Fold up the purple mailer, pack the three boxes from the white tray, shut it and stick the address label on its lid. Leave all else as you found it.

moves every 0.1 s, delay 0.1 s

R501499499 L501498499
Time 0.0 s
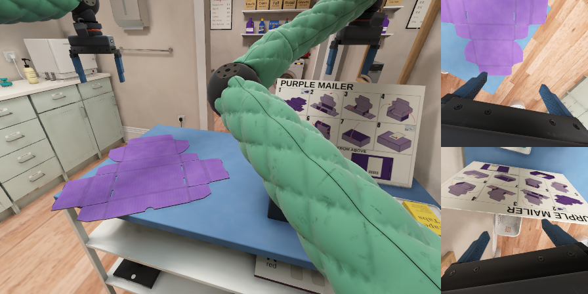C529 R599527417500600500400500491110e507526351 L403534413500600500400500491110e348498300 E496528

R502498499 L501497499
R502496499e503501502 L501495499e504500508
R501492499e502497502 L501492498e504497508
R501488498e502493502 L501488498e504493508
R501485498e502490502 L501485498e505490508
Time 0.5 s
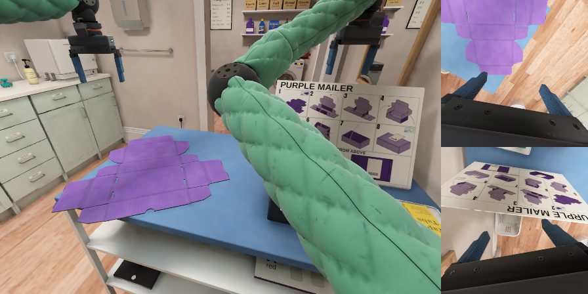C529 R599527416500600500400500491110e507526351 L403533413500600500400500491110e348498299 E496528

R502483499e502487502 L502481499e505486508
R502480499e502484502 L502478499e505484509
R501476499e503481502 L501475499e505482509
R501473498e504480502 L501473499e505481508
R501473498e504481502 L501472499e506481508
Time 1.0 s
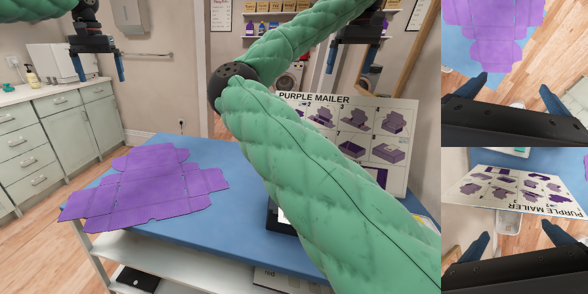C529 R599526416500600500400500491110e507525351 L403533413500600500400500491110e348497299 E496528

R502476499e504482503 L502475499e505482509
R502478499e503482503 L502476498e505482508
R501478499e503482502 L501477499e504482508
R501477498e502482502 L501477499e505482508
R501476499e503482502 L501476499e505482509
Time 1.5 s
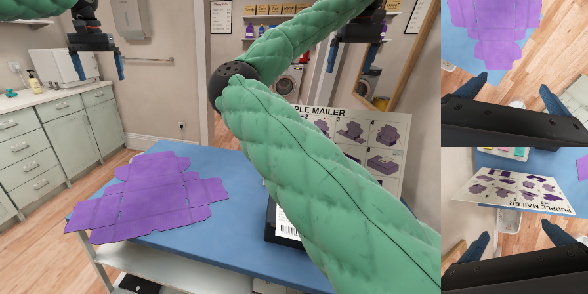C529 R599526416500600500400500491110e507525351 L403532413500600500400500491110e349497299 E496528

R502477499e503482502 L502476498e505482508
R502478499e503482502 L502476498e505482508
R502479498e503484502 L501478498e505483509
R501479498e502485503 L501479499e505484509
R501478499e503483503 L501477499e505483509
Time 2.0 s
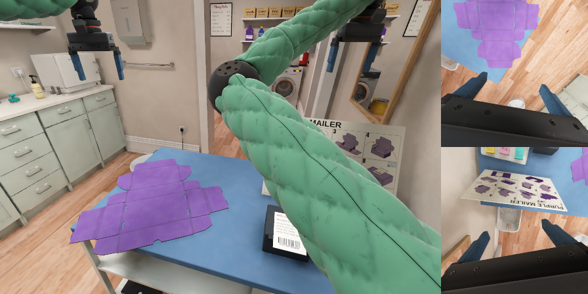C529 R600525416500600500400500491110e507525351 L403532413500600500400500491110e349497299 E496528

R501477499e503481502 L501476499e505482509
R502478498e503482502 L501477498e505482509
R502478498e503483502 L502478498e505483509
R501478499e503483503 L502477499e505482509
R501477499e503482503 L502476499e506481509
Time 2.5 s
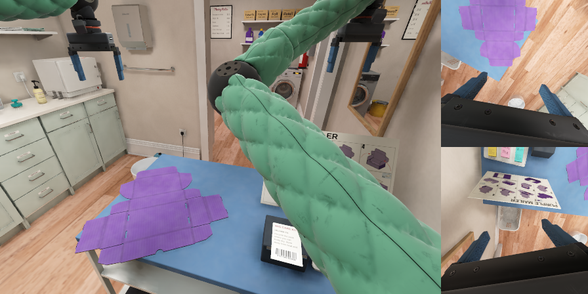C529 R599526416500600500400500491110e507525351 L403532413500600500400500491110e349497299 E496528

R502477499e503481502 L501475499e506481509
R502477498e503482502 L501476498e505483509
R502477498e503483503 L501477498e505483509
R501478498e503483503 L502478499e505482509
R501477499e503481502 L502476499e506481510
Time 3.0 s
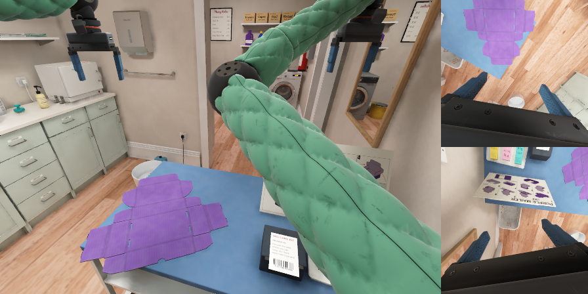C529 R600526416500600500400500491110e507525351 L403532412500600500400500491110e348497299 E496528

R502477499e503481502 L502476499e506482510
R502476499e504481502 L501475498e506482509
R502477498e504482503 L501476498e506482509
R501479498e503484503 L502478498e505483509
R501479498e503483503 L502478499e505483510
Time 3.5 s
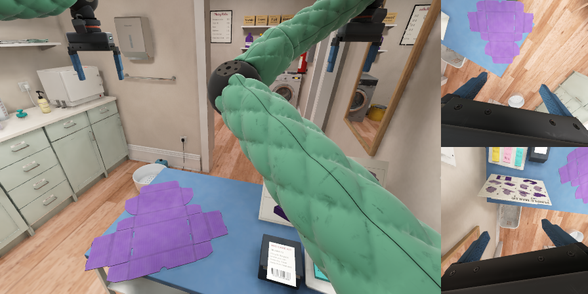C529 R600525416500600500400500491110e507525351 L403532412500600500400500491110e348497298 E496528

R502475499e503480503 L501474499e506481510
R502476499e504481503 L501475498e506481510
R502475498e504481503 L502475498e506480509
R502476498e503480502 L502475498e506480510
R502476498e503480502 L502475499e506481510
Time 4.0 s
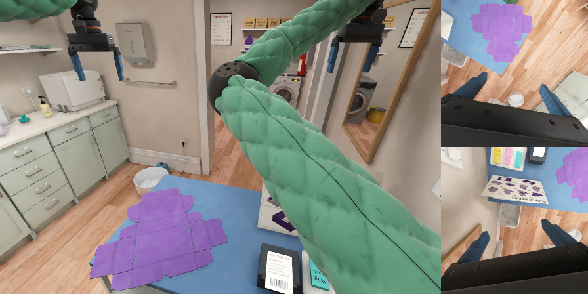C529 R600526416500600500400500491110e507525350 L403532412500600500400500491110e348497298 E496528

R501476499e503481502 L501475499e506481510
R501477499e503482503 L501476499e506481510
R502476499e504481503 L501475498e506480510
R502476498e504480503 L502475498e506480510
R502478498e503481502 L502477498e506481510
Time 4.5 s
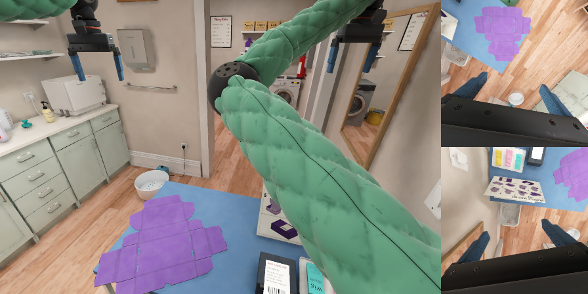C529 R600526416500600500400500491110e507525350 L403532412500600500400500491110e348497298 E496528

R502482498e502484502 L502481498e506483510
R502485498e502488503 L502484499e505487510
R502488499e503492503 L501488499e506492511
R502492499e504496503 L501492499e506497510
L501495499
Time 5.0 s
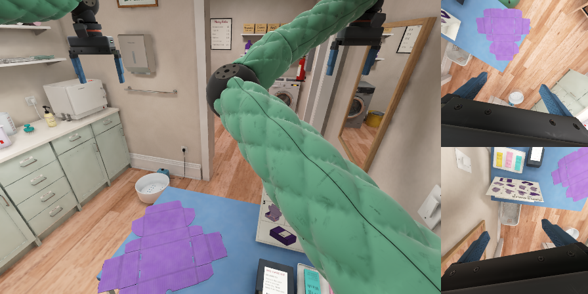C529 R600528416500600500400500491110e507526350 L403534412500600500400500491110e348498298 E496528

R501497498
L502497498
hold
hold
E499500
E486509
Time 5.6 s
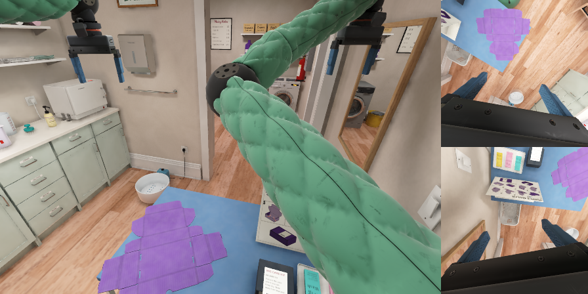C529 R599527416500600500400500491110e507526350 L403534412500600500400500491110e348498298 E496528

E459526
E424547
E395565
E382574
E390569
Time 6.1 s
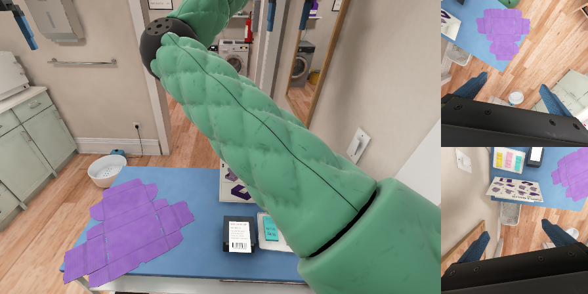C542 R525522440500600500410500456110e461520346 L342528366500600500410500456110e332492240 E475542

E417552
hold
hold
hold
hold
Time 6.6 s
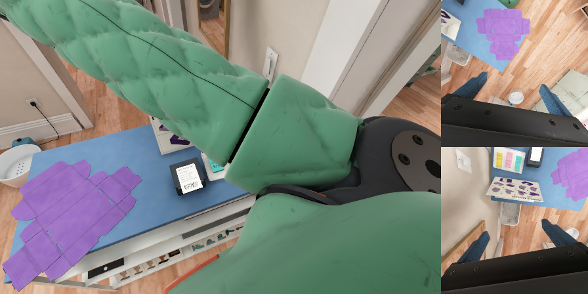C552 R463518441500600500426500432110e429516332 L309524318500600500426500433110e335488194 E458552

hold
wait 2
B500501500
B500504499
B500508498
B501513497
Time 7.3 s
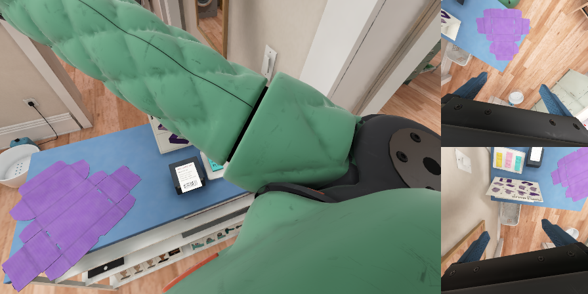C552 R462518440500600500426500432110e428516331 L309524318500600500426500433110e334488193 E458552

B501519496
B502524495
B502528494
B502533493
R502499500 B502536492
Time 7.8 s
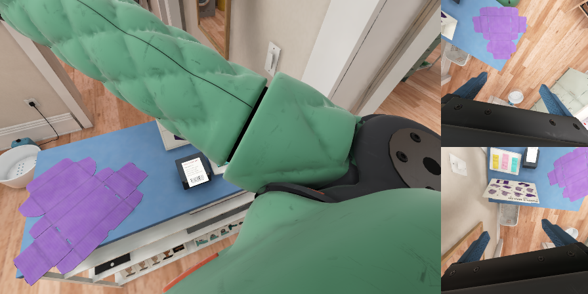C552 R462518440500600500426500432110e428516331 L309524318500600500426500432110e335488193 E458552

B502540491
B502543491
B503546491
B503549490
B503551489
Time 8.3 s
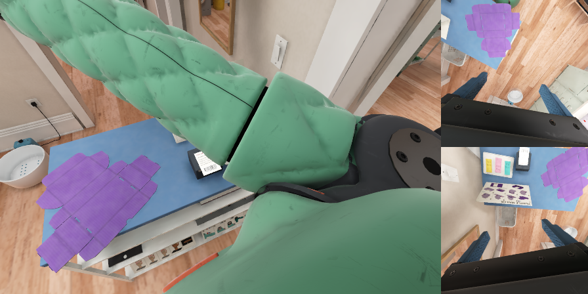C552 R462518440500600500426500432110e428516332 L309524318500600500426500432110e335488193 E458552

B503554488
B504555488
B503555488
B503556489
B503558488
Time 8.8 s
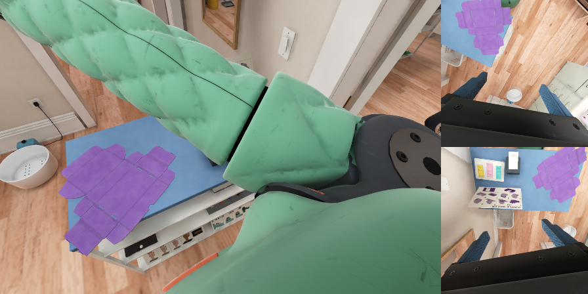C552 R463518441500600500426500432110e429516332 L309524318500600500426500432110e335488194 E458552

B504557488
B504555488
B503553489
B503553489
B503550489
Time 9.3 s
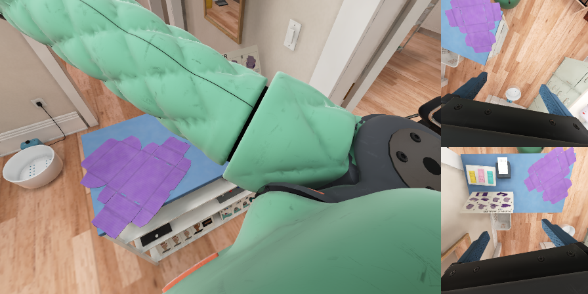C552 R463518441500600500426500432110e429516333 L309524318500600500426500432110e336488194 E458552

B503546490
B503543491
B503541491
B502537492
B501532493
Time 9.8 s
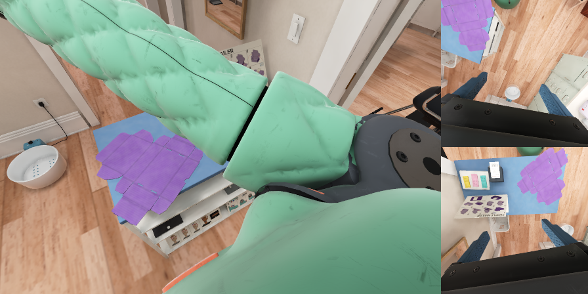C552 R463518441500600500426500432110e430516333 L309524318500600500426500432110e336488194 E458552

B501528494
B502524495
B501519496
B501514497
B501508498
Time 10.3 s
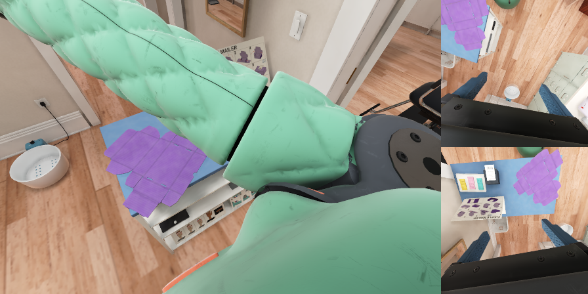C552 R463518441500600500426500432110e430516334 L310524318500600500426500432110e336488195 E458552

hold
hold
hold
L502498499
hold
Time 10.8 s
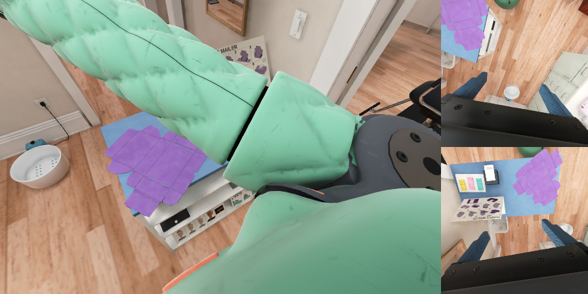C552 R463518441500600500426500432110e429516332 L309524318500600500426500433110e335488194 E458552

hold
hold
hold
hold
hold
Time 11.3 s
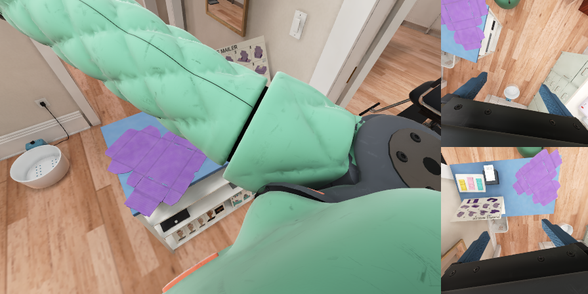C552 R463518441500600500426500432110e429516332 L309524318500600500426500432110e335488194 E458552

hold
hold
R503499499
R505499501501501500500
R509500504502502501500e503508510
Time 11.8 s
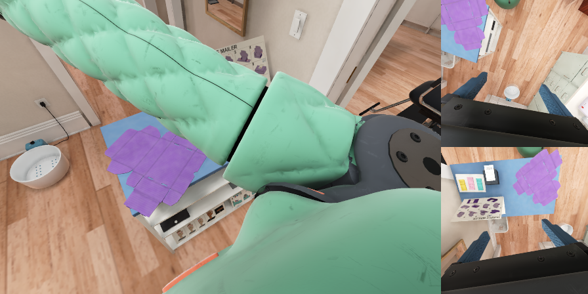C552 R463518441500600500426500433110e429516332 L309524318500600500426500432110e335488194 E458552

R512501507503503501500e504510513
R516501508503504501500e504513513
R518501509504505501500e504514514
R521501510505505502500e505517516
R523500511506506501500e506519518
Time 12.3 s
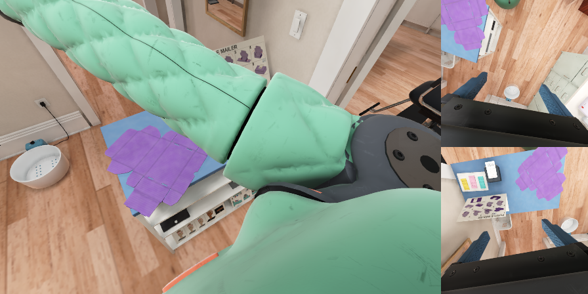C552 R470519445498600507421503438110e430521337 L309524318500600500426500432110e335488194 E458552

R525500512507506501500e507520519
R527499513508507501500e508522520 L502498499
R530498514509508501500e510525523
R532497515510508501500e510527522
R533496515511508501500e511528522
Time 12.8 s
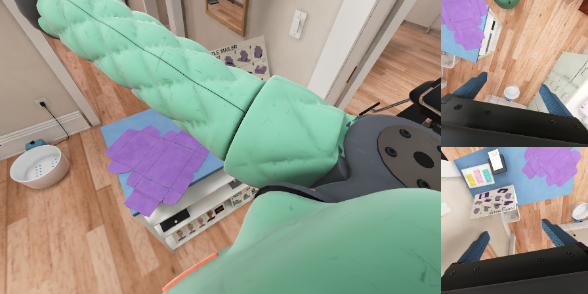C552 R485518453499597524413511451110e434531347 L309524318500600500426500432110e335488194 E458552

R534494514512508500500e512531522
R534492513513508500500e513534522
R533488511515508499500e515536523
R533486510516507499500e517539523
R530484508517506498500e519540522 Le499507514
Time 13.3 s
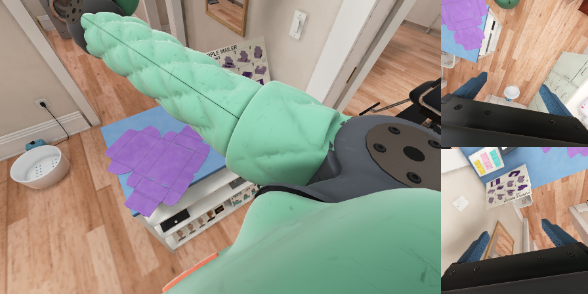C552 R498514459504590544408521466110e441546358 L309524318500600500426500432110e335488193 E458552

R528481507518506497500e521543522
R523477505519505496500e522542521
R519477502519504496500e524544520
R513476499520502495500e526547519
R506469497522500494500e531547519
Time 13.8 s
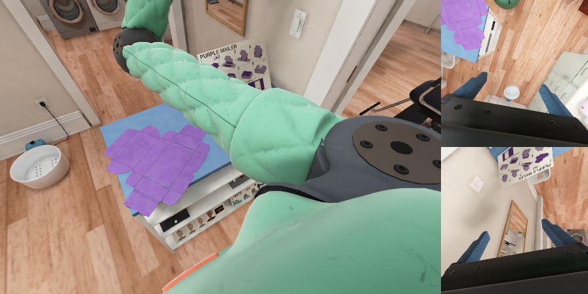C552 R508502461514569571408536483110e453566370 L309523318500600500426500432110e335488193 E458552

R498467494523498494500e534548518
R490464491524497494500e539546519
R483462488523495494500e539539518
R476460486522493495500e540531518
R472461484521491497500e541524518
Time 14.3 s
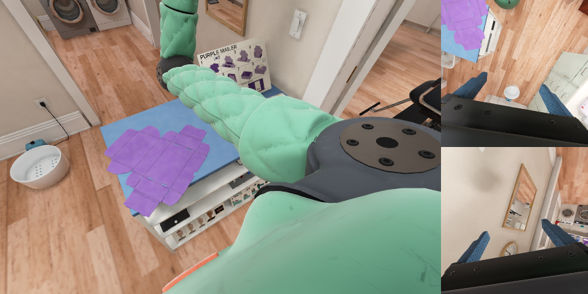C552 R501484455514535593413550495110e473585381 L309524318500600500426500432110e334489193 E458552

R469463482520489498500e543520518
R466466481518488498500e544516518
R463471480516487498500e545510518
R460479480513486498500e546509517
R457486479511485497500e545507515
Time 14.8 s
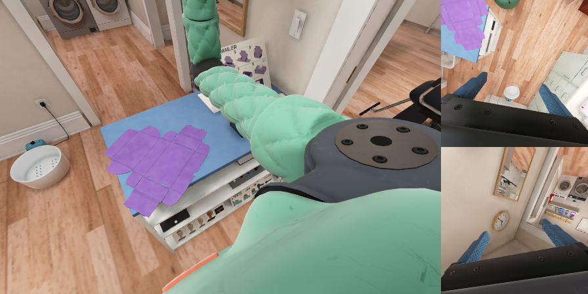C552 R481469445495505600417555493110e496590391 L309524318500600500426500432110e334489193 E458552

R455494478509485496500e544505513
R452503477507484496500e546506512
R453513478504483495500e547504511
R453522478502483494500e547503509
R455532478499483494500e549502508
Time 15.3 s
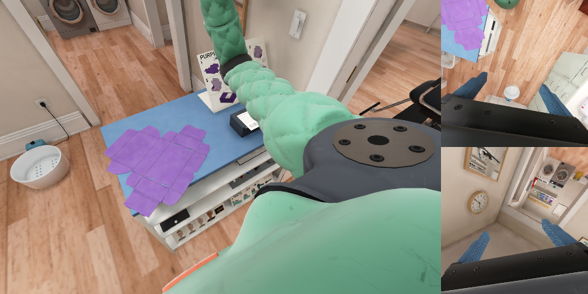C552 R454476433466497594427564476110e520590398 L308524318500600500426500432110e334489193 E458552

R457540480496483493500e548501506
R462547481494484493500e546500504
R467554482492486493500e546499503
R471561481490487492500e545498502
R477565482487488491500e543496501
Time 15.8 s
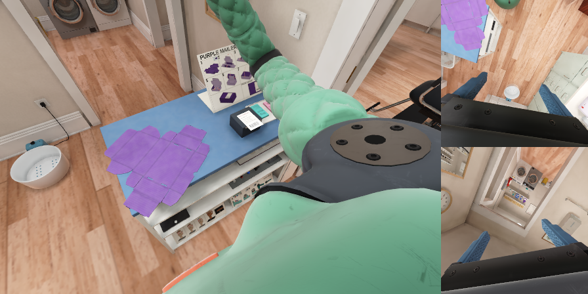C552 R436500424447512584443568454110e544588401 L308524318500600500426500432110e334489194 E458552

R483568483486489491500e542495499
R489572483484491491500e542496498
R496573483483493492500e538495496
R502572482483494492500e536495495
R507571482482495492500e536494495
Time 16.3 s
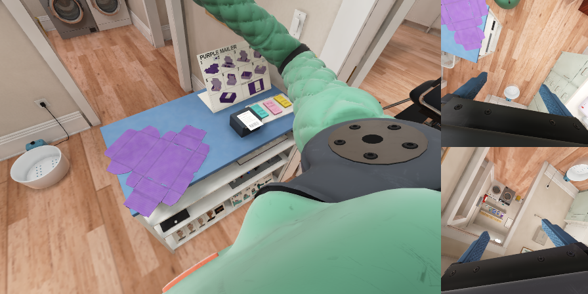C552 R431542415440544567462558427110e567585400 L308524318500600500426500432110e334489194 E458552

R511570482482497491500e533493495
R516567482482499491500e529494494
R519564481482500492500e527494493
R522561480482501492500e527492494
R524556480483502492500e525492494
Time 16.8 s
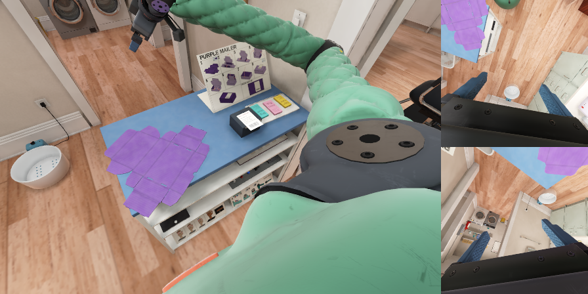C552 R439574407447569550469539413110e585580396 L308524318500600500426500432110e333489194 E458552

R526551480483502493500e522494493
R526547481484503493500e520496493
R528545481485504493500e519496493
R526539481486504494500e516495494
R525535481487504494500e513495495
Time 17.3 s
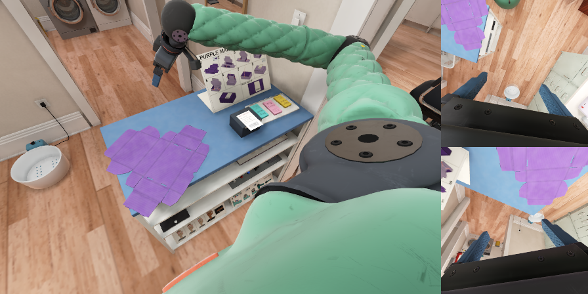C552 R454600397460586530467517407110e599575392 L308524318500600500426500432110e333489194 E458552

R524531482488504494500e512497495
R522526484489504495500e508496496
R520522485490504496500e508499496
R518518487492504496500e506500497
R515514488493503496500e503498499
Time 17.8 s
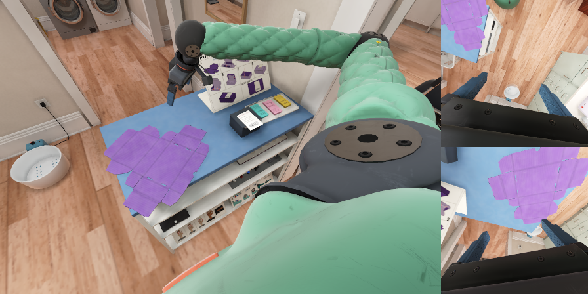C552 R463612391468593518461505408110e607572388 L308524318500600500426500432110e333489194 E458552

R512511490495502497500
R509508492496502498500
R506505494
R504502496498501499500
hold
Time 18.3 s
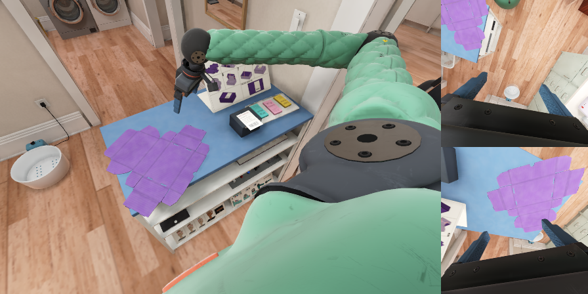C552 R468617388472595513459500409110e610571387 L308524318500600500426500432110e333489194 E458552

hold
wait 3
R500498497
R500497496
hold
hold
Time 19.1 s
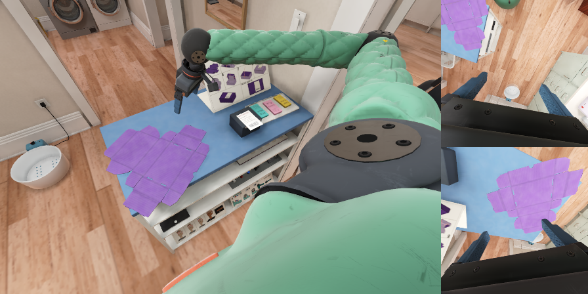C552 R468616388472595512458500409110e609571387 L308524318500600500426500432110e333489194 E458552

hold
R499498499501500500460 L519512500501498501460
R499498498501500500460 L538525503502497502460e498503502
R500498498500500500460 L548531504502496503460e499502503
R501498498500500500460 L548529504502496502460e499502506
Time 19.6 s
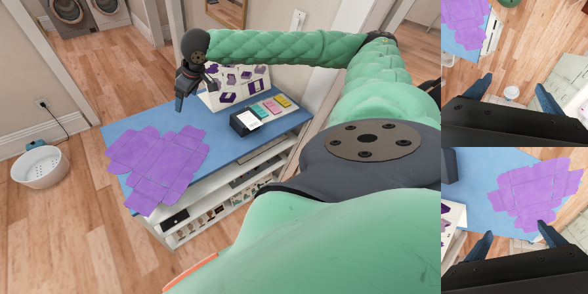C552 R468616387472595513458500409071e609571387 L320532320497600502429499430070e333489192 E458552

R501499499500500500460 L549531504502496502460e499504509
R500499499500500500460 L549532505502496502460e499503512
R499498499500500500468 L547531505502496502470e499503513
R499498498 L548531505502496502500e500501517
L547531504502496502500e501501519
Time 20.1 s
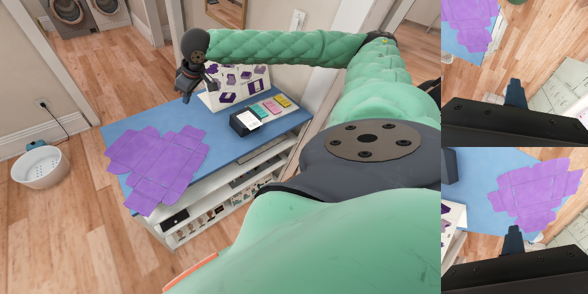C552 R467616388472595513459500409000e609571387 L344549323492600504434498425000e333489194 E458552

L548531504502496502500e502500522
L547530504503497502500e502500524
L548530504502497502500e503499528
R500498498 L547530504502496502500e504499531
L547530504502496502500e506499534
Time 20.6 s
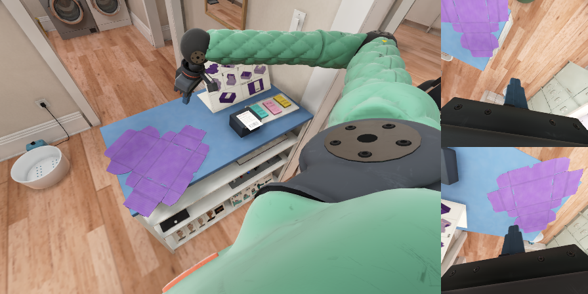C552 R467616387472595513459500409000e609571387 L371567327487599507440498420000e335487205 E458552

L548531504503496502500e508499537
L547530504502496502500e509500540
L547530504502496502500e511500544
L548531504502496502500e513501547
L548531504502496502500e515501549
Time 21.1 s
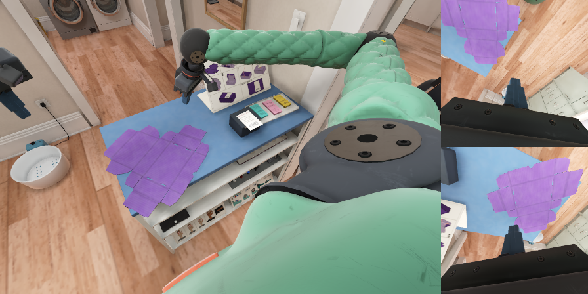C552 R467616387472595513459500409000e608571387 L393582330483598509446498416000e340485223 E458552

L548531504502496502500e517503551
L547530504503496502500e520505552
R499498498 L548530503503496502500e522507553
L547530504502497502500e525508555
L547530504502497502500
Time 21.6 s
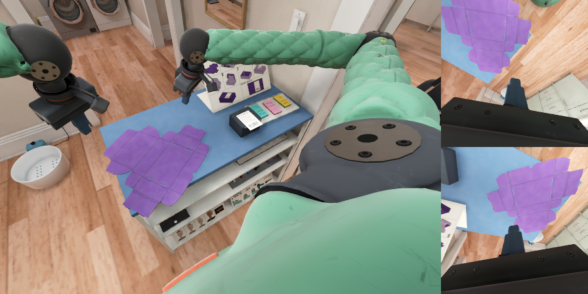C552 R467616387472595513459500409000e608571387 L417598333478597511452499412000e350485248 E458552

R500498498501499500500 L548531504502496502500
R500499497 L546530504502496502500
R501502496500497500500 L539529505502497502500
R501506495500495499500 L532528506501498501540e525519541
R502510494501491498500 L523527507501498500540e518521533
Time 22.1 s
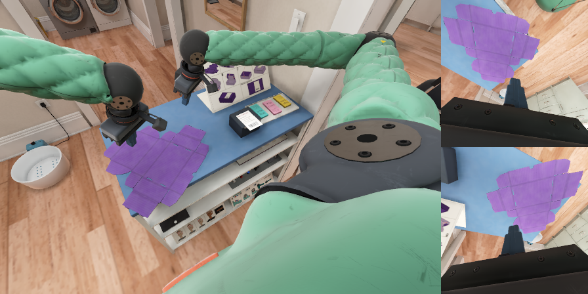C553 R467618386472595512462501407000e607571387 L438614336473596512457499410000e364491272 E458552

R503514493501489498500 L515527509500498499540e512524527
R504518492501486497500 L505526509500499497540e504526519
R505521491501484496500 L500525510499500497540
R505523490501482496500 L496524511499500497540
R505524490501482496500 L496524512499500497533
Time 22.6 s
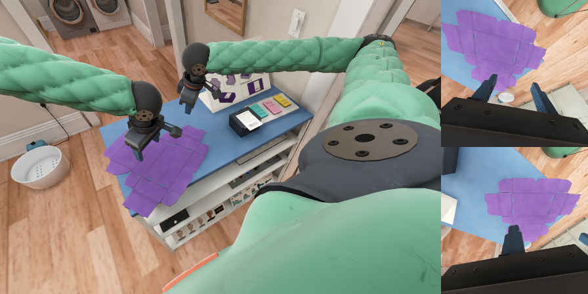C552 R469628383475597507487504401000e608573386 L441628342477597510459500409091e367502281 E458552

R506524490501482496500 L496524511499500496500
R506525489502482496500 L496525511499500496500
R506524490502482496500 L495524512499500496500e496528508
R506523490501482496500 L495523512499500497500e499525509
R507524490501482496500 L495524511499500497500e498526508
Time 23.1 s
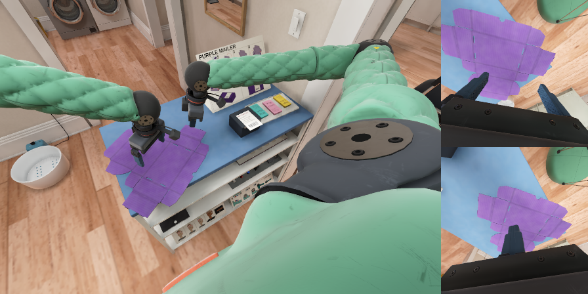C553 R473643378481598501523505403000e608577385 L439643350483598507459500409104e364514284 E458552

R506524491501482497500 L495524511499500497500e498529508
R506524491501482497500 L495524511499500497500e498529507
R506524491502482496500 L495524511499500497500e500529508
R506524490502482496500 L496525511499500496500e499530507
R505523490501482496500 L495523512499500496500e499529506
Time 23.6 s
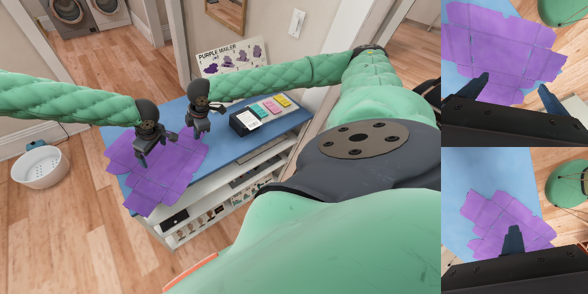C553 R476656374487599498553505415000e607580385 L436656356489599505459500409104e363527287 E458552

R506524491501482496500 L495524511499500497500e500530506
R507525491502482496500 L495524512499500497500e502530507
R507523492502482496500 L495523512499500497500
R506523491501482496500 L495523512499500497500
R505524491501482496500 L495524511499500496500
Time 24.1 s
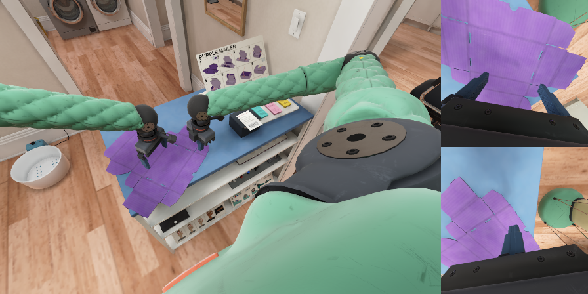C553 R479668370494600497576503435000e604585385 L434668362494600502459500409104e363539289 E458552

R506524491501482496500 L496523511499500496500
R506524491502482496500 L495523512499500497500e505530506
R506522491502483496500 L496522511499500497500e507526507
R504513494501489498500e493506502 L498514506e505520505
R502504497e495502502
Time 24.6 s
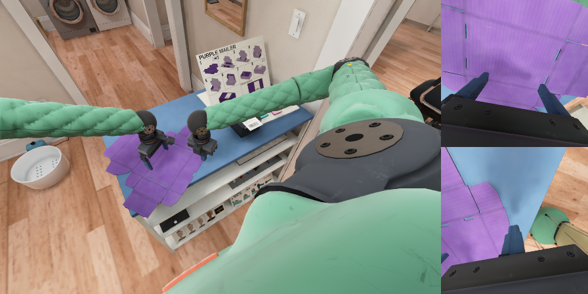C553 R482679367501600499591498459000e601589386 L432679368500600500459500409104e364550290 E458552

L500497499
hold
hold
hold
R500499500 L500498499
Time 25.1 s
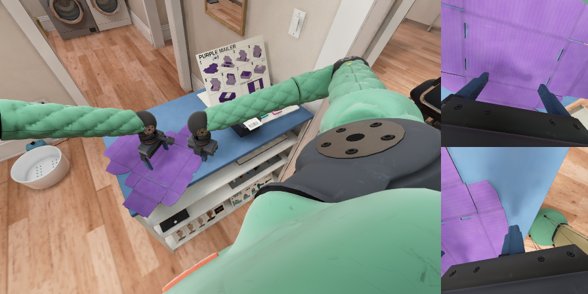C553 R481679367501600499591499459000e600589386 L432679368500600500459500409104e363551290 E458552

L500497498
hold
hold
hold
R499506499 L500510499
R499515499 L501521500
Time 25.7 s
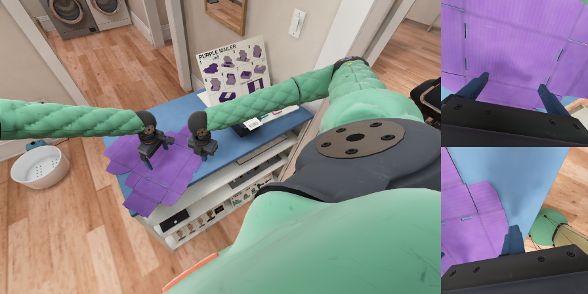C553 R481679367501600499591499459000e600589386 L432679368500600500459500409104e363551290 E458552

R500519499501500499500 L501525499
R500517499 L500519500e509520507
R499513499 L500516498e508517506
R498509499 L500512498e507516505
R496504500 L500513498e506516503
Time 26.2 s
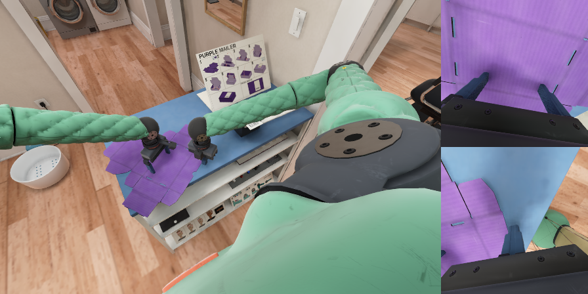C552 R481687368502600500591498459000e598593386 L432687369500600500459500409104e365556292 E458552

R495502502
R493501503
R493500503
R493497503
R494493503
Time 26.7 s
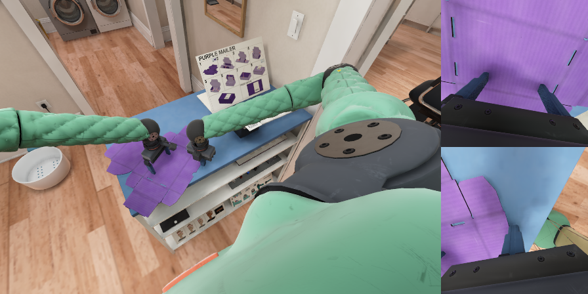C552 R479690370503600499591497459000e595595388 L431689370500600500459500409104e365559293 E458552

R494488502
R493484502 L501513497
R491483501
R491483502
R489484502
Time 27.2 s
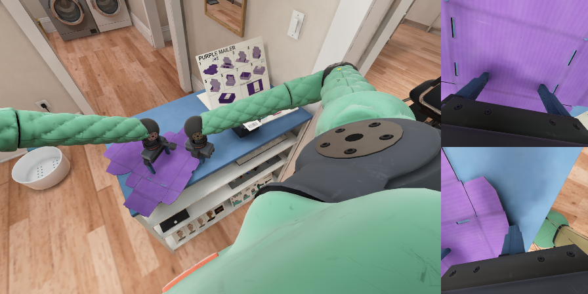C552 R478685370503600499591496459000e594593388 L431689370499600500460500408104e365559293 E458552

R489486502
R495496499
R502506496
R508510493500500502500
R510508492
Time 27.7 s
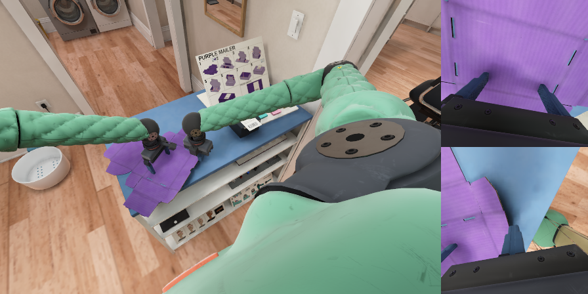C552 R478684370503600499591497459000e596593388 L431689370500600500460500408104e365559293 E458552

R509509494502500505500
R505511497503500507500
R503508498502500506500
hold
hold
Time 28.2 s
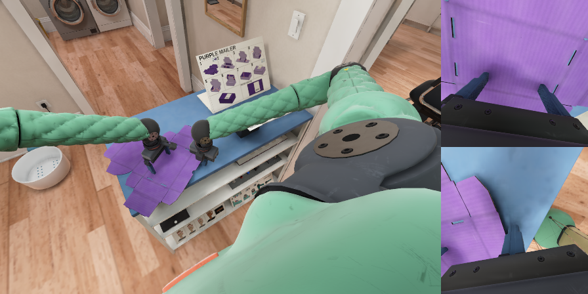C552 R481689368495600502591505459000e601593385 L431689370500600500460500408104e365558293 E458552

hold
R495497503501499501500
R491494506502499503500
R489488507503499505500
R489483505504500507500
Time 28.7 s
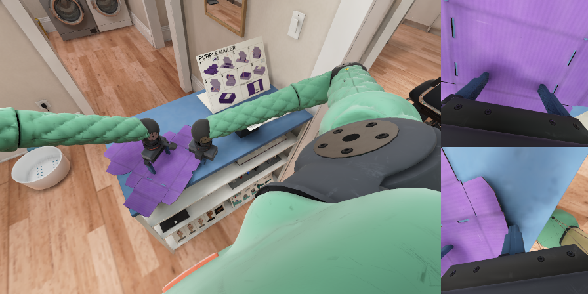C552 R479687370492600503591509460000e601592385 L431689370500600500460500408104e365558293 E458552

R486479507504500509500
R482480508502500511500
R477485510498501513500
R473490512494501515500
R470496513494502515500
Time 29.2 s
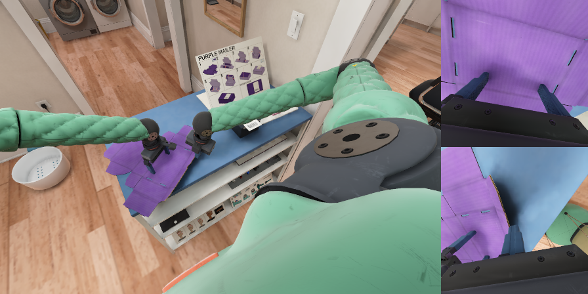C552 R470678374473596502588525459000e604589385 L430689371499600500460500408104e364559293 E458552

R471502513496502514500
R474504510498502513500
R478508509499502511500
R481513507499502509500 L501513496500502500500
R483515506499502507500
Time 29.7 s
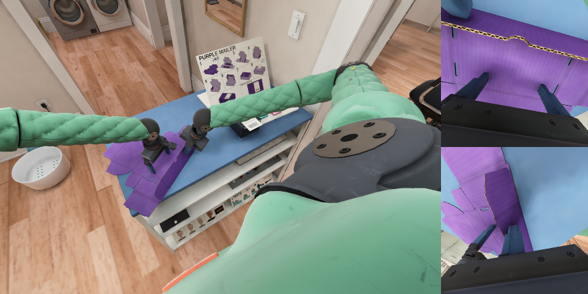C552 R458681379454589498580540455000e603593385 L431689370500600500460500408104e365559293 E458552

R489512504
hold
hold
hold
hold
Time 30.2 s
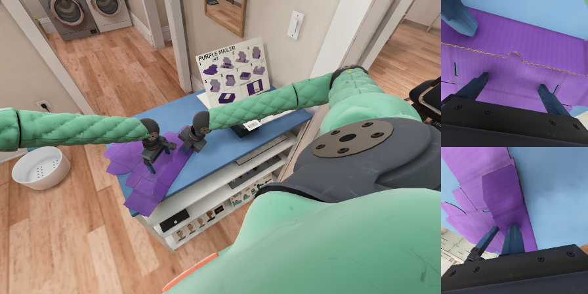C552 R456683380451587498578542454000e601594385 L431689371499600500460500408104e365559293 E458552

hold
R502498498500499497500
R507493496501499494500
R512490494501499493500
R515489492500499492500
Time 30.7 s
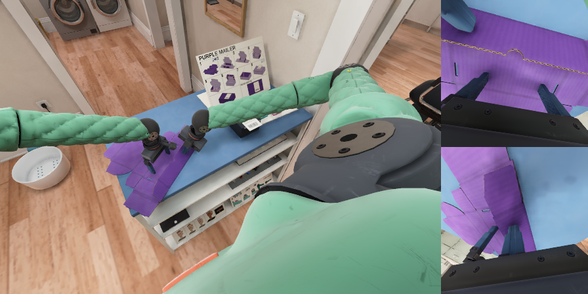C552 R460681379458591498582537455000e602593385 L431689370500600500460500408104e365558293 E458552

R516489491500498491500
R517491491500498490500
R518493491500498490500
R519493490500498490500 L501512496
R517486491503499492500 L501505496
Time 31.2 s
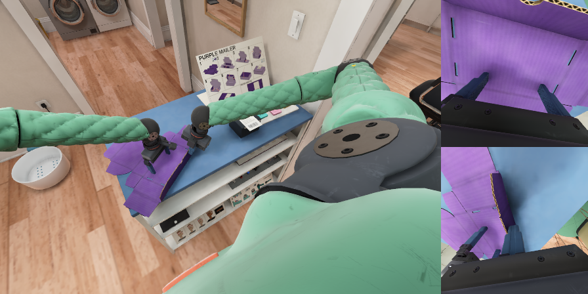C552 R468677375473596497588524458000e603589385 L431689370499600500460500408104e365558293 E458552

R515480493506500494536 L501497496
R508481497508500499500 L501489496
R501487501509500503500e502494500 L500481497500501500460
R495495504509500505500 L498481497500501500460
R493501505508500505500 L495486497500500500460
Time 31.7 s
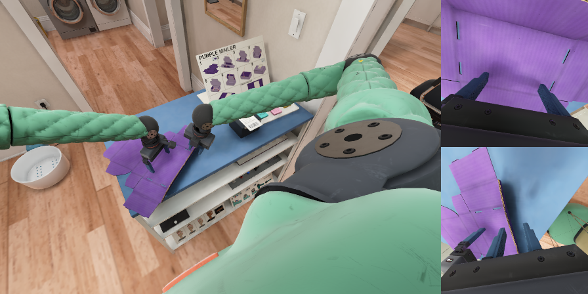C553 R471671374472595511587530462036e606585384 L431683368500600500458500409094e364554290 E458552

R492512504 L493493498
R491520504 L491495499500500500460e499502499
R492523503 L490498499500500500460e500503500
R494518502500500500464 L490498498500500500460
R497509499 L490497498500500500476
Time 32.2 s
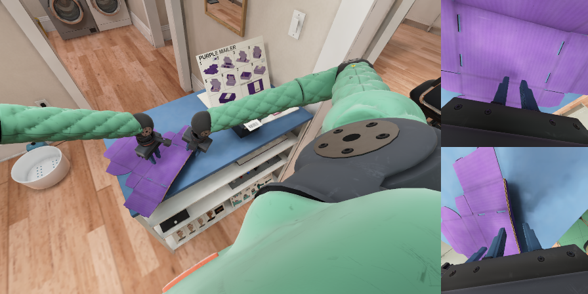C553 R467679377471595513587532462036e603590384 L427682368500600500459500409003e362552288 E458552

R499502498 L490496497
L490497497
L491498497
L489498500501500500500
R499499501 L486498504502500500500
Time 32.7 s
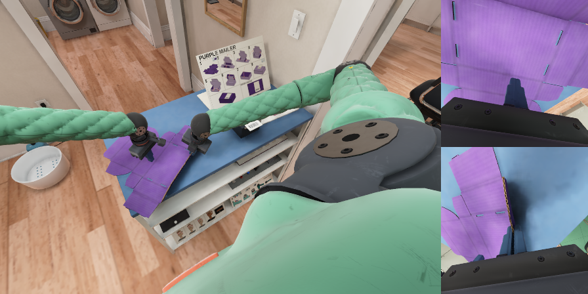C553 R467680377471595513587532462002e603591384 L421681368500600500459500409000e359552286 E458552

R493499512 L480498513504499499500e497507497
R487499523501501500500 L474499522506499499500e498510498
R484499530 L469499528507499499500e498513498
R484499531 L468500530508499499500e497515496
R483499531 L466499532509499500500e498516497
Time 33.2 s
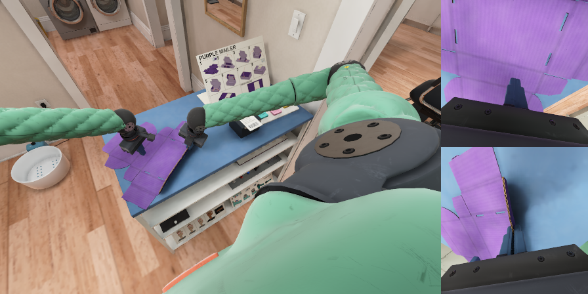C553 R461680388471595513587532462002e598592386 L408681379501600510460509409000e356554282 E458552

R484499530 L467499531509499500500e500517499
R484499531 L467500530509498500500e501519500
R484499531 L466499532509498499500e502519500
R483499530 L468499531509499499500
R483499530 L467499531509499499500
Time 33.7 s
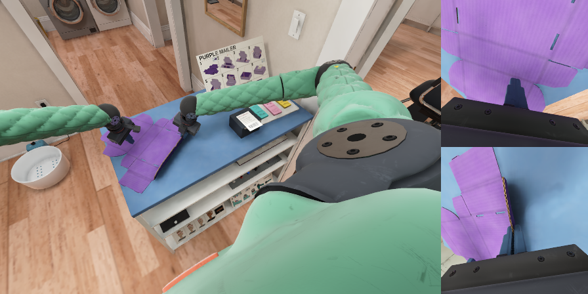C553 R452681404471595513587532462002e590594389 L391681396502597525463523410000e355560280 E458552

R483499530 L467499531509499500500e506525503
R484499530500501500500 L467498531509498500500e508525504
R484499531 L467498532509498500500e511527507
R484499531 L467499530509499499500e512529507
R483499531 L470498528509499499500
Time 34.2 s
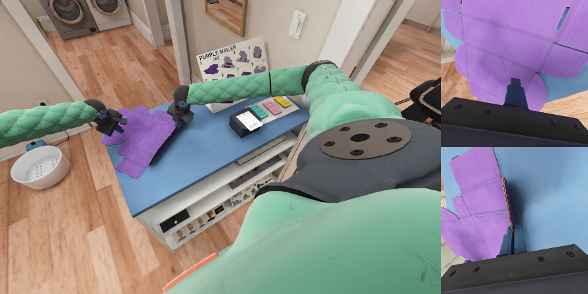C553 R444680420471595513587532461002e581595392 L374681413502592538465537414000e356568281 E458552

R484499529 L473499523508499500500
R490499518 L483498514506499500500
hold
hold
L502497498
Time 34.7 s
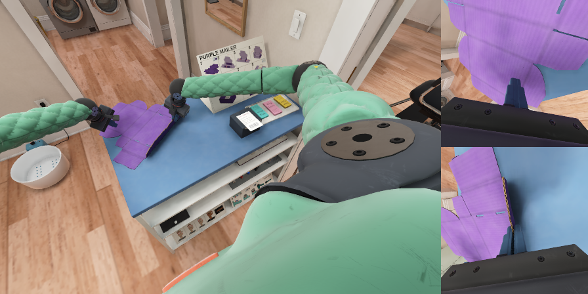C553 R440680428471595514586532461002e576596393 L367682419502589545466543417000e357573280 E458552

hold
hold
R500499498
L501498498
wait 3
R500500498500500500524 L495498502502500500500
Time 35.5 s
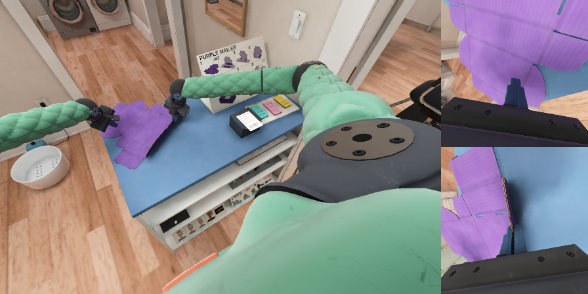C553 R440680428471595514586532461002e576596393 L367682419502589546466543417000e357573280 E458552

R501498498 L489498505504499500500
R503491497 L487498503505499500500
R505481496500501500540 L489498500505499500500
R505474494499504501540 L490498498505499500500
R504472493498507501540e500492503 L491497498506499499500e504513500
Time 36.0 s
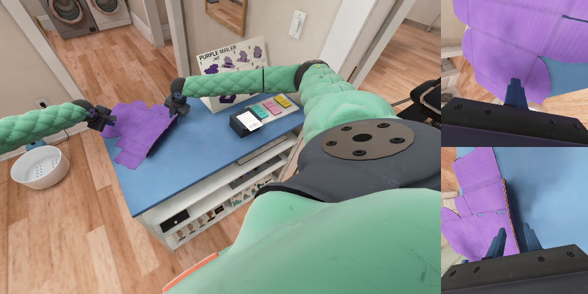C553 R441676427471595514586533460058e579594392 L362682421502586551467549419000e356576278 E458552

R499479494496512502529 L491497498506499499500
R493489495495516503500 L491497498505499500500
R491496495494518503500 L492499498505499500500
R490496496494518503500 L491498499505499500500
R491495496494518503500 L491497499505499500500
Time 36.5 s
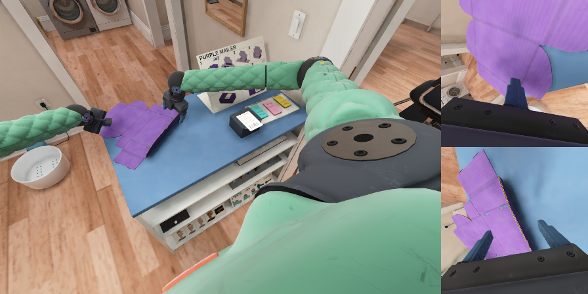C553 R439669426470594514572532438095e578594393 L357682421502581559469556423000e353577275 E458552

R491495495494518503500 L491496498505499500500
R491494495495519503500 L491497497505499499500
R491495495495518503500 L491497498505499499500
R491495495494518503500 L491498498505499500500
R490495496494518503500 L492498498505499500500
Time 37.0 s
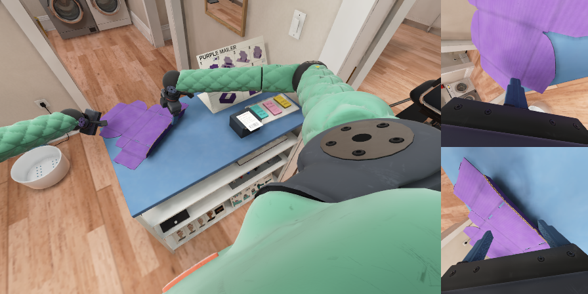C553 R435668424469594514546527416095e575597393 L352681421501576565471563428000e351579272 E458552

R490496496495518503500e484508501 L492497498505499500500
R491497496495518503500e485507501 L492497497505499500500
R493498497495518503500 L492496497505499500500
R493502497494518504500 L492496497505500500500
R493506498494517505500 L493496497505500499500
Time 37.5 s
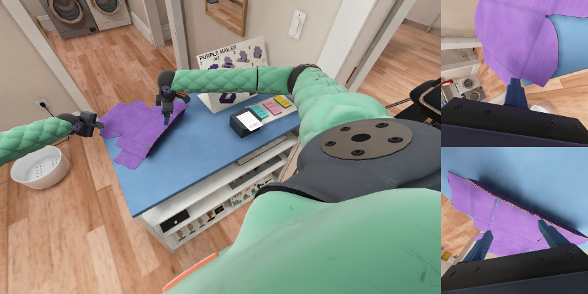C553 R431667423469594514515520403095e572600392 L347681421501570571472569433000e350582269 E458552

R494510499495517505500 L493497497505499499500
R496512499495517505500 L493497497505499500500
R495512500495518506500 L492496497505499500500
R496513501495518506500 L493496496505499500500
R495513500495517505500 L494496496505499500500
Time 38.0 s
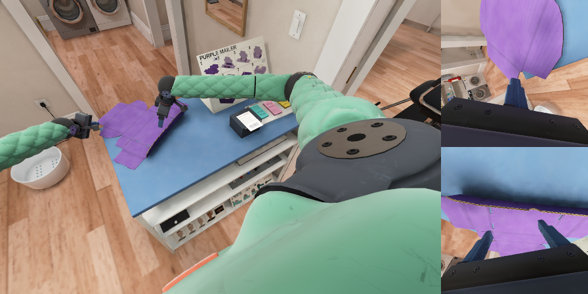C553 R428673423465592515483510402095e571607390 L342681421501564577473574439000e349586265 E458552

R495512500495517505500 L495496497506499500500
R495511500495516505500 L495496497505499499500
R498507500497510504500 L497496496503499500500
hold
L504495497
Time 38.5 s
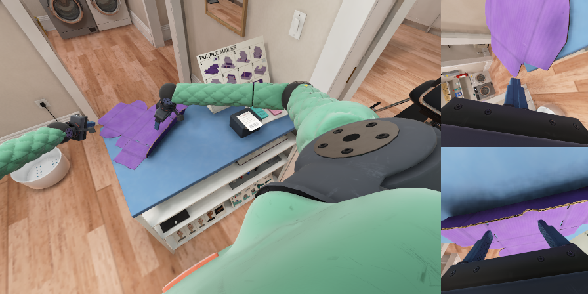C553 R426679424461591517459500409095e571612387 L338681421500558581474579444000e348590263 E458552

hold
R499500499 L504497497
R494509501 L502505498
R489518503 L500513499
R489521502e477511499 L498519500500500499500
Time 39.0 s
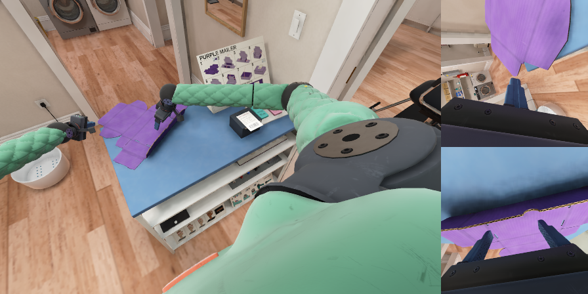C553 R424682425461591517459500409095e567614387 L337683422500558581474578444000e350595264 E458552

R493518502 L497518501
R497515500 L498518502501501499500
R500512498 L500513504
R500501500 L506491494500499500500
hold
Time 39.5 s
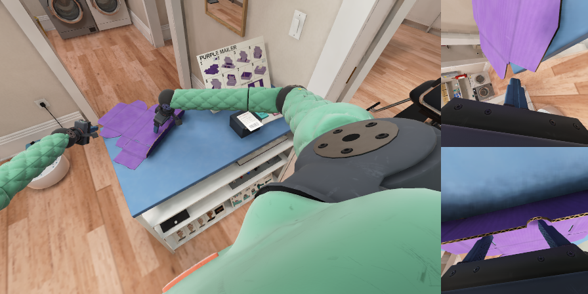C553 R422688425461591517459500409095e565615387 L336694424502558581475579444000e357608264 E458552

hold
R499498498
L500495499500500501500
R500499499 L502497503
R500504499 L503504513
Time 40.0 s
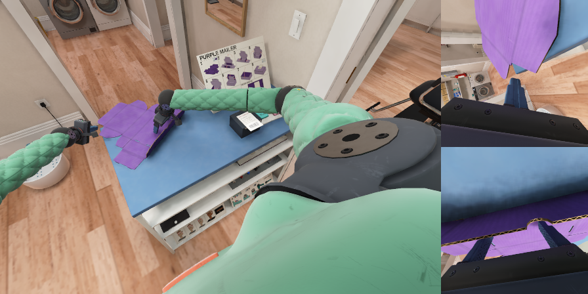C553 R422688426461591517459500409095e565615387 L336690423501559581475579444000e356605264 E458552

R500507500 L506507521500501500500
R500508500 L509497518499502499500
L510482510499503498500
L511466505499505496500
L515459501498507495500e495484505
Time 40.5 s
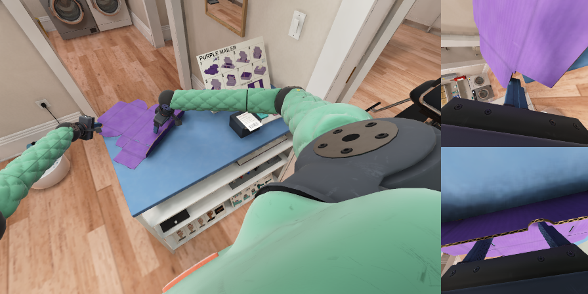C552 R421688427461590517459500409095e564616387 L338689432505560580474578443000e364609272 E458552

L519450497497509494500e488479501
L522446493497511493500e486479498
L524444490496512492500
L526445489496512491500
L529448487496512491500
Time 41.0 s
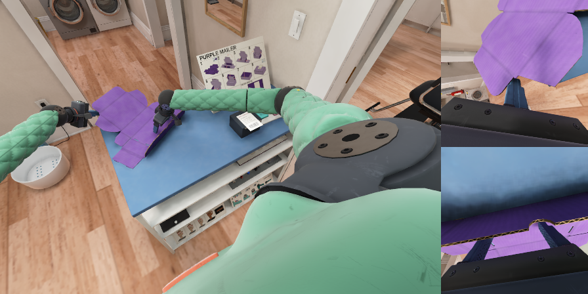C552 R421688427461590518458500409095e564616387 L349665430526562574474578443000e353597266 E458552

L534452484496512491500
L539462481496512492500e496491499
L545474478495512492500e498494500
L548491475494510494500
L547506476494507496500
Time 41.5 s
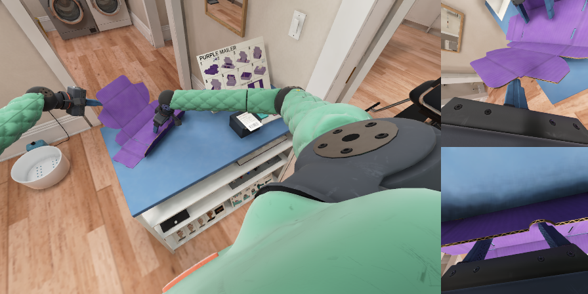C552 R421688427461590518458500409095e564616387 L368648421549562562474577442000e347592261 E458552

L543521477494505498500
L537533479495503500500e508516502
L530541482496501501500e510517504
L523543485496500501500e512518506
L515537489497500501500e513519507
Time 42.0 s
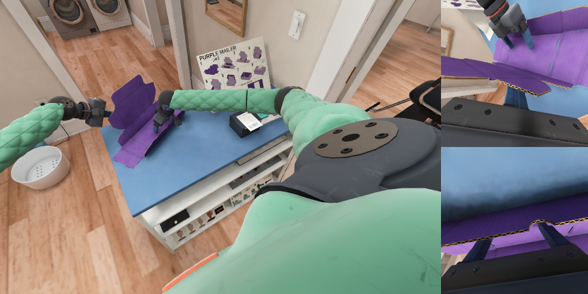C552 R421688427461590518458500409095e564616387 L387663411552566553472573437000e347597259 E458552

L510529492499499502500e511516507
L510523492500498504500e507509504
L513520490500496505500e504503504
L517516488500496505500e502499503
L516513490500496504500e502499504
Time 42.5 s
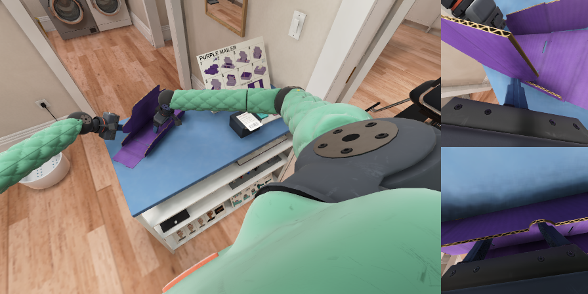C552 R421688427461590518458500409095e564616387 L394676408547570554470570435000e348599258 E458552

L503504496500499501500e504503505
L492497502499501499500e508509505
L484495505500503497500e511516504
L482497505501504495500e513521504
L481499504502505494500
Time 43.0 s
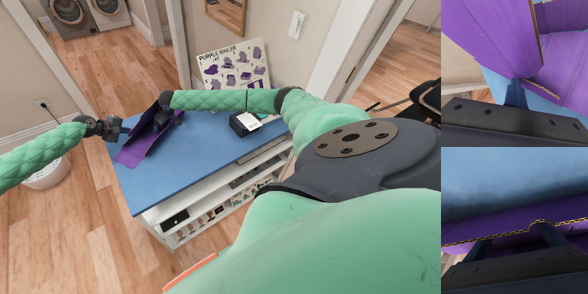C552 R421688427461590518459500409096e564616387 L392677408547569554471570435000e348602258 E458552

L482499502504506492500
L484502499505508490500
L485504497506509490500
L484504495507509490500
L483504493506506492500
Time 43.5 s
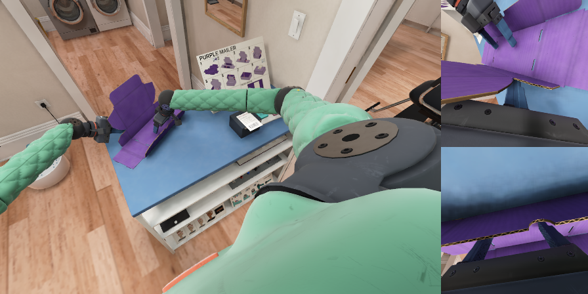C552 R421688427461590518459500409096e564616387 L383679408566555551475580446000e356615257 E458552

L480504488502499500500
L479503486499492507500
L477501484497488512500e477483483
L481501486496488513500e479477489
L485501491497489514500e483473497
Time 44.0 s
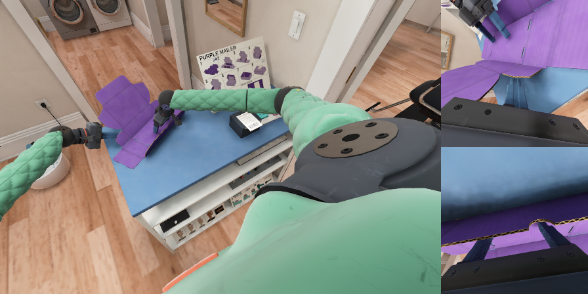C552 R421688427461590518459500409096e564616387 L373681403556561557473578443000e347610248 E458552

L491502494497490514500
L494501497497490515500
L497500498496491515500
L498501498496491515500
L498501498496491516500
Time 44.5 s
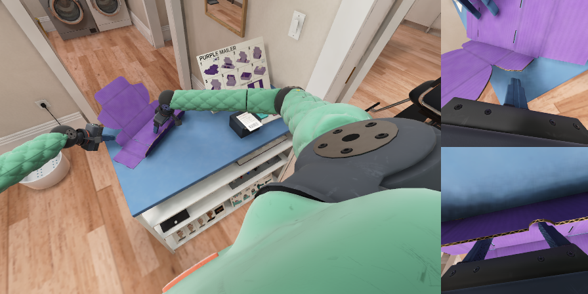C552 R421688427461590518459500409096e564616388 L369683401528575560466566433000e340591252 E458552

L497500498497491516500
L497500497497491516500e508478525
L497501496496491515500
L497500497496490515500
L496499497497490515500
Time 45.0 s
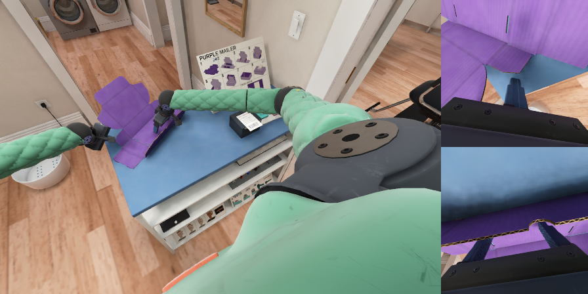C552 R421688427461590518459500409096e564616387 L368684400497582557461552424000e342579260 E458552

L497499497497491516500e514501520
L497499497497491516500
L497498498497491514500
L499499498498494508500
L499499498
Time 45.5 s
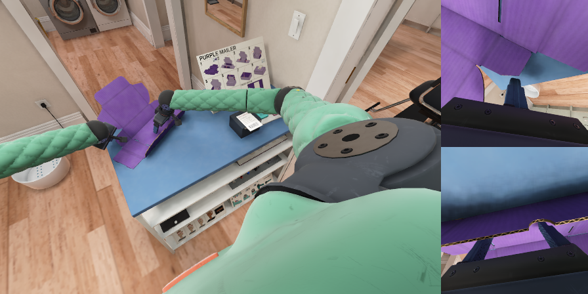C552 R421688427461590518459500409096e564616387 L366684399468580550462538415000e346579267 E458552

hold
hold
hold
hold
L501500499
hold
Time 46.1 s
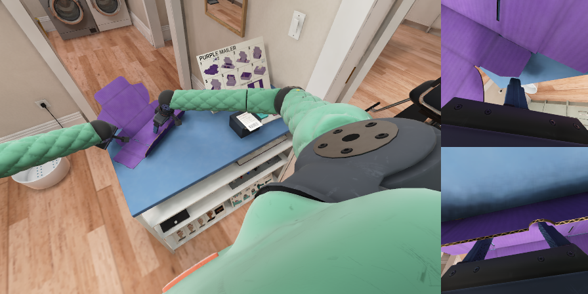C552 R421688427461590518459500409096e564616387 L366684399467580550462537415000e346579267 E458552

hold
hold
L507497501500502499500
L515496502499504498500e507500510
L521493494498505495500e502496505
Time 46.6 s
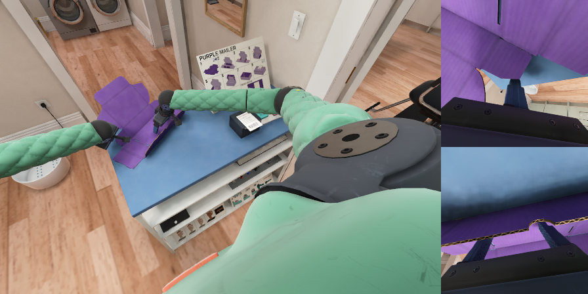C552 R421688427461590518459500409096e564616387 L370683400470581550460537416000e347578268 E458552

L523491485497504492500e496494497
L526490483495505489500e496494497
L532492490494506487500
L533493501493506486500
L532495510493506486500
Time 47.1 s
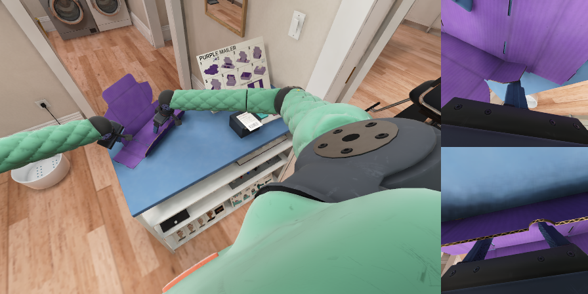C552 R421688427461590518459500409096e564616388 L383680396489589545460537416000e345575267 E458552

L527497517495505489500e518508521
L522500521496504492500e521512522
L516503525498503494500e524516524
L511504523498502495500
L502499509498501497500
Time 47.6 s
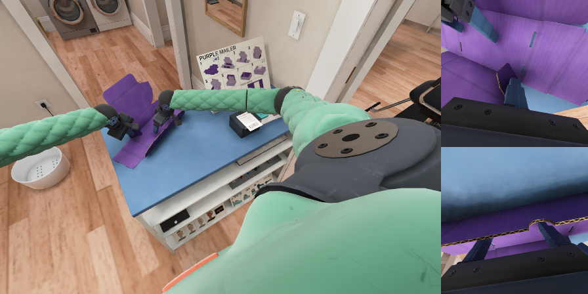C552 R421688427461590518459500409096e564616387 L393681407505592538460537416000e353578275 E458552

L494491492497501498500
L487486481496501499500
L485485479496501499500
L486487480496501499500e492495492
L487488480496501499500e492495491
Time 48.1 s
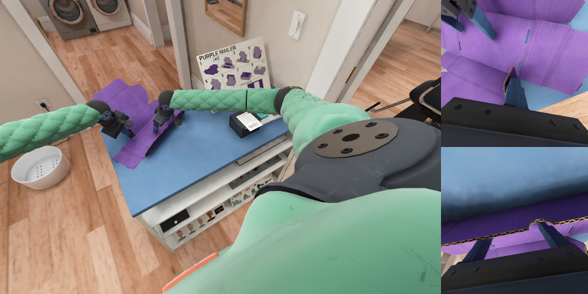C552 R421688427461590518459500409096e564616387 L388676400508594532460533415000e348575270 E458552

L505486476496501499500e493493493
L523486472497501499500e494492494
L538489473495501499500e501494503
L542494474493501499500e507499510
L547499475491501498500e511502514
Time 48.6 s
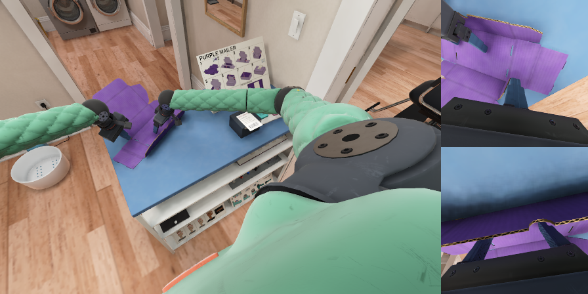C552 R421688427461590518459500409096e564616388 L400670388510596524459526413000e345569268 E458552

L544501476491501498500e512503515
L543502477491501499500e514503517
L539504478492501499500
L529510484494501499500
L517519490496501499500
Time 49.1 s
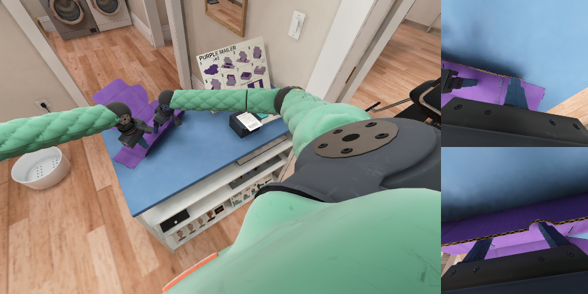C552 R421688427461590518459500409096e563616387 L420673378513599511458515411000e349570274 E458552

L508525494
L501525497500500500500e508519504
L490515500504500500500e500511497
L478500504508499500500
L471493510511499501500
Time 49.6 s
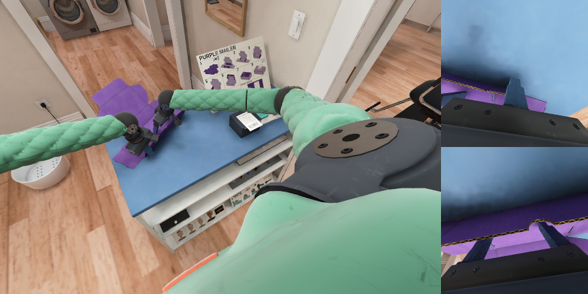C552 R421688427461590518459500409096e563616387 L418682377513598514458518411000e349575272 E458552

L472494516512499501500
L480495523512498502500e500505498
L486495528512497502500e505504505
L495495532511498502500
L503498531508499501500
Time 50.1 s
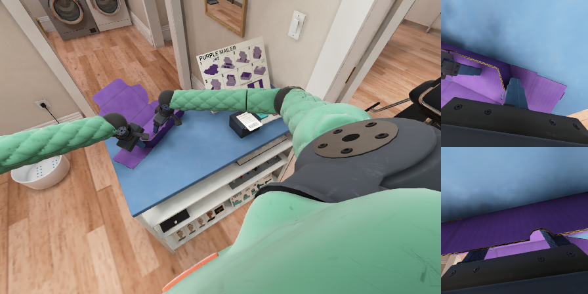C552 R421688427461590518459500409096e564616387 L409680390510594533460534415000e348576270 E458552

L512500527
L516501522e521509521
L508498507498500500500
L498493491496500500500
L490489480494501500500
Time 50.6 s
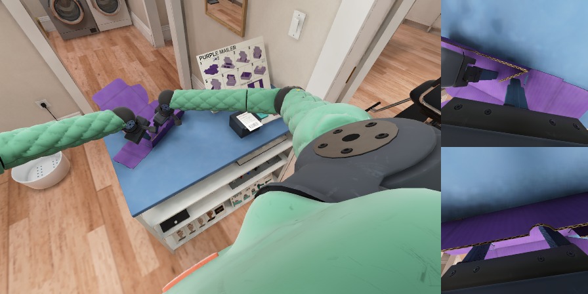C552 R421688426461590518459500409096e563616387 L412680397509594533460534415000e352577275 E458552

L491488476493501500500
L493488475493501500500
L494490473492501500500e494492495
L484495468493501501500e490492490
L472501464494500502500e485495482
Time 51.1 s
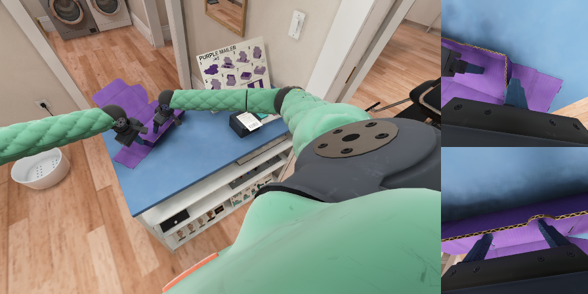C552 R421688427461590518459500409096e564616387 L408675384509597521458523412000e347571270 E458552

L463510461491500504500e487499483
L460516461488500506500e493502490
L460518464486500507500e497502495
L462518466486500506500e499502498
L477511478491500504500e501503501
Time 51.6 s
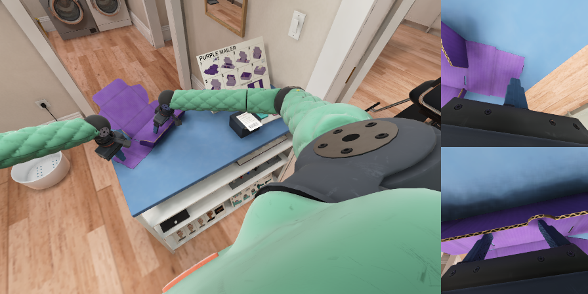C552 R421688427461590518459500409096e564616388 L389683366501600502457502410000e341569263 E458552

L490503491
hold
hold
hold
hold
L501507500
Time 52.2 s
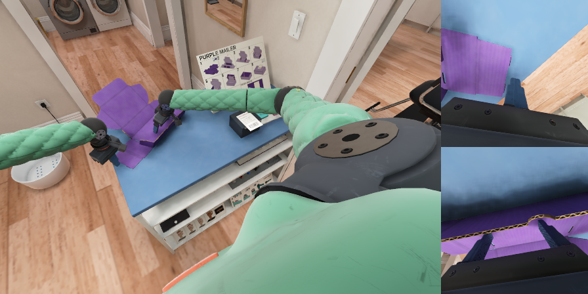C552 R421688427461590518459500409096e564616387 L386684364499600499457498410000e341568262 E458552

L502514500
L503516501
L502511501
L503507503
L503502505500500500500
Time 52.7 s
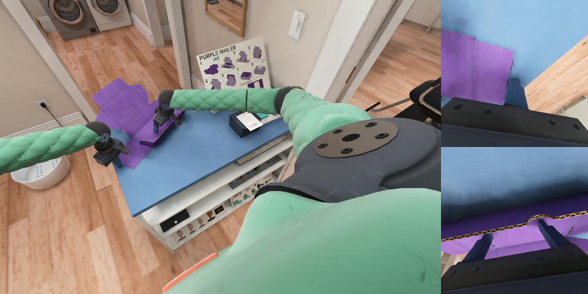C552 R421688427461590518459500409096e564616387 L387690364499600499457498410000e343572264 E458552

L504502507
L505501508
L503497506
L503492506e505500507
L503485505e503495506
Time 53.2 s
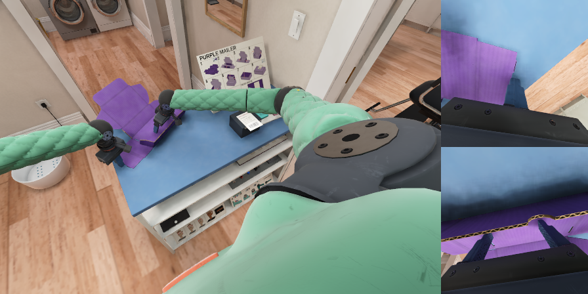C552 R421688428461590518459500409095e564616388 L388689367499600497457497410000e345573267 E458552

L504480506e502492505
L506479508
L507479510
L508481513
L510484516
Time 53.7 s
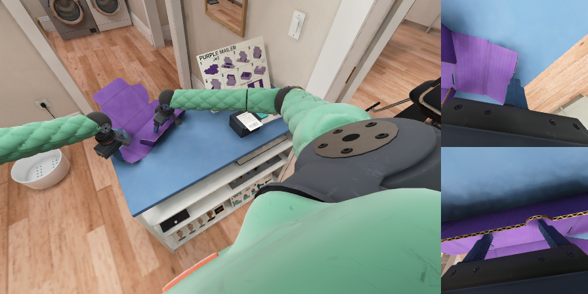C552 R421688428461590518459500409095e564616388 L389680370498600497457497410000e345567268 E458552

L511487519
L511490518502500499500
L506487509508500496500
L501482498514500493540e481501474
L496480491518500491540e474502463
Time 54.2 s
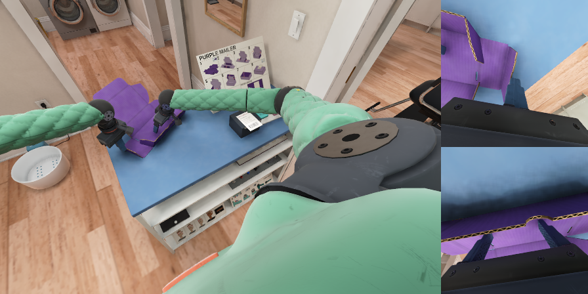C553 R421688427461590518459500409095e563616387 L392672376503600507457507410002e343565265 E458552

L495483490518500491540e476504463
L497494491516500492540
L499500494516500492534
L500505496515500493500
L499508497513500494500
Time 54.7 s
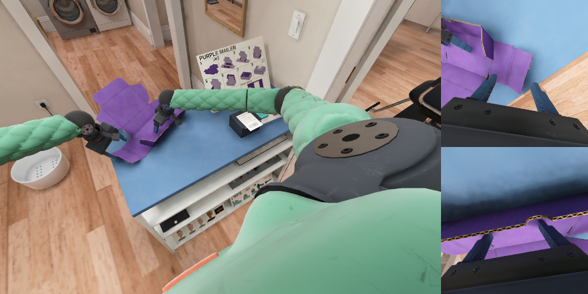C552 R421688427461590518459500409095e564616387 L391669373515593533460536416076e333570248 E458552

L501515502509500496500
L504522507
L507527511501500499500e513522516
L507525512e514519518
L504516507e510512513
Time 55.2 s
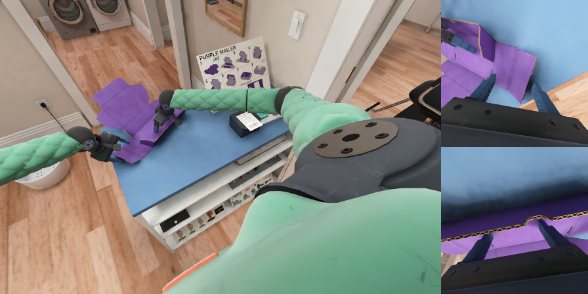C552 R421688427461590518459500409095e564616388 L393679377520589542462546420076e336580249 E458552

L501505501501500500500
hold
L500499498500500500460
L500499499500500500460
L500499499500500500460
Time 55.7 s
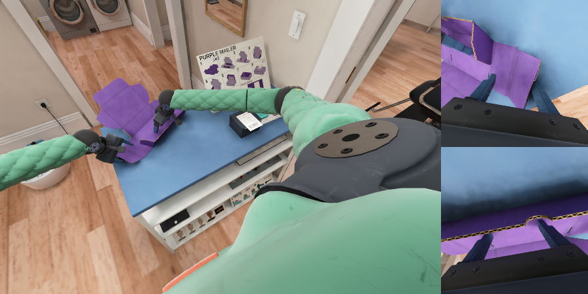C552 R421688427461590518459500409095e564616387 L393682378520588542462547420067e336581249 E458552

L501499499500500500460
L501499499500500500460
L501499499500500500464
hold
hold
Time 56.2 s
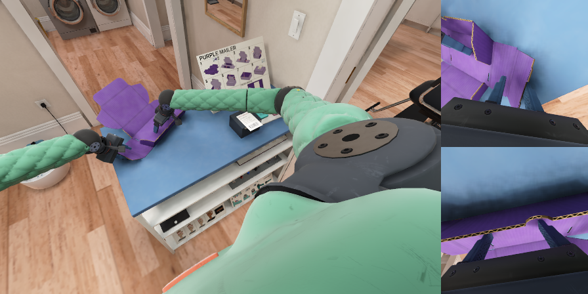C552 R421688427461590518459500409095e564616387 L394682378520589542462547420036e336581249 E458552

hold
hold
hold
hold
L499498498
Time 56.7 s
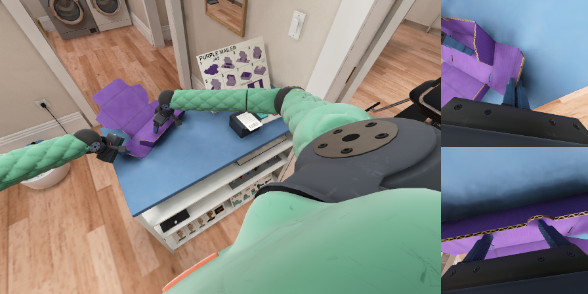C552 R421688427461590518459500409095e564616387 L394682378520588543462547420002e336581249 E458552

L499493499497500502500
L500486501494500503500
L502481504492500504500
L503479506492500504500
L505478509492500504500e513483527
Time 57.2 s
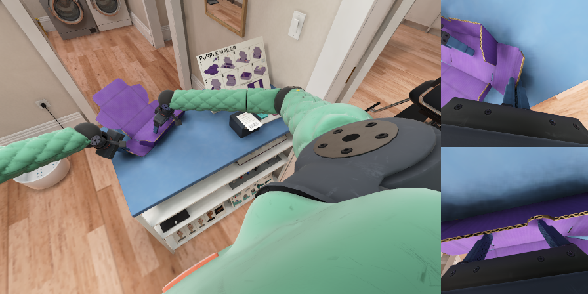C552 R421688427461590517459500409095e564616387 L394677380516592535461538417002e338575255 E458552

L506479511492500504500
L507480513491500505500
L508482515491500505500
L509484517492500505500
L509485518492500504500
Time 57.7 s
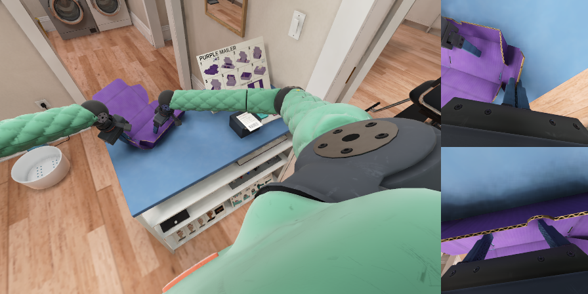C552 R421688427461590517459500409095e564616387 L398668387508598517458519411002e346567270 E458552

L509488519492500504500
L509491519493500504500e530498535
L509494518493500504500
L509496517493500504500
L509498517493500504500
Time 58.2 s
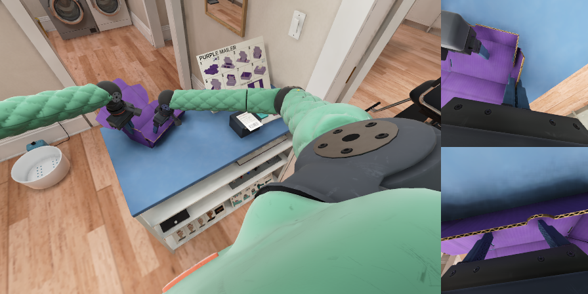C552 R421688427461590518459500409095e564616387 L402665396502600504457504410002e359564285 E458552

L508499516494500503500
L505498510497500502500
hold
L497497494505500499500
L494497486507500497500
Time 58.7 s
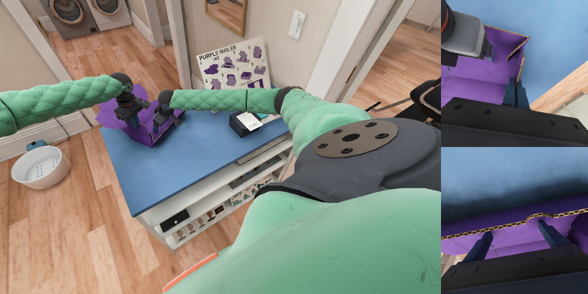C553 R421688426461590518459500409095e563616387 L404665400499600497457496410002e364565289 E458552

L491497480509500497500e476501478
L490498478509500497500e476502477
L490501479509500496500e476506474
L491503480510500496500e478510475
L491505480511500496500e478510473
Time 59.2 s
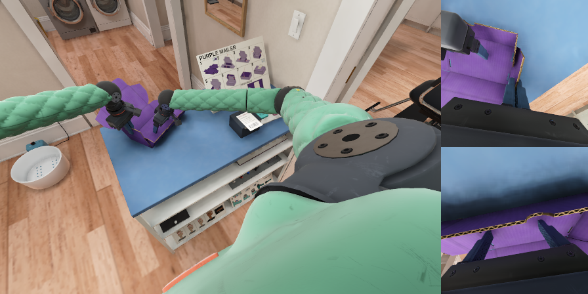C552 R421688426461590517459500409095e564616387 L400666391506599512457513410002e350564275 E458552

L491506480511500496500
L494503487507500497500
L496500493
L499497498
hold
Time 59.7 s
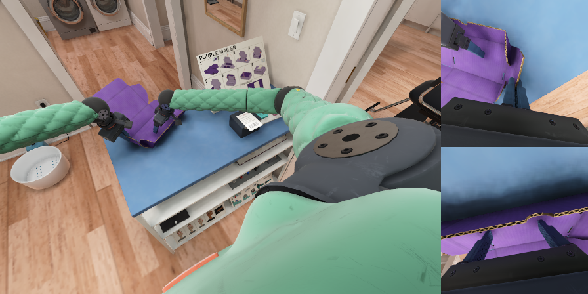C552 R421688427461590517460500409095e564616387 L398668386511597523459525412002e344567266 E458552

R501506498 L499497498
R500497497 L497498495501500500500
R499488495500501499500 L494499492502501499500
R496485488500504500500 L488499488502504499500
R493489479500507500500 L484499484501507500500
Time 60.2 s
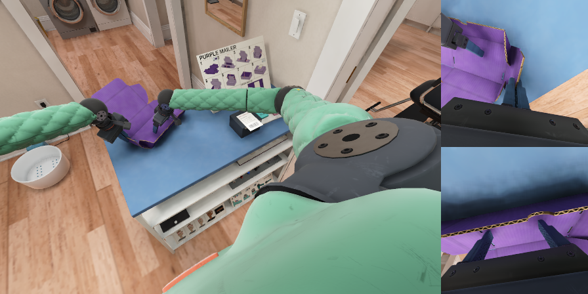C553 R421686425462591518458500409095e564615387 L396668384512596524458527413002e341567261 E458552

R492495473500509500500 L480500482501508500500e492505486
R491497472500509500500 L479500481500509500500e493503488
R491499473500509500500 L479499482500509501500
R490500473500509500500 L479499483500509501500
R491499473500509500500 L479500483500509500500
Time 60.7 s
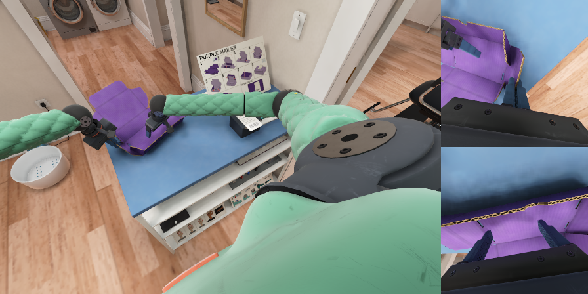C552 R417684413465591523445500417095e561620385 L387668376515596523445527421002e336567252 E458552

R492498475500509500500 L480499483500508500532
R494498483e486506498 L488498489500505501500
L495497495499502501500
R501498499 L499490498
L499483497498500501500e502492506
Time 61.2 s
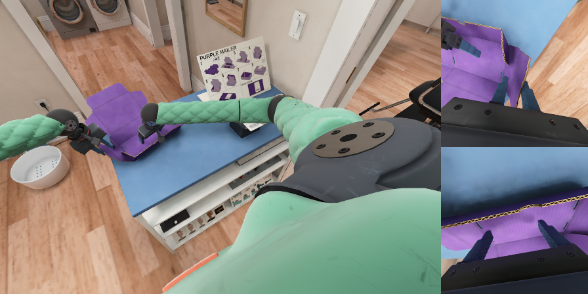C552 R414684405467591526437500422095e559623384 L380668371517596520437527427034e334567248 E458552

R500499498 L498475496
R499495498500500500460 L500473497498500502500
R499477498500500499460 L506480503497500503500
R500457499500500500460 L515487512496500504500
R501448502500500500460 L520496517496500504500
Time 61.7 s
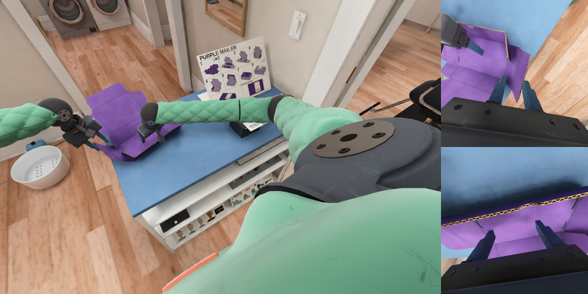C552 R414679405467591526437500422063e559620386 L381658372514598516436521426034e335559252 E458552

R501452505500500501460 L522498519496500504540e523501539
R499467515498501503460 L521502519496500503540e524503537
R498482526496501505460 L520505520497500503540e525507536
R498498538494501507470 L518510519498500502539e525513534
R497508545493501509500 L518513519498500502500
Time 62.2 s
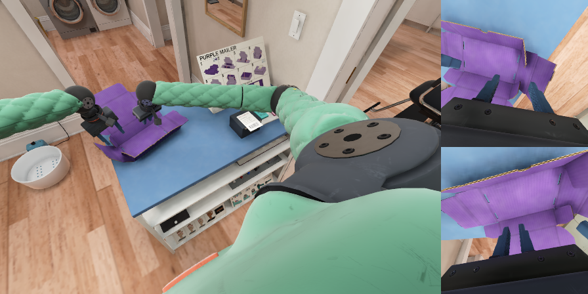C552 R413663413463590523437493423014e560615388 L391660382508599510435513425083e344560268 E458552

R498513548493501510500e495503499 L517513519498500502500
R498513549494501510500 L517514519498500502500
R498512550494501510500 L515516517498500502500
R497512547493501510500 L512519513498500503500
R495514543494502509500 L506522508498500503500
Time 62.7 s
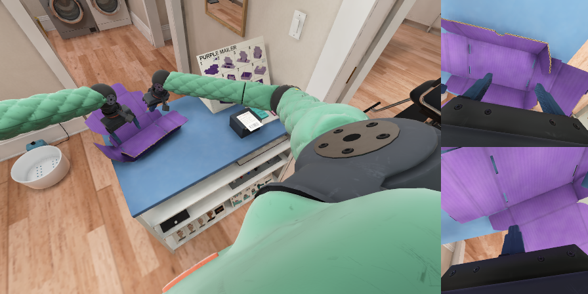C553 R412669438449585512438473426000e559616387 L399668392505600505435507424090e355565279 E458552

R491519538495502508500 L502527503498500503500e523522520
R482528524497501505500 L499530501497500503500
R476532512 L498527500497500503500
R482522502 L500517499
R492508499
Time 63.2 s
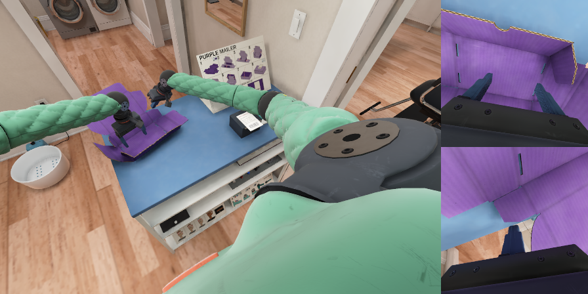C553 R404683452441580507440462430000e546622384 L400682394500600500435500424090e362573285 E458552

hold
L501497498
hold
hold
L499499499
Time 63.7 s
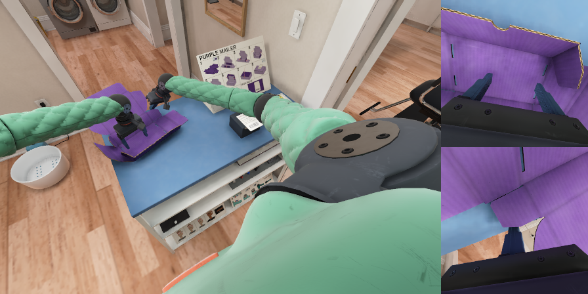C553 R403683452441580508440463429000e545622384 L400683394500600500435500424090e362573285 E458552

R499498500 L498499499
hold
hold
hold
L501507500500499500500
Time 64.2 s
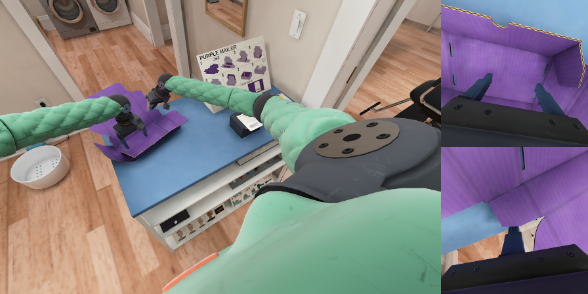C553 R403683452441581508440463429000e545622384 L400683394500600500435500424090e362573285 E458552

R500498498 L501515501
L501518500500499500500
L500513500e513515506
L500510499e512513506
R501498498 L500510498e513514507
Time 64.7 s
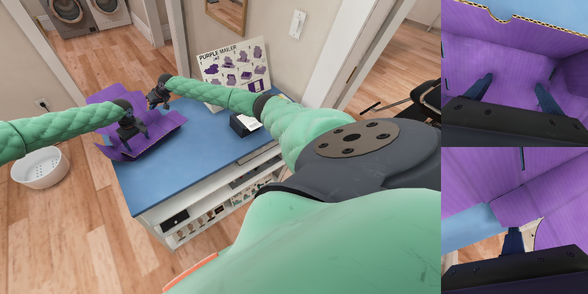C553 R403683452441581508440463429000e545622384 L400689395500600500436500423090e365577286 E458552

R504501496499499499500 L500511498
R507502494498497498500 L500511498500500500500
R515498492496496496500
R522490490495496494500
R524487483492495491500e505487508
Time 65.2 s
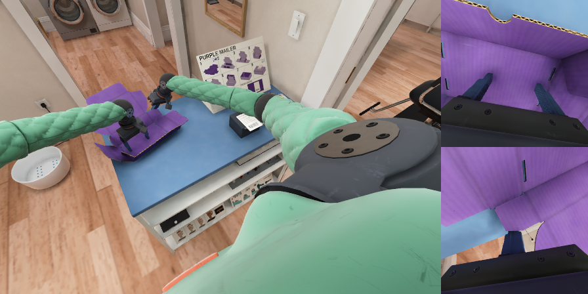C552 R409683450445584501441462429000e548621386 L400689397500600500436500423090e365578288 E458552

R520488476490494488500
R509490471490494488500
R500492467491494489500
R492495467493495492500
R487500469494496493500
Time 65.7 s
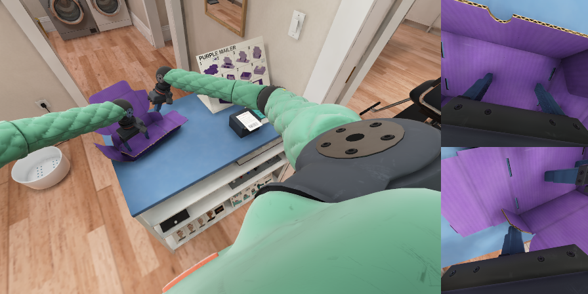C552 R413679437462591484441463429000e547616389 L399689396500600500436500423090e364578288 E458552

R483505472495497495500
R483507477496498496500
R492501492498499496500
R501491507500499496500 L500511498
R508484517501499496500
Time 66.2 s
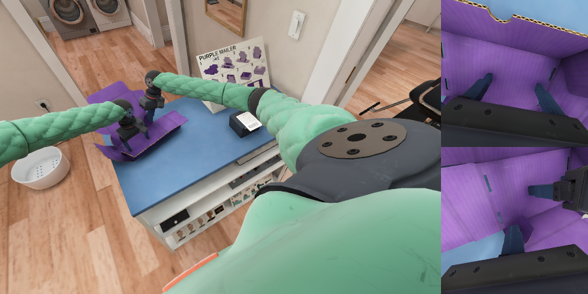C552 R408679431470593478440464428000e540616389 L400689397500600500436500423090e365578288 E458552

R510485518501499495500
R510485520501499495500
R512487517500498495500e489486506
R523486503500499496500
R536484487501500497500
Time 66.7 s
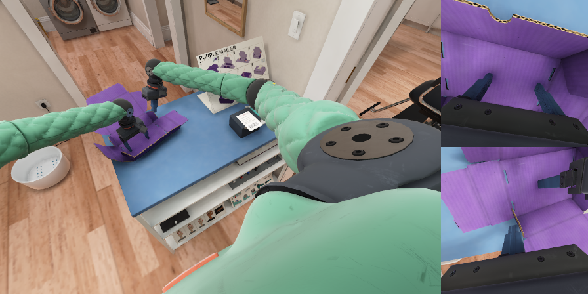C552 R418672437479595478439470427000e540610392 L400689396500600500436500423090e365578288 E458552

R544490473502500496500
R544497467502499494500
R542502464502498492500
R541503463501498491500e531495498
R540503463501499491500
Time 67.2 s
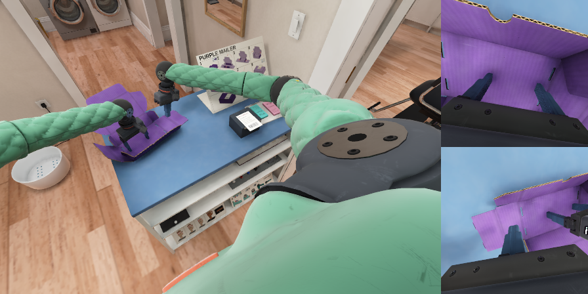C552 R439671422490598482437480425000e562607392 L399689397500600500436500423090e364578288 E458552

R538504466501499492500
R530511473501499494500
R518519483501499496500
R510528490
R503527497500500500500
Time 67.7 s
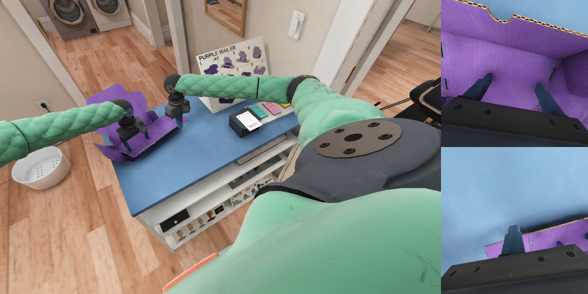C552 R450679412498599484437486424000e572608390 L399689397500600500436500423090e364578288 E458552

R495514507498501503500
R488498517497501506500
R480490520497501509500
R475490517497501510500e483504502
R471491509497502511500
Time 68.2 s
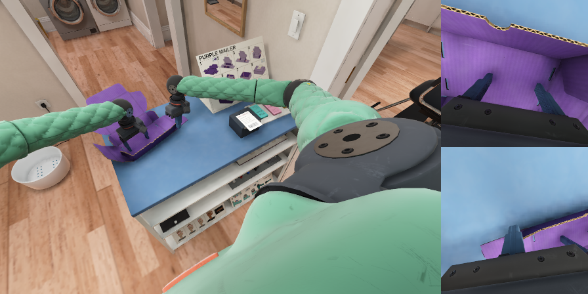C552 R443681419487597479438475426000e569610389 L399689397500600500436500423090e364578288 E458552

R468491502498502512500
R469495492498502511500
R471497485498501509500
R477501479498501505500
R483503478
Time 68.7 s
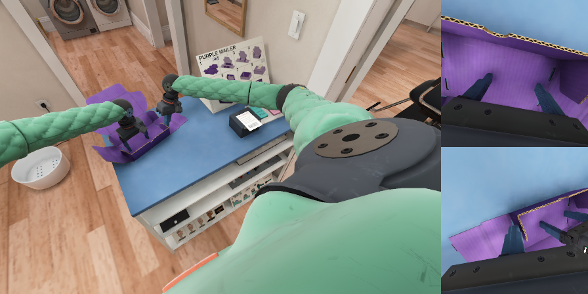C552 R429679415471593476441463428000e564615388 L399689397500600500436500423090e364578288 E458552

R494500487501500498500
R505494502503499495500
R514488512503499494500
R518488514503499493500
R520488514503499493500
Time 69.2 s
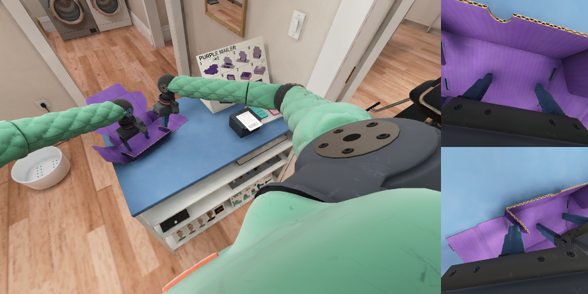C552 R432677416478595479439470427000e564612389 L399689397500600500436500423090e365578288 E458552

R519489515503499493500e499487506
R520495527503500494500
R520501541505500495500
R518511549507500494500
R515516553510500491500
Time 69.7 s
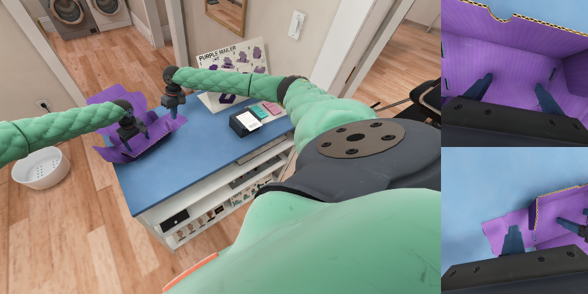C552 R441677433489598486437482424000e564607392 L399689397500600500436500423090e364578288 E458552

R512519551512500490500
R511518548512500490500
R507511531508500494500
R503503512504500497500
R501499500
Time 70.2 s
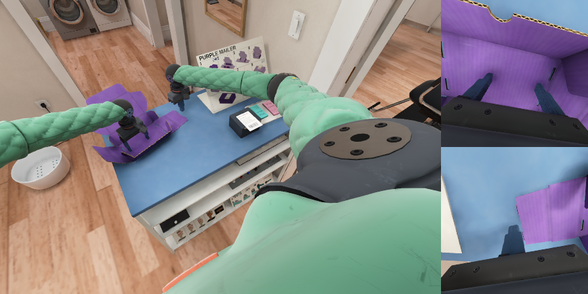C552 R446684452501600500436501423000e556607393 L400689396500600500436500423090e365578287 E458552

hold
hold
hold
R499507498
R498514497e489506498
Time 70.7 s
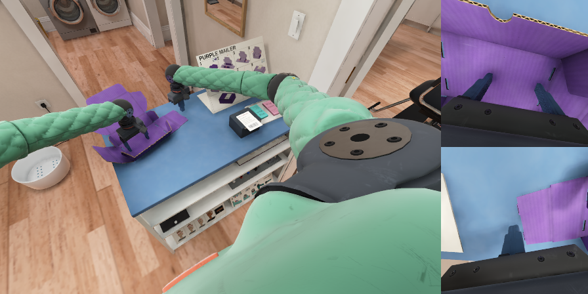C552 R446685452501600501436502423000e556607393 L399689396500600500436500423090e364578288 E458552

R498516497e489506498
R498511498
R497506496
R496501493
R494501491
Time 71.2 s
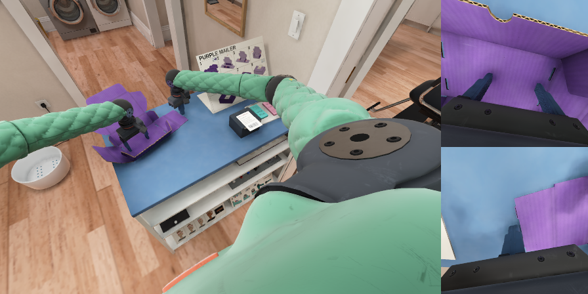C552 R445690451501600502436502423000e554608393 L399689396500600500436500423090e364578288 E458552

R494501491500501500500
R495497493
R495491493499500501500
R494485492
R493481491
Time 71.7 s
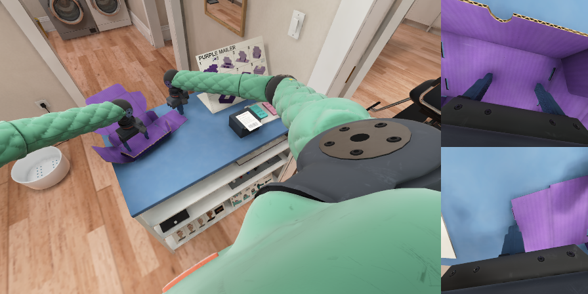C552 R444686449502600502435503424000e554607392 L399689396500600500436500423090e364578287 E458552

R491479488
R489480487
R487483484
R485486482
R483490480
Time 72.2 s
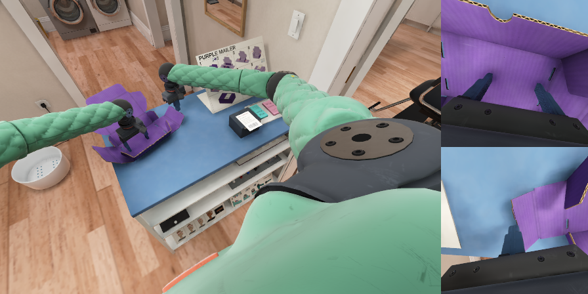C552 R440677445502600502435503424000e554605394 L399689396500600500436500423090e364578287 E458552

R484492481498499502500
R491488489493500506500
R499482499488500511540e505499500
R505479506486500513540e509498500
R506483505486500513540e506501499
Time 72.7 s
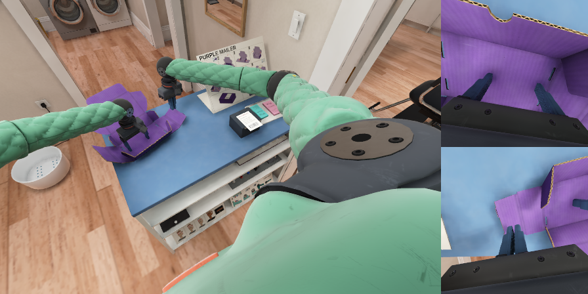C552 R438670442490599489436485424025e557604394 L400689397500600500436500423090e365578288 E458552

R505493503486500512540
R503500503487500512532
R501506501488500510500
R501509500490500509500
R497514496493500506500
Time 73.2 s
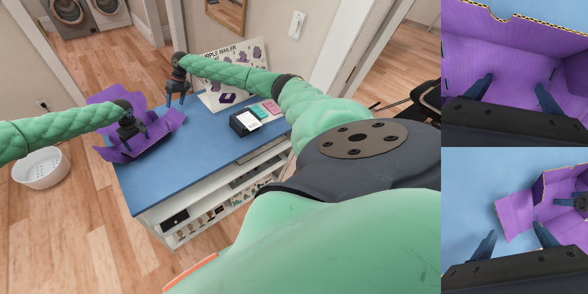C552 R439670444472590467442457431076e560608392 L399689396500600500436500423090e364578287 E458552

R494521492497500503500
R490525488
R491525488
R494517492500500500500
hold
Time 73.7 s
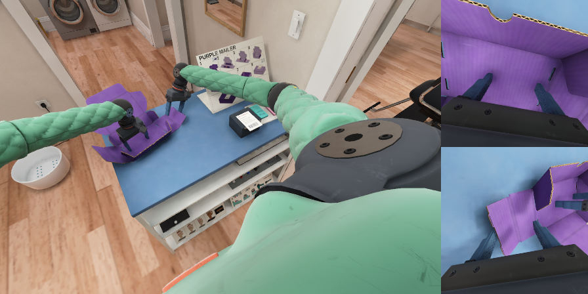C552 R436682440470588464443453432076e557615389 L399689396500600500436500423090e364578287 E458552

R500499499
R500498498500500500460
R500499499500500500460
R499499499500500500460
R499498499500500500460
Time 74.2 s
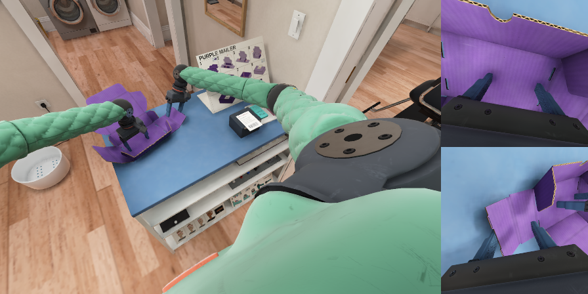C552 R436682440470588464443453432037e557615389 L399689396500600500436500423090e364578288 E458552

R499499498500500500460
R500499499500500500464
hold
hold
R500497499
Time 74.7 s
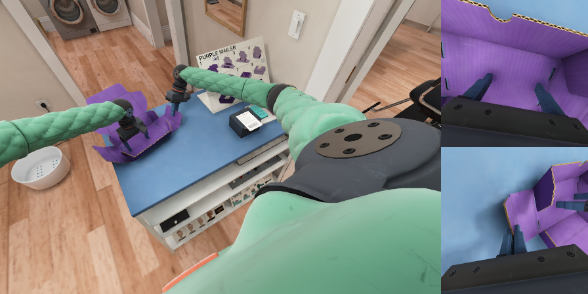C552 R435682440469588464444453432002e556615389 L399689397500600500436500423090e364578288 E458552

R500492498503501498500
R498486497505501496500
R496481495507500494500
R494477493507500494500
R493477491507500494500e491488507
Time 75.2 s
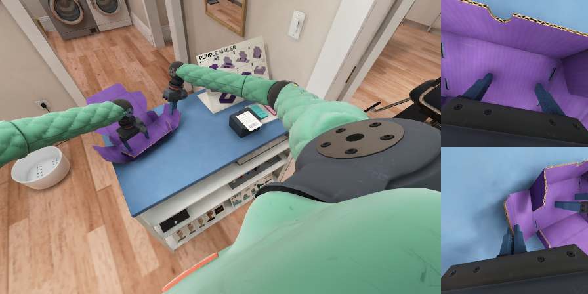C552 R434676438476593472440463429002e557611391 L399689396500600500436500423090e364578287 E458552

R491479489507500494500e490487507
R490480487508500493500e487490506
R489481486508500493500
R487483485508500494500
R487485484507500494500
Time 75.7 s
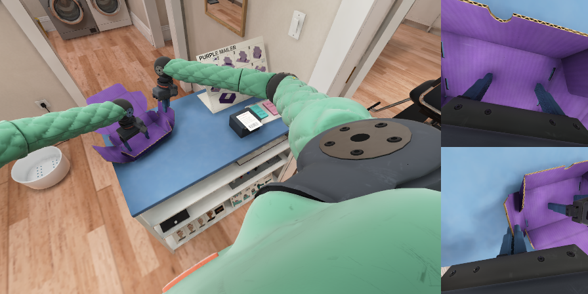C552 R429668431487598485437480425002e554606393 L400689396500600500436500423090e365578287 E458552

R486488483507500494500
R486490483507500494500
R485490483507500494500
R486491483506500495500
R486494483506500495500
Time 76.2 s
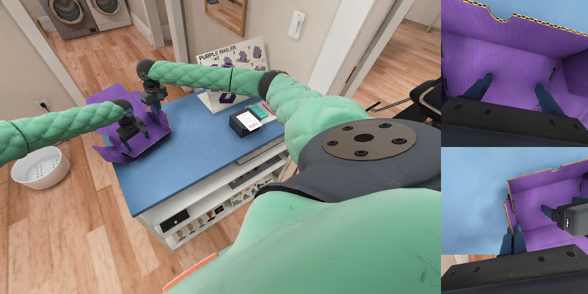C552 R422665423498600498436497423002e547605394 L400689396500600501436501423090e364577287 E458552

R487496484505500495500
R491496488
R496495494500500500500
R503495502497500503500
R508494508494501505500
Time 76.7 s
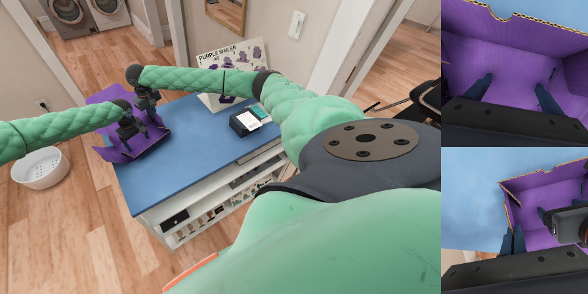C552 R420665420502600503436503423002e543605394 L400689396501600501436501423090e364577287 E458552

R513494514493501506500
R514495515493501506500e510499500
R514497515492500507500e510501499
R514500516491501507500e510503498
R514502516491501508500e508505497
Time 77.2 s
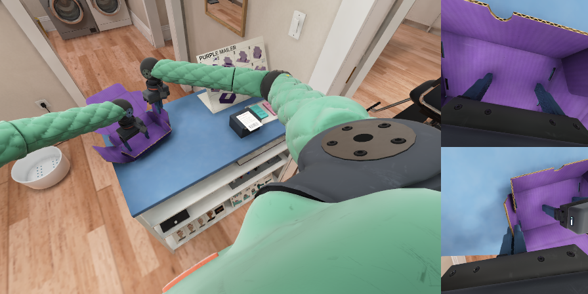C552 R426666428491599489437486424002e552605394 L400689396500600501436501423090e364577287 E458552

R514503515492501507500e505506497
R510500510495501504500e501504498
Re496502500
R502495501
hold
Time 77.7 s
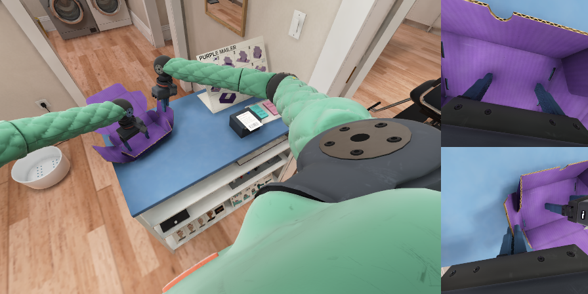C552 R430668432484597481438475426002e555606393 L400689396500600501436501423090e364577287 E458552

R502499501501500500532
R503499502500500500500
R503498502
R502493502
R503485503
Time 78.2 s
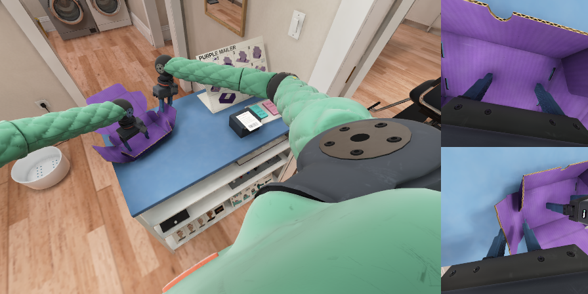C552 R430667433484597481438475426034e556606393 L399689397500600500436500423090e364578287 E458552

R504477503
R503474503501497500500 L500508496500500500460
R501480500503492500500 L500495496500500500460
R500488498504487500500 L499480496501500499460
R499493495504484500500 L498465497502500498500e492485495
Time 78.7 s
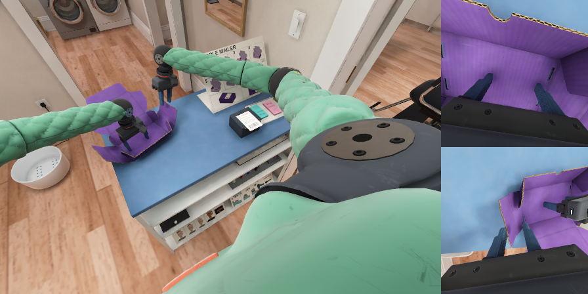C553 R432658434486597483448478418034e557602393 L400685395501600501436501423056e363576285 E458552

R498492494504482500500 L498456496503500498481e491480496
R498493493505482500500 L499455495503500498500e491482495
R499495494505482500500 L498459494503500498500e491487494
R498497496505482500500 L493466491503500497500e489491491
R497497497504481500500 L488474486503500496500
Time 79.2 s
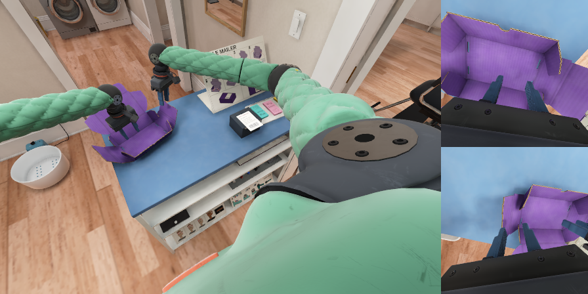C553 R431656432490599487477485404034e556600395 L398665392505600506436508424048e354564279 E458552

R496496497504482500500 L481482479503500496500
R497496496505482501540 L478487474504501496500
R497496494505482501540 L476489470504500496500e476501469
R498497494504482500540e488498502 L476490469504500496500e477501470
R497499494504482499540e486498502 L477491470504500497500
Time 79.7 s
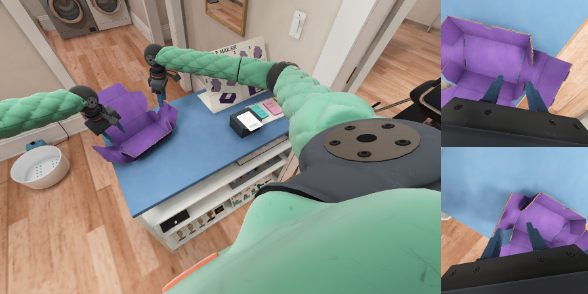C553 R430655430493599491506491401070e555598396 L388660381511599513436516425048e341560262 E458552

R496501495504482499537e485498502 L476494471504500497500
R495503493503481499500 L475497471504500496500
R495503493503482499500 L476501471504500496500
R494504492503481499500 L475503469505500496500
R494503492503482499500 L476505469505500496500e486513466
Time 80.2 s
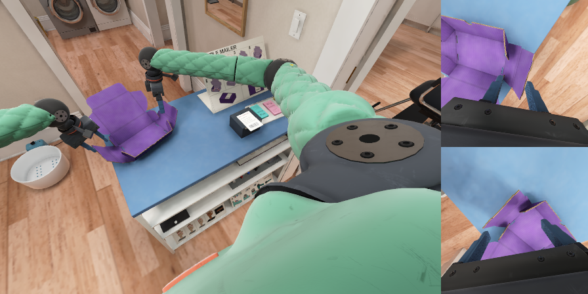C553 R427657428497600496541497409107e552596397 L375660365517596521438527427048e330561241 E458552

R495502492503481499500 L476506470504500496500e488512467
R495503493503481498500 L478507473504500496500e491513472
R494507495502482498500 L485514481503500497500
R493512498500483497500 L493522491502500498500
R493519502497483496500 L502530501
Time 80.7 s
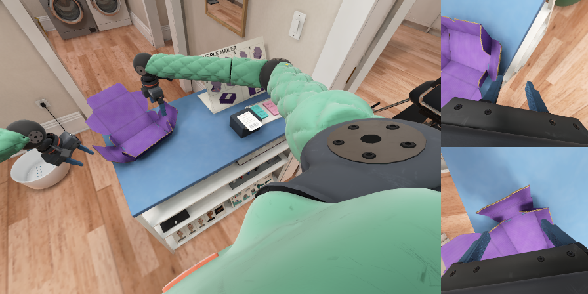C552 R425661427501600498566498425107e548597398 L367666357522594526439534428048e325567228 E458552

R491521505495484495500 L507531506
R495514504497490497500 L506521505e508516516
R498504500499496499500
hold
L502497497
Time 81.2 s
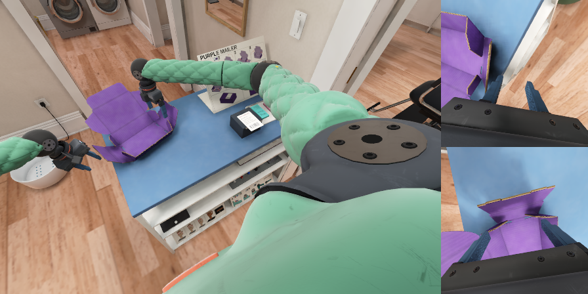C553 R423667427506600494576491436107e542598396 L369675358522594526439534428048e328571230 E458552

hold
hold
R499500500
L501500500
R500499499 L501499499
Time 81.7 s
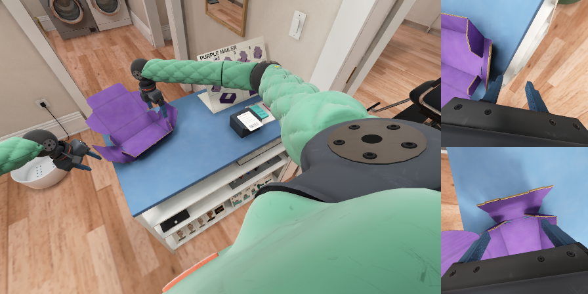C552 R422667428506600494576491436107e541598397 L369675358522594526439534428048e327572231 E458552

hold
hold
hold
R501505499
R502511499501499501500
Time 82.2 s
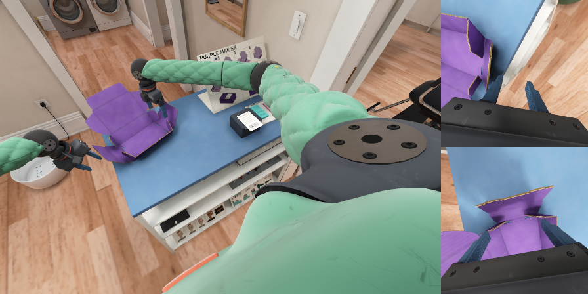C552 R423669428506600494576492436107e541598397 L369675358522594526439534428048e327572231 E458552

R502512498
R501507498
R503503496
R506503493500500499500
R507503493500500500500
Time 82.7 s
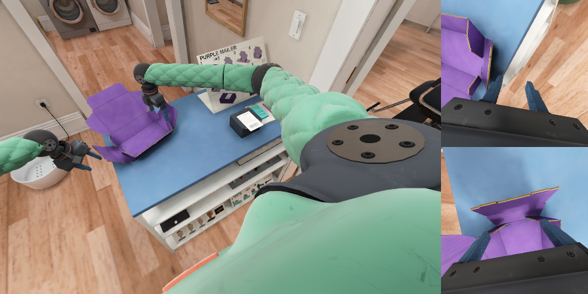C552 R424671427505600496577494436107e544600396 L369675358522594526439534428048e327572231 E458552

R505504494501500501500
R503506495502500503500
R500508495503500504500
R499508495
R497508494500500500485 L501498500
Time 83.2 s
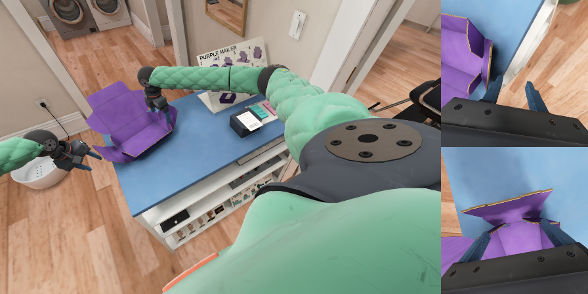C552 R425672426499600501577501436107e548601396 L369675359522594526439534428048e327572232 E458552

R495509492 L506493506
R496510492499500499474 L512487514
R496510492 L515484518
R497509493500500500489 L516484518e509496524
R498510494 L518485519
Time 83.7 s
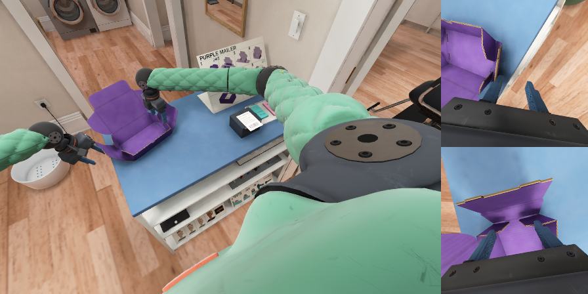C552 R422673424499600501576502435068e546602396 L374670366522594526439534428048e329570238 E458552

R500509496500500500491 L518487520
L518492519
R501509497500499500490 L518494520
R501510497 L519498520e515505528
R501508497500500500492 L519501520
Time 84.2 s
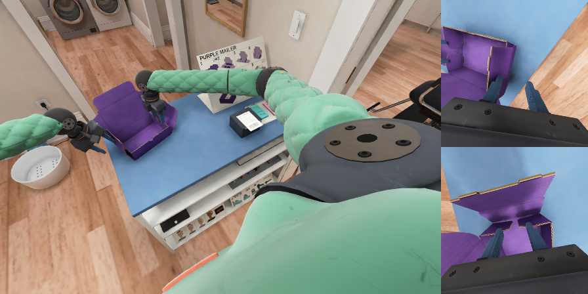C552 R422674424498600502577503436048e547603396 L383666377522594526439534428048e334569249 E458552

R501510497500500501500 L519504520
R500509497500500501492 L517507518
R501510497501500500500 L513512513
R500509497501500501500 L509517509500500501512
L503519504499499507500
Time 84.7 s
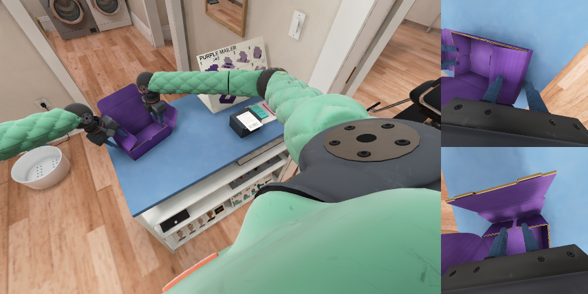C552 R422676424496600503576505436031e547603395 L391673386521594526439533428048e340574259 E458552

L499516502497498513500e516493525
L497510502498497517500
L498506504500497518497
L497505504502497519500
L496506503503497518480
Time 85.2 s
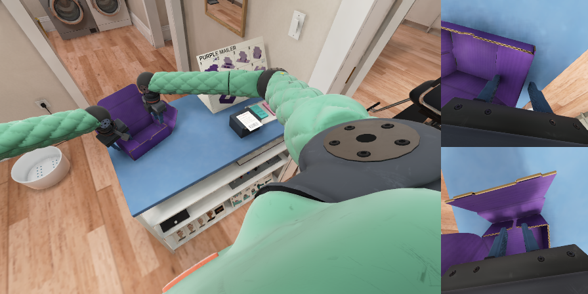C552 R422676423496600503576505436030e547603395 L390677387494597525436516425058e346567270 E458552

R500509498 L495506502503498518500e518494523
Re493503499 L494506501504499518493e519495523
L493505501505499518495
L494505501506499518493
L493505499508499516494
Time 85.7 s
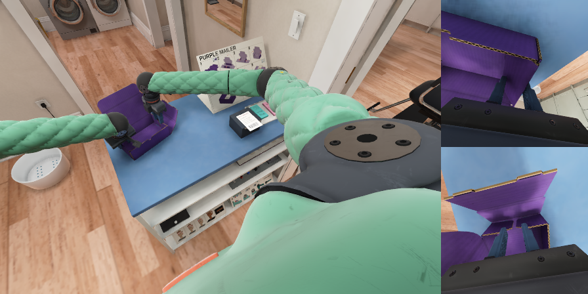C552 R422676423496600502576504436030e546603396 L387680389465588532435501424035e353563279 E458552

L492504499511500515489
L490501501512500514500
L489498503511500514493
L489498500507499509500e503513501
L492499496
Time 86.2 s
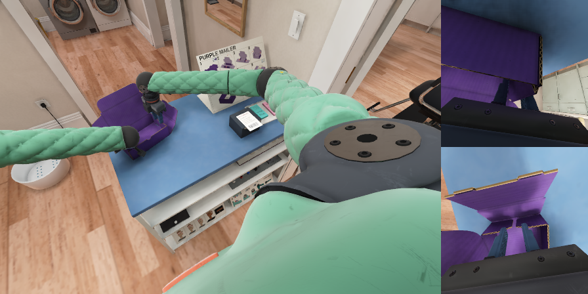C552 R421676423496600502576504436031e546603396 L384681390447572546435501424023e354566280 E458552

L493500495501499502490
L493500495500499501486
L495502496
L496510497
L496519498
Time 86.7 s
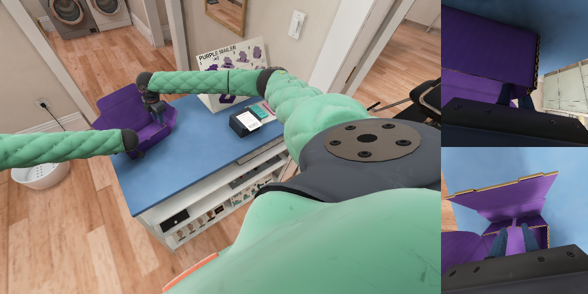C552 R422676424496600503576504436030e546603396 L383681389447571547435502424013e353567279 E458552

L496526498e511522507
L497529498
L498526499
L497527499
L497525500
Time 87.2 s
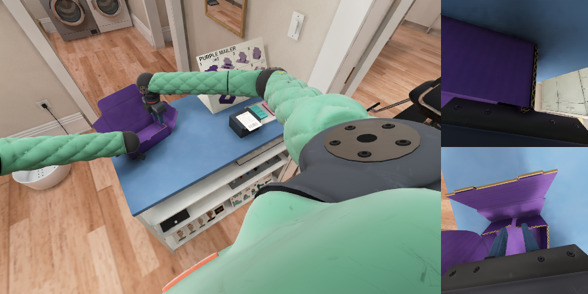C552 R421676425496600503577504436030e545603397 L382686390449573545435501424010e354571281 E458552

L497523500502500504495
R499500500500500500500 L499500501501500501495e501502500
L499499501
R500501500 L498499501503499503510
L500499498
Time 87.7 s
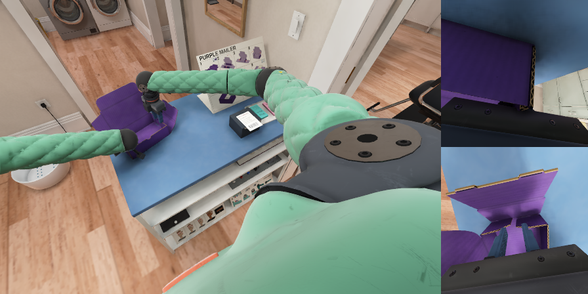C552 R422676424497600502577503436031e546602395 L383686389451576543434501425009e354570278 E458552

R502501496
L500500498502499503491
L500502497
R502506496 L499509497503499504500
R503511494502500501500 L497518497505498507503
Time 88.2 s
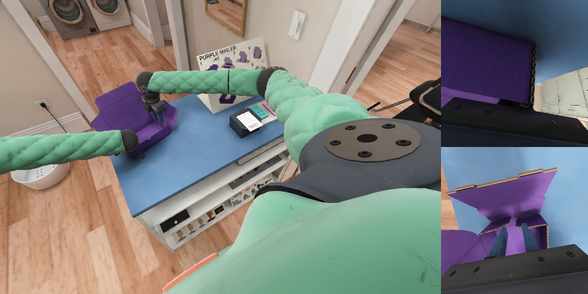C552 R422676423496600503577505436030e547603395 L383686389449573545435501424011e354570278 E458552

R503513494 L497521496505498507500e514525509
R502513495 L498522495504498506500
hold
hold
hold
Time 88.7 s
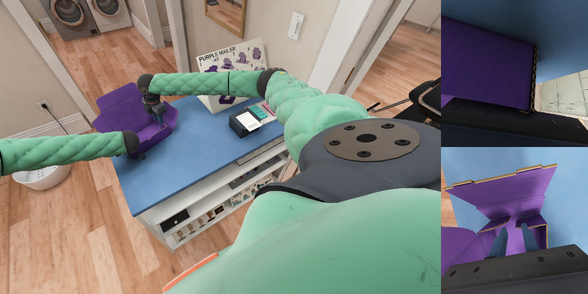C552 R421677424496600504577506436030e546603397 L382686391449573545436502424014e354572281 E458552

hold
R502494499500503500518 L497516496
R503477500500505500500 L497513496
R504468502499511500500 L496510496
R506469504498515500500 L496506496505498508494
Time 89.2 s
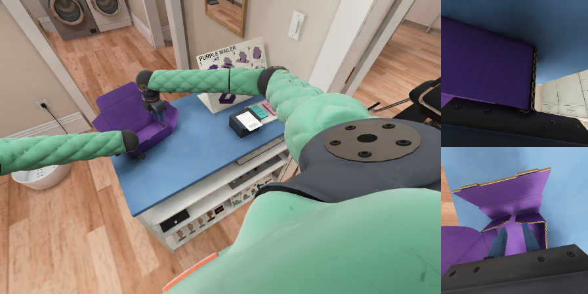C552 R423670424497600503572504431048e548601396 L382686389449574545435502424014e354571279 E458552

R506475504497518500500 L497504496
R506477505497518500500 L497503496
R507479506497519499500
R508482507497519499500 L498505497
R509489509497519500500
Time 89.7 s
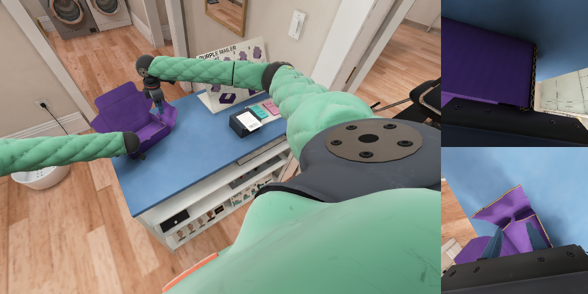C552 R426659427498600498546500411048e551598397 L382685389446571546436501423010e354571278 E458552

R511494510496519501500
R511497511495518501500e501500500
R511498512495518501500
R511498513496518501500
R512500512496518501500
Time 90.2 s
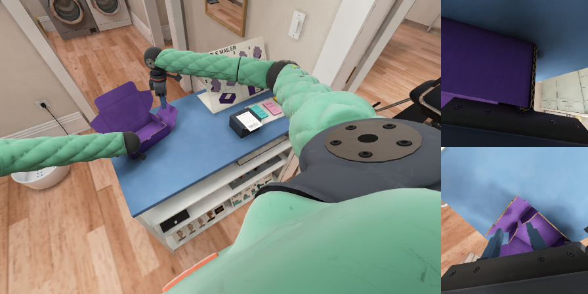C552 R432658433494600492514493401048e555598396 L382685388446571546436501423010e354571278 E458552

R512499512496518501500
R512499512496518500500
R511499512495518500500
R511499512495518501500
R511500512495518501500
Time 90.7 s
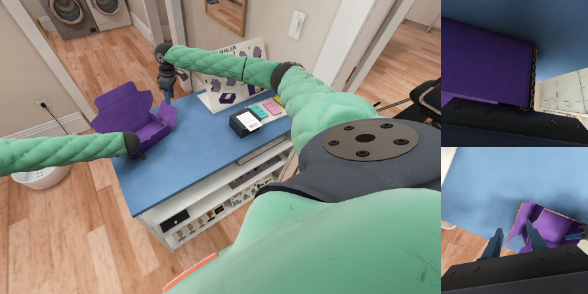C552 R438658440490598486482484403048e559599395 L382685388446571546436501423010e354571278 E458552

R510499510495518501500
R508501508494517500500
R507501507493517500500
R506501506493517501500
R506503505493517501500
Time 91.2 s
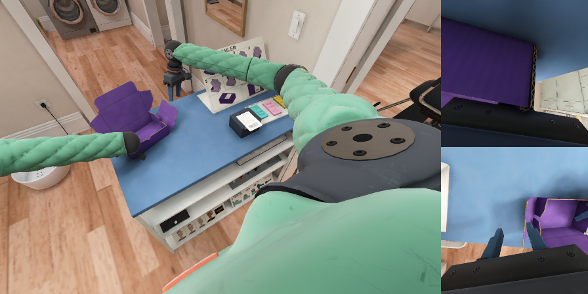C552 R442659445484596479454474415048e562600394 L382685388446571546436501423010e354571278 E458552

R504507503493515501500
R501514500494513500500e490508498
R496527495496508500500e486512497
R492536490498504500500
R493528491
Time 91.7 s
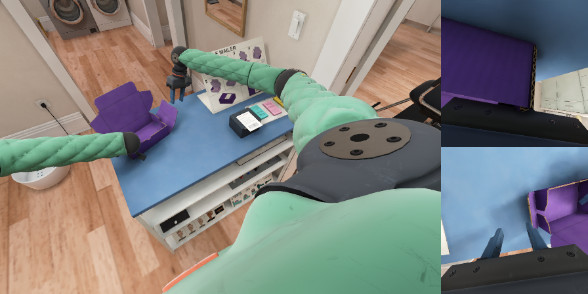C552 R441670445479594474439466428048e561605393 L382685388446571546436501423010e354571278 E458552

R497509496
hold
hold
hold
hold
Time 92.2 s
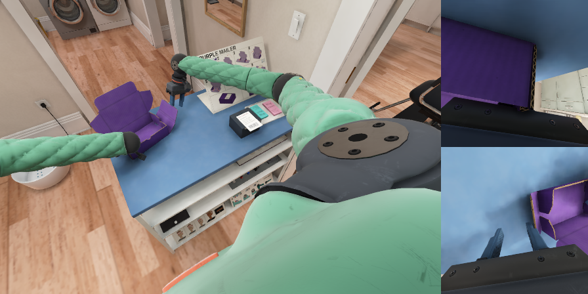C552 R441672444479594474439466428048e561607392 L382685388446571546436501423010e354571278 E458552

R499498498
R498498497
hold
hold
hold
R492493493
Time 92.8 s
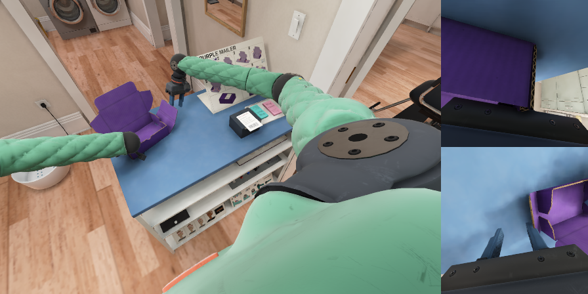C552 R440672443479594474439466428048e561607392 L382685388446571546436501423009e354571278 E458552

R483487486
R478485481500501500500
R478487481
R479490479
R479493477
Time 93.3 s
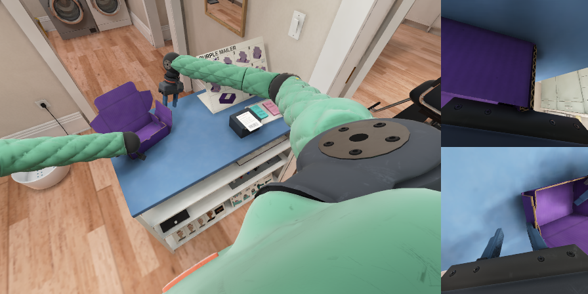C552 R431667435479594474439467429048e556607392 L382685388446571545436501423009e354571278 E458552

R481498476
R481502477e485506498
R482506478
R483508480
R486514483
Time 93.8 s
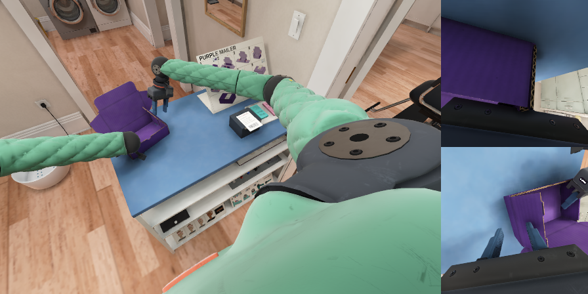C552 R422668425479594474438467429048e551610392 L382685388446571545437501423009e354571278 E458552

R490519487502500500511
R495518495507501500500
R497515500513502499500
R497510501517503500493
R495507500518503502485
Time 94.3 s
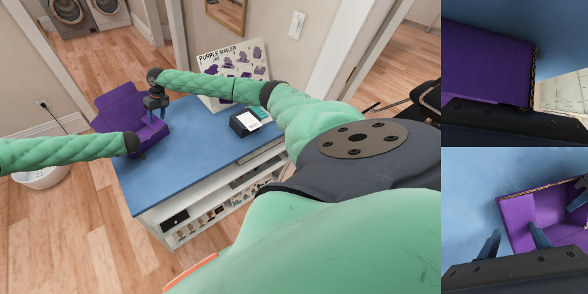C552 R419676422479597486437475426059e551612390 L382685388446571545437501423009e354571278 E458552

R495505500518503504500
R496505502518502505496
R496505503518502506500e506504497
R496505504517502507494
R497505504516501508500
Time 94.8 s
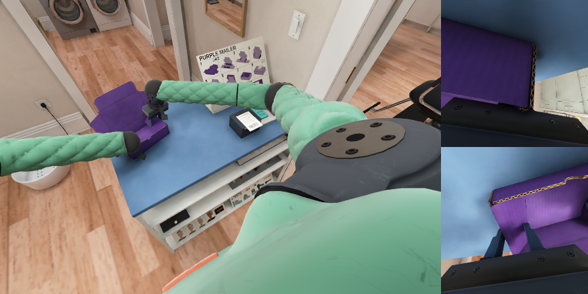C552 R416679424471594518435494425035e557614389 L382685389446571545437501423009e354571279 E458552

R497506503516500509492
R498505505514500511500
R496504505513500513496
R495502507512500514500
R494500508511500513496
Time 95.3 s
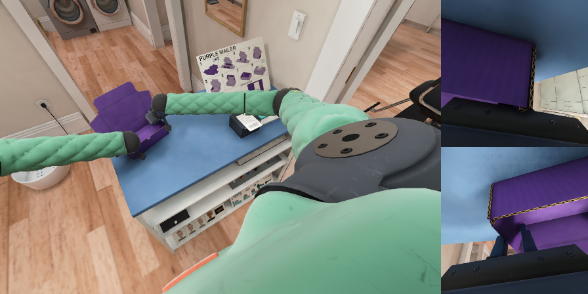C552 R415681427455580540435501424025e564619385 L382685389446571544437501422009e354571279 E458552

R497500508508501509500
R500501507504501504490
R502501506501501501490
R501501504501501500492
hold
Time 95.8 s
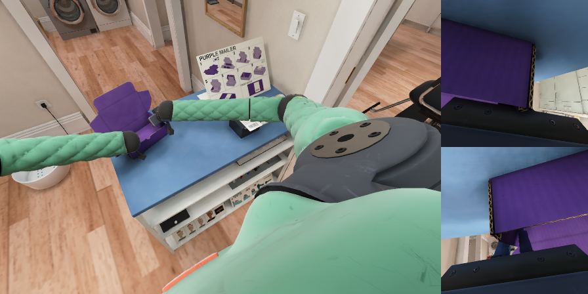C552 R414681429446571545435499424013e567621384 L382685389446572544437501422009e354571279 E458552

R500502503
R500510502e491505499
R500519502 L500506499
R500526502 L500511499e509511507
R500527501 L500517499
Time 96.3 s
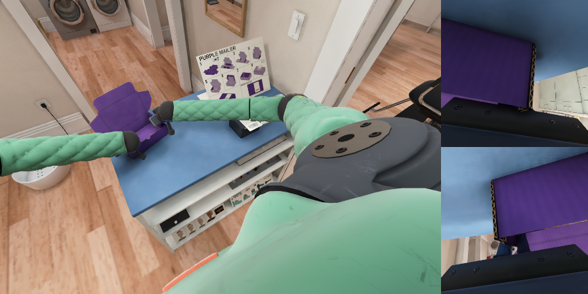C552 R414684430445570546436500423009e566622384 L381685389446571544437501422009e354571280 E458552

R500526500500502499500 L500522498
R500527501 L500525498
R499526501 L499525498
R499525501502502501504 L499525498504501505504
R498501502500500500500 L498502502500500500500e501501501
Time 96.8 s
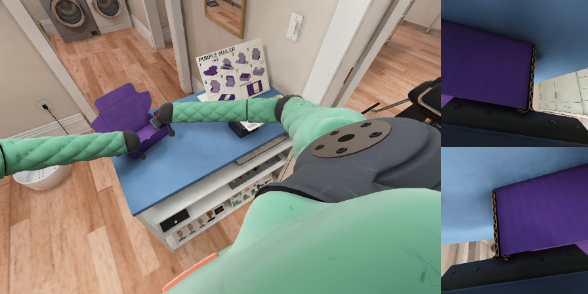C552 R413687433448574543436500423010e562622387 L380687392447573544437501422010e354573283 E458552

R498500502 L498501501500500500500
L497499502
hold
R502499497504501504497 L501499495504500504496
R502505497504501504500 L501505494504500505500
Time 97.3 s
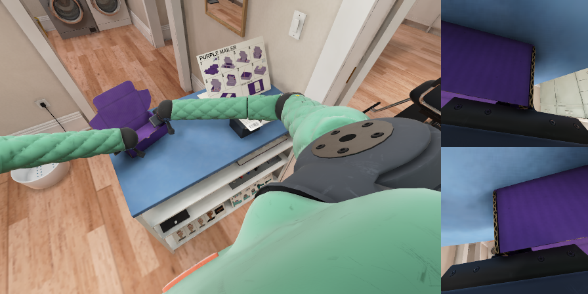C553 R415686430449575542436499423013e566620384 L382686389449575542437501422014e355570278 E458552

R501517497506502506500 L501515494506501508500
R501524498506502506503 L501521493506502508510e508531500
R501526498505502505500 L500522494e507531499
hold
R497503502500500500500 L498502503500501500500e502501502
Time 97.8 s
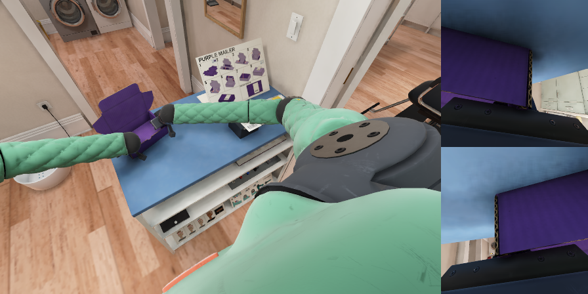C552 R413687433446571546435500424013e563624386 L381687391446572545437501423023e353576281 E458552

Le501499501
R497500502 L497500502503501503491
hold
R502499496503500503500 L501499495504500504500
hold
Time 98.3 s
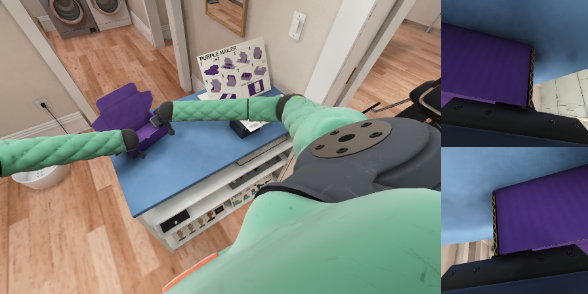C553 R415686430448573544435500424013e566621383 L383686389449574544436501423015e354573277 E458552

hold
R500500499503501503508 L497500499502501503507
R500498498503501503500 L495497499503501504500
R501496497503501503500 L494495499503501505500
R502493496 L496493497503501504500e502499502
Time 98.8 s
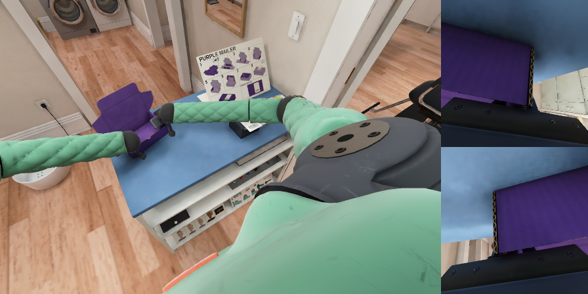C552 R415686429446571546435500424021e567623382 L381685389446571546436501423022e354573277 E458552

R508486492499501499500 L503486493499501500500e500492502
R512478488495501494500 L511478489495501494500e496485499
R514472487492500490500 L514473487492500490500e494482497
R511471487490500488500 L512471488490500489500
R510470489489500487500 L510471489489500487500
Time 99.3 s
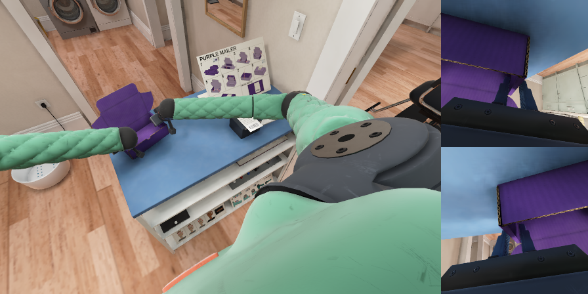C553 R420677425453578541435500424021e570615386 L385676385452577542435500424022e350563274 E458552

R510471492489500488540 L508471492489501487510
R522476499491501491540 L503475495491505491500e496484497
R537485506494502494540 L497480498494509496500
R551492511496503496521 L495485499496513499500
R553495511496503497500e532482498 L494488498496515500500
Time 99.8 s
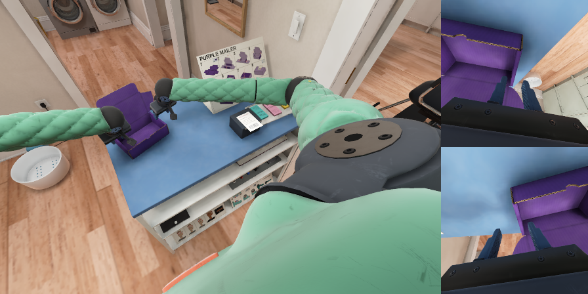C553 R435665425467590530433500426066e578605389 L387663383468589533427498432032e346553270 E458552

R555498512496504497500e533482496 L493491498496516500500
R553498512496504497500e532482495 L492491498496516499500
R555499512496504496500e531483494 L491493498496516499500
R553499512496503496500e529482494 L491492498496515499500
R554499513496504496500 L492492499496516499500
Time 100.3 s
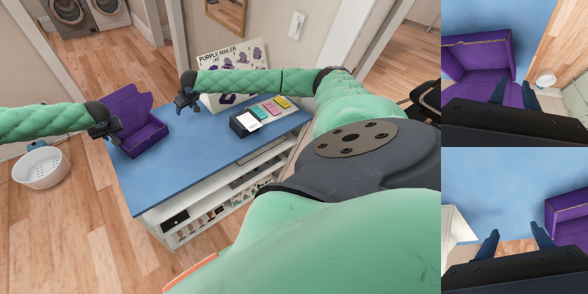C553 R459665432473593526428499430066e598594386 L383660383477591534412495453032e342548265 E458552

R554499512496504497500 L493491499496516499500
R555499512496504497500 L493491498496516500500
R555499512496504497500 L493491498497515500500e500498500
R554498512496504496500 L492491498497515499500e500498500
R555498513496504496500 L492491498496516499500
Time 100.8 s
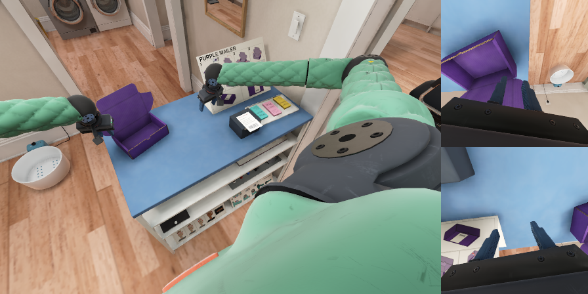C553 R487666439480596521423498436066e614581380 L379657383487594533402494480032e340544262 E458552

R555500512496504496500 L492491497496516499500
R554499512496504497500 L493491498496516499500
R554498512496504497500 L492491498496515500500
R555498512496504496500 L492491497496516500500
R555498512496504496500 L492491497496516500500
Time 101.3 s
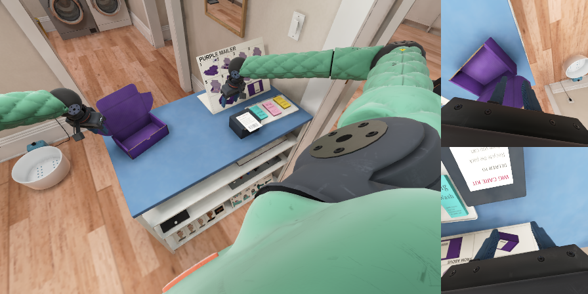C553 R518666447488598514419499442066e626569375 L375652383498596528401494511032e338544259 E458552

R555499512496504497500 L492491497496516499500e502507504
R555499512496504497500 L492491497496516499500
R555498512496504496500 L492491497496516499500
R554498511496504496500 L492491497496515500500
R555499512496504496500 L492491497496516500500
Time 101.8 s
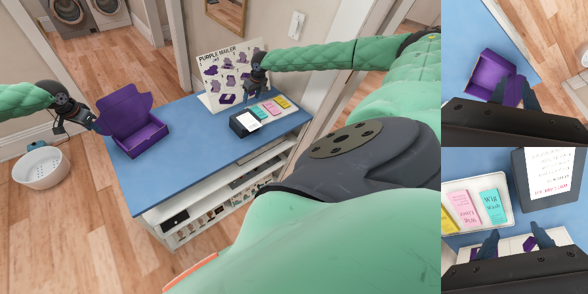C553 R542666453494599508415499447066e633559369 L371648382505598521407497536032e336544257 E458552

R553503512497503497500 L491491497496516500500
R547510510497502498500 L492492497497515499500e505507509
R544522509498502498500 L491491497496516499500
R536530508 L492491497496515500500
R521522504 L495494498498509500500
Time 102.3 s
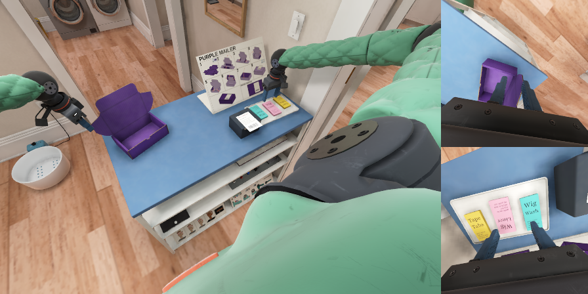C552 R567672460498600503413500451066e635557368 L366644381511599512421501561032e336545257 E458552

R508508501
L500498498500501500500
L500498497
R500497498
hold
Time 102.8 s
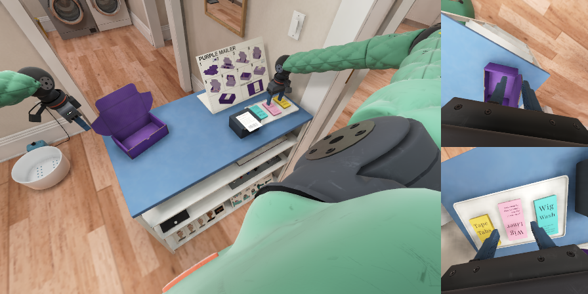C553 R570677461499600503413500451066e635558368 L366643381511599510424502566032e336545257 E458552

hold
R501498499
R502498499
hold
hold
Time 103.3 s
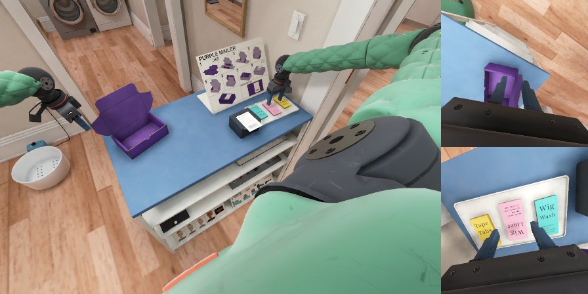C553 R571677461499600503413500451066e635558368 L366643381511599510424502565032e336545257 E458552

hold
R500514500499500500505e491525507
R500530501
R499533500499501500500
R500521500
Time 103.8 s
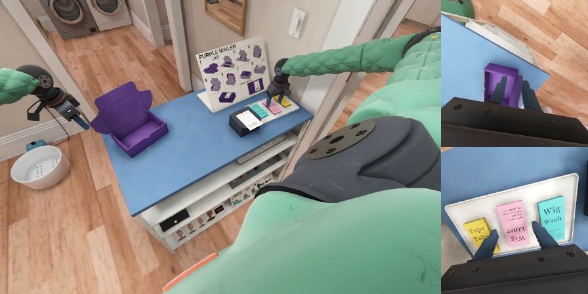C553 R571684462499600502412500452071e633563369 L366641381511599510424502565032e336544257 E458552

R500510498
hold
hold
R500497499500499500460
R500498499500500500460
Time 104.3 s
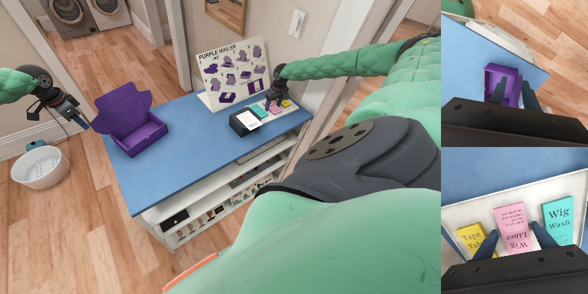C553 R571687462499600502413500452056e632564370 L366641381511599510424502565032e336544257 E458552

R500499499500500500460
R500499499500500499490
R500499499500500499490
R500499499500500500490
R501497498
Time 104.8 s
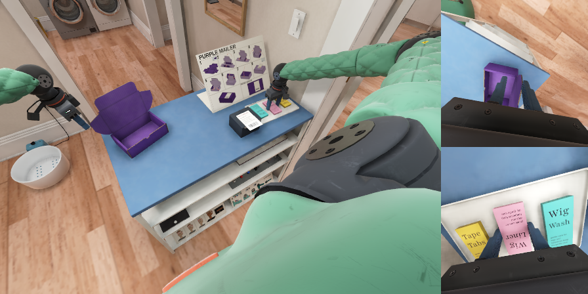C553 R571687462499600502412500452052e632565370 L366641381511599510424502565032e336544257 E458552

R500486498
R497472497500499499500
R491458496501496500500
R484453493500494500500
R477455491500491500500
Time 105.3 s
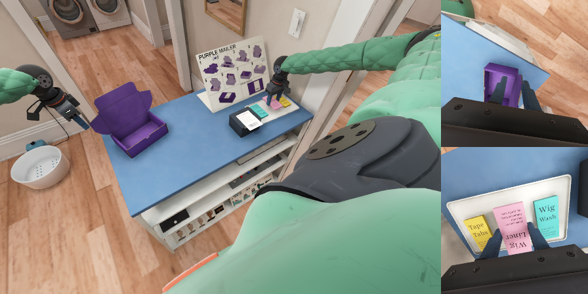C553 R568674460499600502415500448052e635557368 L366641381511599510424502565032e336544256 E458552

R469464489500489500500
R462478486500486500500
R455489485500483500500
R451496483500481500500
R449498482500481500500
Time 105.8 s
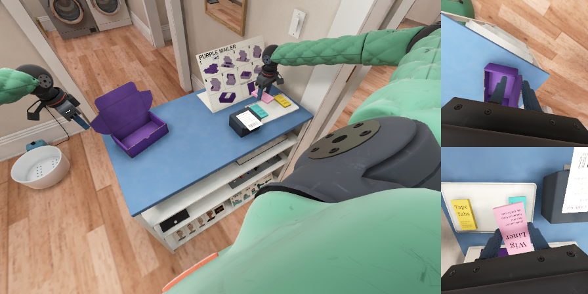C553 R548664454499600502431501427052e633560370 L366641381511599510424502565032e336544257 E458552

R448498481500481500500
R448498481500481500500
R450498481500481500500 L500498498
R450498482500481501500
R450498482500481501500
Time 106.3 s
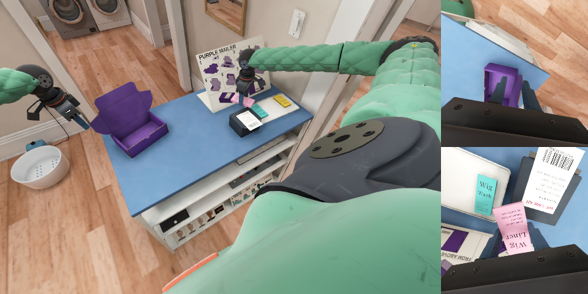C553 R522663445498600501460500408052e624572376 L366641381511599510424502565032e336544257 E458552

R449498482500481500500e468530517
R449498482500481500500e464529518
R449497482500481500500
R450498481500481500500
R449499481500481500500
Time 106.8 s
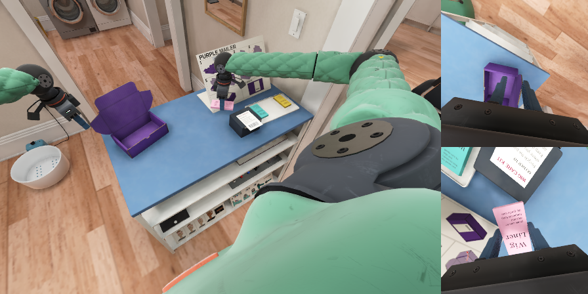C553 R496664436498600500493500400052e611583382 L366641381511599510424502565032e337544257 E458552

R449498482500481500500
R450498482501481500500
R450498482501481500500
R449499481500480500500
R450498482500481500500e452518513
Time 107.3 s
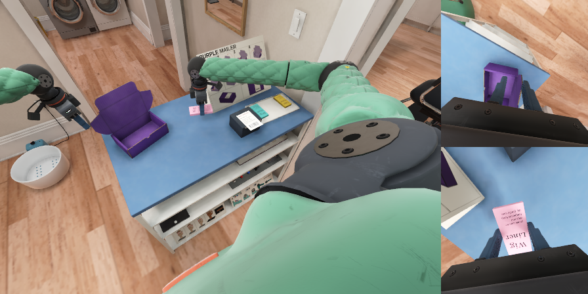C553 R468664426498600499531500405052e592595388 L366641381511599510424502565032e337544257 E458552

R450498482500481501500
R450497482500482501500
R450499482500483500500
R448500481501484500500
R447501481501486500500
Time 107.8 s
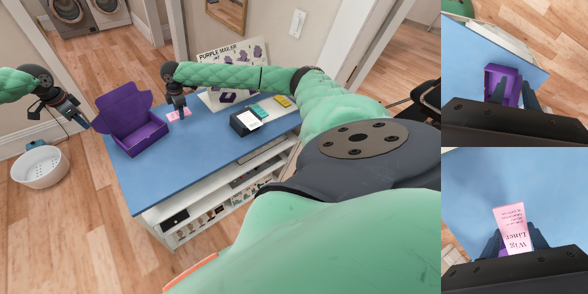C553 R444664418498600499556500417052e570602392 L367641381511599510424502565032e337544257 E458552

R448501482500489500500
R448503481500490500500
R448503481501491501500
R447503480501491501500e442509499
R448503481500491500500
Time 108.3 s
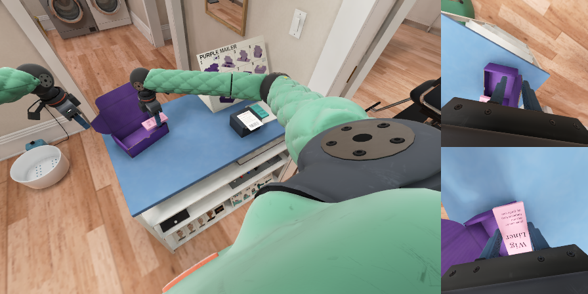C553 R418666409498600499570500429052e545607393 L367641381511599510424502565032e338544257 E458552

R452502483500491500500
R469501488
R488499495501498501500
hold
R502498499
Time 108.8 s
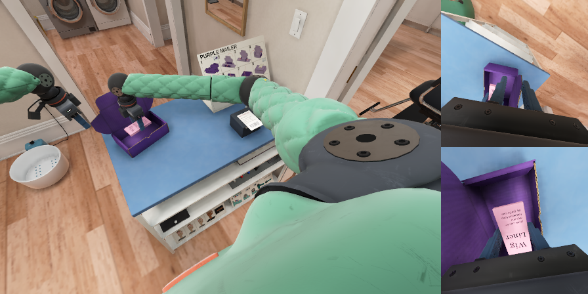C553 R405667404498600499576501435052e533608392 L368641381511599510424502565032e338543257 E458552

R501501498
R499515498500500499500
R499531499
R499539499
R500536500501500500500
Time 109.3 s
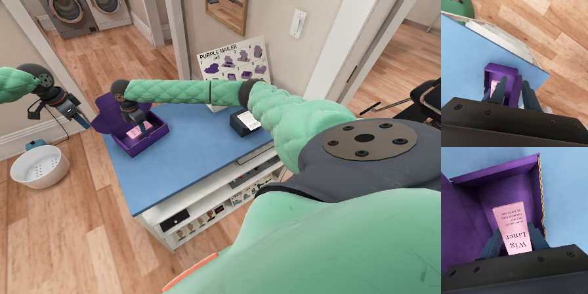C553 R405678405499600499576500435052e531613390 L367641381511599510424502565032e338544257 E458552

R500528498
R501519498501500500511
R501508499
R501502499500500500500
hold
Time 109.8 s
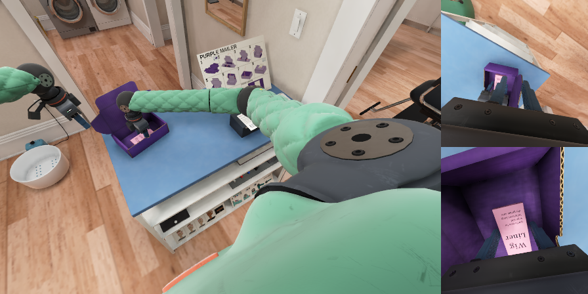C553 R405687405499600499576500435063e531616388 L367641381511599510424502565032e338543257 E458552

hold
hold
R499494499
R500475498e492490504
R501455499
R508448502500502500500
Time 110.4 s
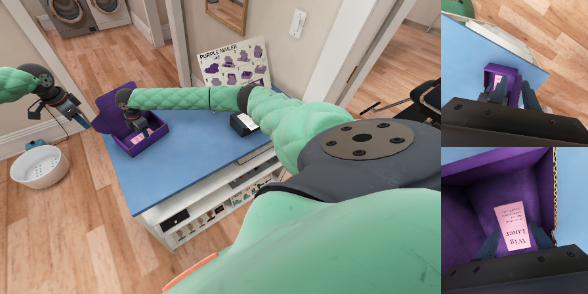C553 R405676405499600499576500435063e532612390 L368641381511599510424502565032e338544257 E458552

R516455503500506500500
R532470508500512500500
R545482514500516500500
R554491516499519500500
R555492516499520500500
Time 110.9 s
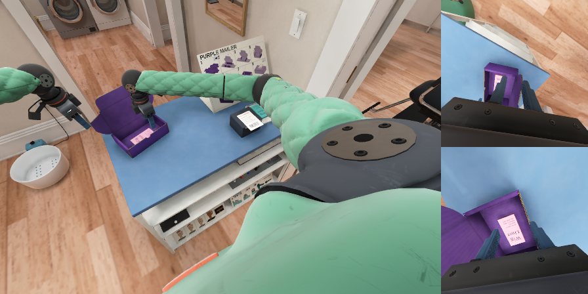C553 R423665410499600499560500420063e549607393 L367641381511599510424502565032e338544257 E458552

R553493516500520499500
R552495515500519499500e538491499
R552496516500520500500
R552497515500520500500
R553498515500520499500
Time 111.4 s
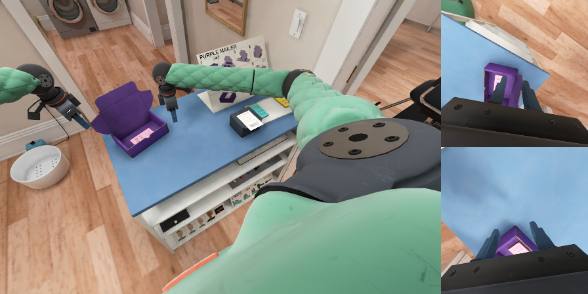C553 R449663419499600500528500404063e574602391 L367641381511599510424502565032e337544257 E458552

R552498515500520500500
R551498515500520500500
R550498515500520500500
R550499515500520500500
R551498516500520500500
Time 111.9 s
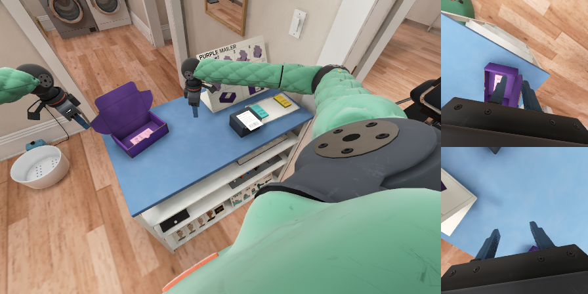C553 R477663429498600500489500401063e595595387 L367641381511599510424502565032e337544257 E458552

R552498515500520499500
R552498515500520499500e527482492
R552498515500520500500
R552498515500520500500
R550498515500520500500
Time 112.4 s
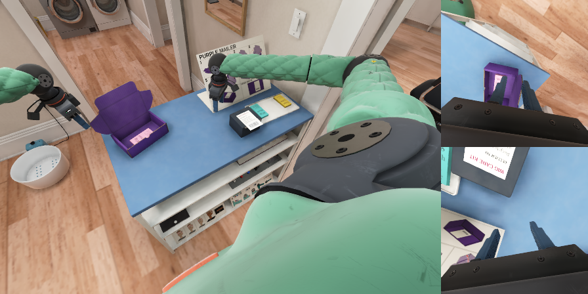C553 R501663437499600500458500409063e614582380 L366641381511599510424502565032e337544257 E458552

R550498515500520500500
R552498515500520500500
R551498514500519500500
R552498516500520500500
R552499515500520500500
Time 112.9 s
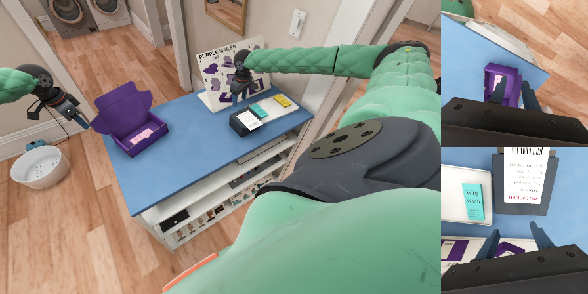C553 R529663446499600500427499432063e627570374 L366641381511599510424502565032e336544257 E458552

R549503514500518500500
R548509513500515500500
R543521513500510500500
R536530510
R522523505501501499500
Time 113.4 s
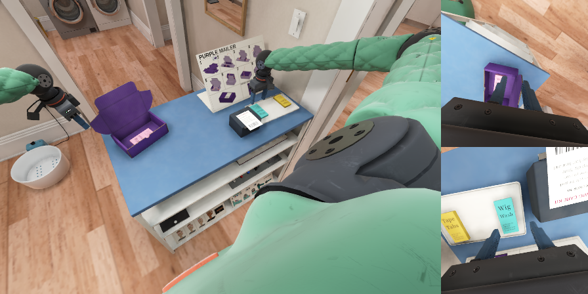C553 R551673453499600500415499447063e632563370 L366641381511599510424502565032e336544257 E458552

hold
R501498499
R500497498500500500500
hold
hold
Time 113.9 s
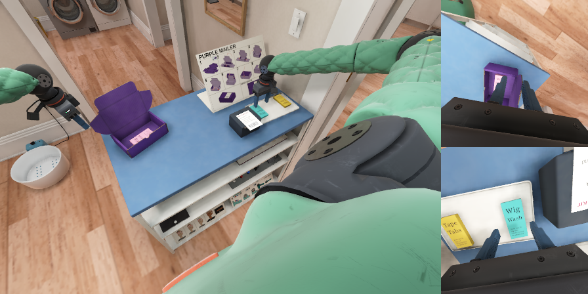C553 R552674454499600501415500447063e632563370 L366641381511599510424502565032e336544257 E458552

R500515499
R499531499
R499534499
R500522500
R500510498
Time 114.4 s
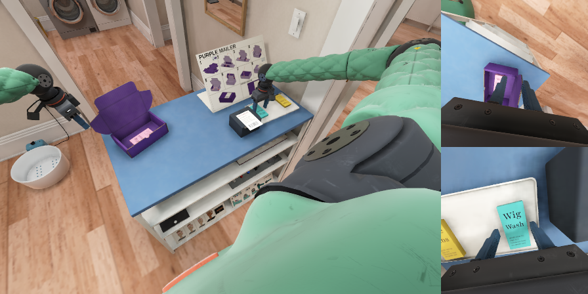C553 R552686454499600500415500447063e630570371 L366641381511599510424502565032e336544257 E458552

hold
R500497498
R500497499500500500460
R500498499500500500460
R499499499500500500460
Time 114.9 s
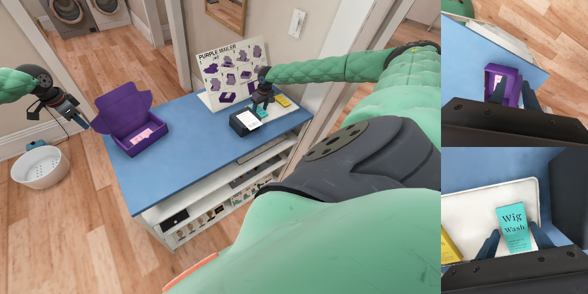C553 R551687454499600500415500447049e629571372 L366641381511599510424502565032e336544257 E458552

R500498499500500500460
R500498499500500500490
R500498498500500500490
R500498498500500500490
hold
R499496498
R498485498
R496471498501499500500
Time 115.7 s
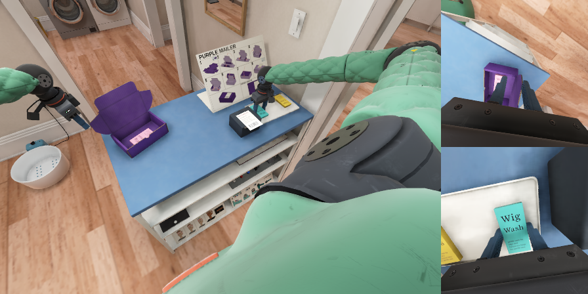C553 R551687453499600500415500447049e630570371 L366641381511599510424502565032e336544257 E458552

R491458496501496500500
R485453493500493500500
R478456491499490500500
R471463490500488500500
R464478488500485500500e485515511
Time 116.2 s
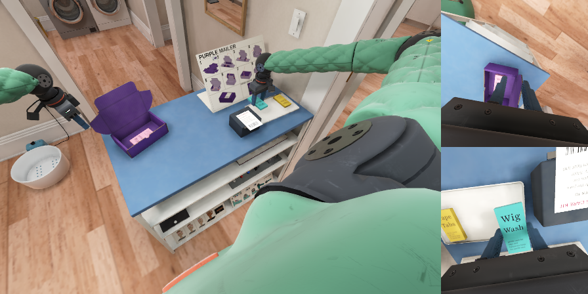C552 R544667451499600500422500438049e631564371 L366641381511599510424502565032e336544257 E458552

R458489486500483500500
R454496484500481500500
R454498484500481500500
R455498484500481500500
R455498483500481500500
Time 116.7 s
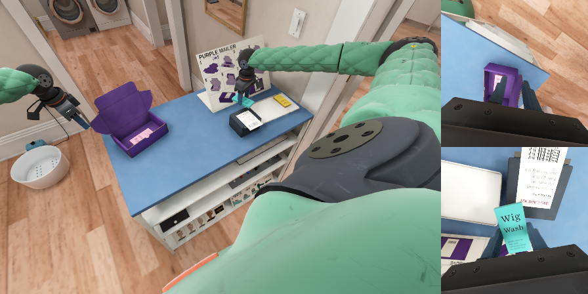C553 R522663444499600500445500417049e623573376 L366641381511599510424502565032e337544257 E458552

R453498483500481500500
R453498483500481500500
R454498484501481500500
R453498484501480500500
R454498484500481500500
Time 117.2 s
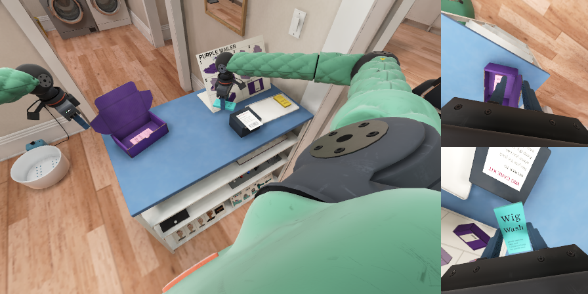C553 R498663436499600500476500403049e610585382 L366641381511599510424502565032e337544257 E458552

R454498484500481500500
R453498483500481500500
R453498483500481500500e458521513
R454498484500481500500e458519512
R455498484500481501500e457518511
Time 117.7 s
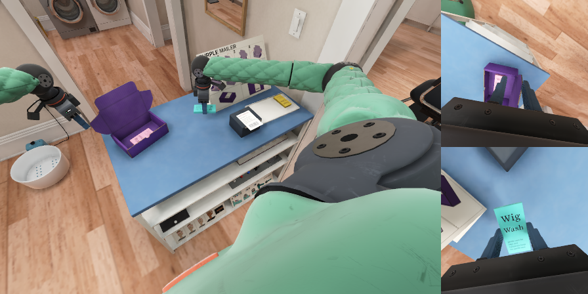C553 R475663428500600500510500401049e593595387 L366641381511599510424502565032e337544257 E458552

R453498483500481501500
R454497484501481500500
R454498484501481500500
R454499484500482500500
R451500483500484500500
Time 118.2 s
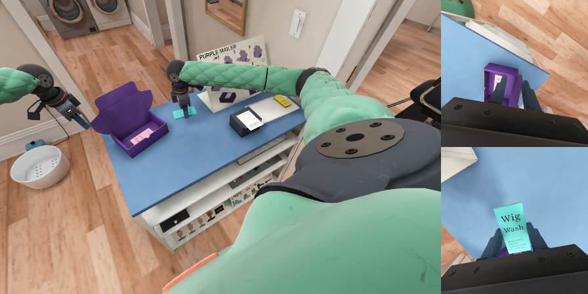C553 R449664420499600499546500411049e573602391 L367641381511599510424502565032e337544257 E458552

R450501483501486500500
R449502482501487500500
R448502481500487501500e444510502
R448503481500488501500e443508501
R448502482500488500500
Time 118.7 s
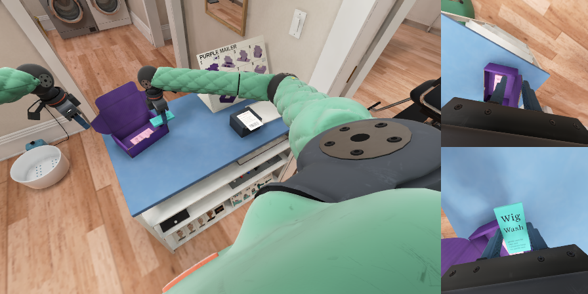C553 R423666411499600499566500425049e549607393 L367641381511599510424502565032e338544257 E458552

R448504481500488500500
R452502484501490500500
R468501488501493501500
hold
hold
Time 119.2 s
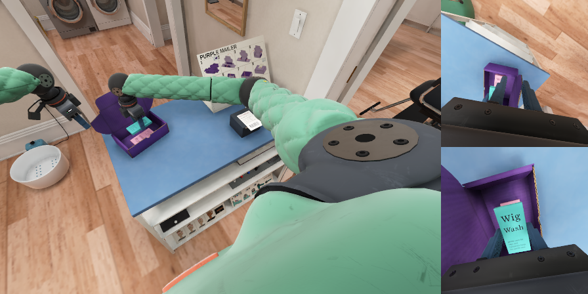C553 R405667405499600500576500435049e532609391 L368641381511599510424502565032e339543257 E458552

hold
R501513499
R500528499500500499500
R500536498
R500531498
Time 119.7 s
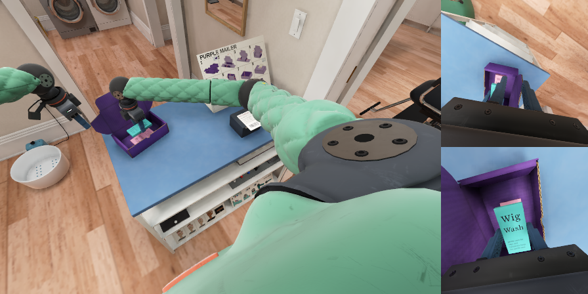C553 R404675405500600499576500435049e531613389 L367641381511599510424502565032e338544257 E458552

R501524498
R501514499500500500511
R501506499
R500501498
hold
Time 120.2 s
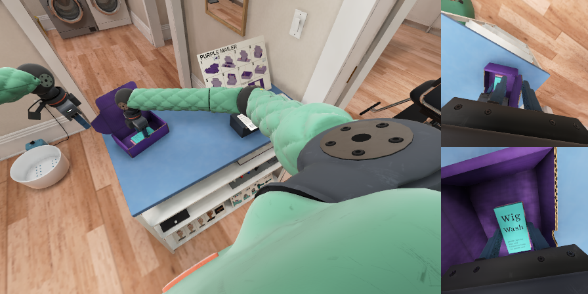C553 R405685405500600499576499435060e531616388 L368641381511599510424502565032e338543257 E458552

hold
hold
R500494499
R500476499
R502457500501501500504
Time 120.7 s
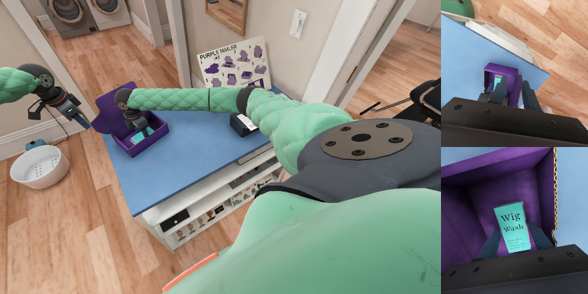C553 R405682405500600499576499435060e531615388 L367641381511599510424502565032e338544257 E458552

R511452503501504500500e504482510
R523462507500507500500
R537476512499510500500
R546487516499513500500
R553492519500515500500
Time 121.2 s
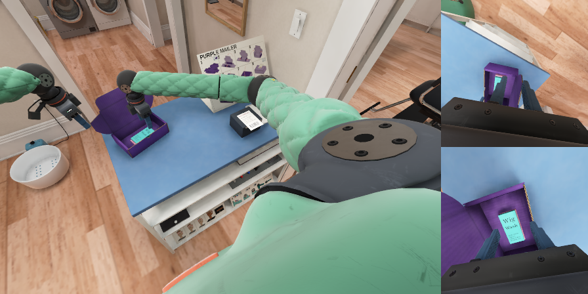C552 R419665410500600500566500425064e545608393 L368641381511599510424502565032e338543257 E458552

R552493518500515500500
R551494517500515499500
R552495518500516499500
R551496517500516500500
R553497518500516500500e538489496
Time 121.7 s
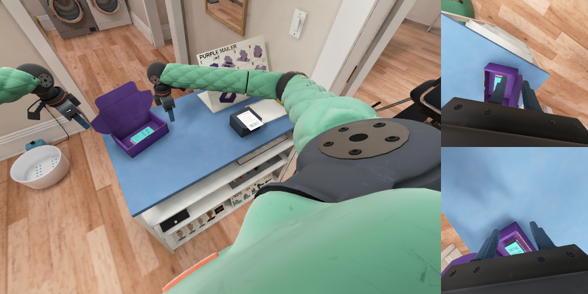C553 R445663420500600500543500410064e569604391 L367641381511599510424502565032e338544257 E458552

R552498518500516500500
R553498519500516500500
R552499518500516500500
R553498518500516499500
R552498518500516499500
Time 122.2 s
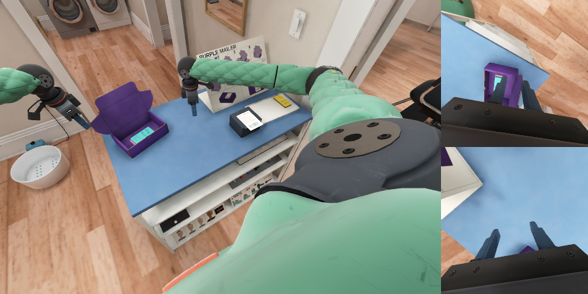C553 R471664430500600500516500401064e591596388 L367641381511599510424502565032e337544257 E458552

R552498518500516500500
R553498518500516500500
R553498519500516500500
R552498518500516500500
R553498518500517500500e523482492
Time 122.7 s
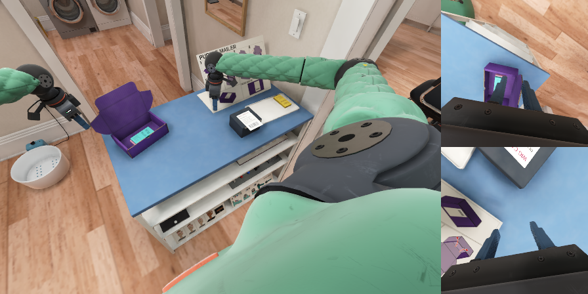C553 R498664441500600500487500401064e609586382 L366641381511599510424502565032e337544257 E458552

R552498518500516500500
R552498518500516500500
R553498518500516500500
R552497518500516500500
R552498517500516500500
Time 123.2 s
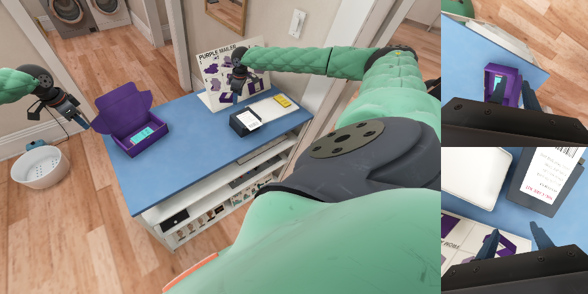C553 R524663451499600499459499409064e623574376 L366641381511599510424502565032e336544257 E458552

R553498519501516500500
R554498518501516499500
R552498518500516499500
R552498518500516500500
R552498518500516500500
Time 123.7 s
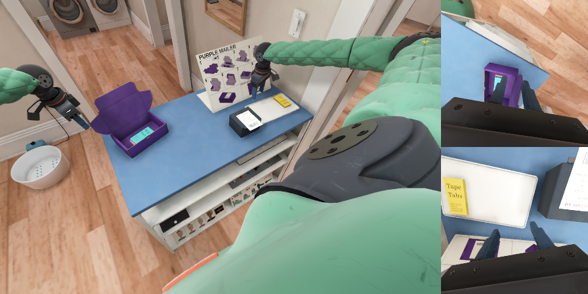C553 R554664462499600500433499426064e631564371 L366641381511599510424502565032e336544257 E458552

R552497517500516500500
R552498518501516500500
R551503517501514500500
R547509516500512500500
R542521514500508500500
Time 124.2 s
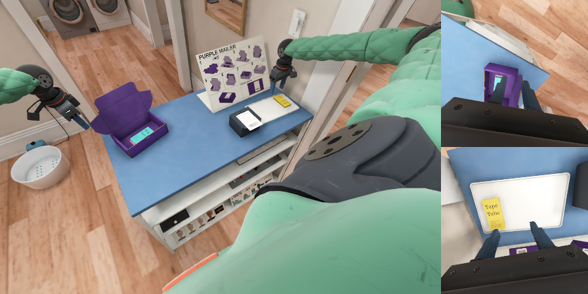C553 R577665471499600500417499444064e634558369 L366641381511599510424502565032e336544257 E458552

R535530511
R520522506
R509508501
R501498499501500499500
hold
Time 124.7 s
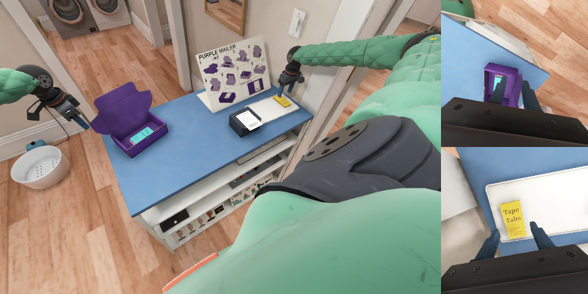C553 R587675475499600500416499446064e633562369 L366641381511599510424502565032e336544256 E458552

hold
hold
hold
R500516499
R499531498
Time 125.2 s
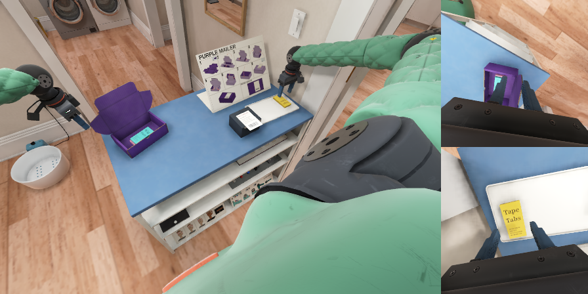C553 R587679475500600500416500446064e633564370 L366641381511599510424502565032e336544257 E458552

R498533497
R500521499e486523508
R501510499
hold
hold
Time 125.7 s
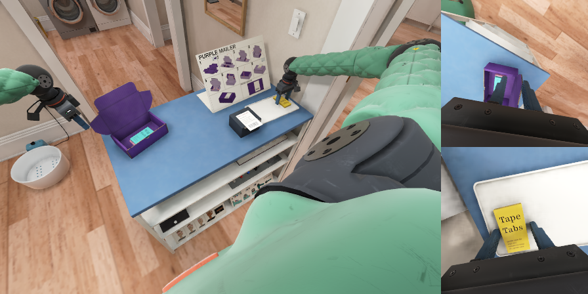C553 R587688475500600500416500446064e630570371 L366642381511599510424502565032e336544256 E458552

R500497498500500500460
R500498499500500500460
R500498499500500500460
R500498499500500500460
R500498499500500500490
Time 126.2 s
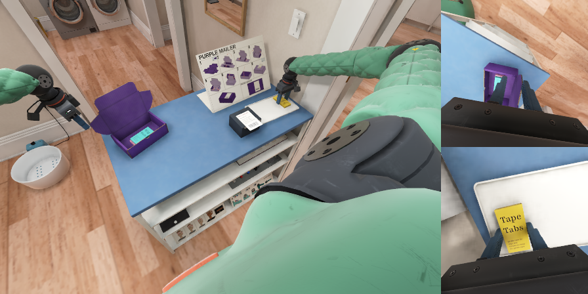C553 R587688475500600500416500446048e630570371 L366642381511599510424502565032e336544257 E458552

R500498498500500500490
R500498498500500500490
R501498498
R501496499
R498487498500499500500
R492478496501497500500
R477478490501492500500
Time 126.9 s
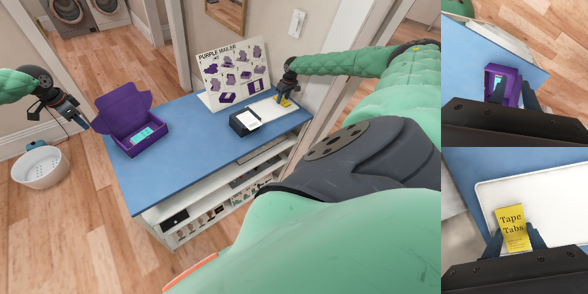C553 R586685475500600500416500445047e631567370 L366642381511599510424502565032e336544256 E458552

R462485484500487500500
R451491480500484500500
R448492480500483500500
R447493479500482500500
R448493479500483500500
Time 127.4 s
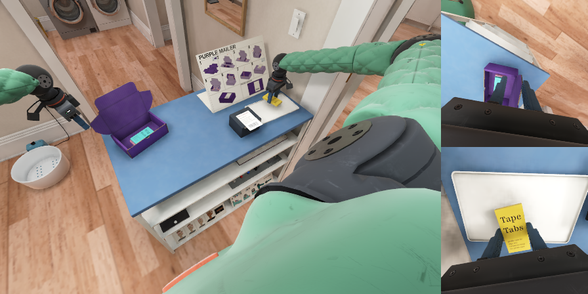C553 R565679467500600500432500426047e630568372 L366642381511599510424502565032e336544257 E458552

R447492479500483500500
R447492478500482500500
R448493479499482500500
R446492479500482501500
R447492479500483500500e476523513
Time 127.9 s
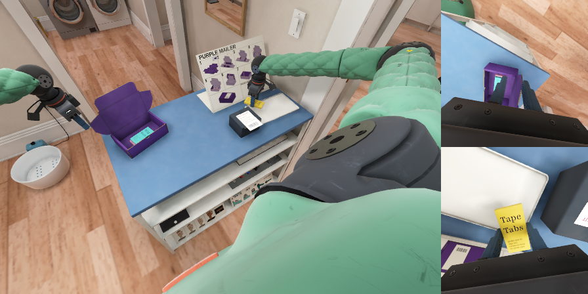C553 R535676455500600500462500408047e624575375 L366641381511599510424502565032e336544257 E458552

R449493479500483500500
R448493479500483500500
R446492475498483500500
R445490475499484501500
R446491476499484501500
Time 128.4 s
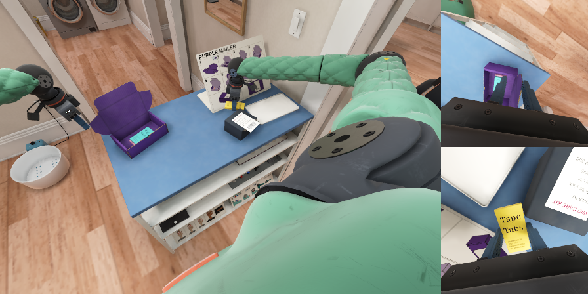C553 R511674446500600500490500401047e613584379 L366641380511599510424502565032e336544256 E458552

R447492476499484500500
R445492476499484500500
R445492476499484500500e458523515
R446493477499484501500
R447493479499483500500
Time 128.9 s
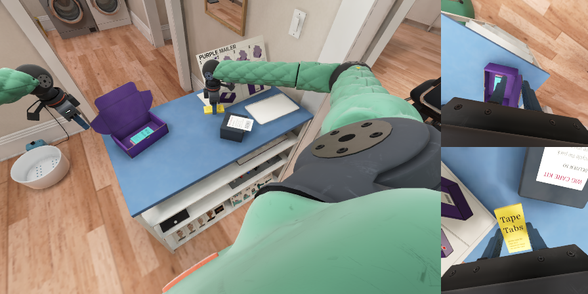C553 R484670435500600500520500402047e598593386 L366641381511599510424502565032e337544257 E458552

R448494480500483500500
R447493480500482500500
R448493480500482500500
R448493478500483500500
R448493479501484501500
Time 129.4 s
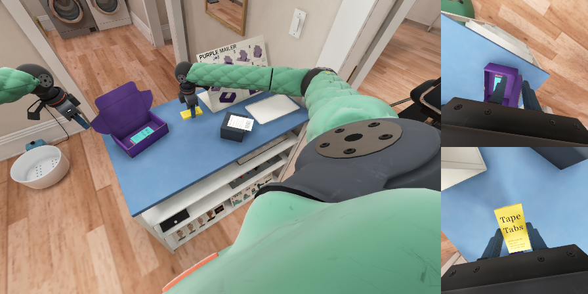C553 R458668425500600499549499413047e577602390 L367641381511599510424502565032e337544257 E458552

R447495478501486501500e448512507
R447496479500488500500
R447498478500490500500
R448498480500492500500
R448499479501493500500
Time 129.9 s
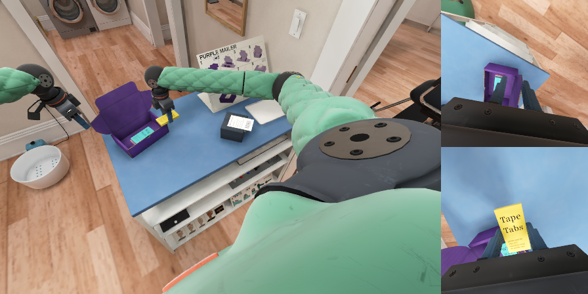C553 R431667415500600499567500426047e554607392 L367641381511599510424502565032e338544257 E458552

R447499478500493500500
R448500478500493500500
R451499481501493501500
R467498486
hold
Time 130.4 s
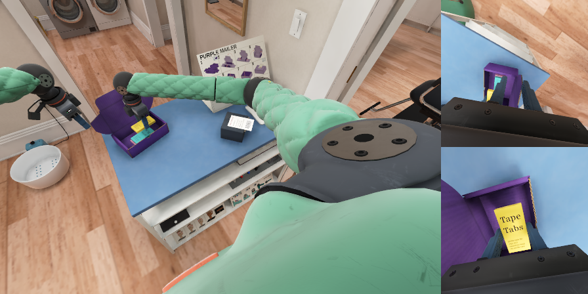C553 R406667405500600500576500435047e532610391 L367641381511599510424502565032e338544257 E458552

hold
hold
R501512499
R500525499e488508495
R500530498499500499500
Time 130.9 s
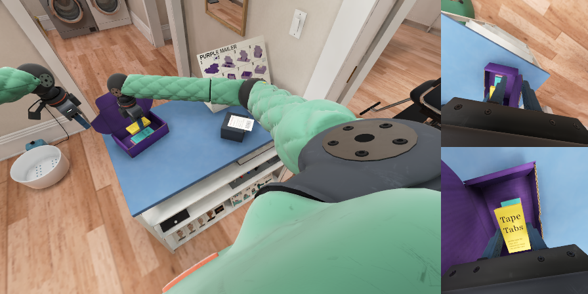C553 R405671405500600500576500435047e531612390 L367641381511599510424502565032e338544257 E458552

R499524500
R500518499
R501511499501500500513
R501504498
hold
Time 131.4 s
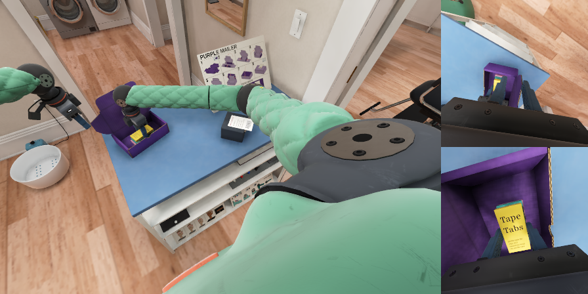C553 R405681405500600500576499435049e531615388 L368641381511599510424502565032e338543257 E458552

hold
R500498499
hold
hold
hold
R501477499
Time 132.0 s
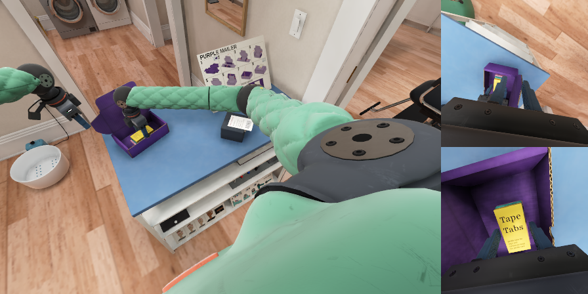C553 R405682405500600500576499435060e531615388 L367641381511599510424502565032e338544257 E458552

R503458499
R513454501500504501500
R527468501500508500500
R541479503500512500500
R549487504500514500540
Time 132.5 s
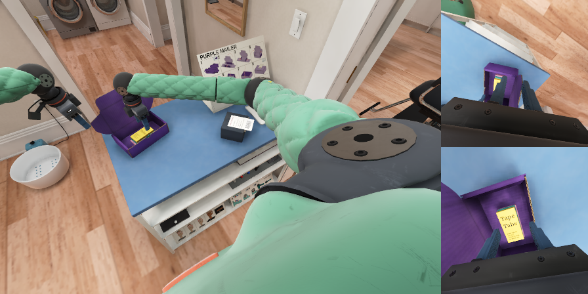C553 R417665406500600500568500426060e542609392 L368641381511599510424502565032e338543257 E458552

R553492505499515500540
R555493506499516499540
R553495505500516499529e542492499
R553497505500515499500
R552497505500515500500
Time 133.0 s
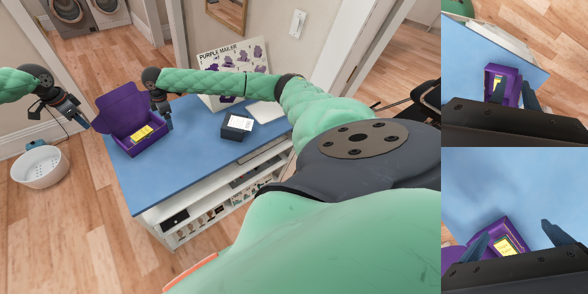C553 R441662409500600500547500412108e567605391 L367641381511599510424502565032e337544257 E458552

R554498505500516500500
R555498505500516500500
R554499505500515500500
R554499505500515500500
R553499505499515500500
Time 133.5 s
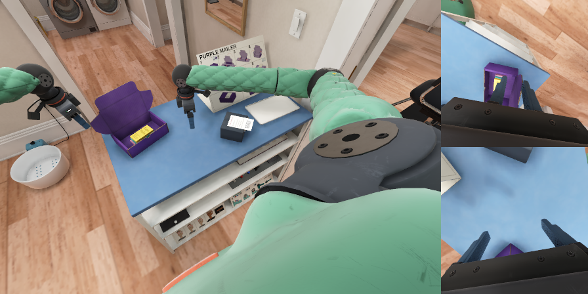C553 R469662413499600500521500402108e593597386 L367641381511599510424502565032e337544257 E458552

R553498505499515500500
R554499505500516499500
R553498505500516499500
R550498505500515500500
R532498503500509500500
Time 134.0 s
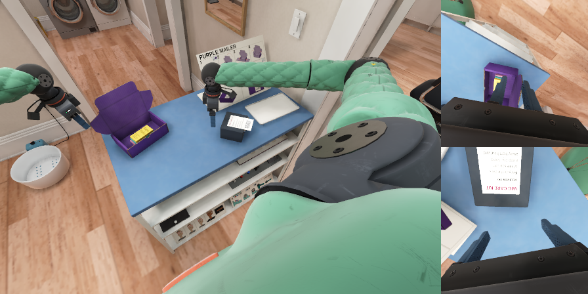C553 R498663417500600500491500400108e615583379 L366641381511599510424502565032e337544257 E458552

hold
R500498499
hold
R500501499
R501512498
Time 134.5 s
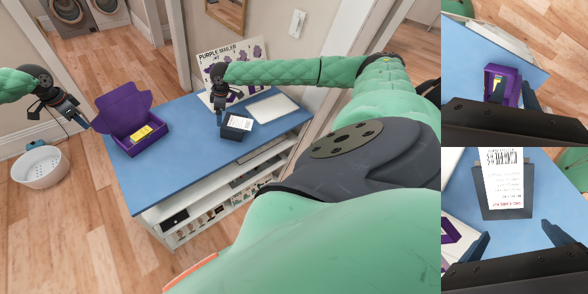C553 R499663417500600500491500400108e617582378 L366641381511599510424502565032e337544257 E458552

R502525498
R502533498e489517502
R502532500e488515503
R503523502e491513502
R507514503501501500500
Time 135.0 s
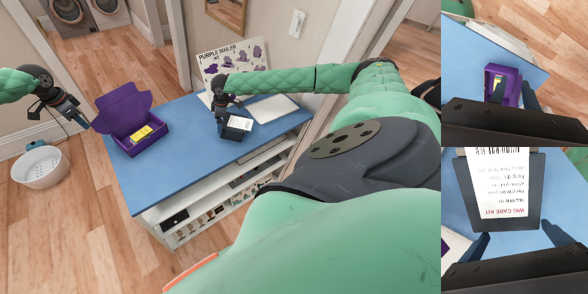C553 R500678418500600499491499400108e615586378 L366641381511599510424502565032e337544257 E458552

R510504507501506500500
R510499510500510500500
R511498514500513500500
R513498516500515500500
R514498515500515500500
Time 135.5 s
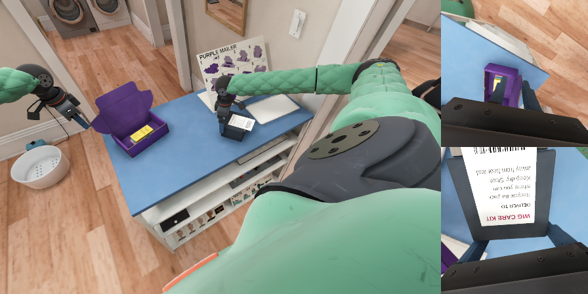C552 R505679424500600499471499404109e617585378 L366641381511599510424502565032e337544257 E458552

R515499514501515500500
R515499514501515500500
R516498513500515500500
R517498512500515499500
R518498511500516499500
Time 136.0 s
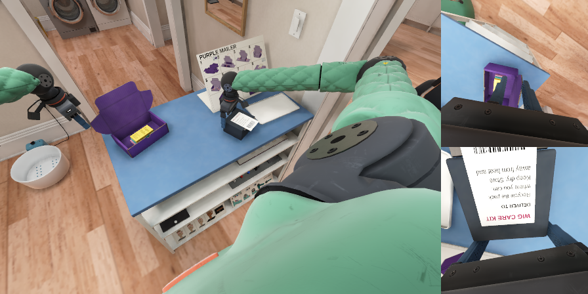C552 R511679430500600500450500413109e619583377 L366641381511599510424502565032e337544257 E458552

R518498510500516500500
R518498508500515500500
R518498507500514500500
R518498507500514500500
R508495505500509500500
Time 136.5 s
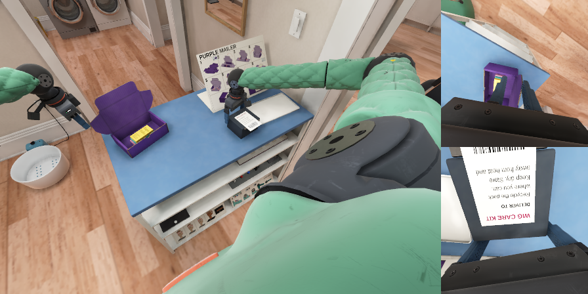C553 R518679435500600500430499429109e623580375 L366641381511599510424502565032e337544257 E458552

R498490503
R492478501501501500500
R493469499
R494463499
R495464498
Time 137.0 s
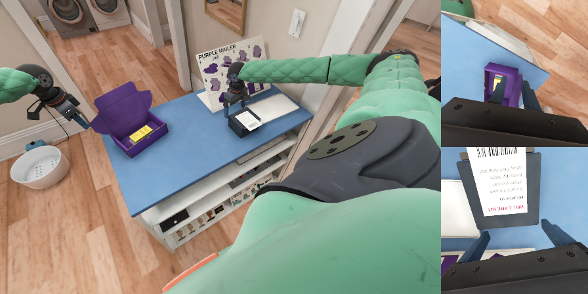C553 R516668436500600500427500432108e623577375 L366641381511599510424502565032e336544257 E458552

R497475498
hold
hold
hold
hold
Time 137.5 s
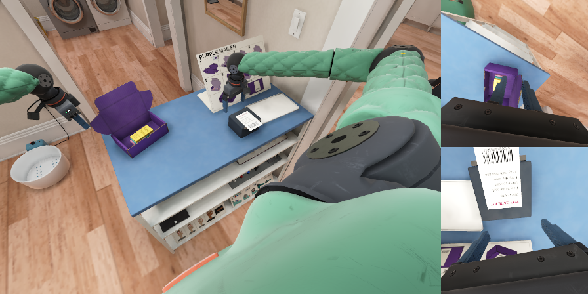C553 R515663436500600500427500432108e623575376 L366641381511599510424502565032e337544257 E458552

R487493500500492501460 L500499499
R473488501499485501460 L499499500
R465486502499481502460 L499499501500499499500
R466487502499481502460 L499499502
R467486502500481502465e471518514 L500499502
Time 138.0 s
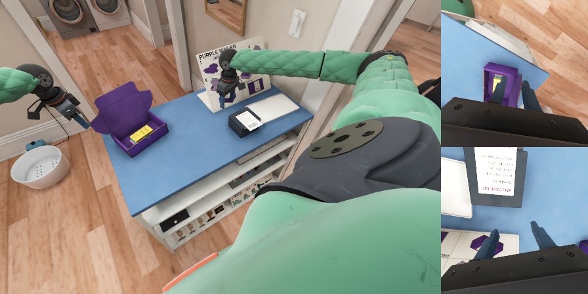C553 R503659437498600498445497416046e616582379 L366641382512599510424503565032e337545258 E458552

R466485502500481502500 L501499502
R466485502500481502500 L501499501501500499500
R466487501499481502500 L501499501
R466487501500482502500 L500499501
R464488502500481502500 L500498501
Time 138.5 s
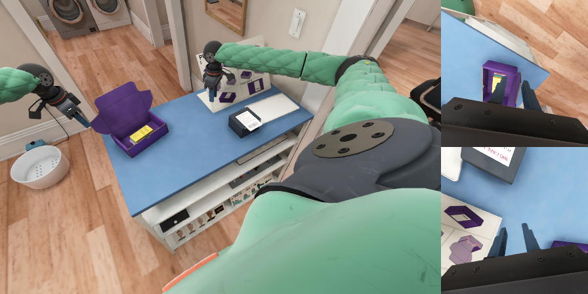C553 R486652438495600496476495403032e603588385 L366642384513599510424503565032e338546258 E458552

R464489502500481502500 L500499501500500499500
R461490502499481502500 L500499502
R460490503499482502500 L500499502
R459491502500481502500 L499498502
R459491502500481502500 L500498501501500499500
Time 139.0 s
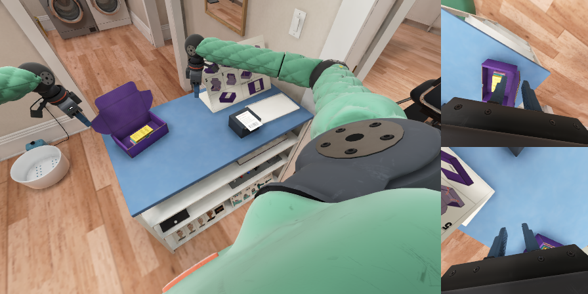C553 R466648440494599492510493401032e586594390 L366642385514598510424504565032e339547259 E458552

R459491502500481502500 L500498501
R460491502500481502500 L500499501
R459491502500481502500 L500499501500499499500
R459492502499481502500 L500499501
R459492502499482502500e449501508 L500499501
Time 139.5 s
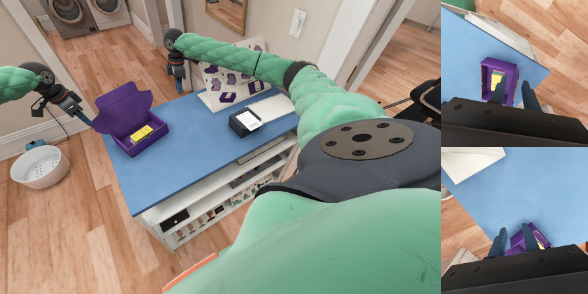C553 R444645442493599488545492411032e565597395 L366642387516598511423505564032e339548260 E458552

R459491502500481502500 L501499501
R459491503500481502500 L500499501
R460492502500482502500 L500499501501500499500
R459492502500482502500 L500499501
R457495502500486502500 L500499501
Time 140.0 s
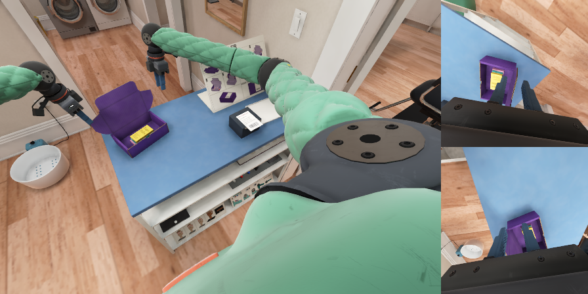C553 R425642443494599485570493429032e543596397 L367643388517598511424505564032e340549261 E458552

R458499502500490502500 L500498501
R472501501
R490500500501498500500 L501498499
hold
hold
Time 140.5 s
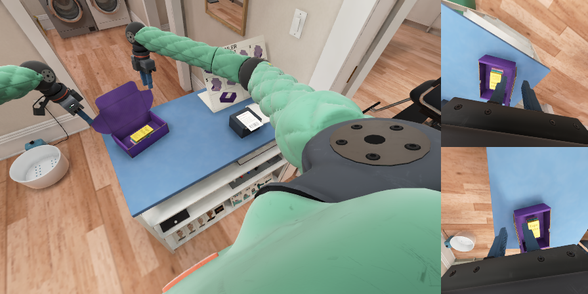C553 R414642444495599485577494436032e532595397 L367643389517598512424505564032e341549261 E458552

R500497498
L499499499500500499500
R498498498
R498498498
hold
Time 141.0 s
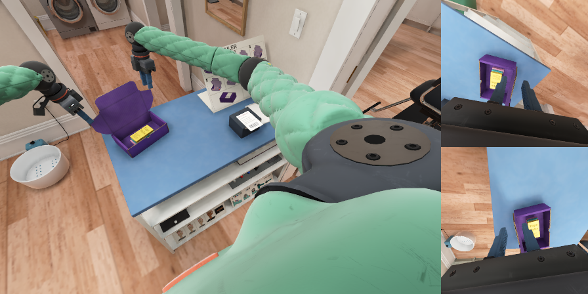C553 R413642444495599485576494436032e531595397 L367643389518598511424506564032e341550261 E458552

hold
hold
R500506497 L501506499e508510512
R500515496499501500500e486507496 L502514500499501501500
R500521495e486508495 L503520502
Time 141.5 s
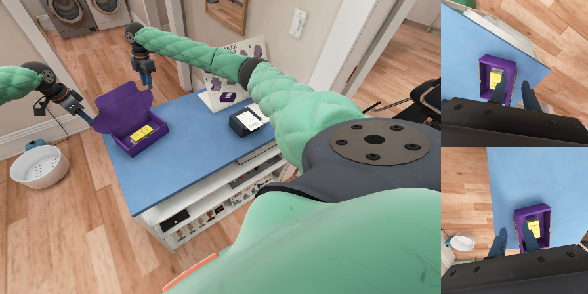C553 R413645444495599484576494435032e531596397 L367645389517598511424506565032e342549263 E458552

R499518497499500501500 L502517502499501500500
R500513496 L501512500
L500502499
R500496498
R500497498500501500468 L501498497501500500468
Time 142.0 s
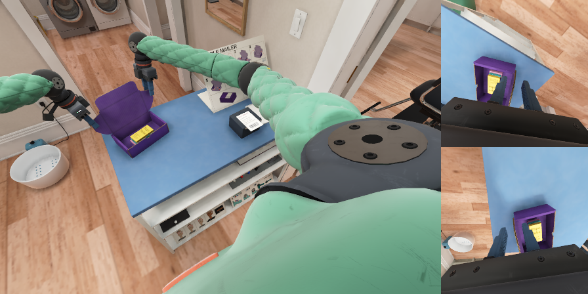C553 R413651443494598483576494436032e531599395 L368651390517598510424507565032e343553265 E458552

R500498498
R500499499500500500500
R500499499
hold
hold
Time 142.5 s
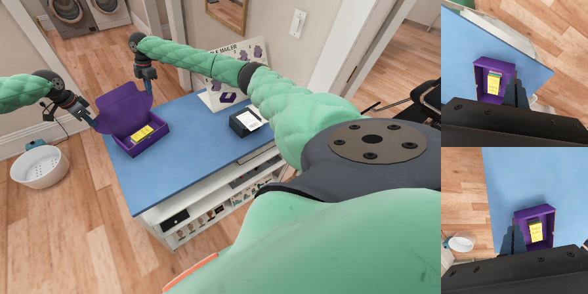C553 R413651443494598483576494435002e531599395 L368651390517598511424506565002e343553265 E458552

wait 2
R501498498500501500500 L501498498500499500500
R503498495502507501500 L503498496501493502500
R506498492503514503500 L507498493502486504500
R508498490504518504500 L509498491503482505500
R508498489504519504500 L510499492503481504500
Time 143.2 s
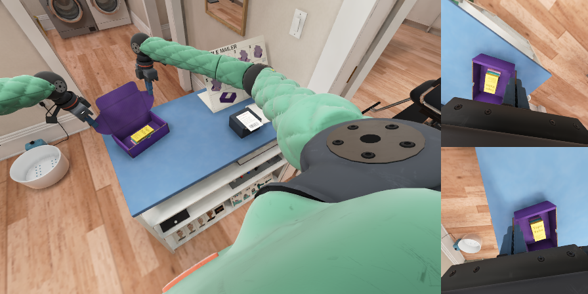C553 R415651441488599488565499424002e538601395 L370651388511598516415501552002e342549263 E458552

R506499490503519503500 L508499494502481503500
R504499491501520502500 L507499495501481502500e507497510
R502499492501520501500e502506497 L507499496501480501500e507496511
R502499491500519501500e500504498 L507499496501480500500e507498511
R503499491500520501500 L508499497501480501500
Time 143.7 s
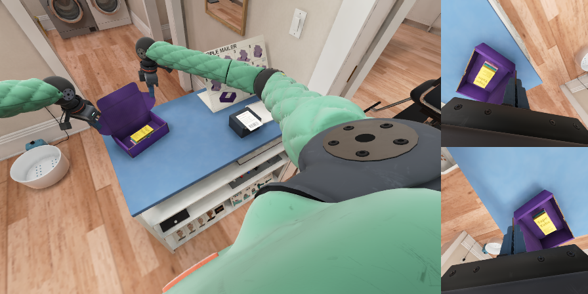C553 R417651438482598496535503406002e546604394 L374651387501598521402497520002e342543263 E458552

R503499490501519502500 L508499497502481501500
R503499490501519502500 L509499497502480501500
R502499490501519502500 L509499497502480501500e509500512
R502499490501520503500 L509500498502480501500e511501515
R501500490501519503500 L508500499503481501500e511502515
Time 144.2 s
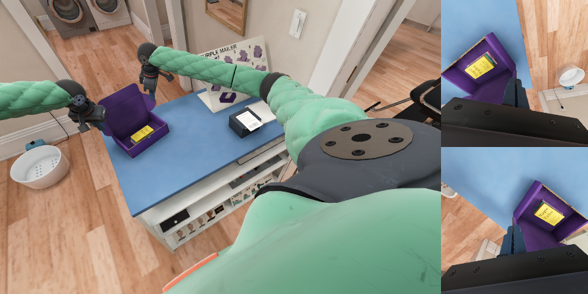C553 R418652433478597506497505400002e552607392 L378652386491597523402495481002e344538267 E458552

R501500490500519503500 L508500499503481501500e510503513
R500500491500519503500 L508500499503481501500e510504513
R500500490501519504500 L509500499504481501500e511505515
R500500490501519504500 L508500499504481501500e511506515
R500501490501519505500 L508501500505481501500e511508515
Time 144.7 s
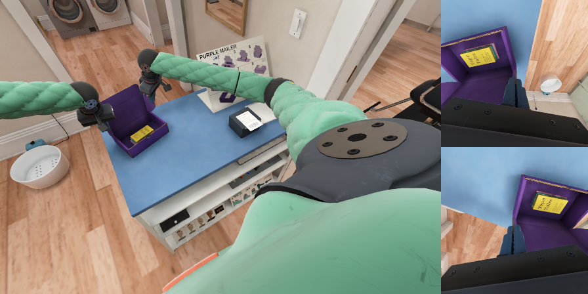C553 R418652429475596514466505406002e555611390 L382653386481595524412495452002e348536271 E458552

R500501490501518506500 L508501500506482502500e511507514
R499501490501518506500 L508501500506482502500e511509514
R499502490501518507500 L509502500507482502500e511510514
R500503490502517509500 L509503499509483503500e510511513
R502505489504515511500 L509505498510485505500e511512514
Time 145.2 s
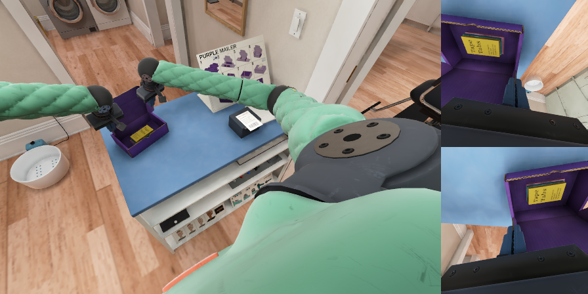C553 R418654425470592525438501421002e559617387 L386654387469591527432499427002e352536276 E458552

R504507489506512512500 L509507496512488508500e512513515
R505509490508508513500 L510509494512492510500e513511515
R506510492511504514500 L509510493513496512500e510521513
R507512493512501515500 L508512493513499513500e503534506
R506513493513500515500 L507513492513500514500e504539507
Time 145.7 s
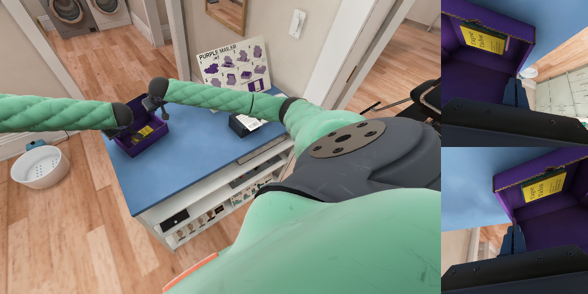C553 R420659421453578542429495429002e571625380 L390659386449576541441504419002e355542281 E458552

R506514493514500515500e511511487 L506514492513500515500e505543506
R505513494513500514500e519521476 L505514494513500514500e505545505
R505515494513499513514e515530472 L505515494513500513500e505548502
R504509496510498508500 L503508495509500509500e504535501
R504501498507497501500 L502503497e503519501
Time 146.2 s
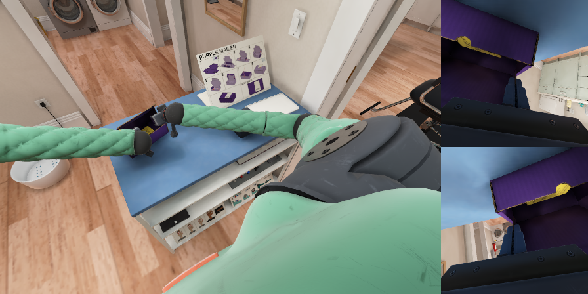C553 R423666419437554555432494427010e583634369 L392666383434552554440506420002e357561283 E458552

R510496493
R518493487500498499500
R525486494497495498500
R525481507494492496484
R516477517493489496500
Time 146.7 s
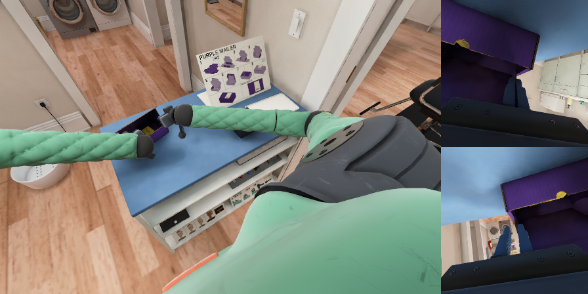C552 R432662418435557550437496422016e593624372 L393666384434552554440506420002e357562283 E458552

R505475519494486496500
R493473518495483496500
R485473513496483496500
R480475509497483497500
R478479503497482497500
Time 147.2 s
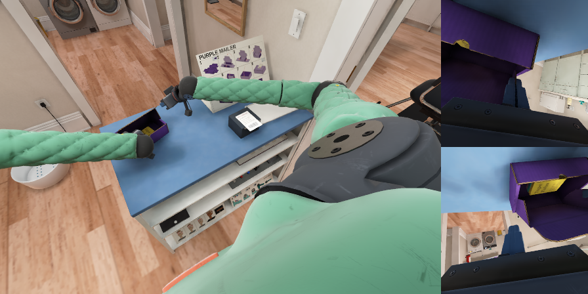C553 R428650426429565526460492409000e591605384 L393666383434552554440506420002e356562282 E458552

R475486493498482497500
R473494483498482498500
R473500476497482497500
R475502476497482497500
R481506475498483497500
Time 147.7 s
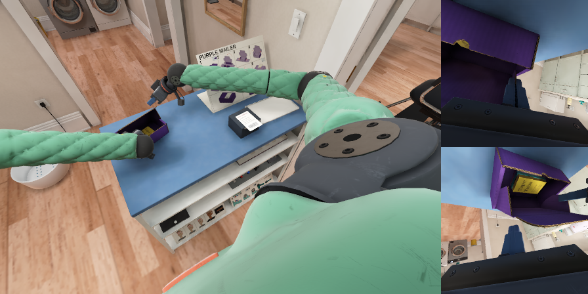C553 R415648419428569500490489401000e578603389 L393666383434552554440506420002e356562282 E458552

R488510477498484498500e476507504
R495507485498489499500
R498501493
R500499496500499499500
R500498498
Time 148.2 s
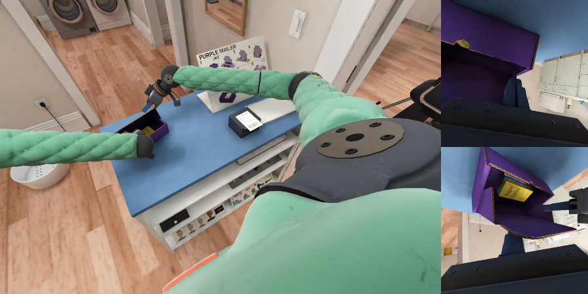C553 R412651413431571487506487401000e574604390 L393666383434552554440506420002e357561282 E458552

hold
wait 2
R501499499
R501500499
hold
hold
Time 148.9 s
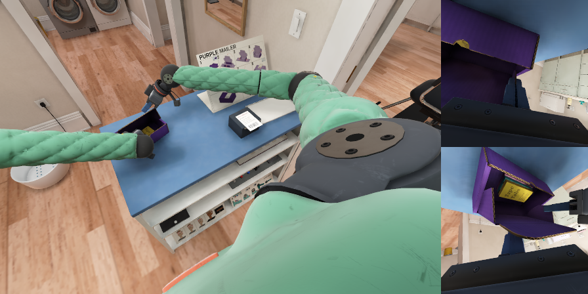C553 R413651413431571487506487401000e574604390 L393666383434552554440506420002e357561282 E458552

hold
L499498497497502499514
L501497494494504498500
R501498497 L509496488495504498500e499496499
R503499496 L516493482497502500500e502497502
R504500496500499500500 L515489473497503502500e499492500
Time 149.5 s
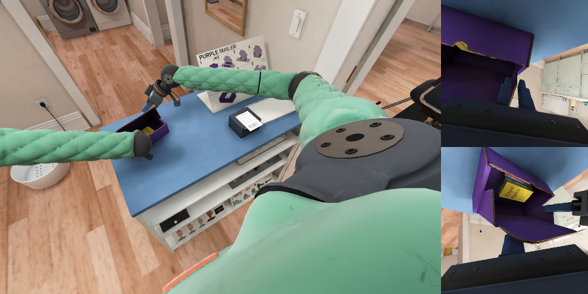C553 R413652412431571487506487401000e575604390 L396666379437556554436502423016e356559281 E458552

R504502495500498500500 L508487468495504505500
R506507493500497499500 L502485470493507507500e491491491
R509513490500496499500 L502485477491508508500e491498490
R511520488499496499500 L505487486490509509500
R511523489499497499500 L511488495490509509500
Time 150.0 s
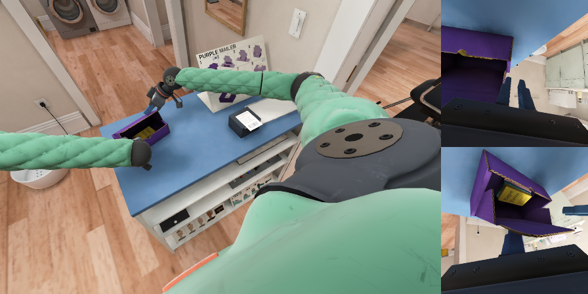C553 R416655410432571483510487401000e577605389 L398659367437556554429487430016e351553277 E458552

R510524491500496499500 L514488500490510509500
R509523493500496499500 L514490500490509509500
R506520494500496499500 L513489499490509510500e512492512
R503513496500497499500 L513488499490509509500e506500506
R500507497500496499500 L512488498490509509500e506497506
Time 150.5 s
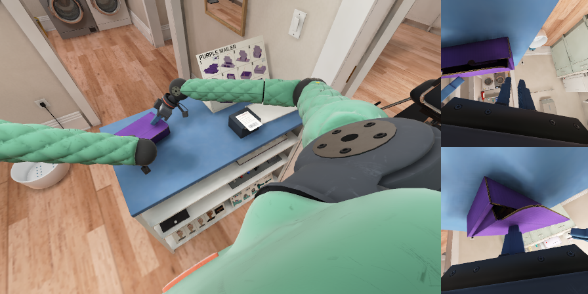C553 R420667407434572478516486402000e578609387 L405654367437555554423464448016e356546282 E458552

R499501497499495499500 L512488498490509509500e512490511
R497488500499494499500 L513488500490510509500e516483514
R495476504499494499500 L514489500490509509500e518483515
R490466508499492499500 L514489500490509509500e518484514
R486463511499490498500 L514489501490509509516e520483515
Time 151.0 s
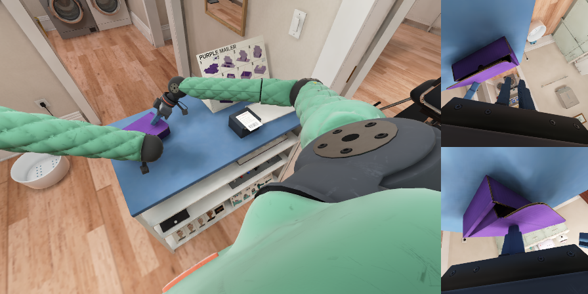C553 R419662408437572471525484405000e574607389 L412649368437555555423444469016e363537288 E458552

R480463515499488498500 L511490502490509509500
R477469517498487498500 L510491504490509509500
R475484517498485497500 L509493508490509509500
R473497516498483497500 L509493511490510509500
R473508513498481497500 L509495513490510509500e514499510
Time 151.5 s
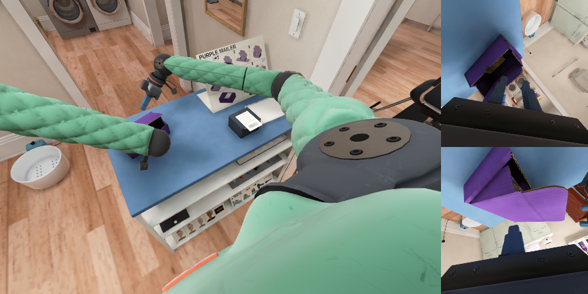C553 R408650416449573455546479414000e551605393 L417645371437555555430428493032e373528294 E458552

R473514511498481496500 L508495515490509509500e506507506
R474519508498480496500 L508496515490509509500e507509507
R475523504498481496500 L507495516490509509500e507510507
R476525502498481497500 L508495516490510509500e506510506
R478526502498482497500 L507496516490509508500e508509507
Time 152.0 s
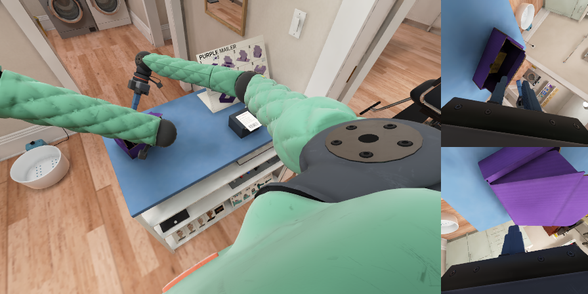C553 R395659421472573437571472436000e516605390 L422644379438556555444419518032e377529297 E458552

R486532499499486497500 L507496515490509508500e508509507
R494536496500490498500 L507496515491509508500e505515506
R501527496 L506497509494506506500e499515502
Le499510501
R502500498
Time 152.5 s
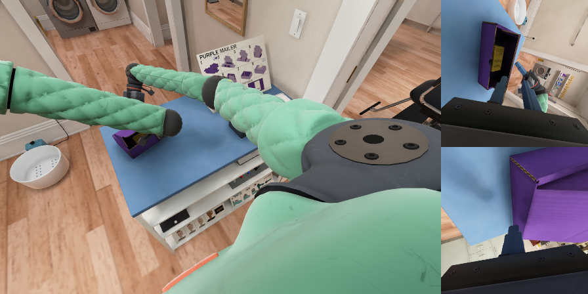C553 R390674421486571431581468451000e499605385 L425643387438556555457417537032e379532299 E458552

hold
hold
hold
L499499498
L499498497
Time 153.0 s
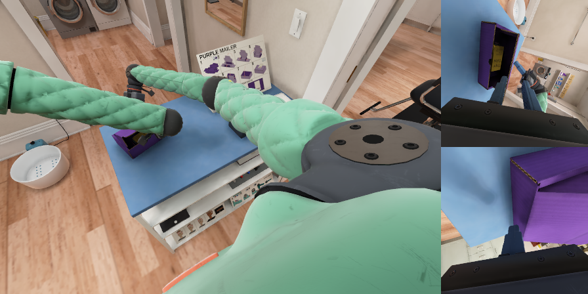C553 R390674421486572432581468450000e498605385 L425642387438556555457417537032e379532299 E458552

hold
hold
L500498499
hold
L499504501502501501500
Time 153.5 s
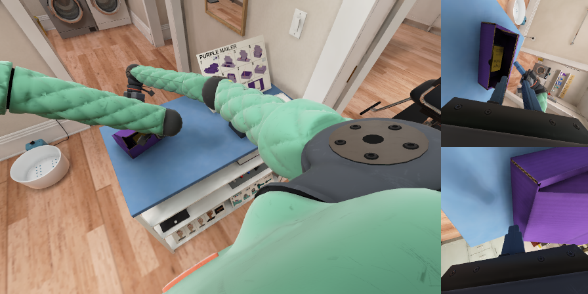C553 R390674421486572432581469450000e499605385 L424642386438556555457417537032e378532298 E458552

L498515505503501504500e498532503
L494521509503501504500e497543503
L488519512502500503500e495535500
R502498498 L487511510501500501468e499520501
R506497496 L493503504
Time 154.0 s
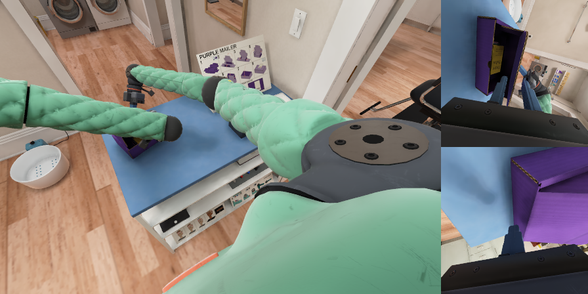C553 R390675421486572432581468450000e499606385 L420651392436551558462414534028e378544299 E458552

R510497495500501500500
R511498494
R508498496500501500500 L499495500503500503500e501511501
Re485499496 L494489504508500508500e498519500
Re480497495 L490486507512500512500e501522502
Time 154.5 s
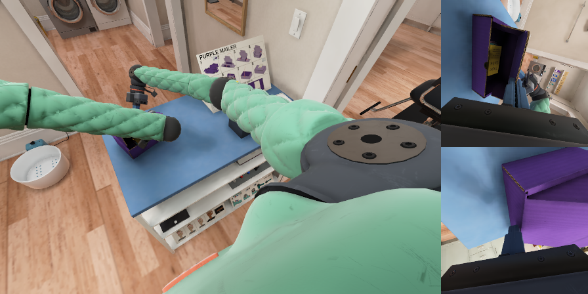C553 R393674420485572432580468449000e505607387 L419649393434546560466411530002e376545299 E458552

L487485508513500514500e504519504
L490490506513500515500e506527504
L494495504513500515500e508530505
L497499502514500515500e512531507
L499502500514499515500e513536506
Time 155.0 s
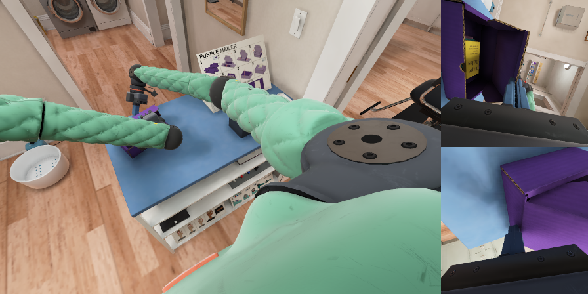C553 R393674420485572432580469449000e505606387 L415645396427512567491401508002e379555300 E458552

L500504499513499515500e512541504
L499505499513500515500e508542500
L498505499510500511500e508536500
Le504523499
L499498498499499499500e496513495
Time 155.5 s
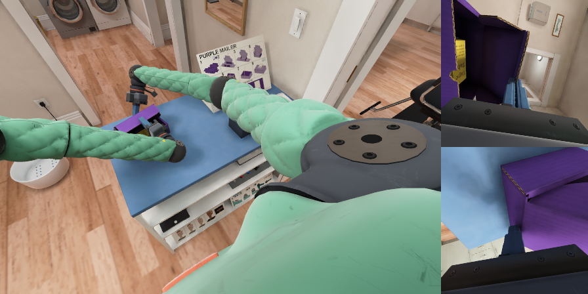C553 R393674420485572432580469449000e505606386 L415648396427489567508401492002e382570300 E458552

L500496498492500492500e483511487
L499493498489500488500e477507483
L498492499487499486500
L499492499487499486515
L499492500487500486500
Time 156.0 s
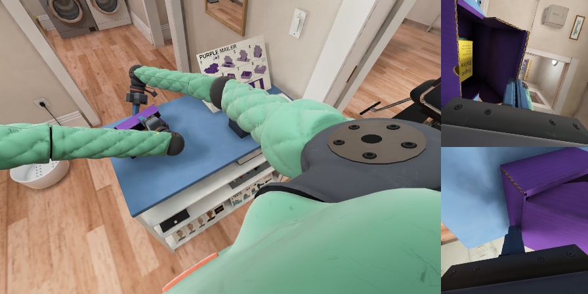C553 R393674420485572432580468449000e505607387 L415646396427516566488401511002e371570293 E458552

L501492499488500486500e487493491
R501498498 L504491496488500486500
L509488491490500488500
L513485486492500491500
L514484486492500491500
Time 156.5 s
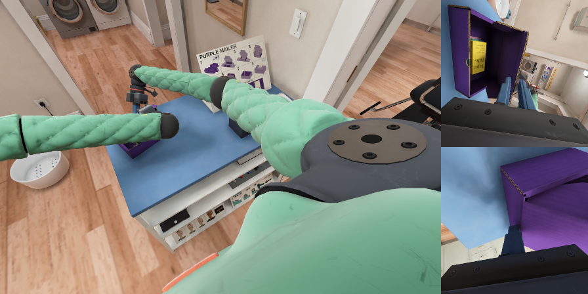C553 R394674420486572432580468449000e505607387 L418641393433544561467410529017e365565288 E458552

L508486491491500489500
L502490496492500491500
L500494499495500495500
Le501500501
hold
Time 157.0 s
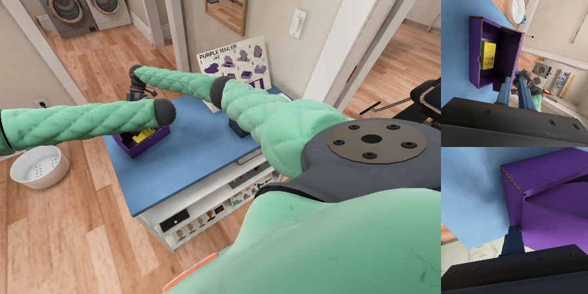C553 R394674420486572432580468449000e505607387 L420637392439558555457418538017e362563286 E458552

L501498498501500500483
hold
hold
hold
hold
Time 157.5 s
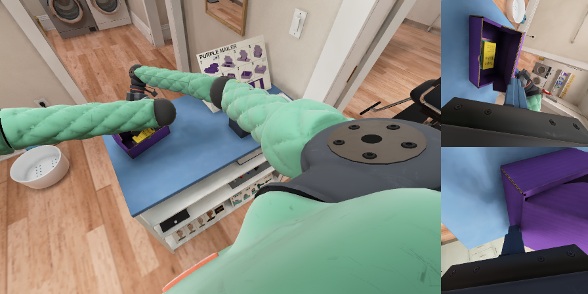C553 R394674420486572432580468449000e505607387 L420637392440557555457418537000e362563286 E458552

hold
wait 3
R500498497 L496502500499500500500
L492506501
R499498496 L491507501
R499498496 L494506501
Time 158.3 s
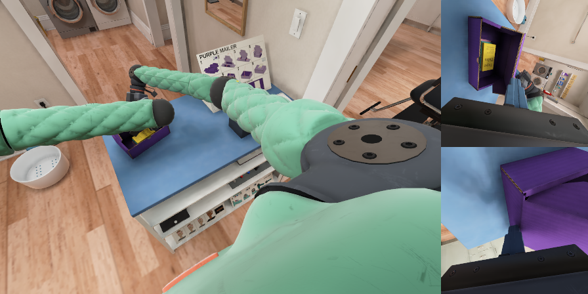C553 R393674420486572432580468449000e505607387 L418639393439558555457418538000e361564285 E458552

R500498496 L498511499
L502518496499500499500
L503521496e506515503
L500520498
L499519500501500502500
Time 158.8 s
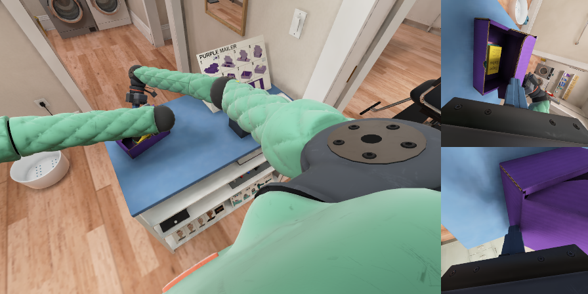C553 R393674419485572432580469449000e506607387 L418648392440559554456419539000e362569286 E458552

L498520501502500503500
L497521502503500503500
L495521503504500503500
L494520504505501504500e510515505
L493519504505501505500
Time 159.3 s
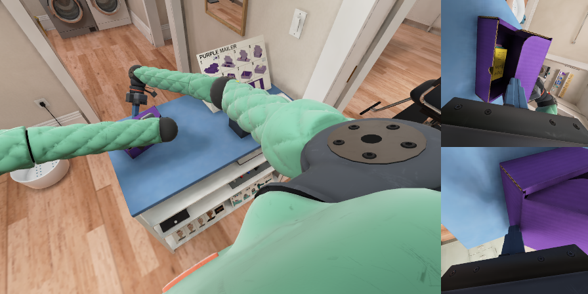C553 R393674419485572432580469449000e506607387 L416658394437552557461415535000e365576287 E458552

L495511503
L498502500
L503490496498500497500
L506481493495500494500
L506474493492500492500
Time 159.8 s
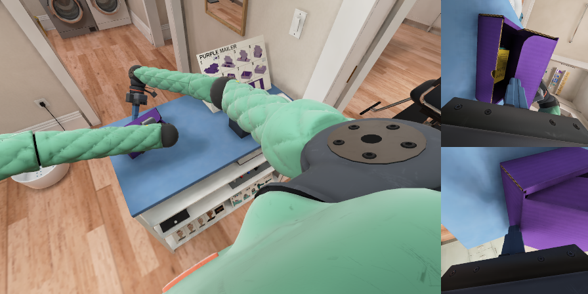C553 R393674419485572432580468449000e506607387 L417659393437553557461415535000e365576286 E458552

R500497498 L504472495491500490500e491487495
R498493500 L503477496490500489500e492489495
R498485501 L502483497490500489500e494493496
R506472498500501500500 L502491498493500492500
R515464494501502500500 L501495499496500495500
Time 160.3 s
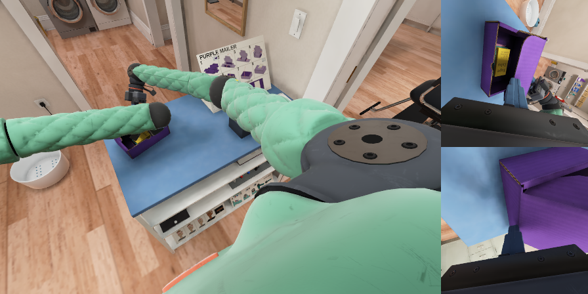C553 R395667419485572432580468449000e508605388 L418650392448572547447430548000e361569283 E458552

R521468490 L502498499497500497500
R519479485 L501498498497500497500
R514492486e508501501 L500499498497500497500
R508499490 L498500498497500496500
R503501494 L498506499496500495500
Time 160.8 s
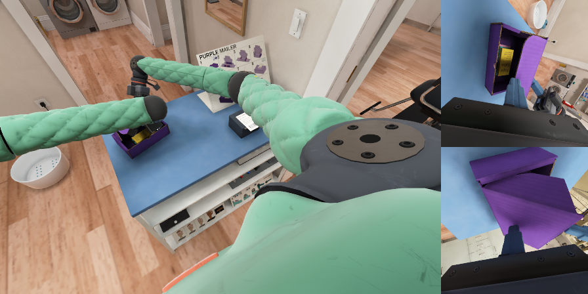C553 R401660414484573433579469448000e522605392 L418650392453577543443436552000e359570283 E458552

R502502496500500501500 L498512500495500493500
R503502496 L499516500493500491500
R504502496 L499517500491500490500
R504502495 L498516500490500490500
R504502495501501500500 L497515501490500490500
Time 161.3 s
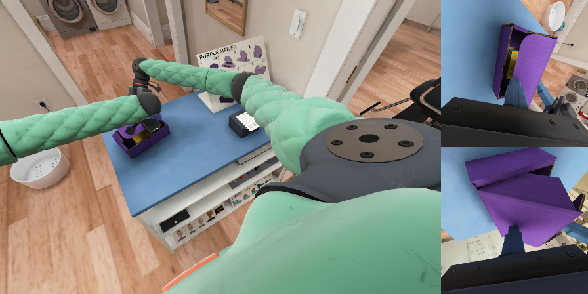C553 R403662413483572433580470447000e525606392 L418659393466589531434455560000e359576281 E458552

R504502495501501501500 L495511503491500490500e505511502
R504503495501501501500 L494511504492500491500
R505504495 L493508504495500494500
R505504494501500500500 L494506503498499497500
R505505495501501500500 L495503502499499499500
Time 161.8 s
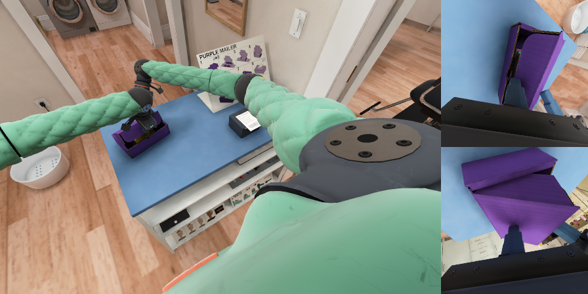C553 R404663412481573434579472446000e528607392 L416664394477595521429469564000e360579281 E458552

R504506495501501500500 L497502501500500500500
R504508495501501500500 L499502500501500501500
R504509495 L500502498502500502500
R504510495501500500500 L502502496503500503500
R504510496501501500500 L503503496
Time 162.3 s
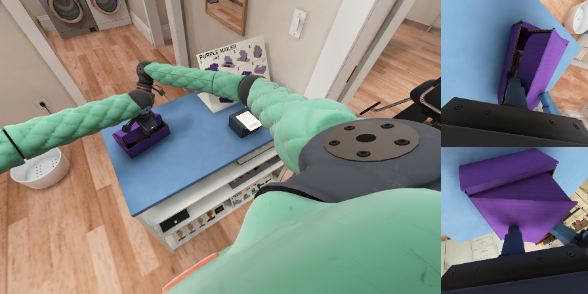C553 R405665412479573435579474444000e531608392 L416666394476595522430468564000e360581281 E458552

R503511496502501500500 L503504496
R503511496502501500500 L503502495
R503512497502501501500 L506489490
R503514497 L507474485e495490498
R502513497502501500500 L504465480e490483495
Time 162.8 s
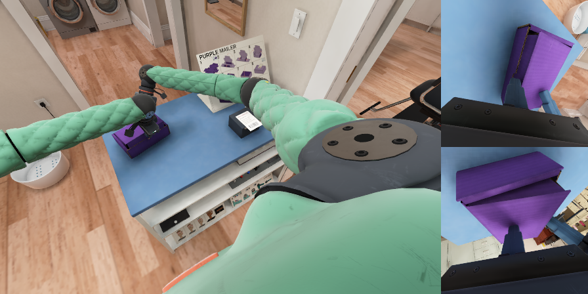C553 R406670411476574437578476442000e533611390 L419663389475594523430466563000e358580279 E458552

R501509498502502500500 L499465478e487484491
R501510498502502501500 L495464477e486483490
R501510498 L495468479
R501511498 L497479487
hold
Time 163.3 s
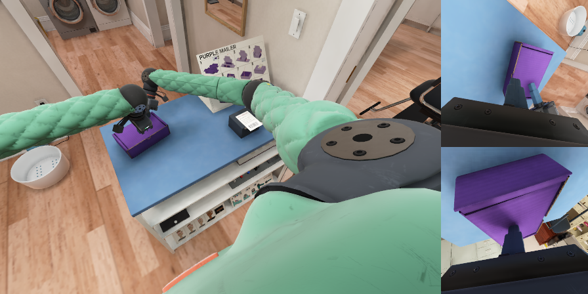C552 R405671412473574439577479440000e534612391 L417649382475594523430466563000e350571275 E458552

hold
hold
hold
hold
R501489498e496493503 L499492498
R503468498502501499527e503486507 L499485499
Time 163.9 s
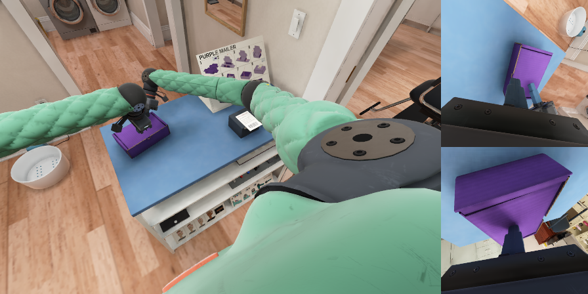C552 R405671412473574438577478441000e534611391 L417649382475594523430466563000e350571275 E458552

R510456496504501501500e516483508 L500481499
R523462493507502502500 L501481498
R538477490510504503500 L500485499500499499500
R548490489512505504500 L498490502500499497500
R552499489512505504500 L496495506499499496500
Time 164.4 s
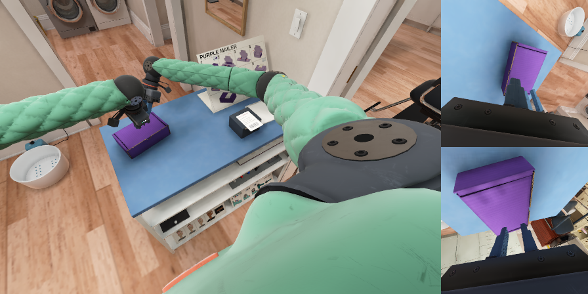C553 R417657408469580448575487435027e558604393 L417642381476594523429467563000e350567273 E458552

R552500490513505505500 L494498510499498495500
R551500490513505505500e561485491 L494500511499498495500
R552500490513505504500e560481489 L493500510499498495500
R554499489513506504500e560478486 L494498509499499495500
R552499488513505505500e557477484 L495497509500499495500
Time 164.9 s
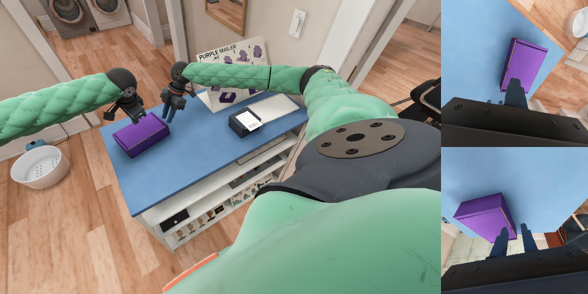C553 R443658404458586471569509428027e592595388 L414641387484597520425475561000e350570273 E458552

R554498489513505505500 L495497509499498494500
R553498489513505505500 L494498510499498494500
R552499490513506504500 L495498510499499495500
R553500490513506504500 L494499510499499495500
R553499489513505504500 L494498510499498495500
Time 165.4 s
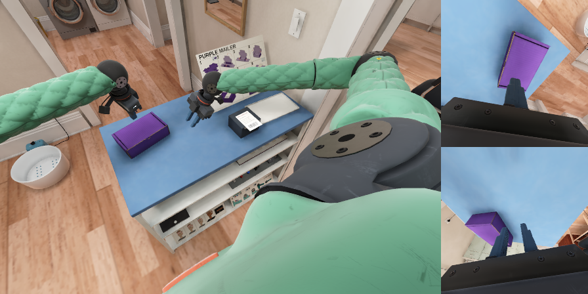C553 R473657399448586499558534426027e621576377 L410640393494598518421484560000e350572274 E458552

R554498489514505504500 L494498510500498495500
R553497489514505504500 L495498509500498495500
R552497489513505505500 L495498509499499495500e509503509
R551497489512505505500 L495498509499499495500e510504510
R547498490512505504500 L496497509499499496500
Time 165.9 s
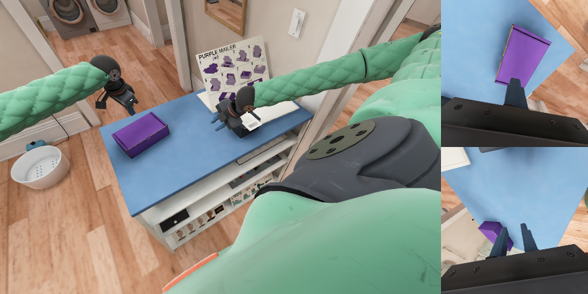C552 R500657395443578523548555432027e639550364 L407640399502599516419492557000e352574276 E458552

R544498491511505503500e519473479 L496498508499498496500
R542498491511504503500 L495498508500498496500
R544497491511504504500 L495499507500499496500
R546497489511504504500 L496498507499499496500
R545497490512505504500 L496497507499499495500
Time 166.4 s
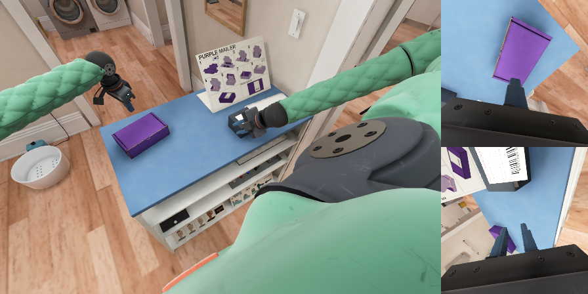C553 R519656391440570540540569439027e650536351 L405640403508599515417498556000e354576277 E458552

R549497490513505504500 L496497508499498495500
R552496489513505504500 L495498509499498495500
R550497491513505504500e517493470 L496497510499499495500
R545500494514506505500 L494498510500499495500
R530505502515506505500 L494498510500498495500
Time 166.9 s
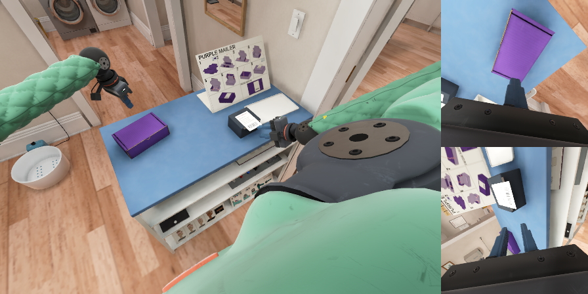C552 R544655388440554559529583453027e659531334 L403639409516598513416507554000e356579280 E458552

R514511513516506506500 L494498511499498495500
R496518525517506506500 L495498511499498495500
R484523533517507505500 L495498511499498495500
R482518528513506504500 L496498507499499496500
R490507513506503502500 L498497502
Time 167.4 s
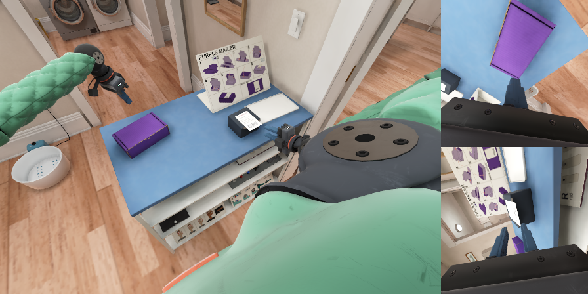C552 R546664399444529577516596476027e651547350 L400639415525596512415516550000e361581284 E458552

hold
R501497495
hold
hold
hold
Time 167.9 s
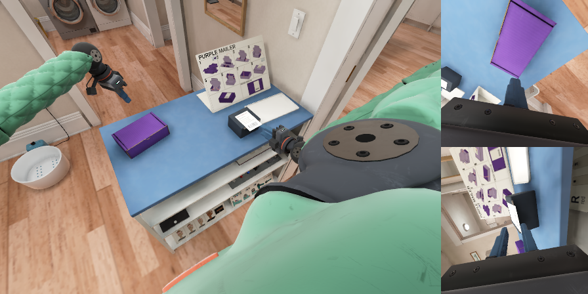C552 R545665400444526579515597478027e650548352 L400638415526596512415516551000e360581284 E458552

R499501502 L501501502
hold
hold
hold
R496499504
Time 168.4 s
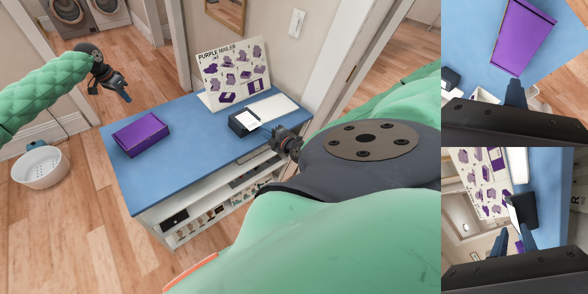C553 R545665400445526579515596478027e650549351 L400639415526596512415516551000e361581283 E458552

R492502511
R489503516501500500500
R489504516
R489503515
R491502512
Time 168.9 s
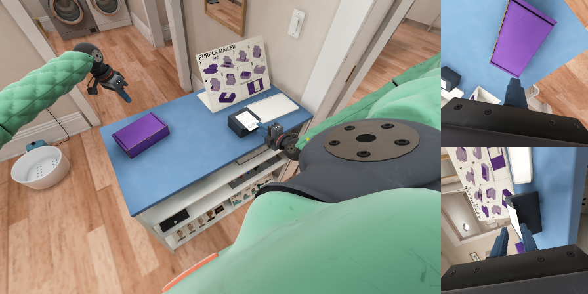C553 R540667407444526579515597479027e646552356 L400639416526596512415516551000e361581284 E458552

R494500507
hold
hold
R500499498500500500473
hold
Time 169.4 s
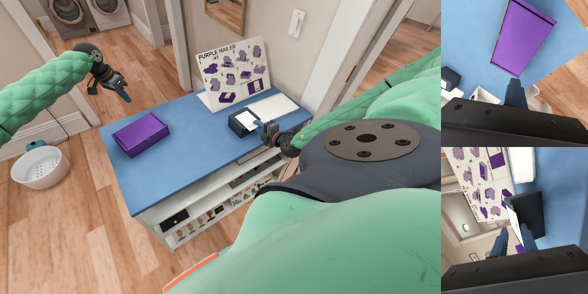C553 R538668410445526579515597479027e645553358 L400639415526596512415516551000e361581284 E458552

hold
hold
hold
hold
hold
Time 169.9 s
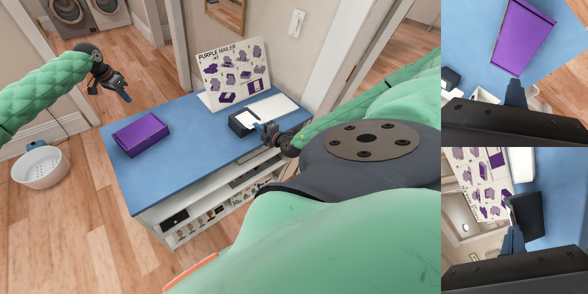C553 R538668410444526579515597479000e645553358 L400639415526596512415516551000e361581284 E458552

hold
R500499498
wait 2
R500496499
R499492500
R499488501
R498487502
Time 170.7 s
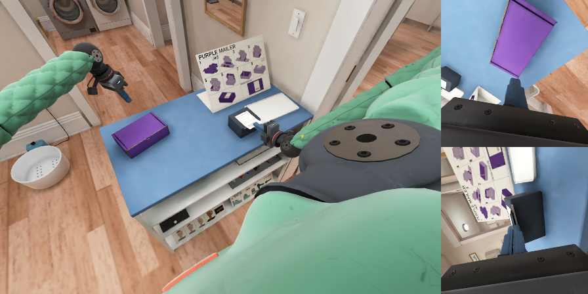C553 R538667410444526579515597479000e646552357 L400639415526596512415516551000e361581284 E458552

R498483501
R498478502
R498474502
R496474502
R494476502e507497492
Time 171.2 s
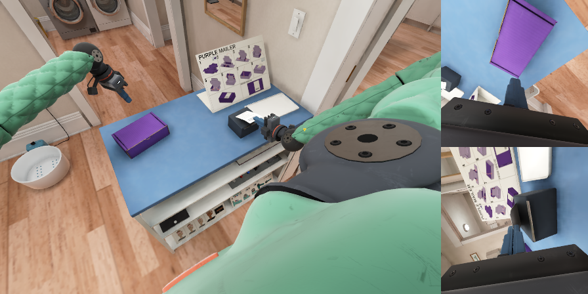C553 R537657412445526579515597479000e650548351 L400639415526596512415516551000e361581283 E458552

R489479501
R475485499501499500500
R461491498501498500500
R450496496500498500500
R446498496500498500500
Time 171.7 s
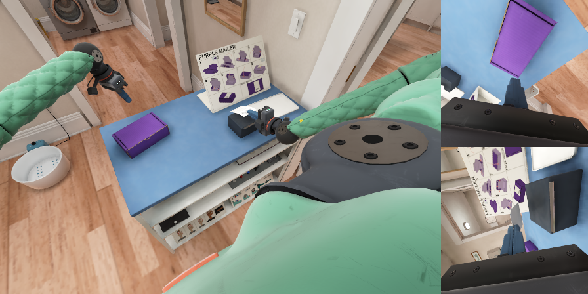C552 R524650413443525578515597479000e646551356 L400639416526596512415516551000e361581284 E458552

R445499494500498500500
R445498494500497500500
R446497494500497500500
R445498494500497500500
R445498494500498500500e456521535
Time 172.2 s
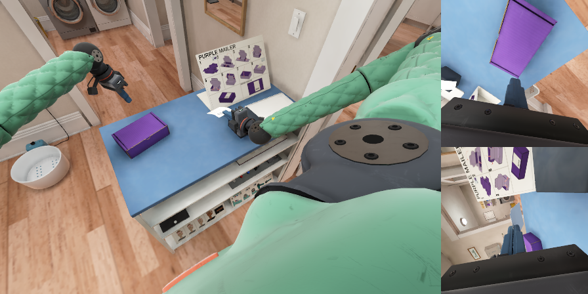C553 R497650410440526576516597480000e630562372 L400639415526596512415516551000e361581283 E458552

R445499494500498500500 L500498499
R446498495500497500500
R446499495500497500500
R446498495500497500500
R444498494e449515527
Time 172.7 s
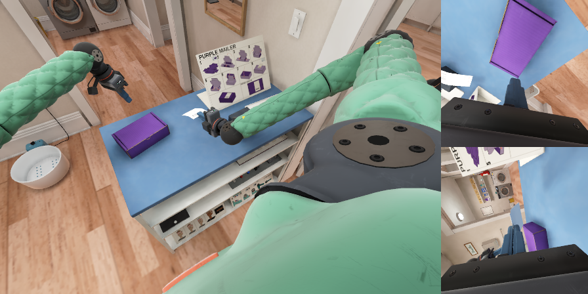C553 R469650408437526573517597480000e608572386 L401639415526596512415516551000e362580283 E458552

R445498494500498500500e447513525
R445497494501497500500e447512522
R445499494
R446498494500498500500
R445498494500497500500
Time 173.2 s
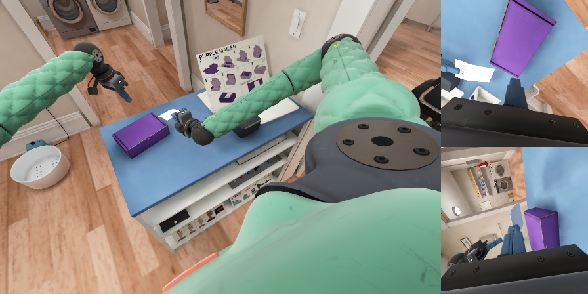C553 R438651405433526570518597481000e583579396 L401639415526596512415516551000e362580283 E458552

R445498495500497500500e447509513
R446498494500497500500e446508511
R448497495e450507509
R469499496500499500500
R487497497
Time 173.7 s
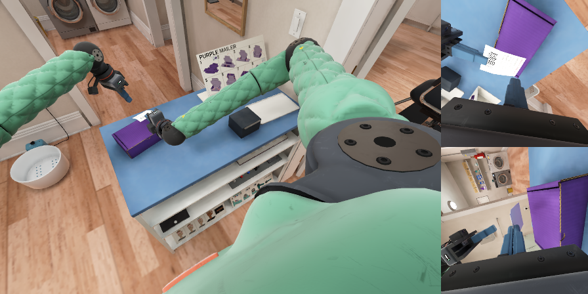C553 R414650403431526567518597482000e561582400 L401639415526596512415517551000e363580283 E458552

hold
hold
hold
hold
R499499498
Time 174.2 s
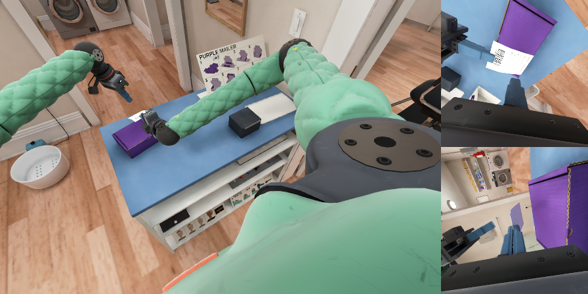C553 R413650403430526567518597482000e561582400 L401639415526596512415516551000e362580283 E458552

R500498497
hold
hold
hold
R499506498 L500509497e509505506
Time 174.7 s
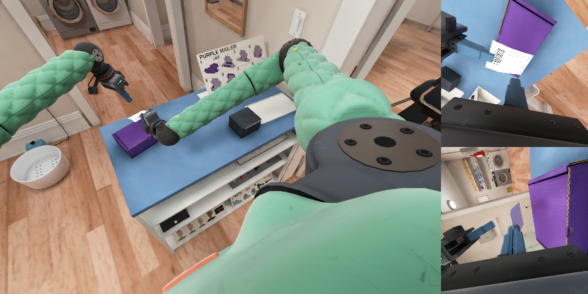C553 R414650403430526567518597482000e561582400 L401639415526596512415516551000e362580283 E458552

R498513498 L500520497e511510507
R498518498 L499527497e513515507
R500517498 L500526498e514516507
R503516496 L500526497
R505515494 L501526497
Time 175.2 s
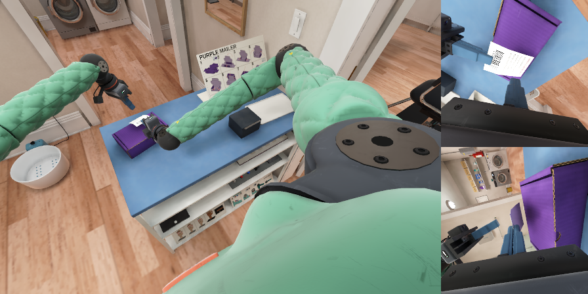C553 R413659402430526567518597482000e559587399 L402652415526596511415517551000e364586283 E458552

R506515493 L500525497
R505515494 L500525497
R503516495e492507499 L500524498
R502516496e491507499 L500524499
R501509496e493506499 L500522499
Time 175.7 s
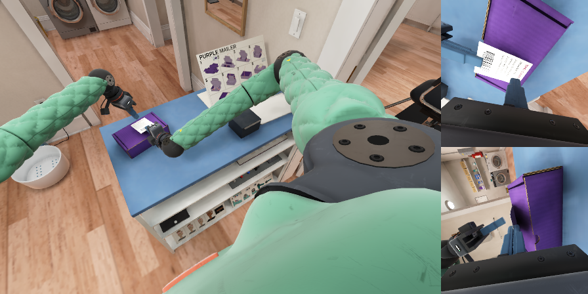C553 R415667400430525567518597482000e558591398 L401666414526596512415517551000e367593283 E458552

L500516499
R501498499 L500512498
R501498499500500500512 L500511497
R500498499 L500507498
R500497498 L500505498
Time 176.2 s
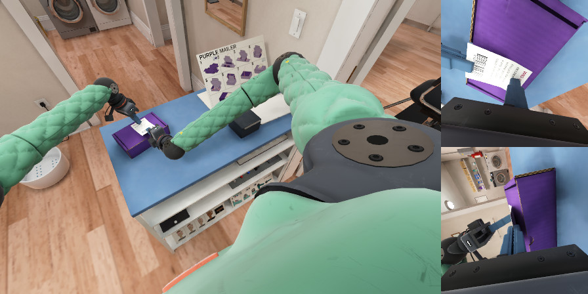C553 R416668400430526567518597482012e558592398 L401672415526596512415516551000e369596284 E458552

R500497499
R501497499
R506495493
R513493485
R518491480
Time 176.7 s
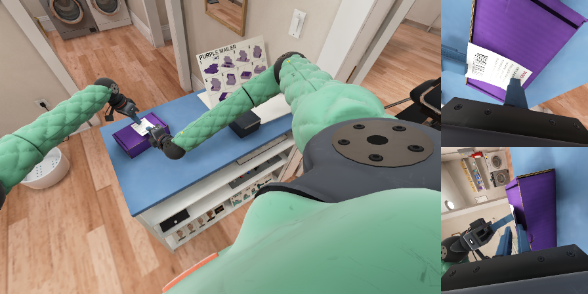C552 R418667398430526567518597482012e560591398 L401672415526596512415516551000e369596284 E458552

R520489479500500500540e512497499
R522486477500500500540e514495499
R523482475500500500540e516494499
R526476473501500500535e520493498
R527470471e522490498
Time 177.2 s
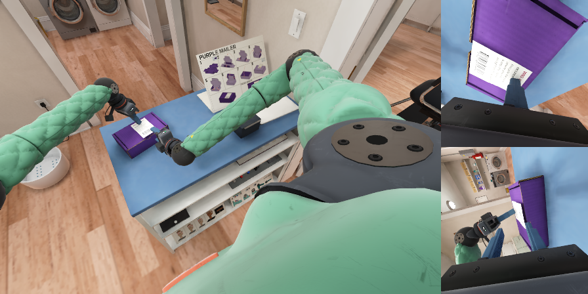C552 R430659386430526567519597482058e570588397 L401672415525596512415516551000e369596284 E458552

R529466470e524488497
R527467471500500500500e522488497 L500503498
R517479481 L500498498
L502492497
R500498498 L511489488e497497499
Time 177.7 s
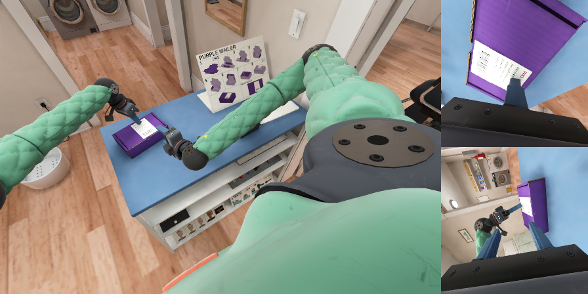C552 R440648376431526567519597482059e579584396 L401671415525596512415516551000e368596284 E458552

L519490479e491498493
L517497479
L511503487
L505508494
L502510498
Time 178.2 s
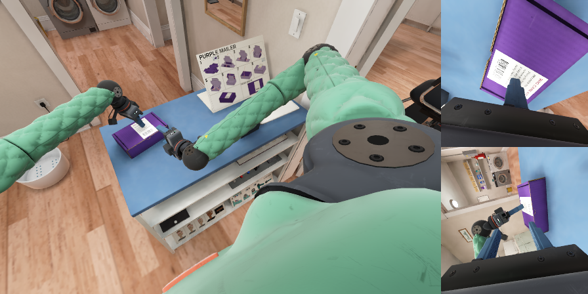C552 R441647376430526567519597482059e579584396 L408671408525596512415516551000e364596280 E458552

L500501499
L502491497
L512488488
L521489478
L519498478
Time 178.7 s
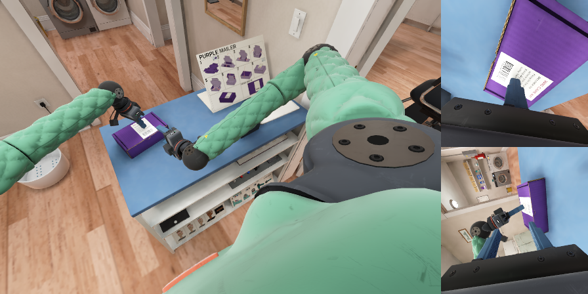C553 R441648376430526567519597482059e579584395 L412669404525596512415516551000e362596276 E458552

L511504487e504505501
L504509495e508505506
L501510498
L500508499
L500501499
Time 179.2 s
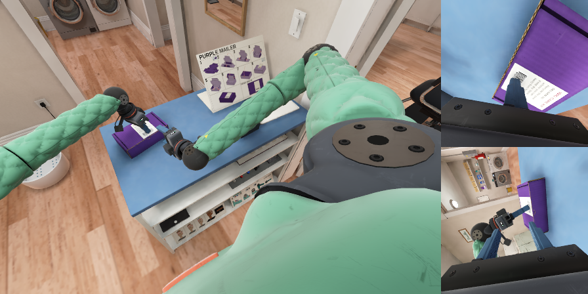C552 R441647376431526567519597482059e579584396 L415672401525596512415516551000e361598276 E458552

L500494499
L499484499500500500540
L494470496500500500540
L487459492500500500540
L481454489500500500540e487479496
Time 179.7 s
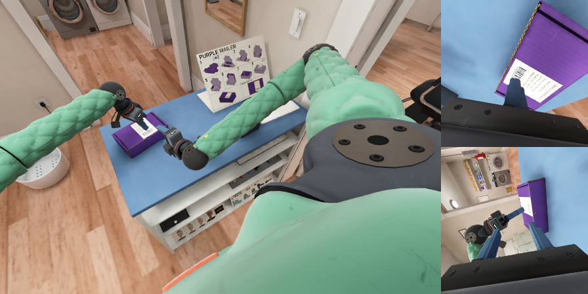C553 R441647376430526567519597482059e579584395 L412662400525596511415516550019e357593273 E458552

L480452489500500500540e487477495
L478451490500500500520e487477494
L480456490e489481495
L486470493
hold
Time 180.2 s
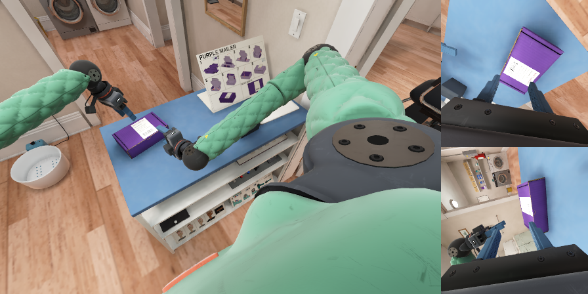C552 R441647376431526567519597482059e580584396 L403641396525596512415516550060e349582269 E458552

hold
hold
hold
hold
L500498497
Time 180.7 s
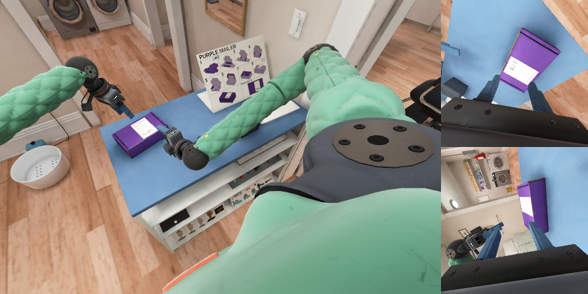C553 R441647376431526567519597482059e580584396 L403641396525596511415516550060e349582268 E458552

R500498497 L500497496
hold
hold
hold
hold
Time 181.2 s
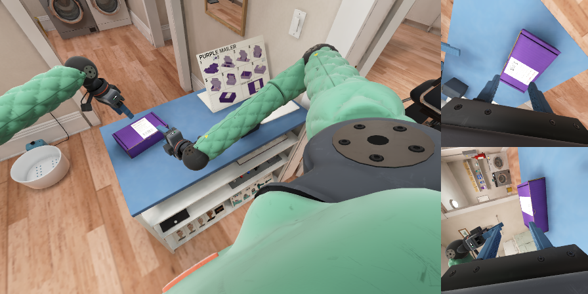C553 R441647376430526567519597482059e580584396 L403641395525596511415516550060e349582268 E458552

hold
hold
hold
hold
hold
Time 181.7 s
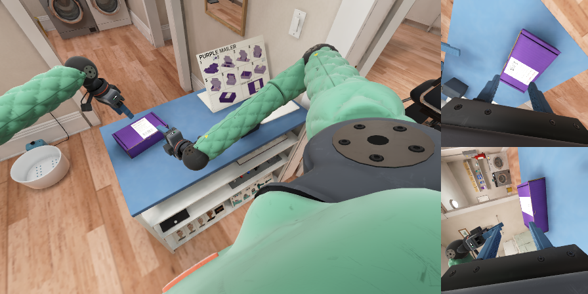C553 R441647376431526567519597482059e580584396 L403641395525596511415516550060e349582268 E458552

done
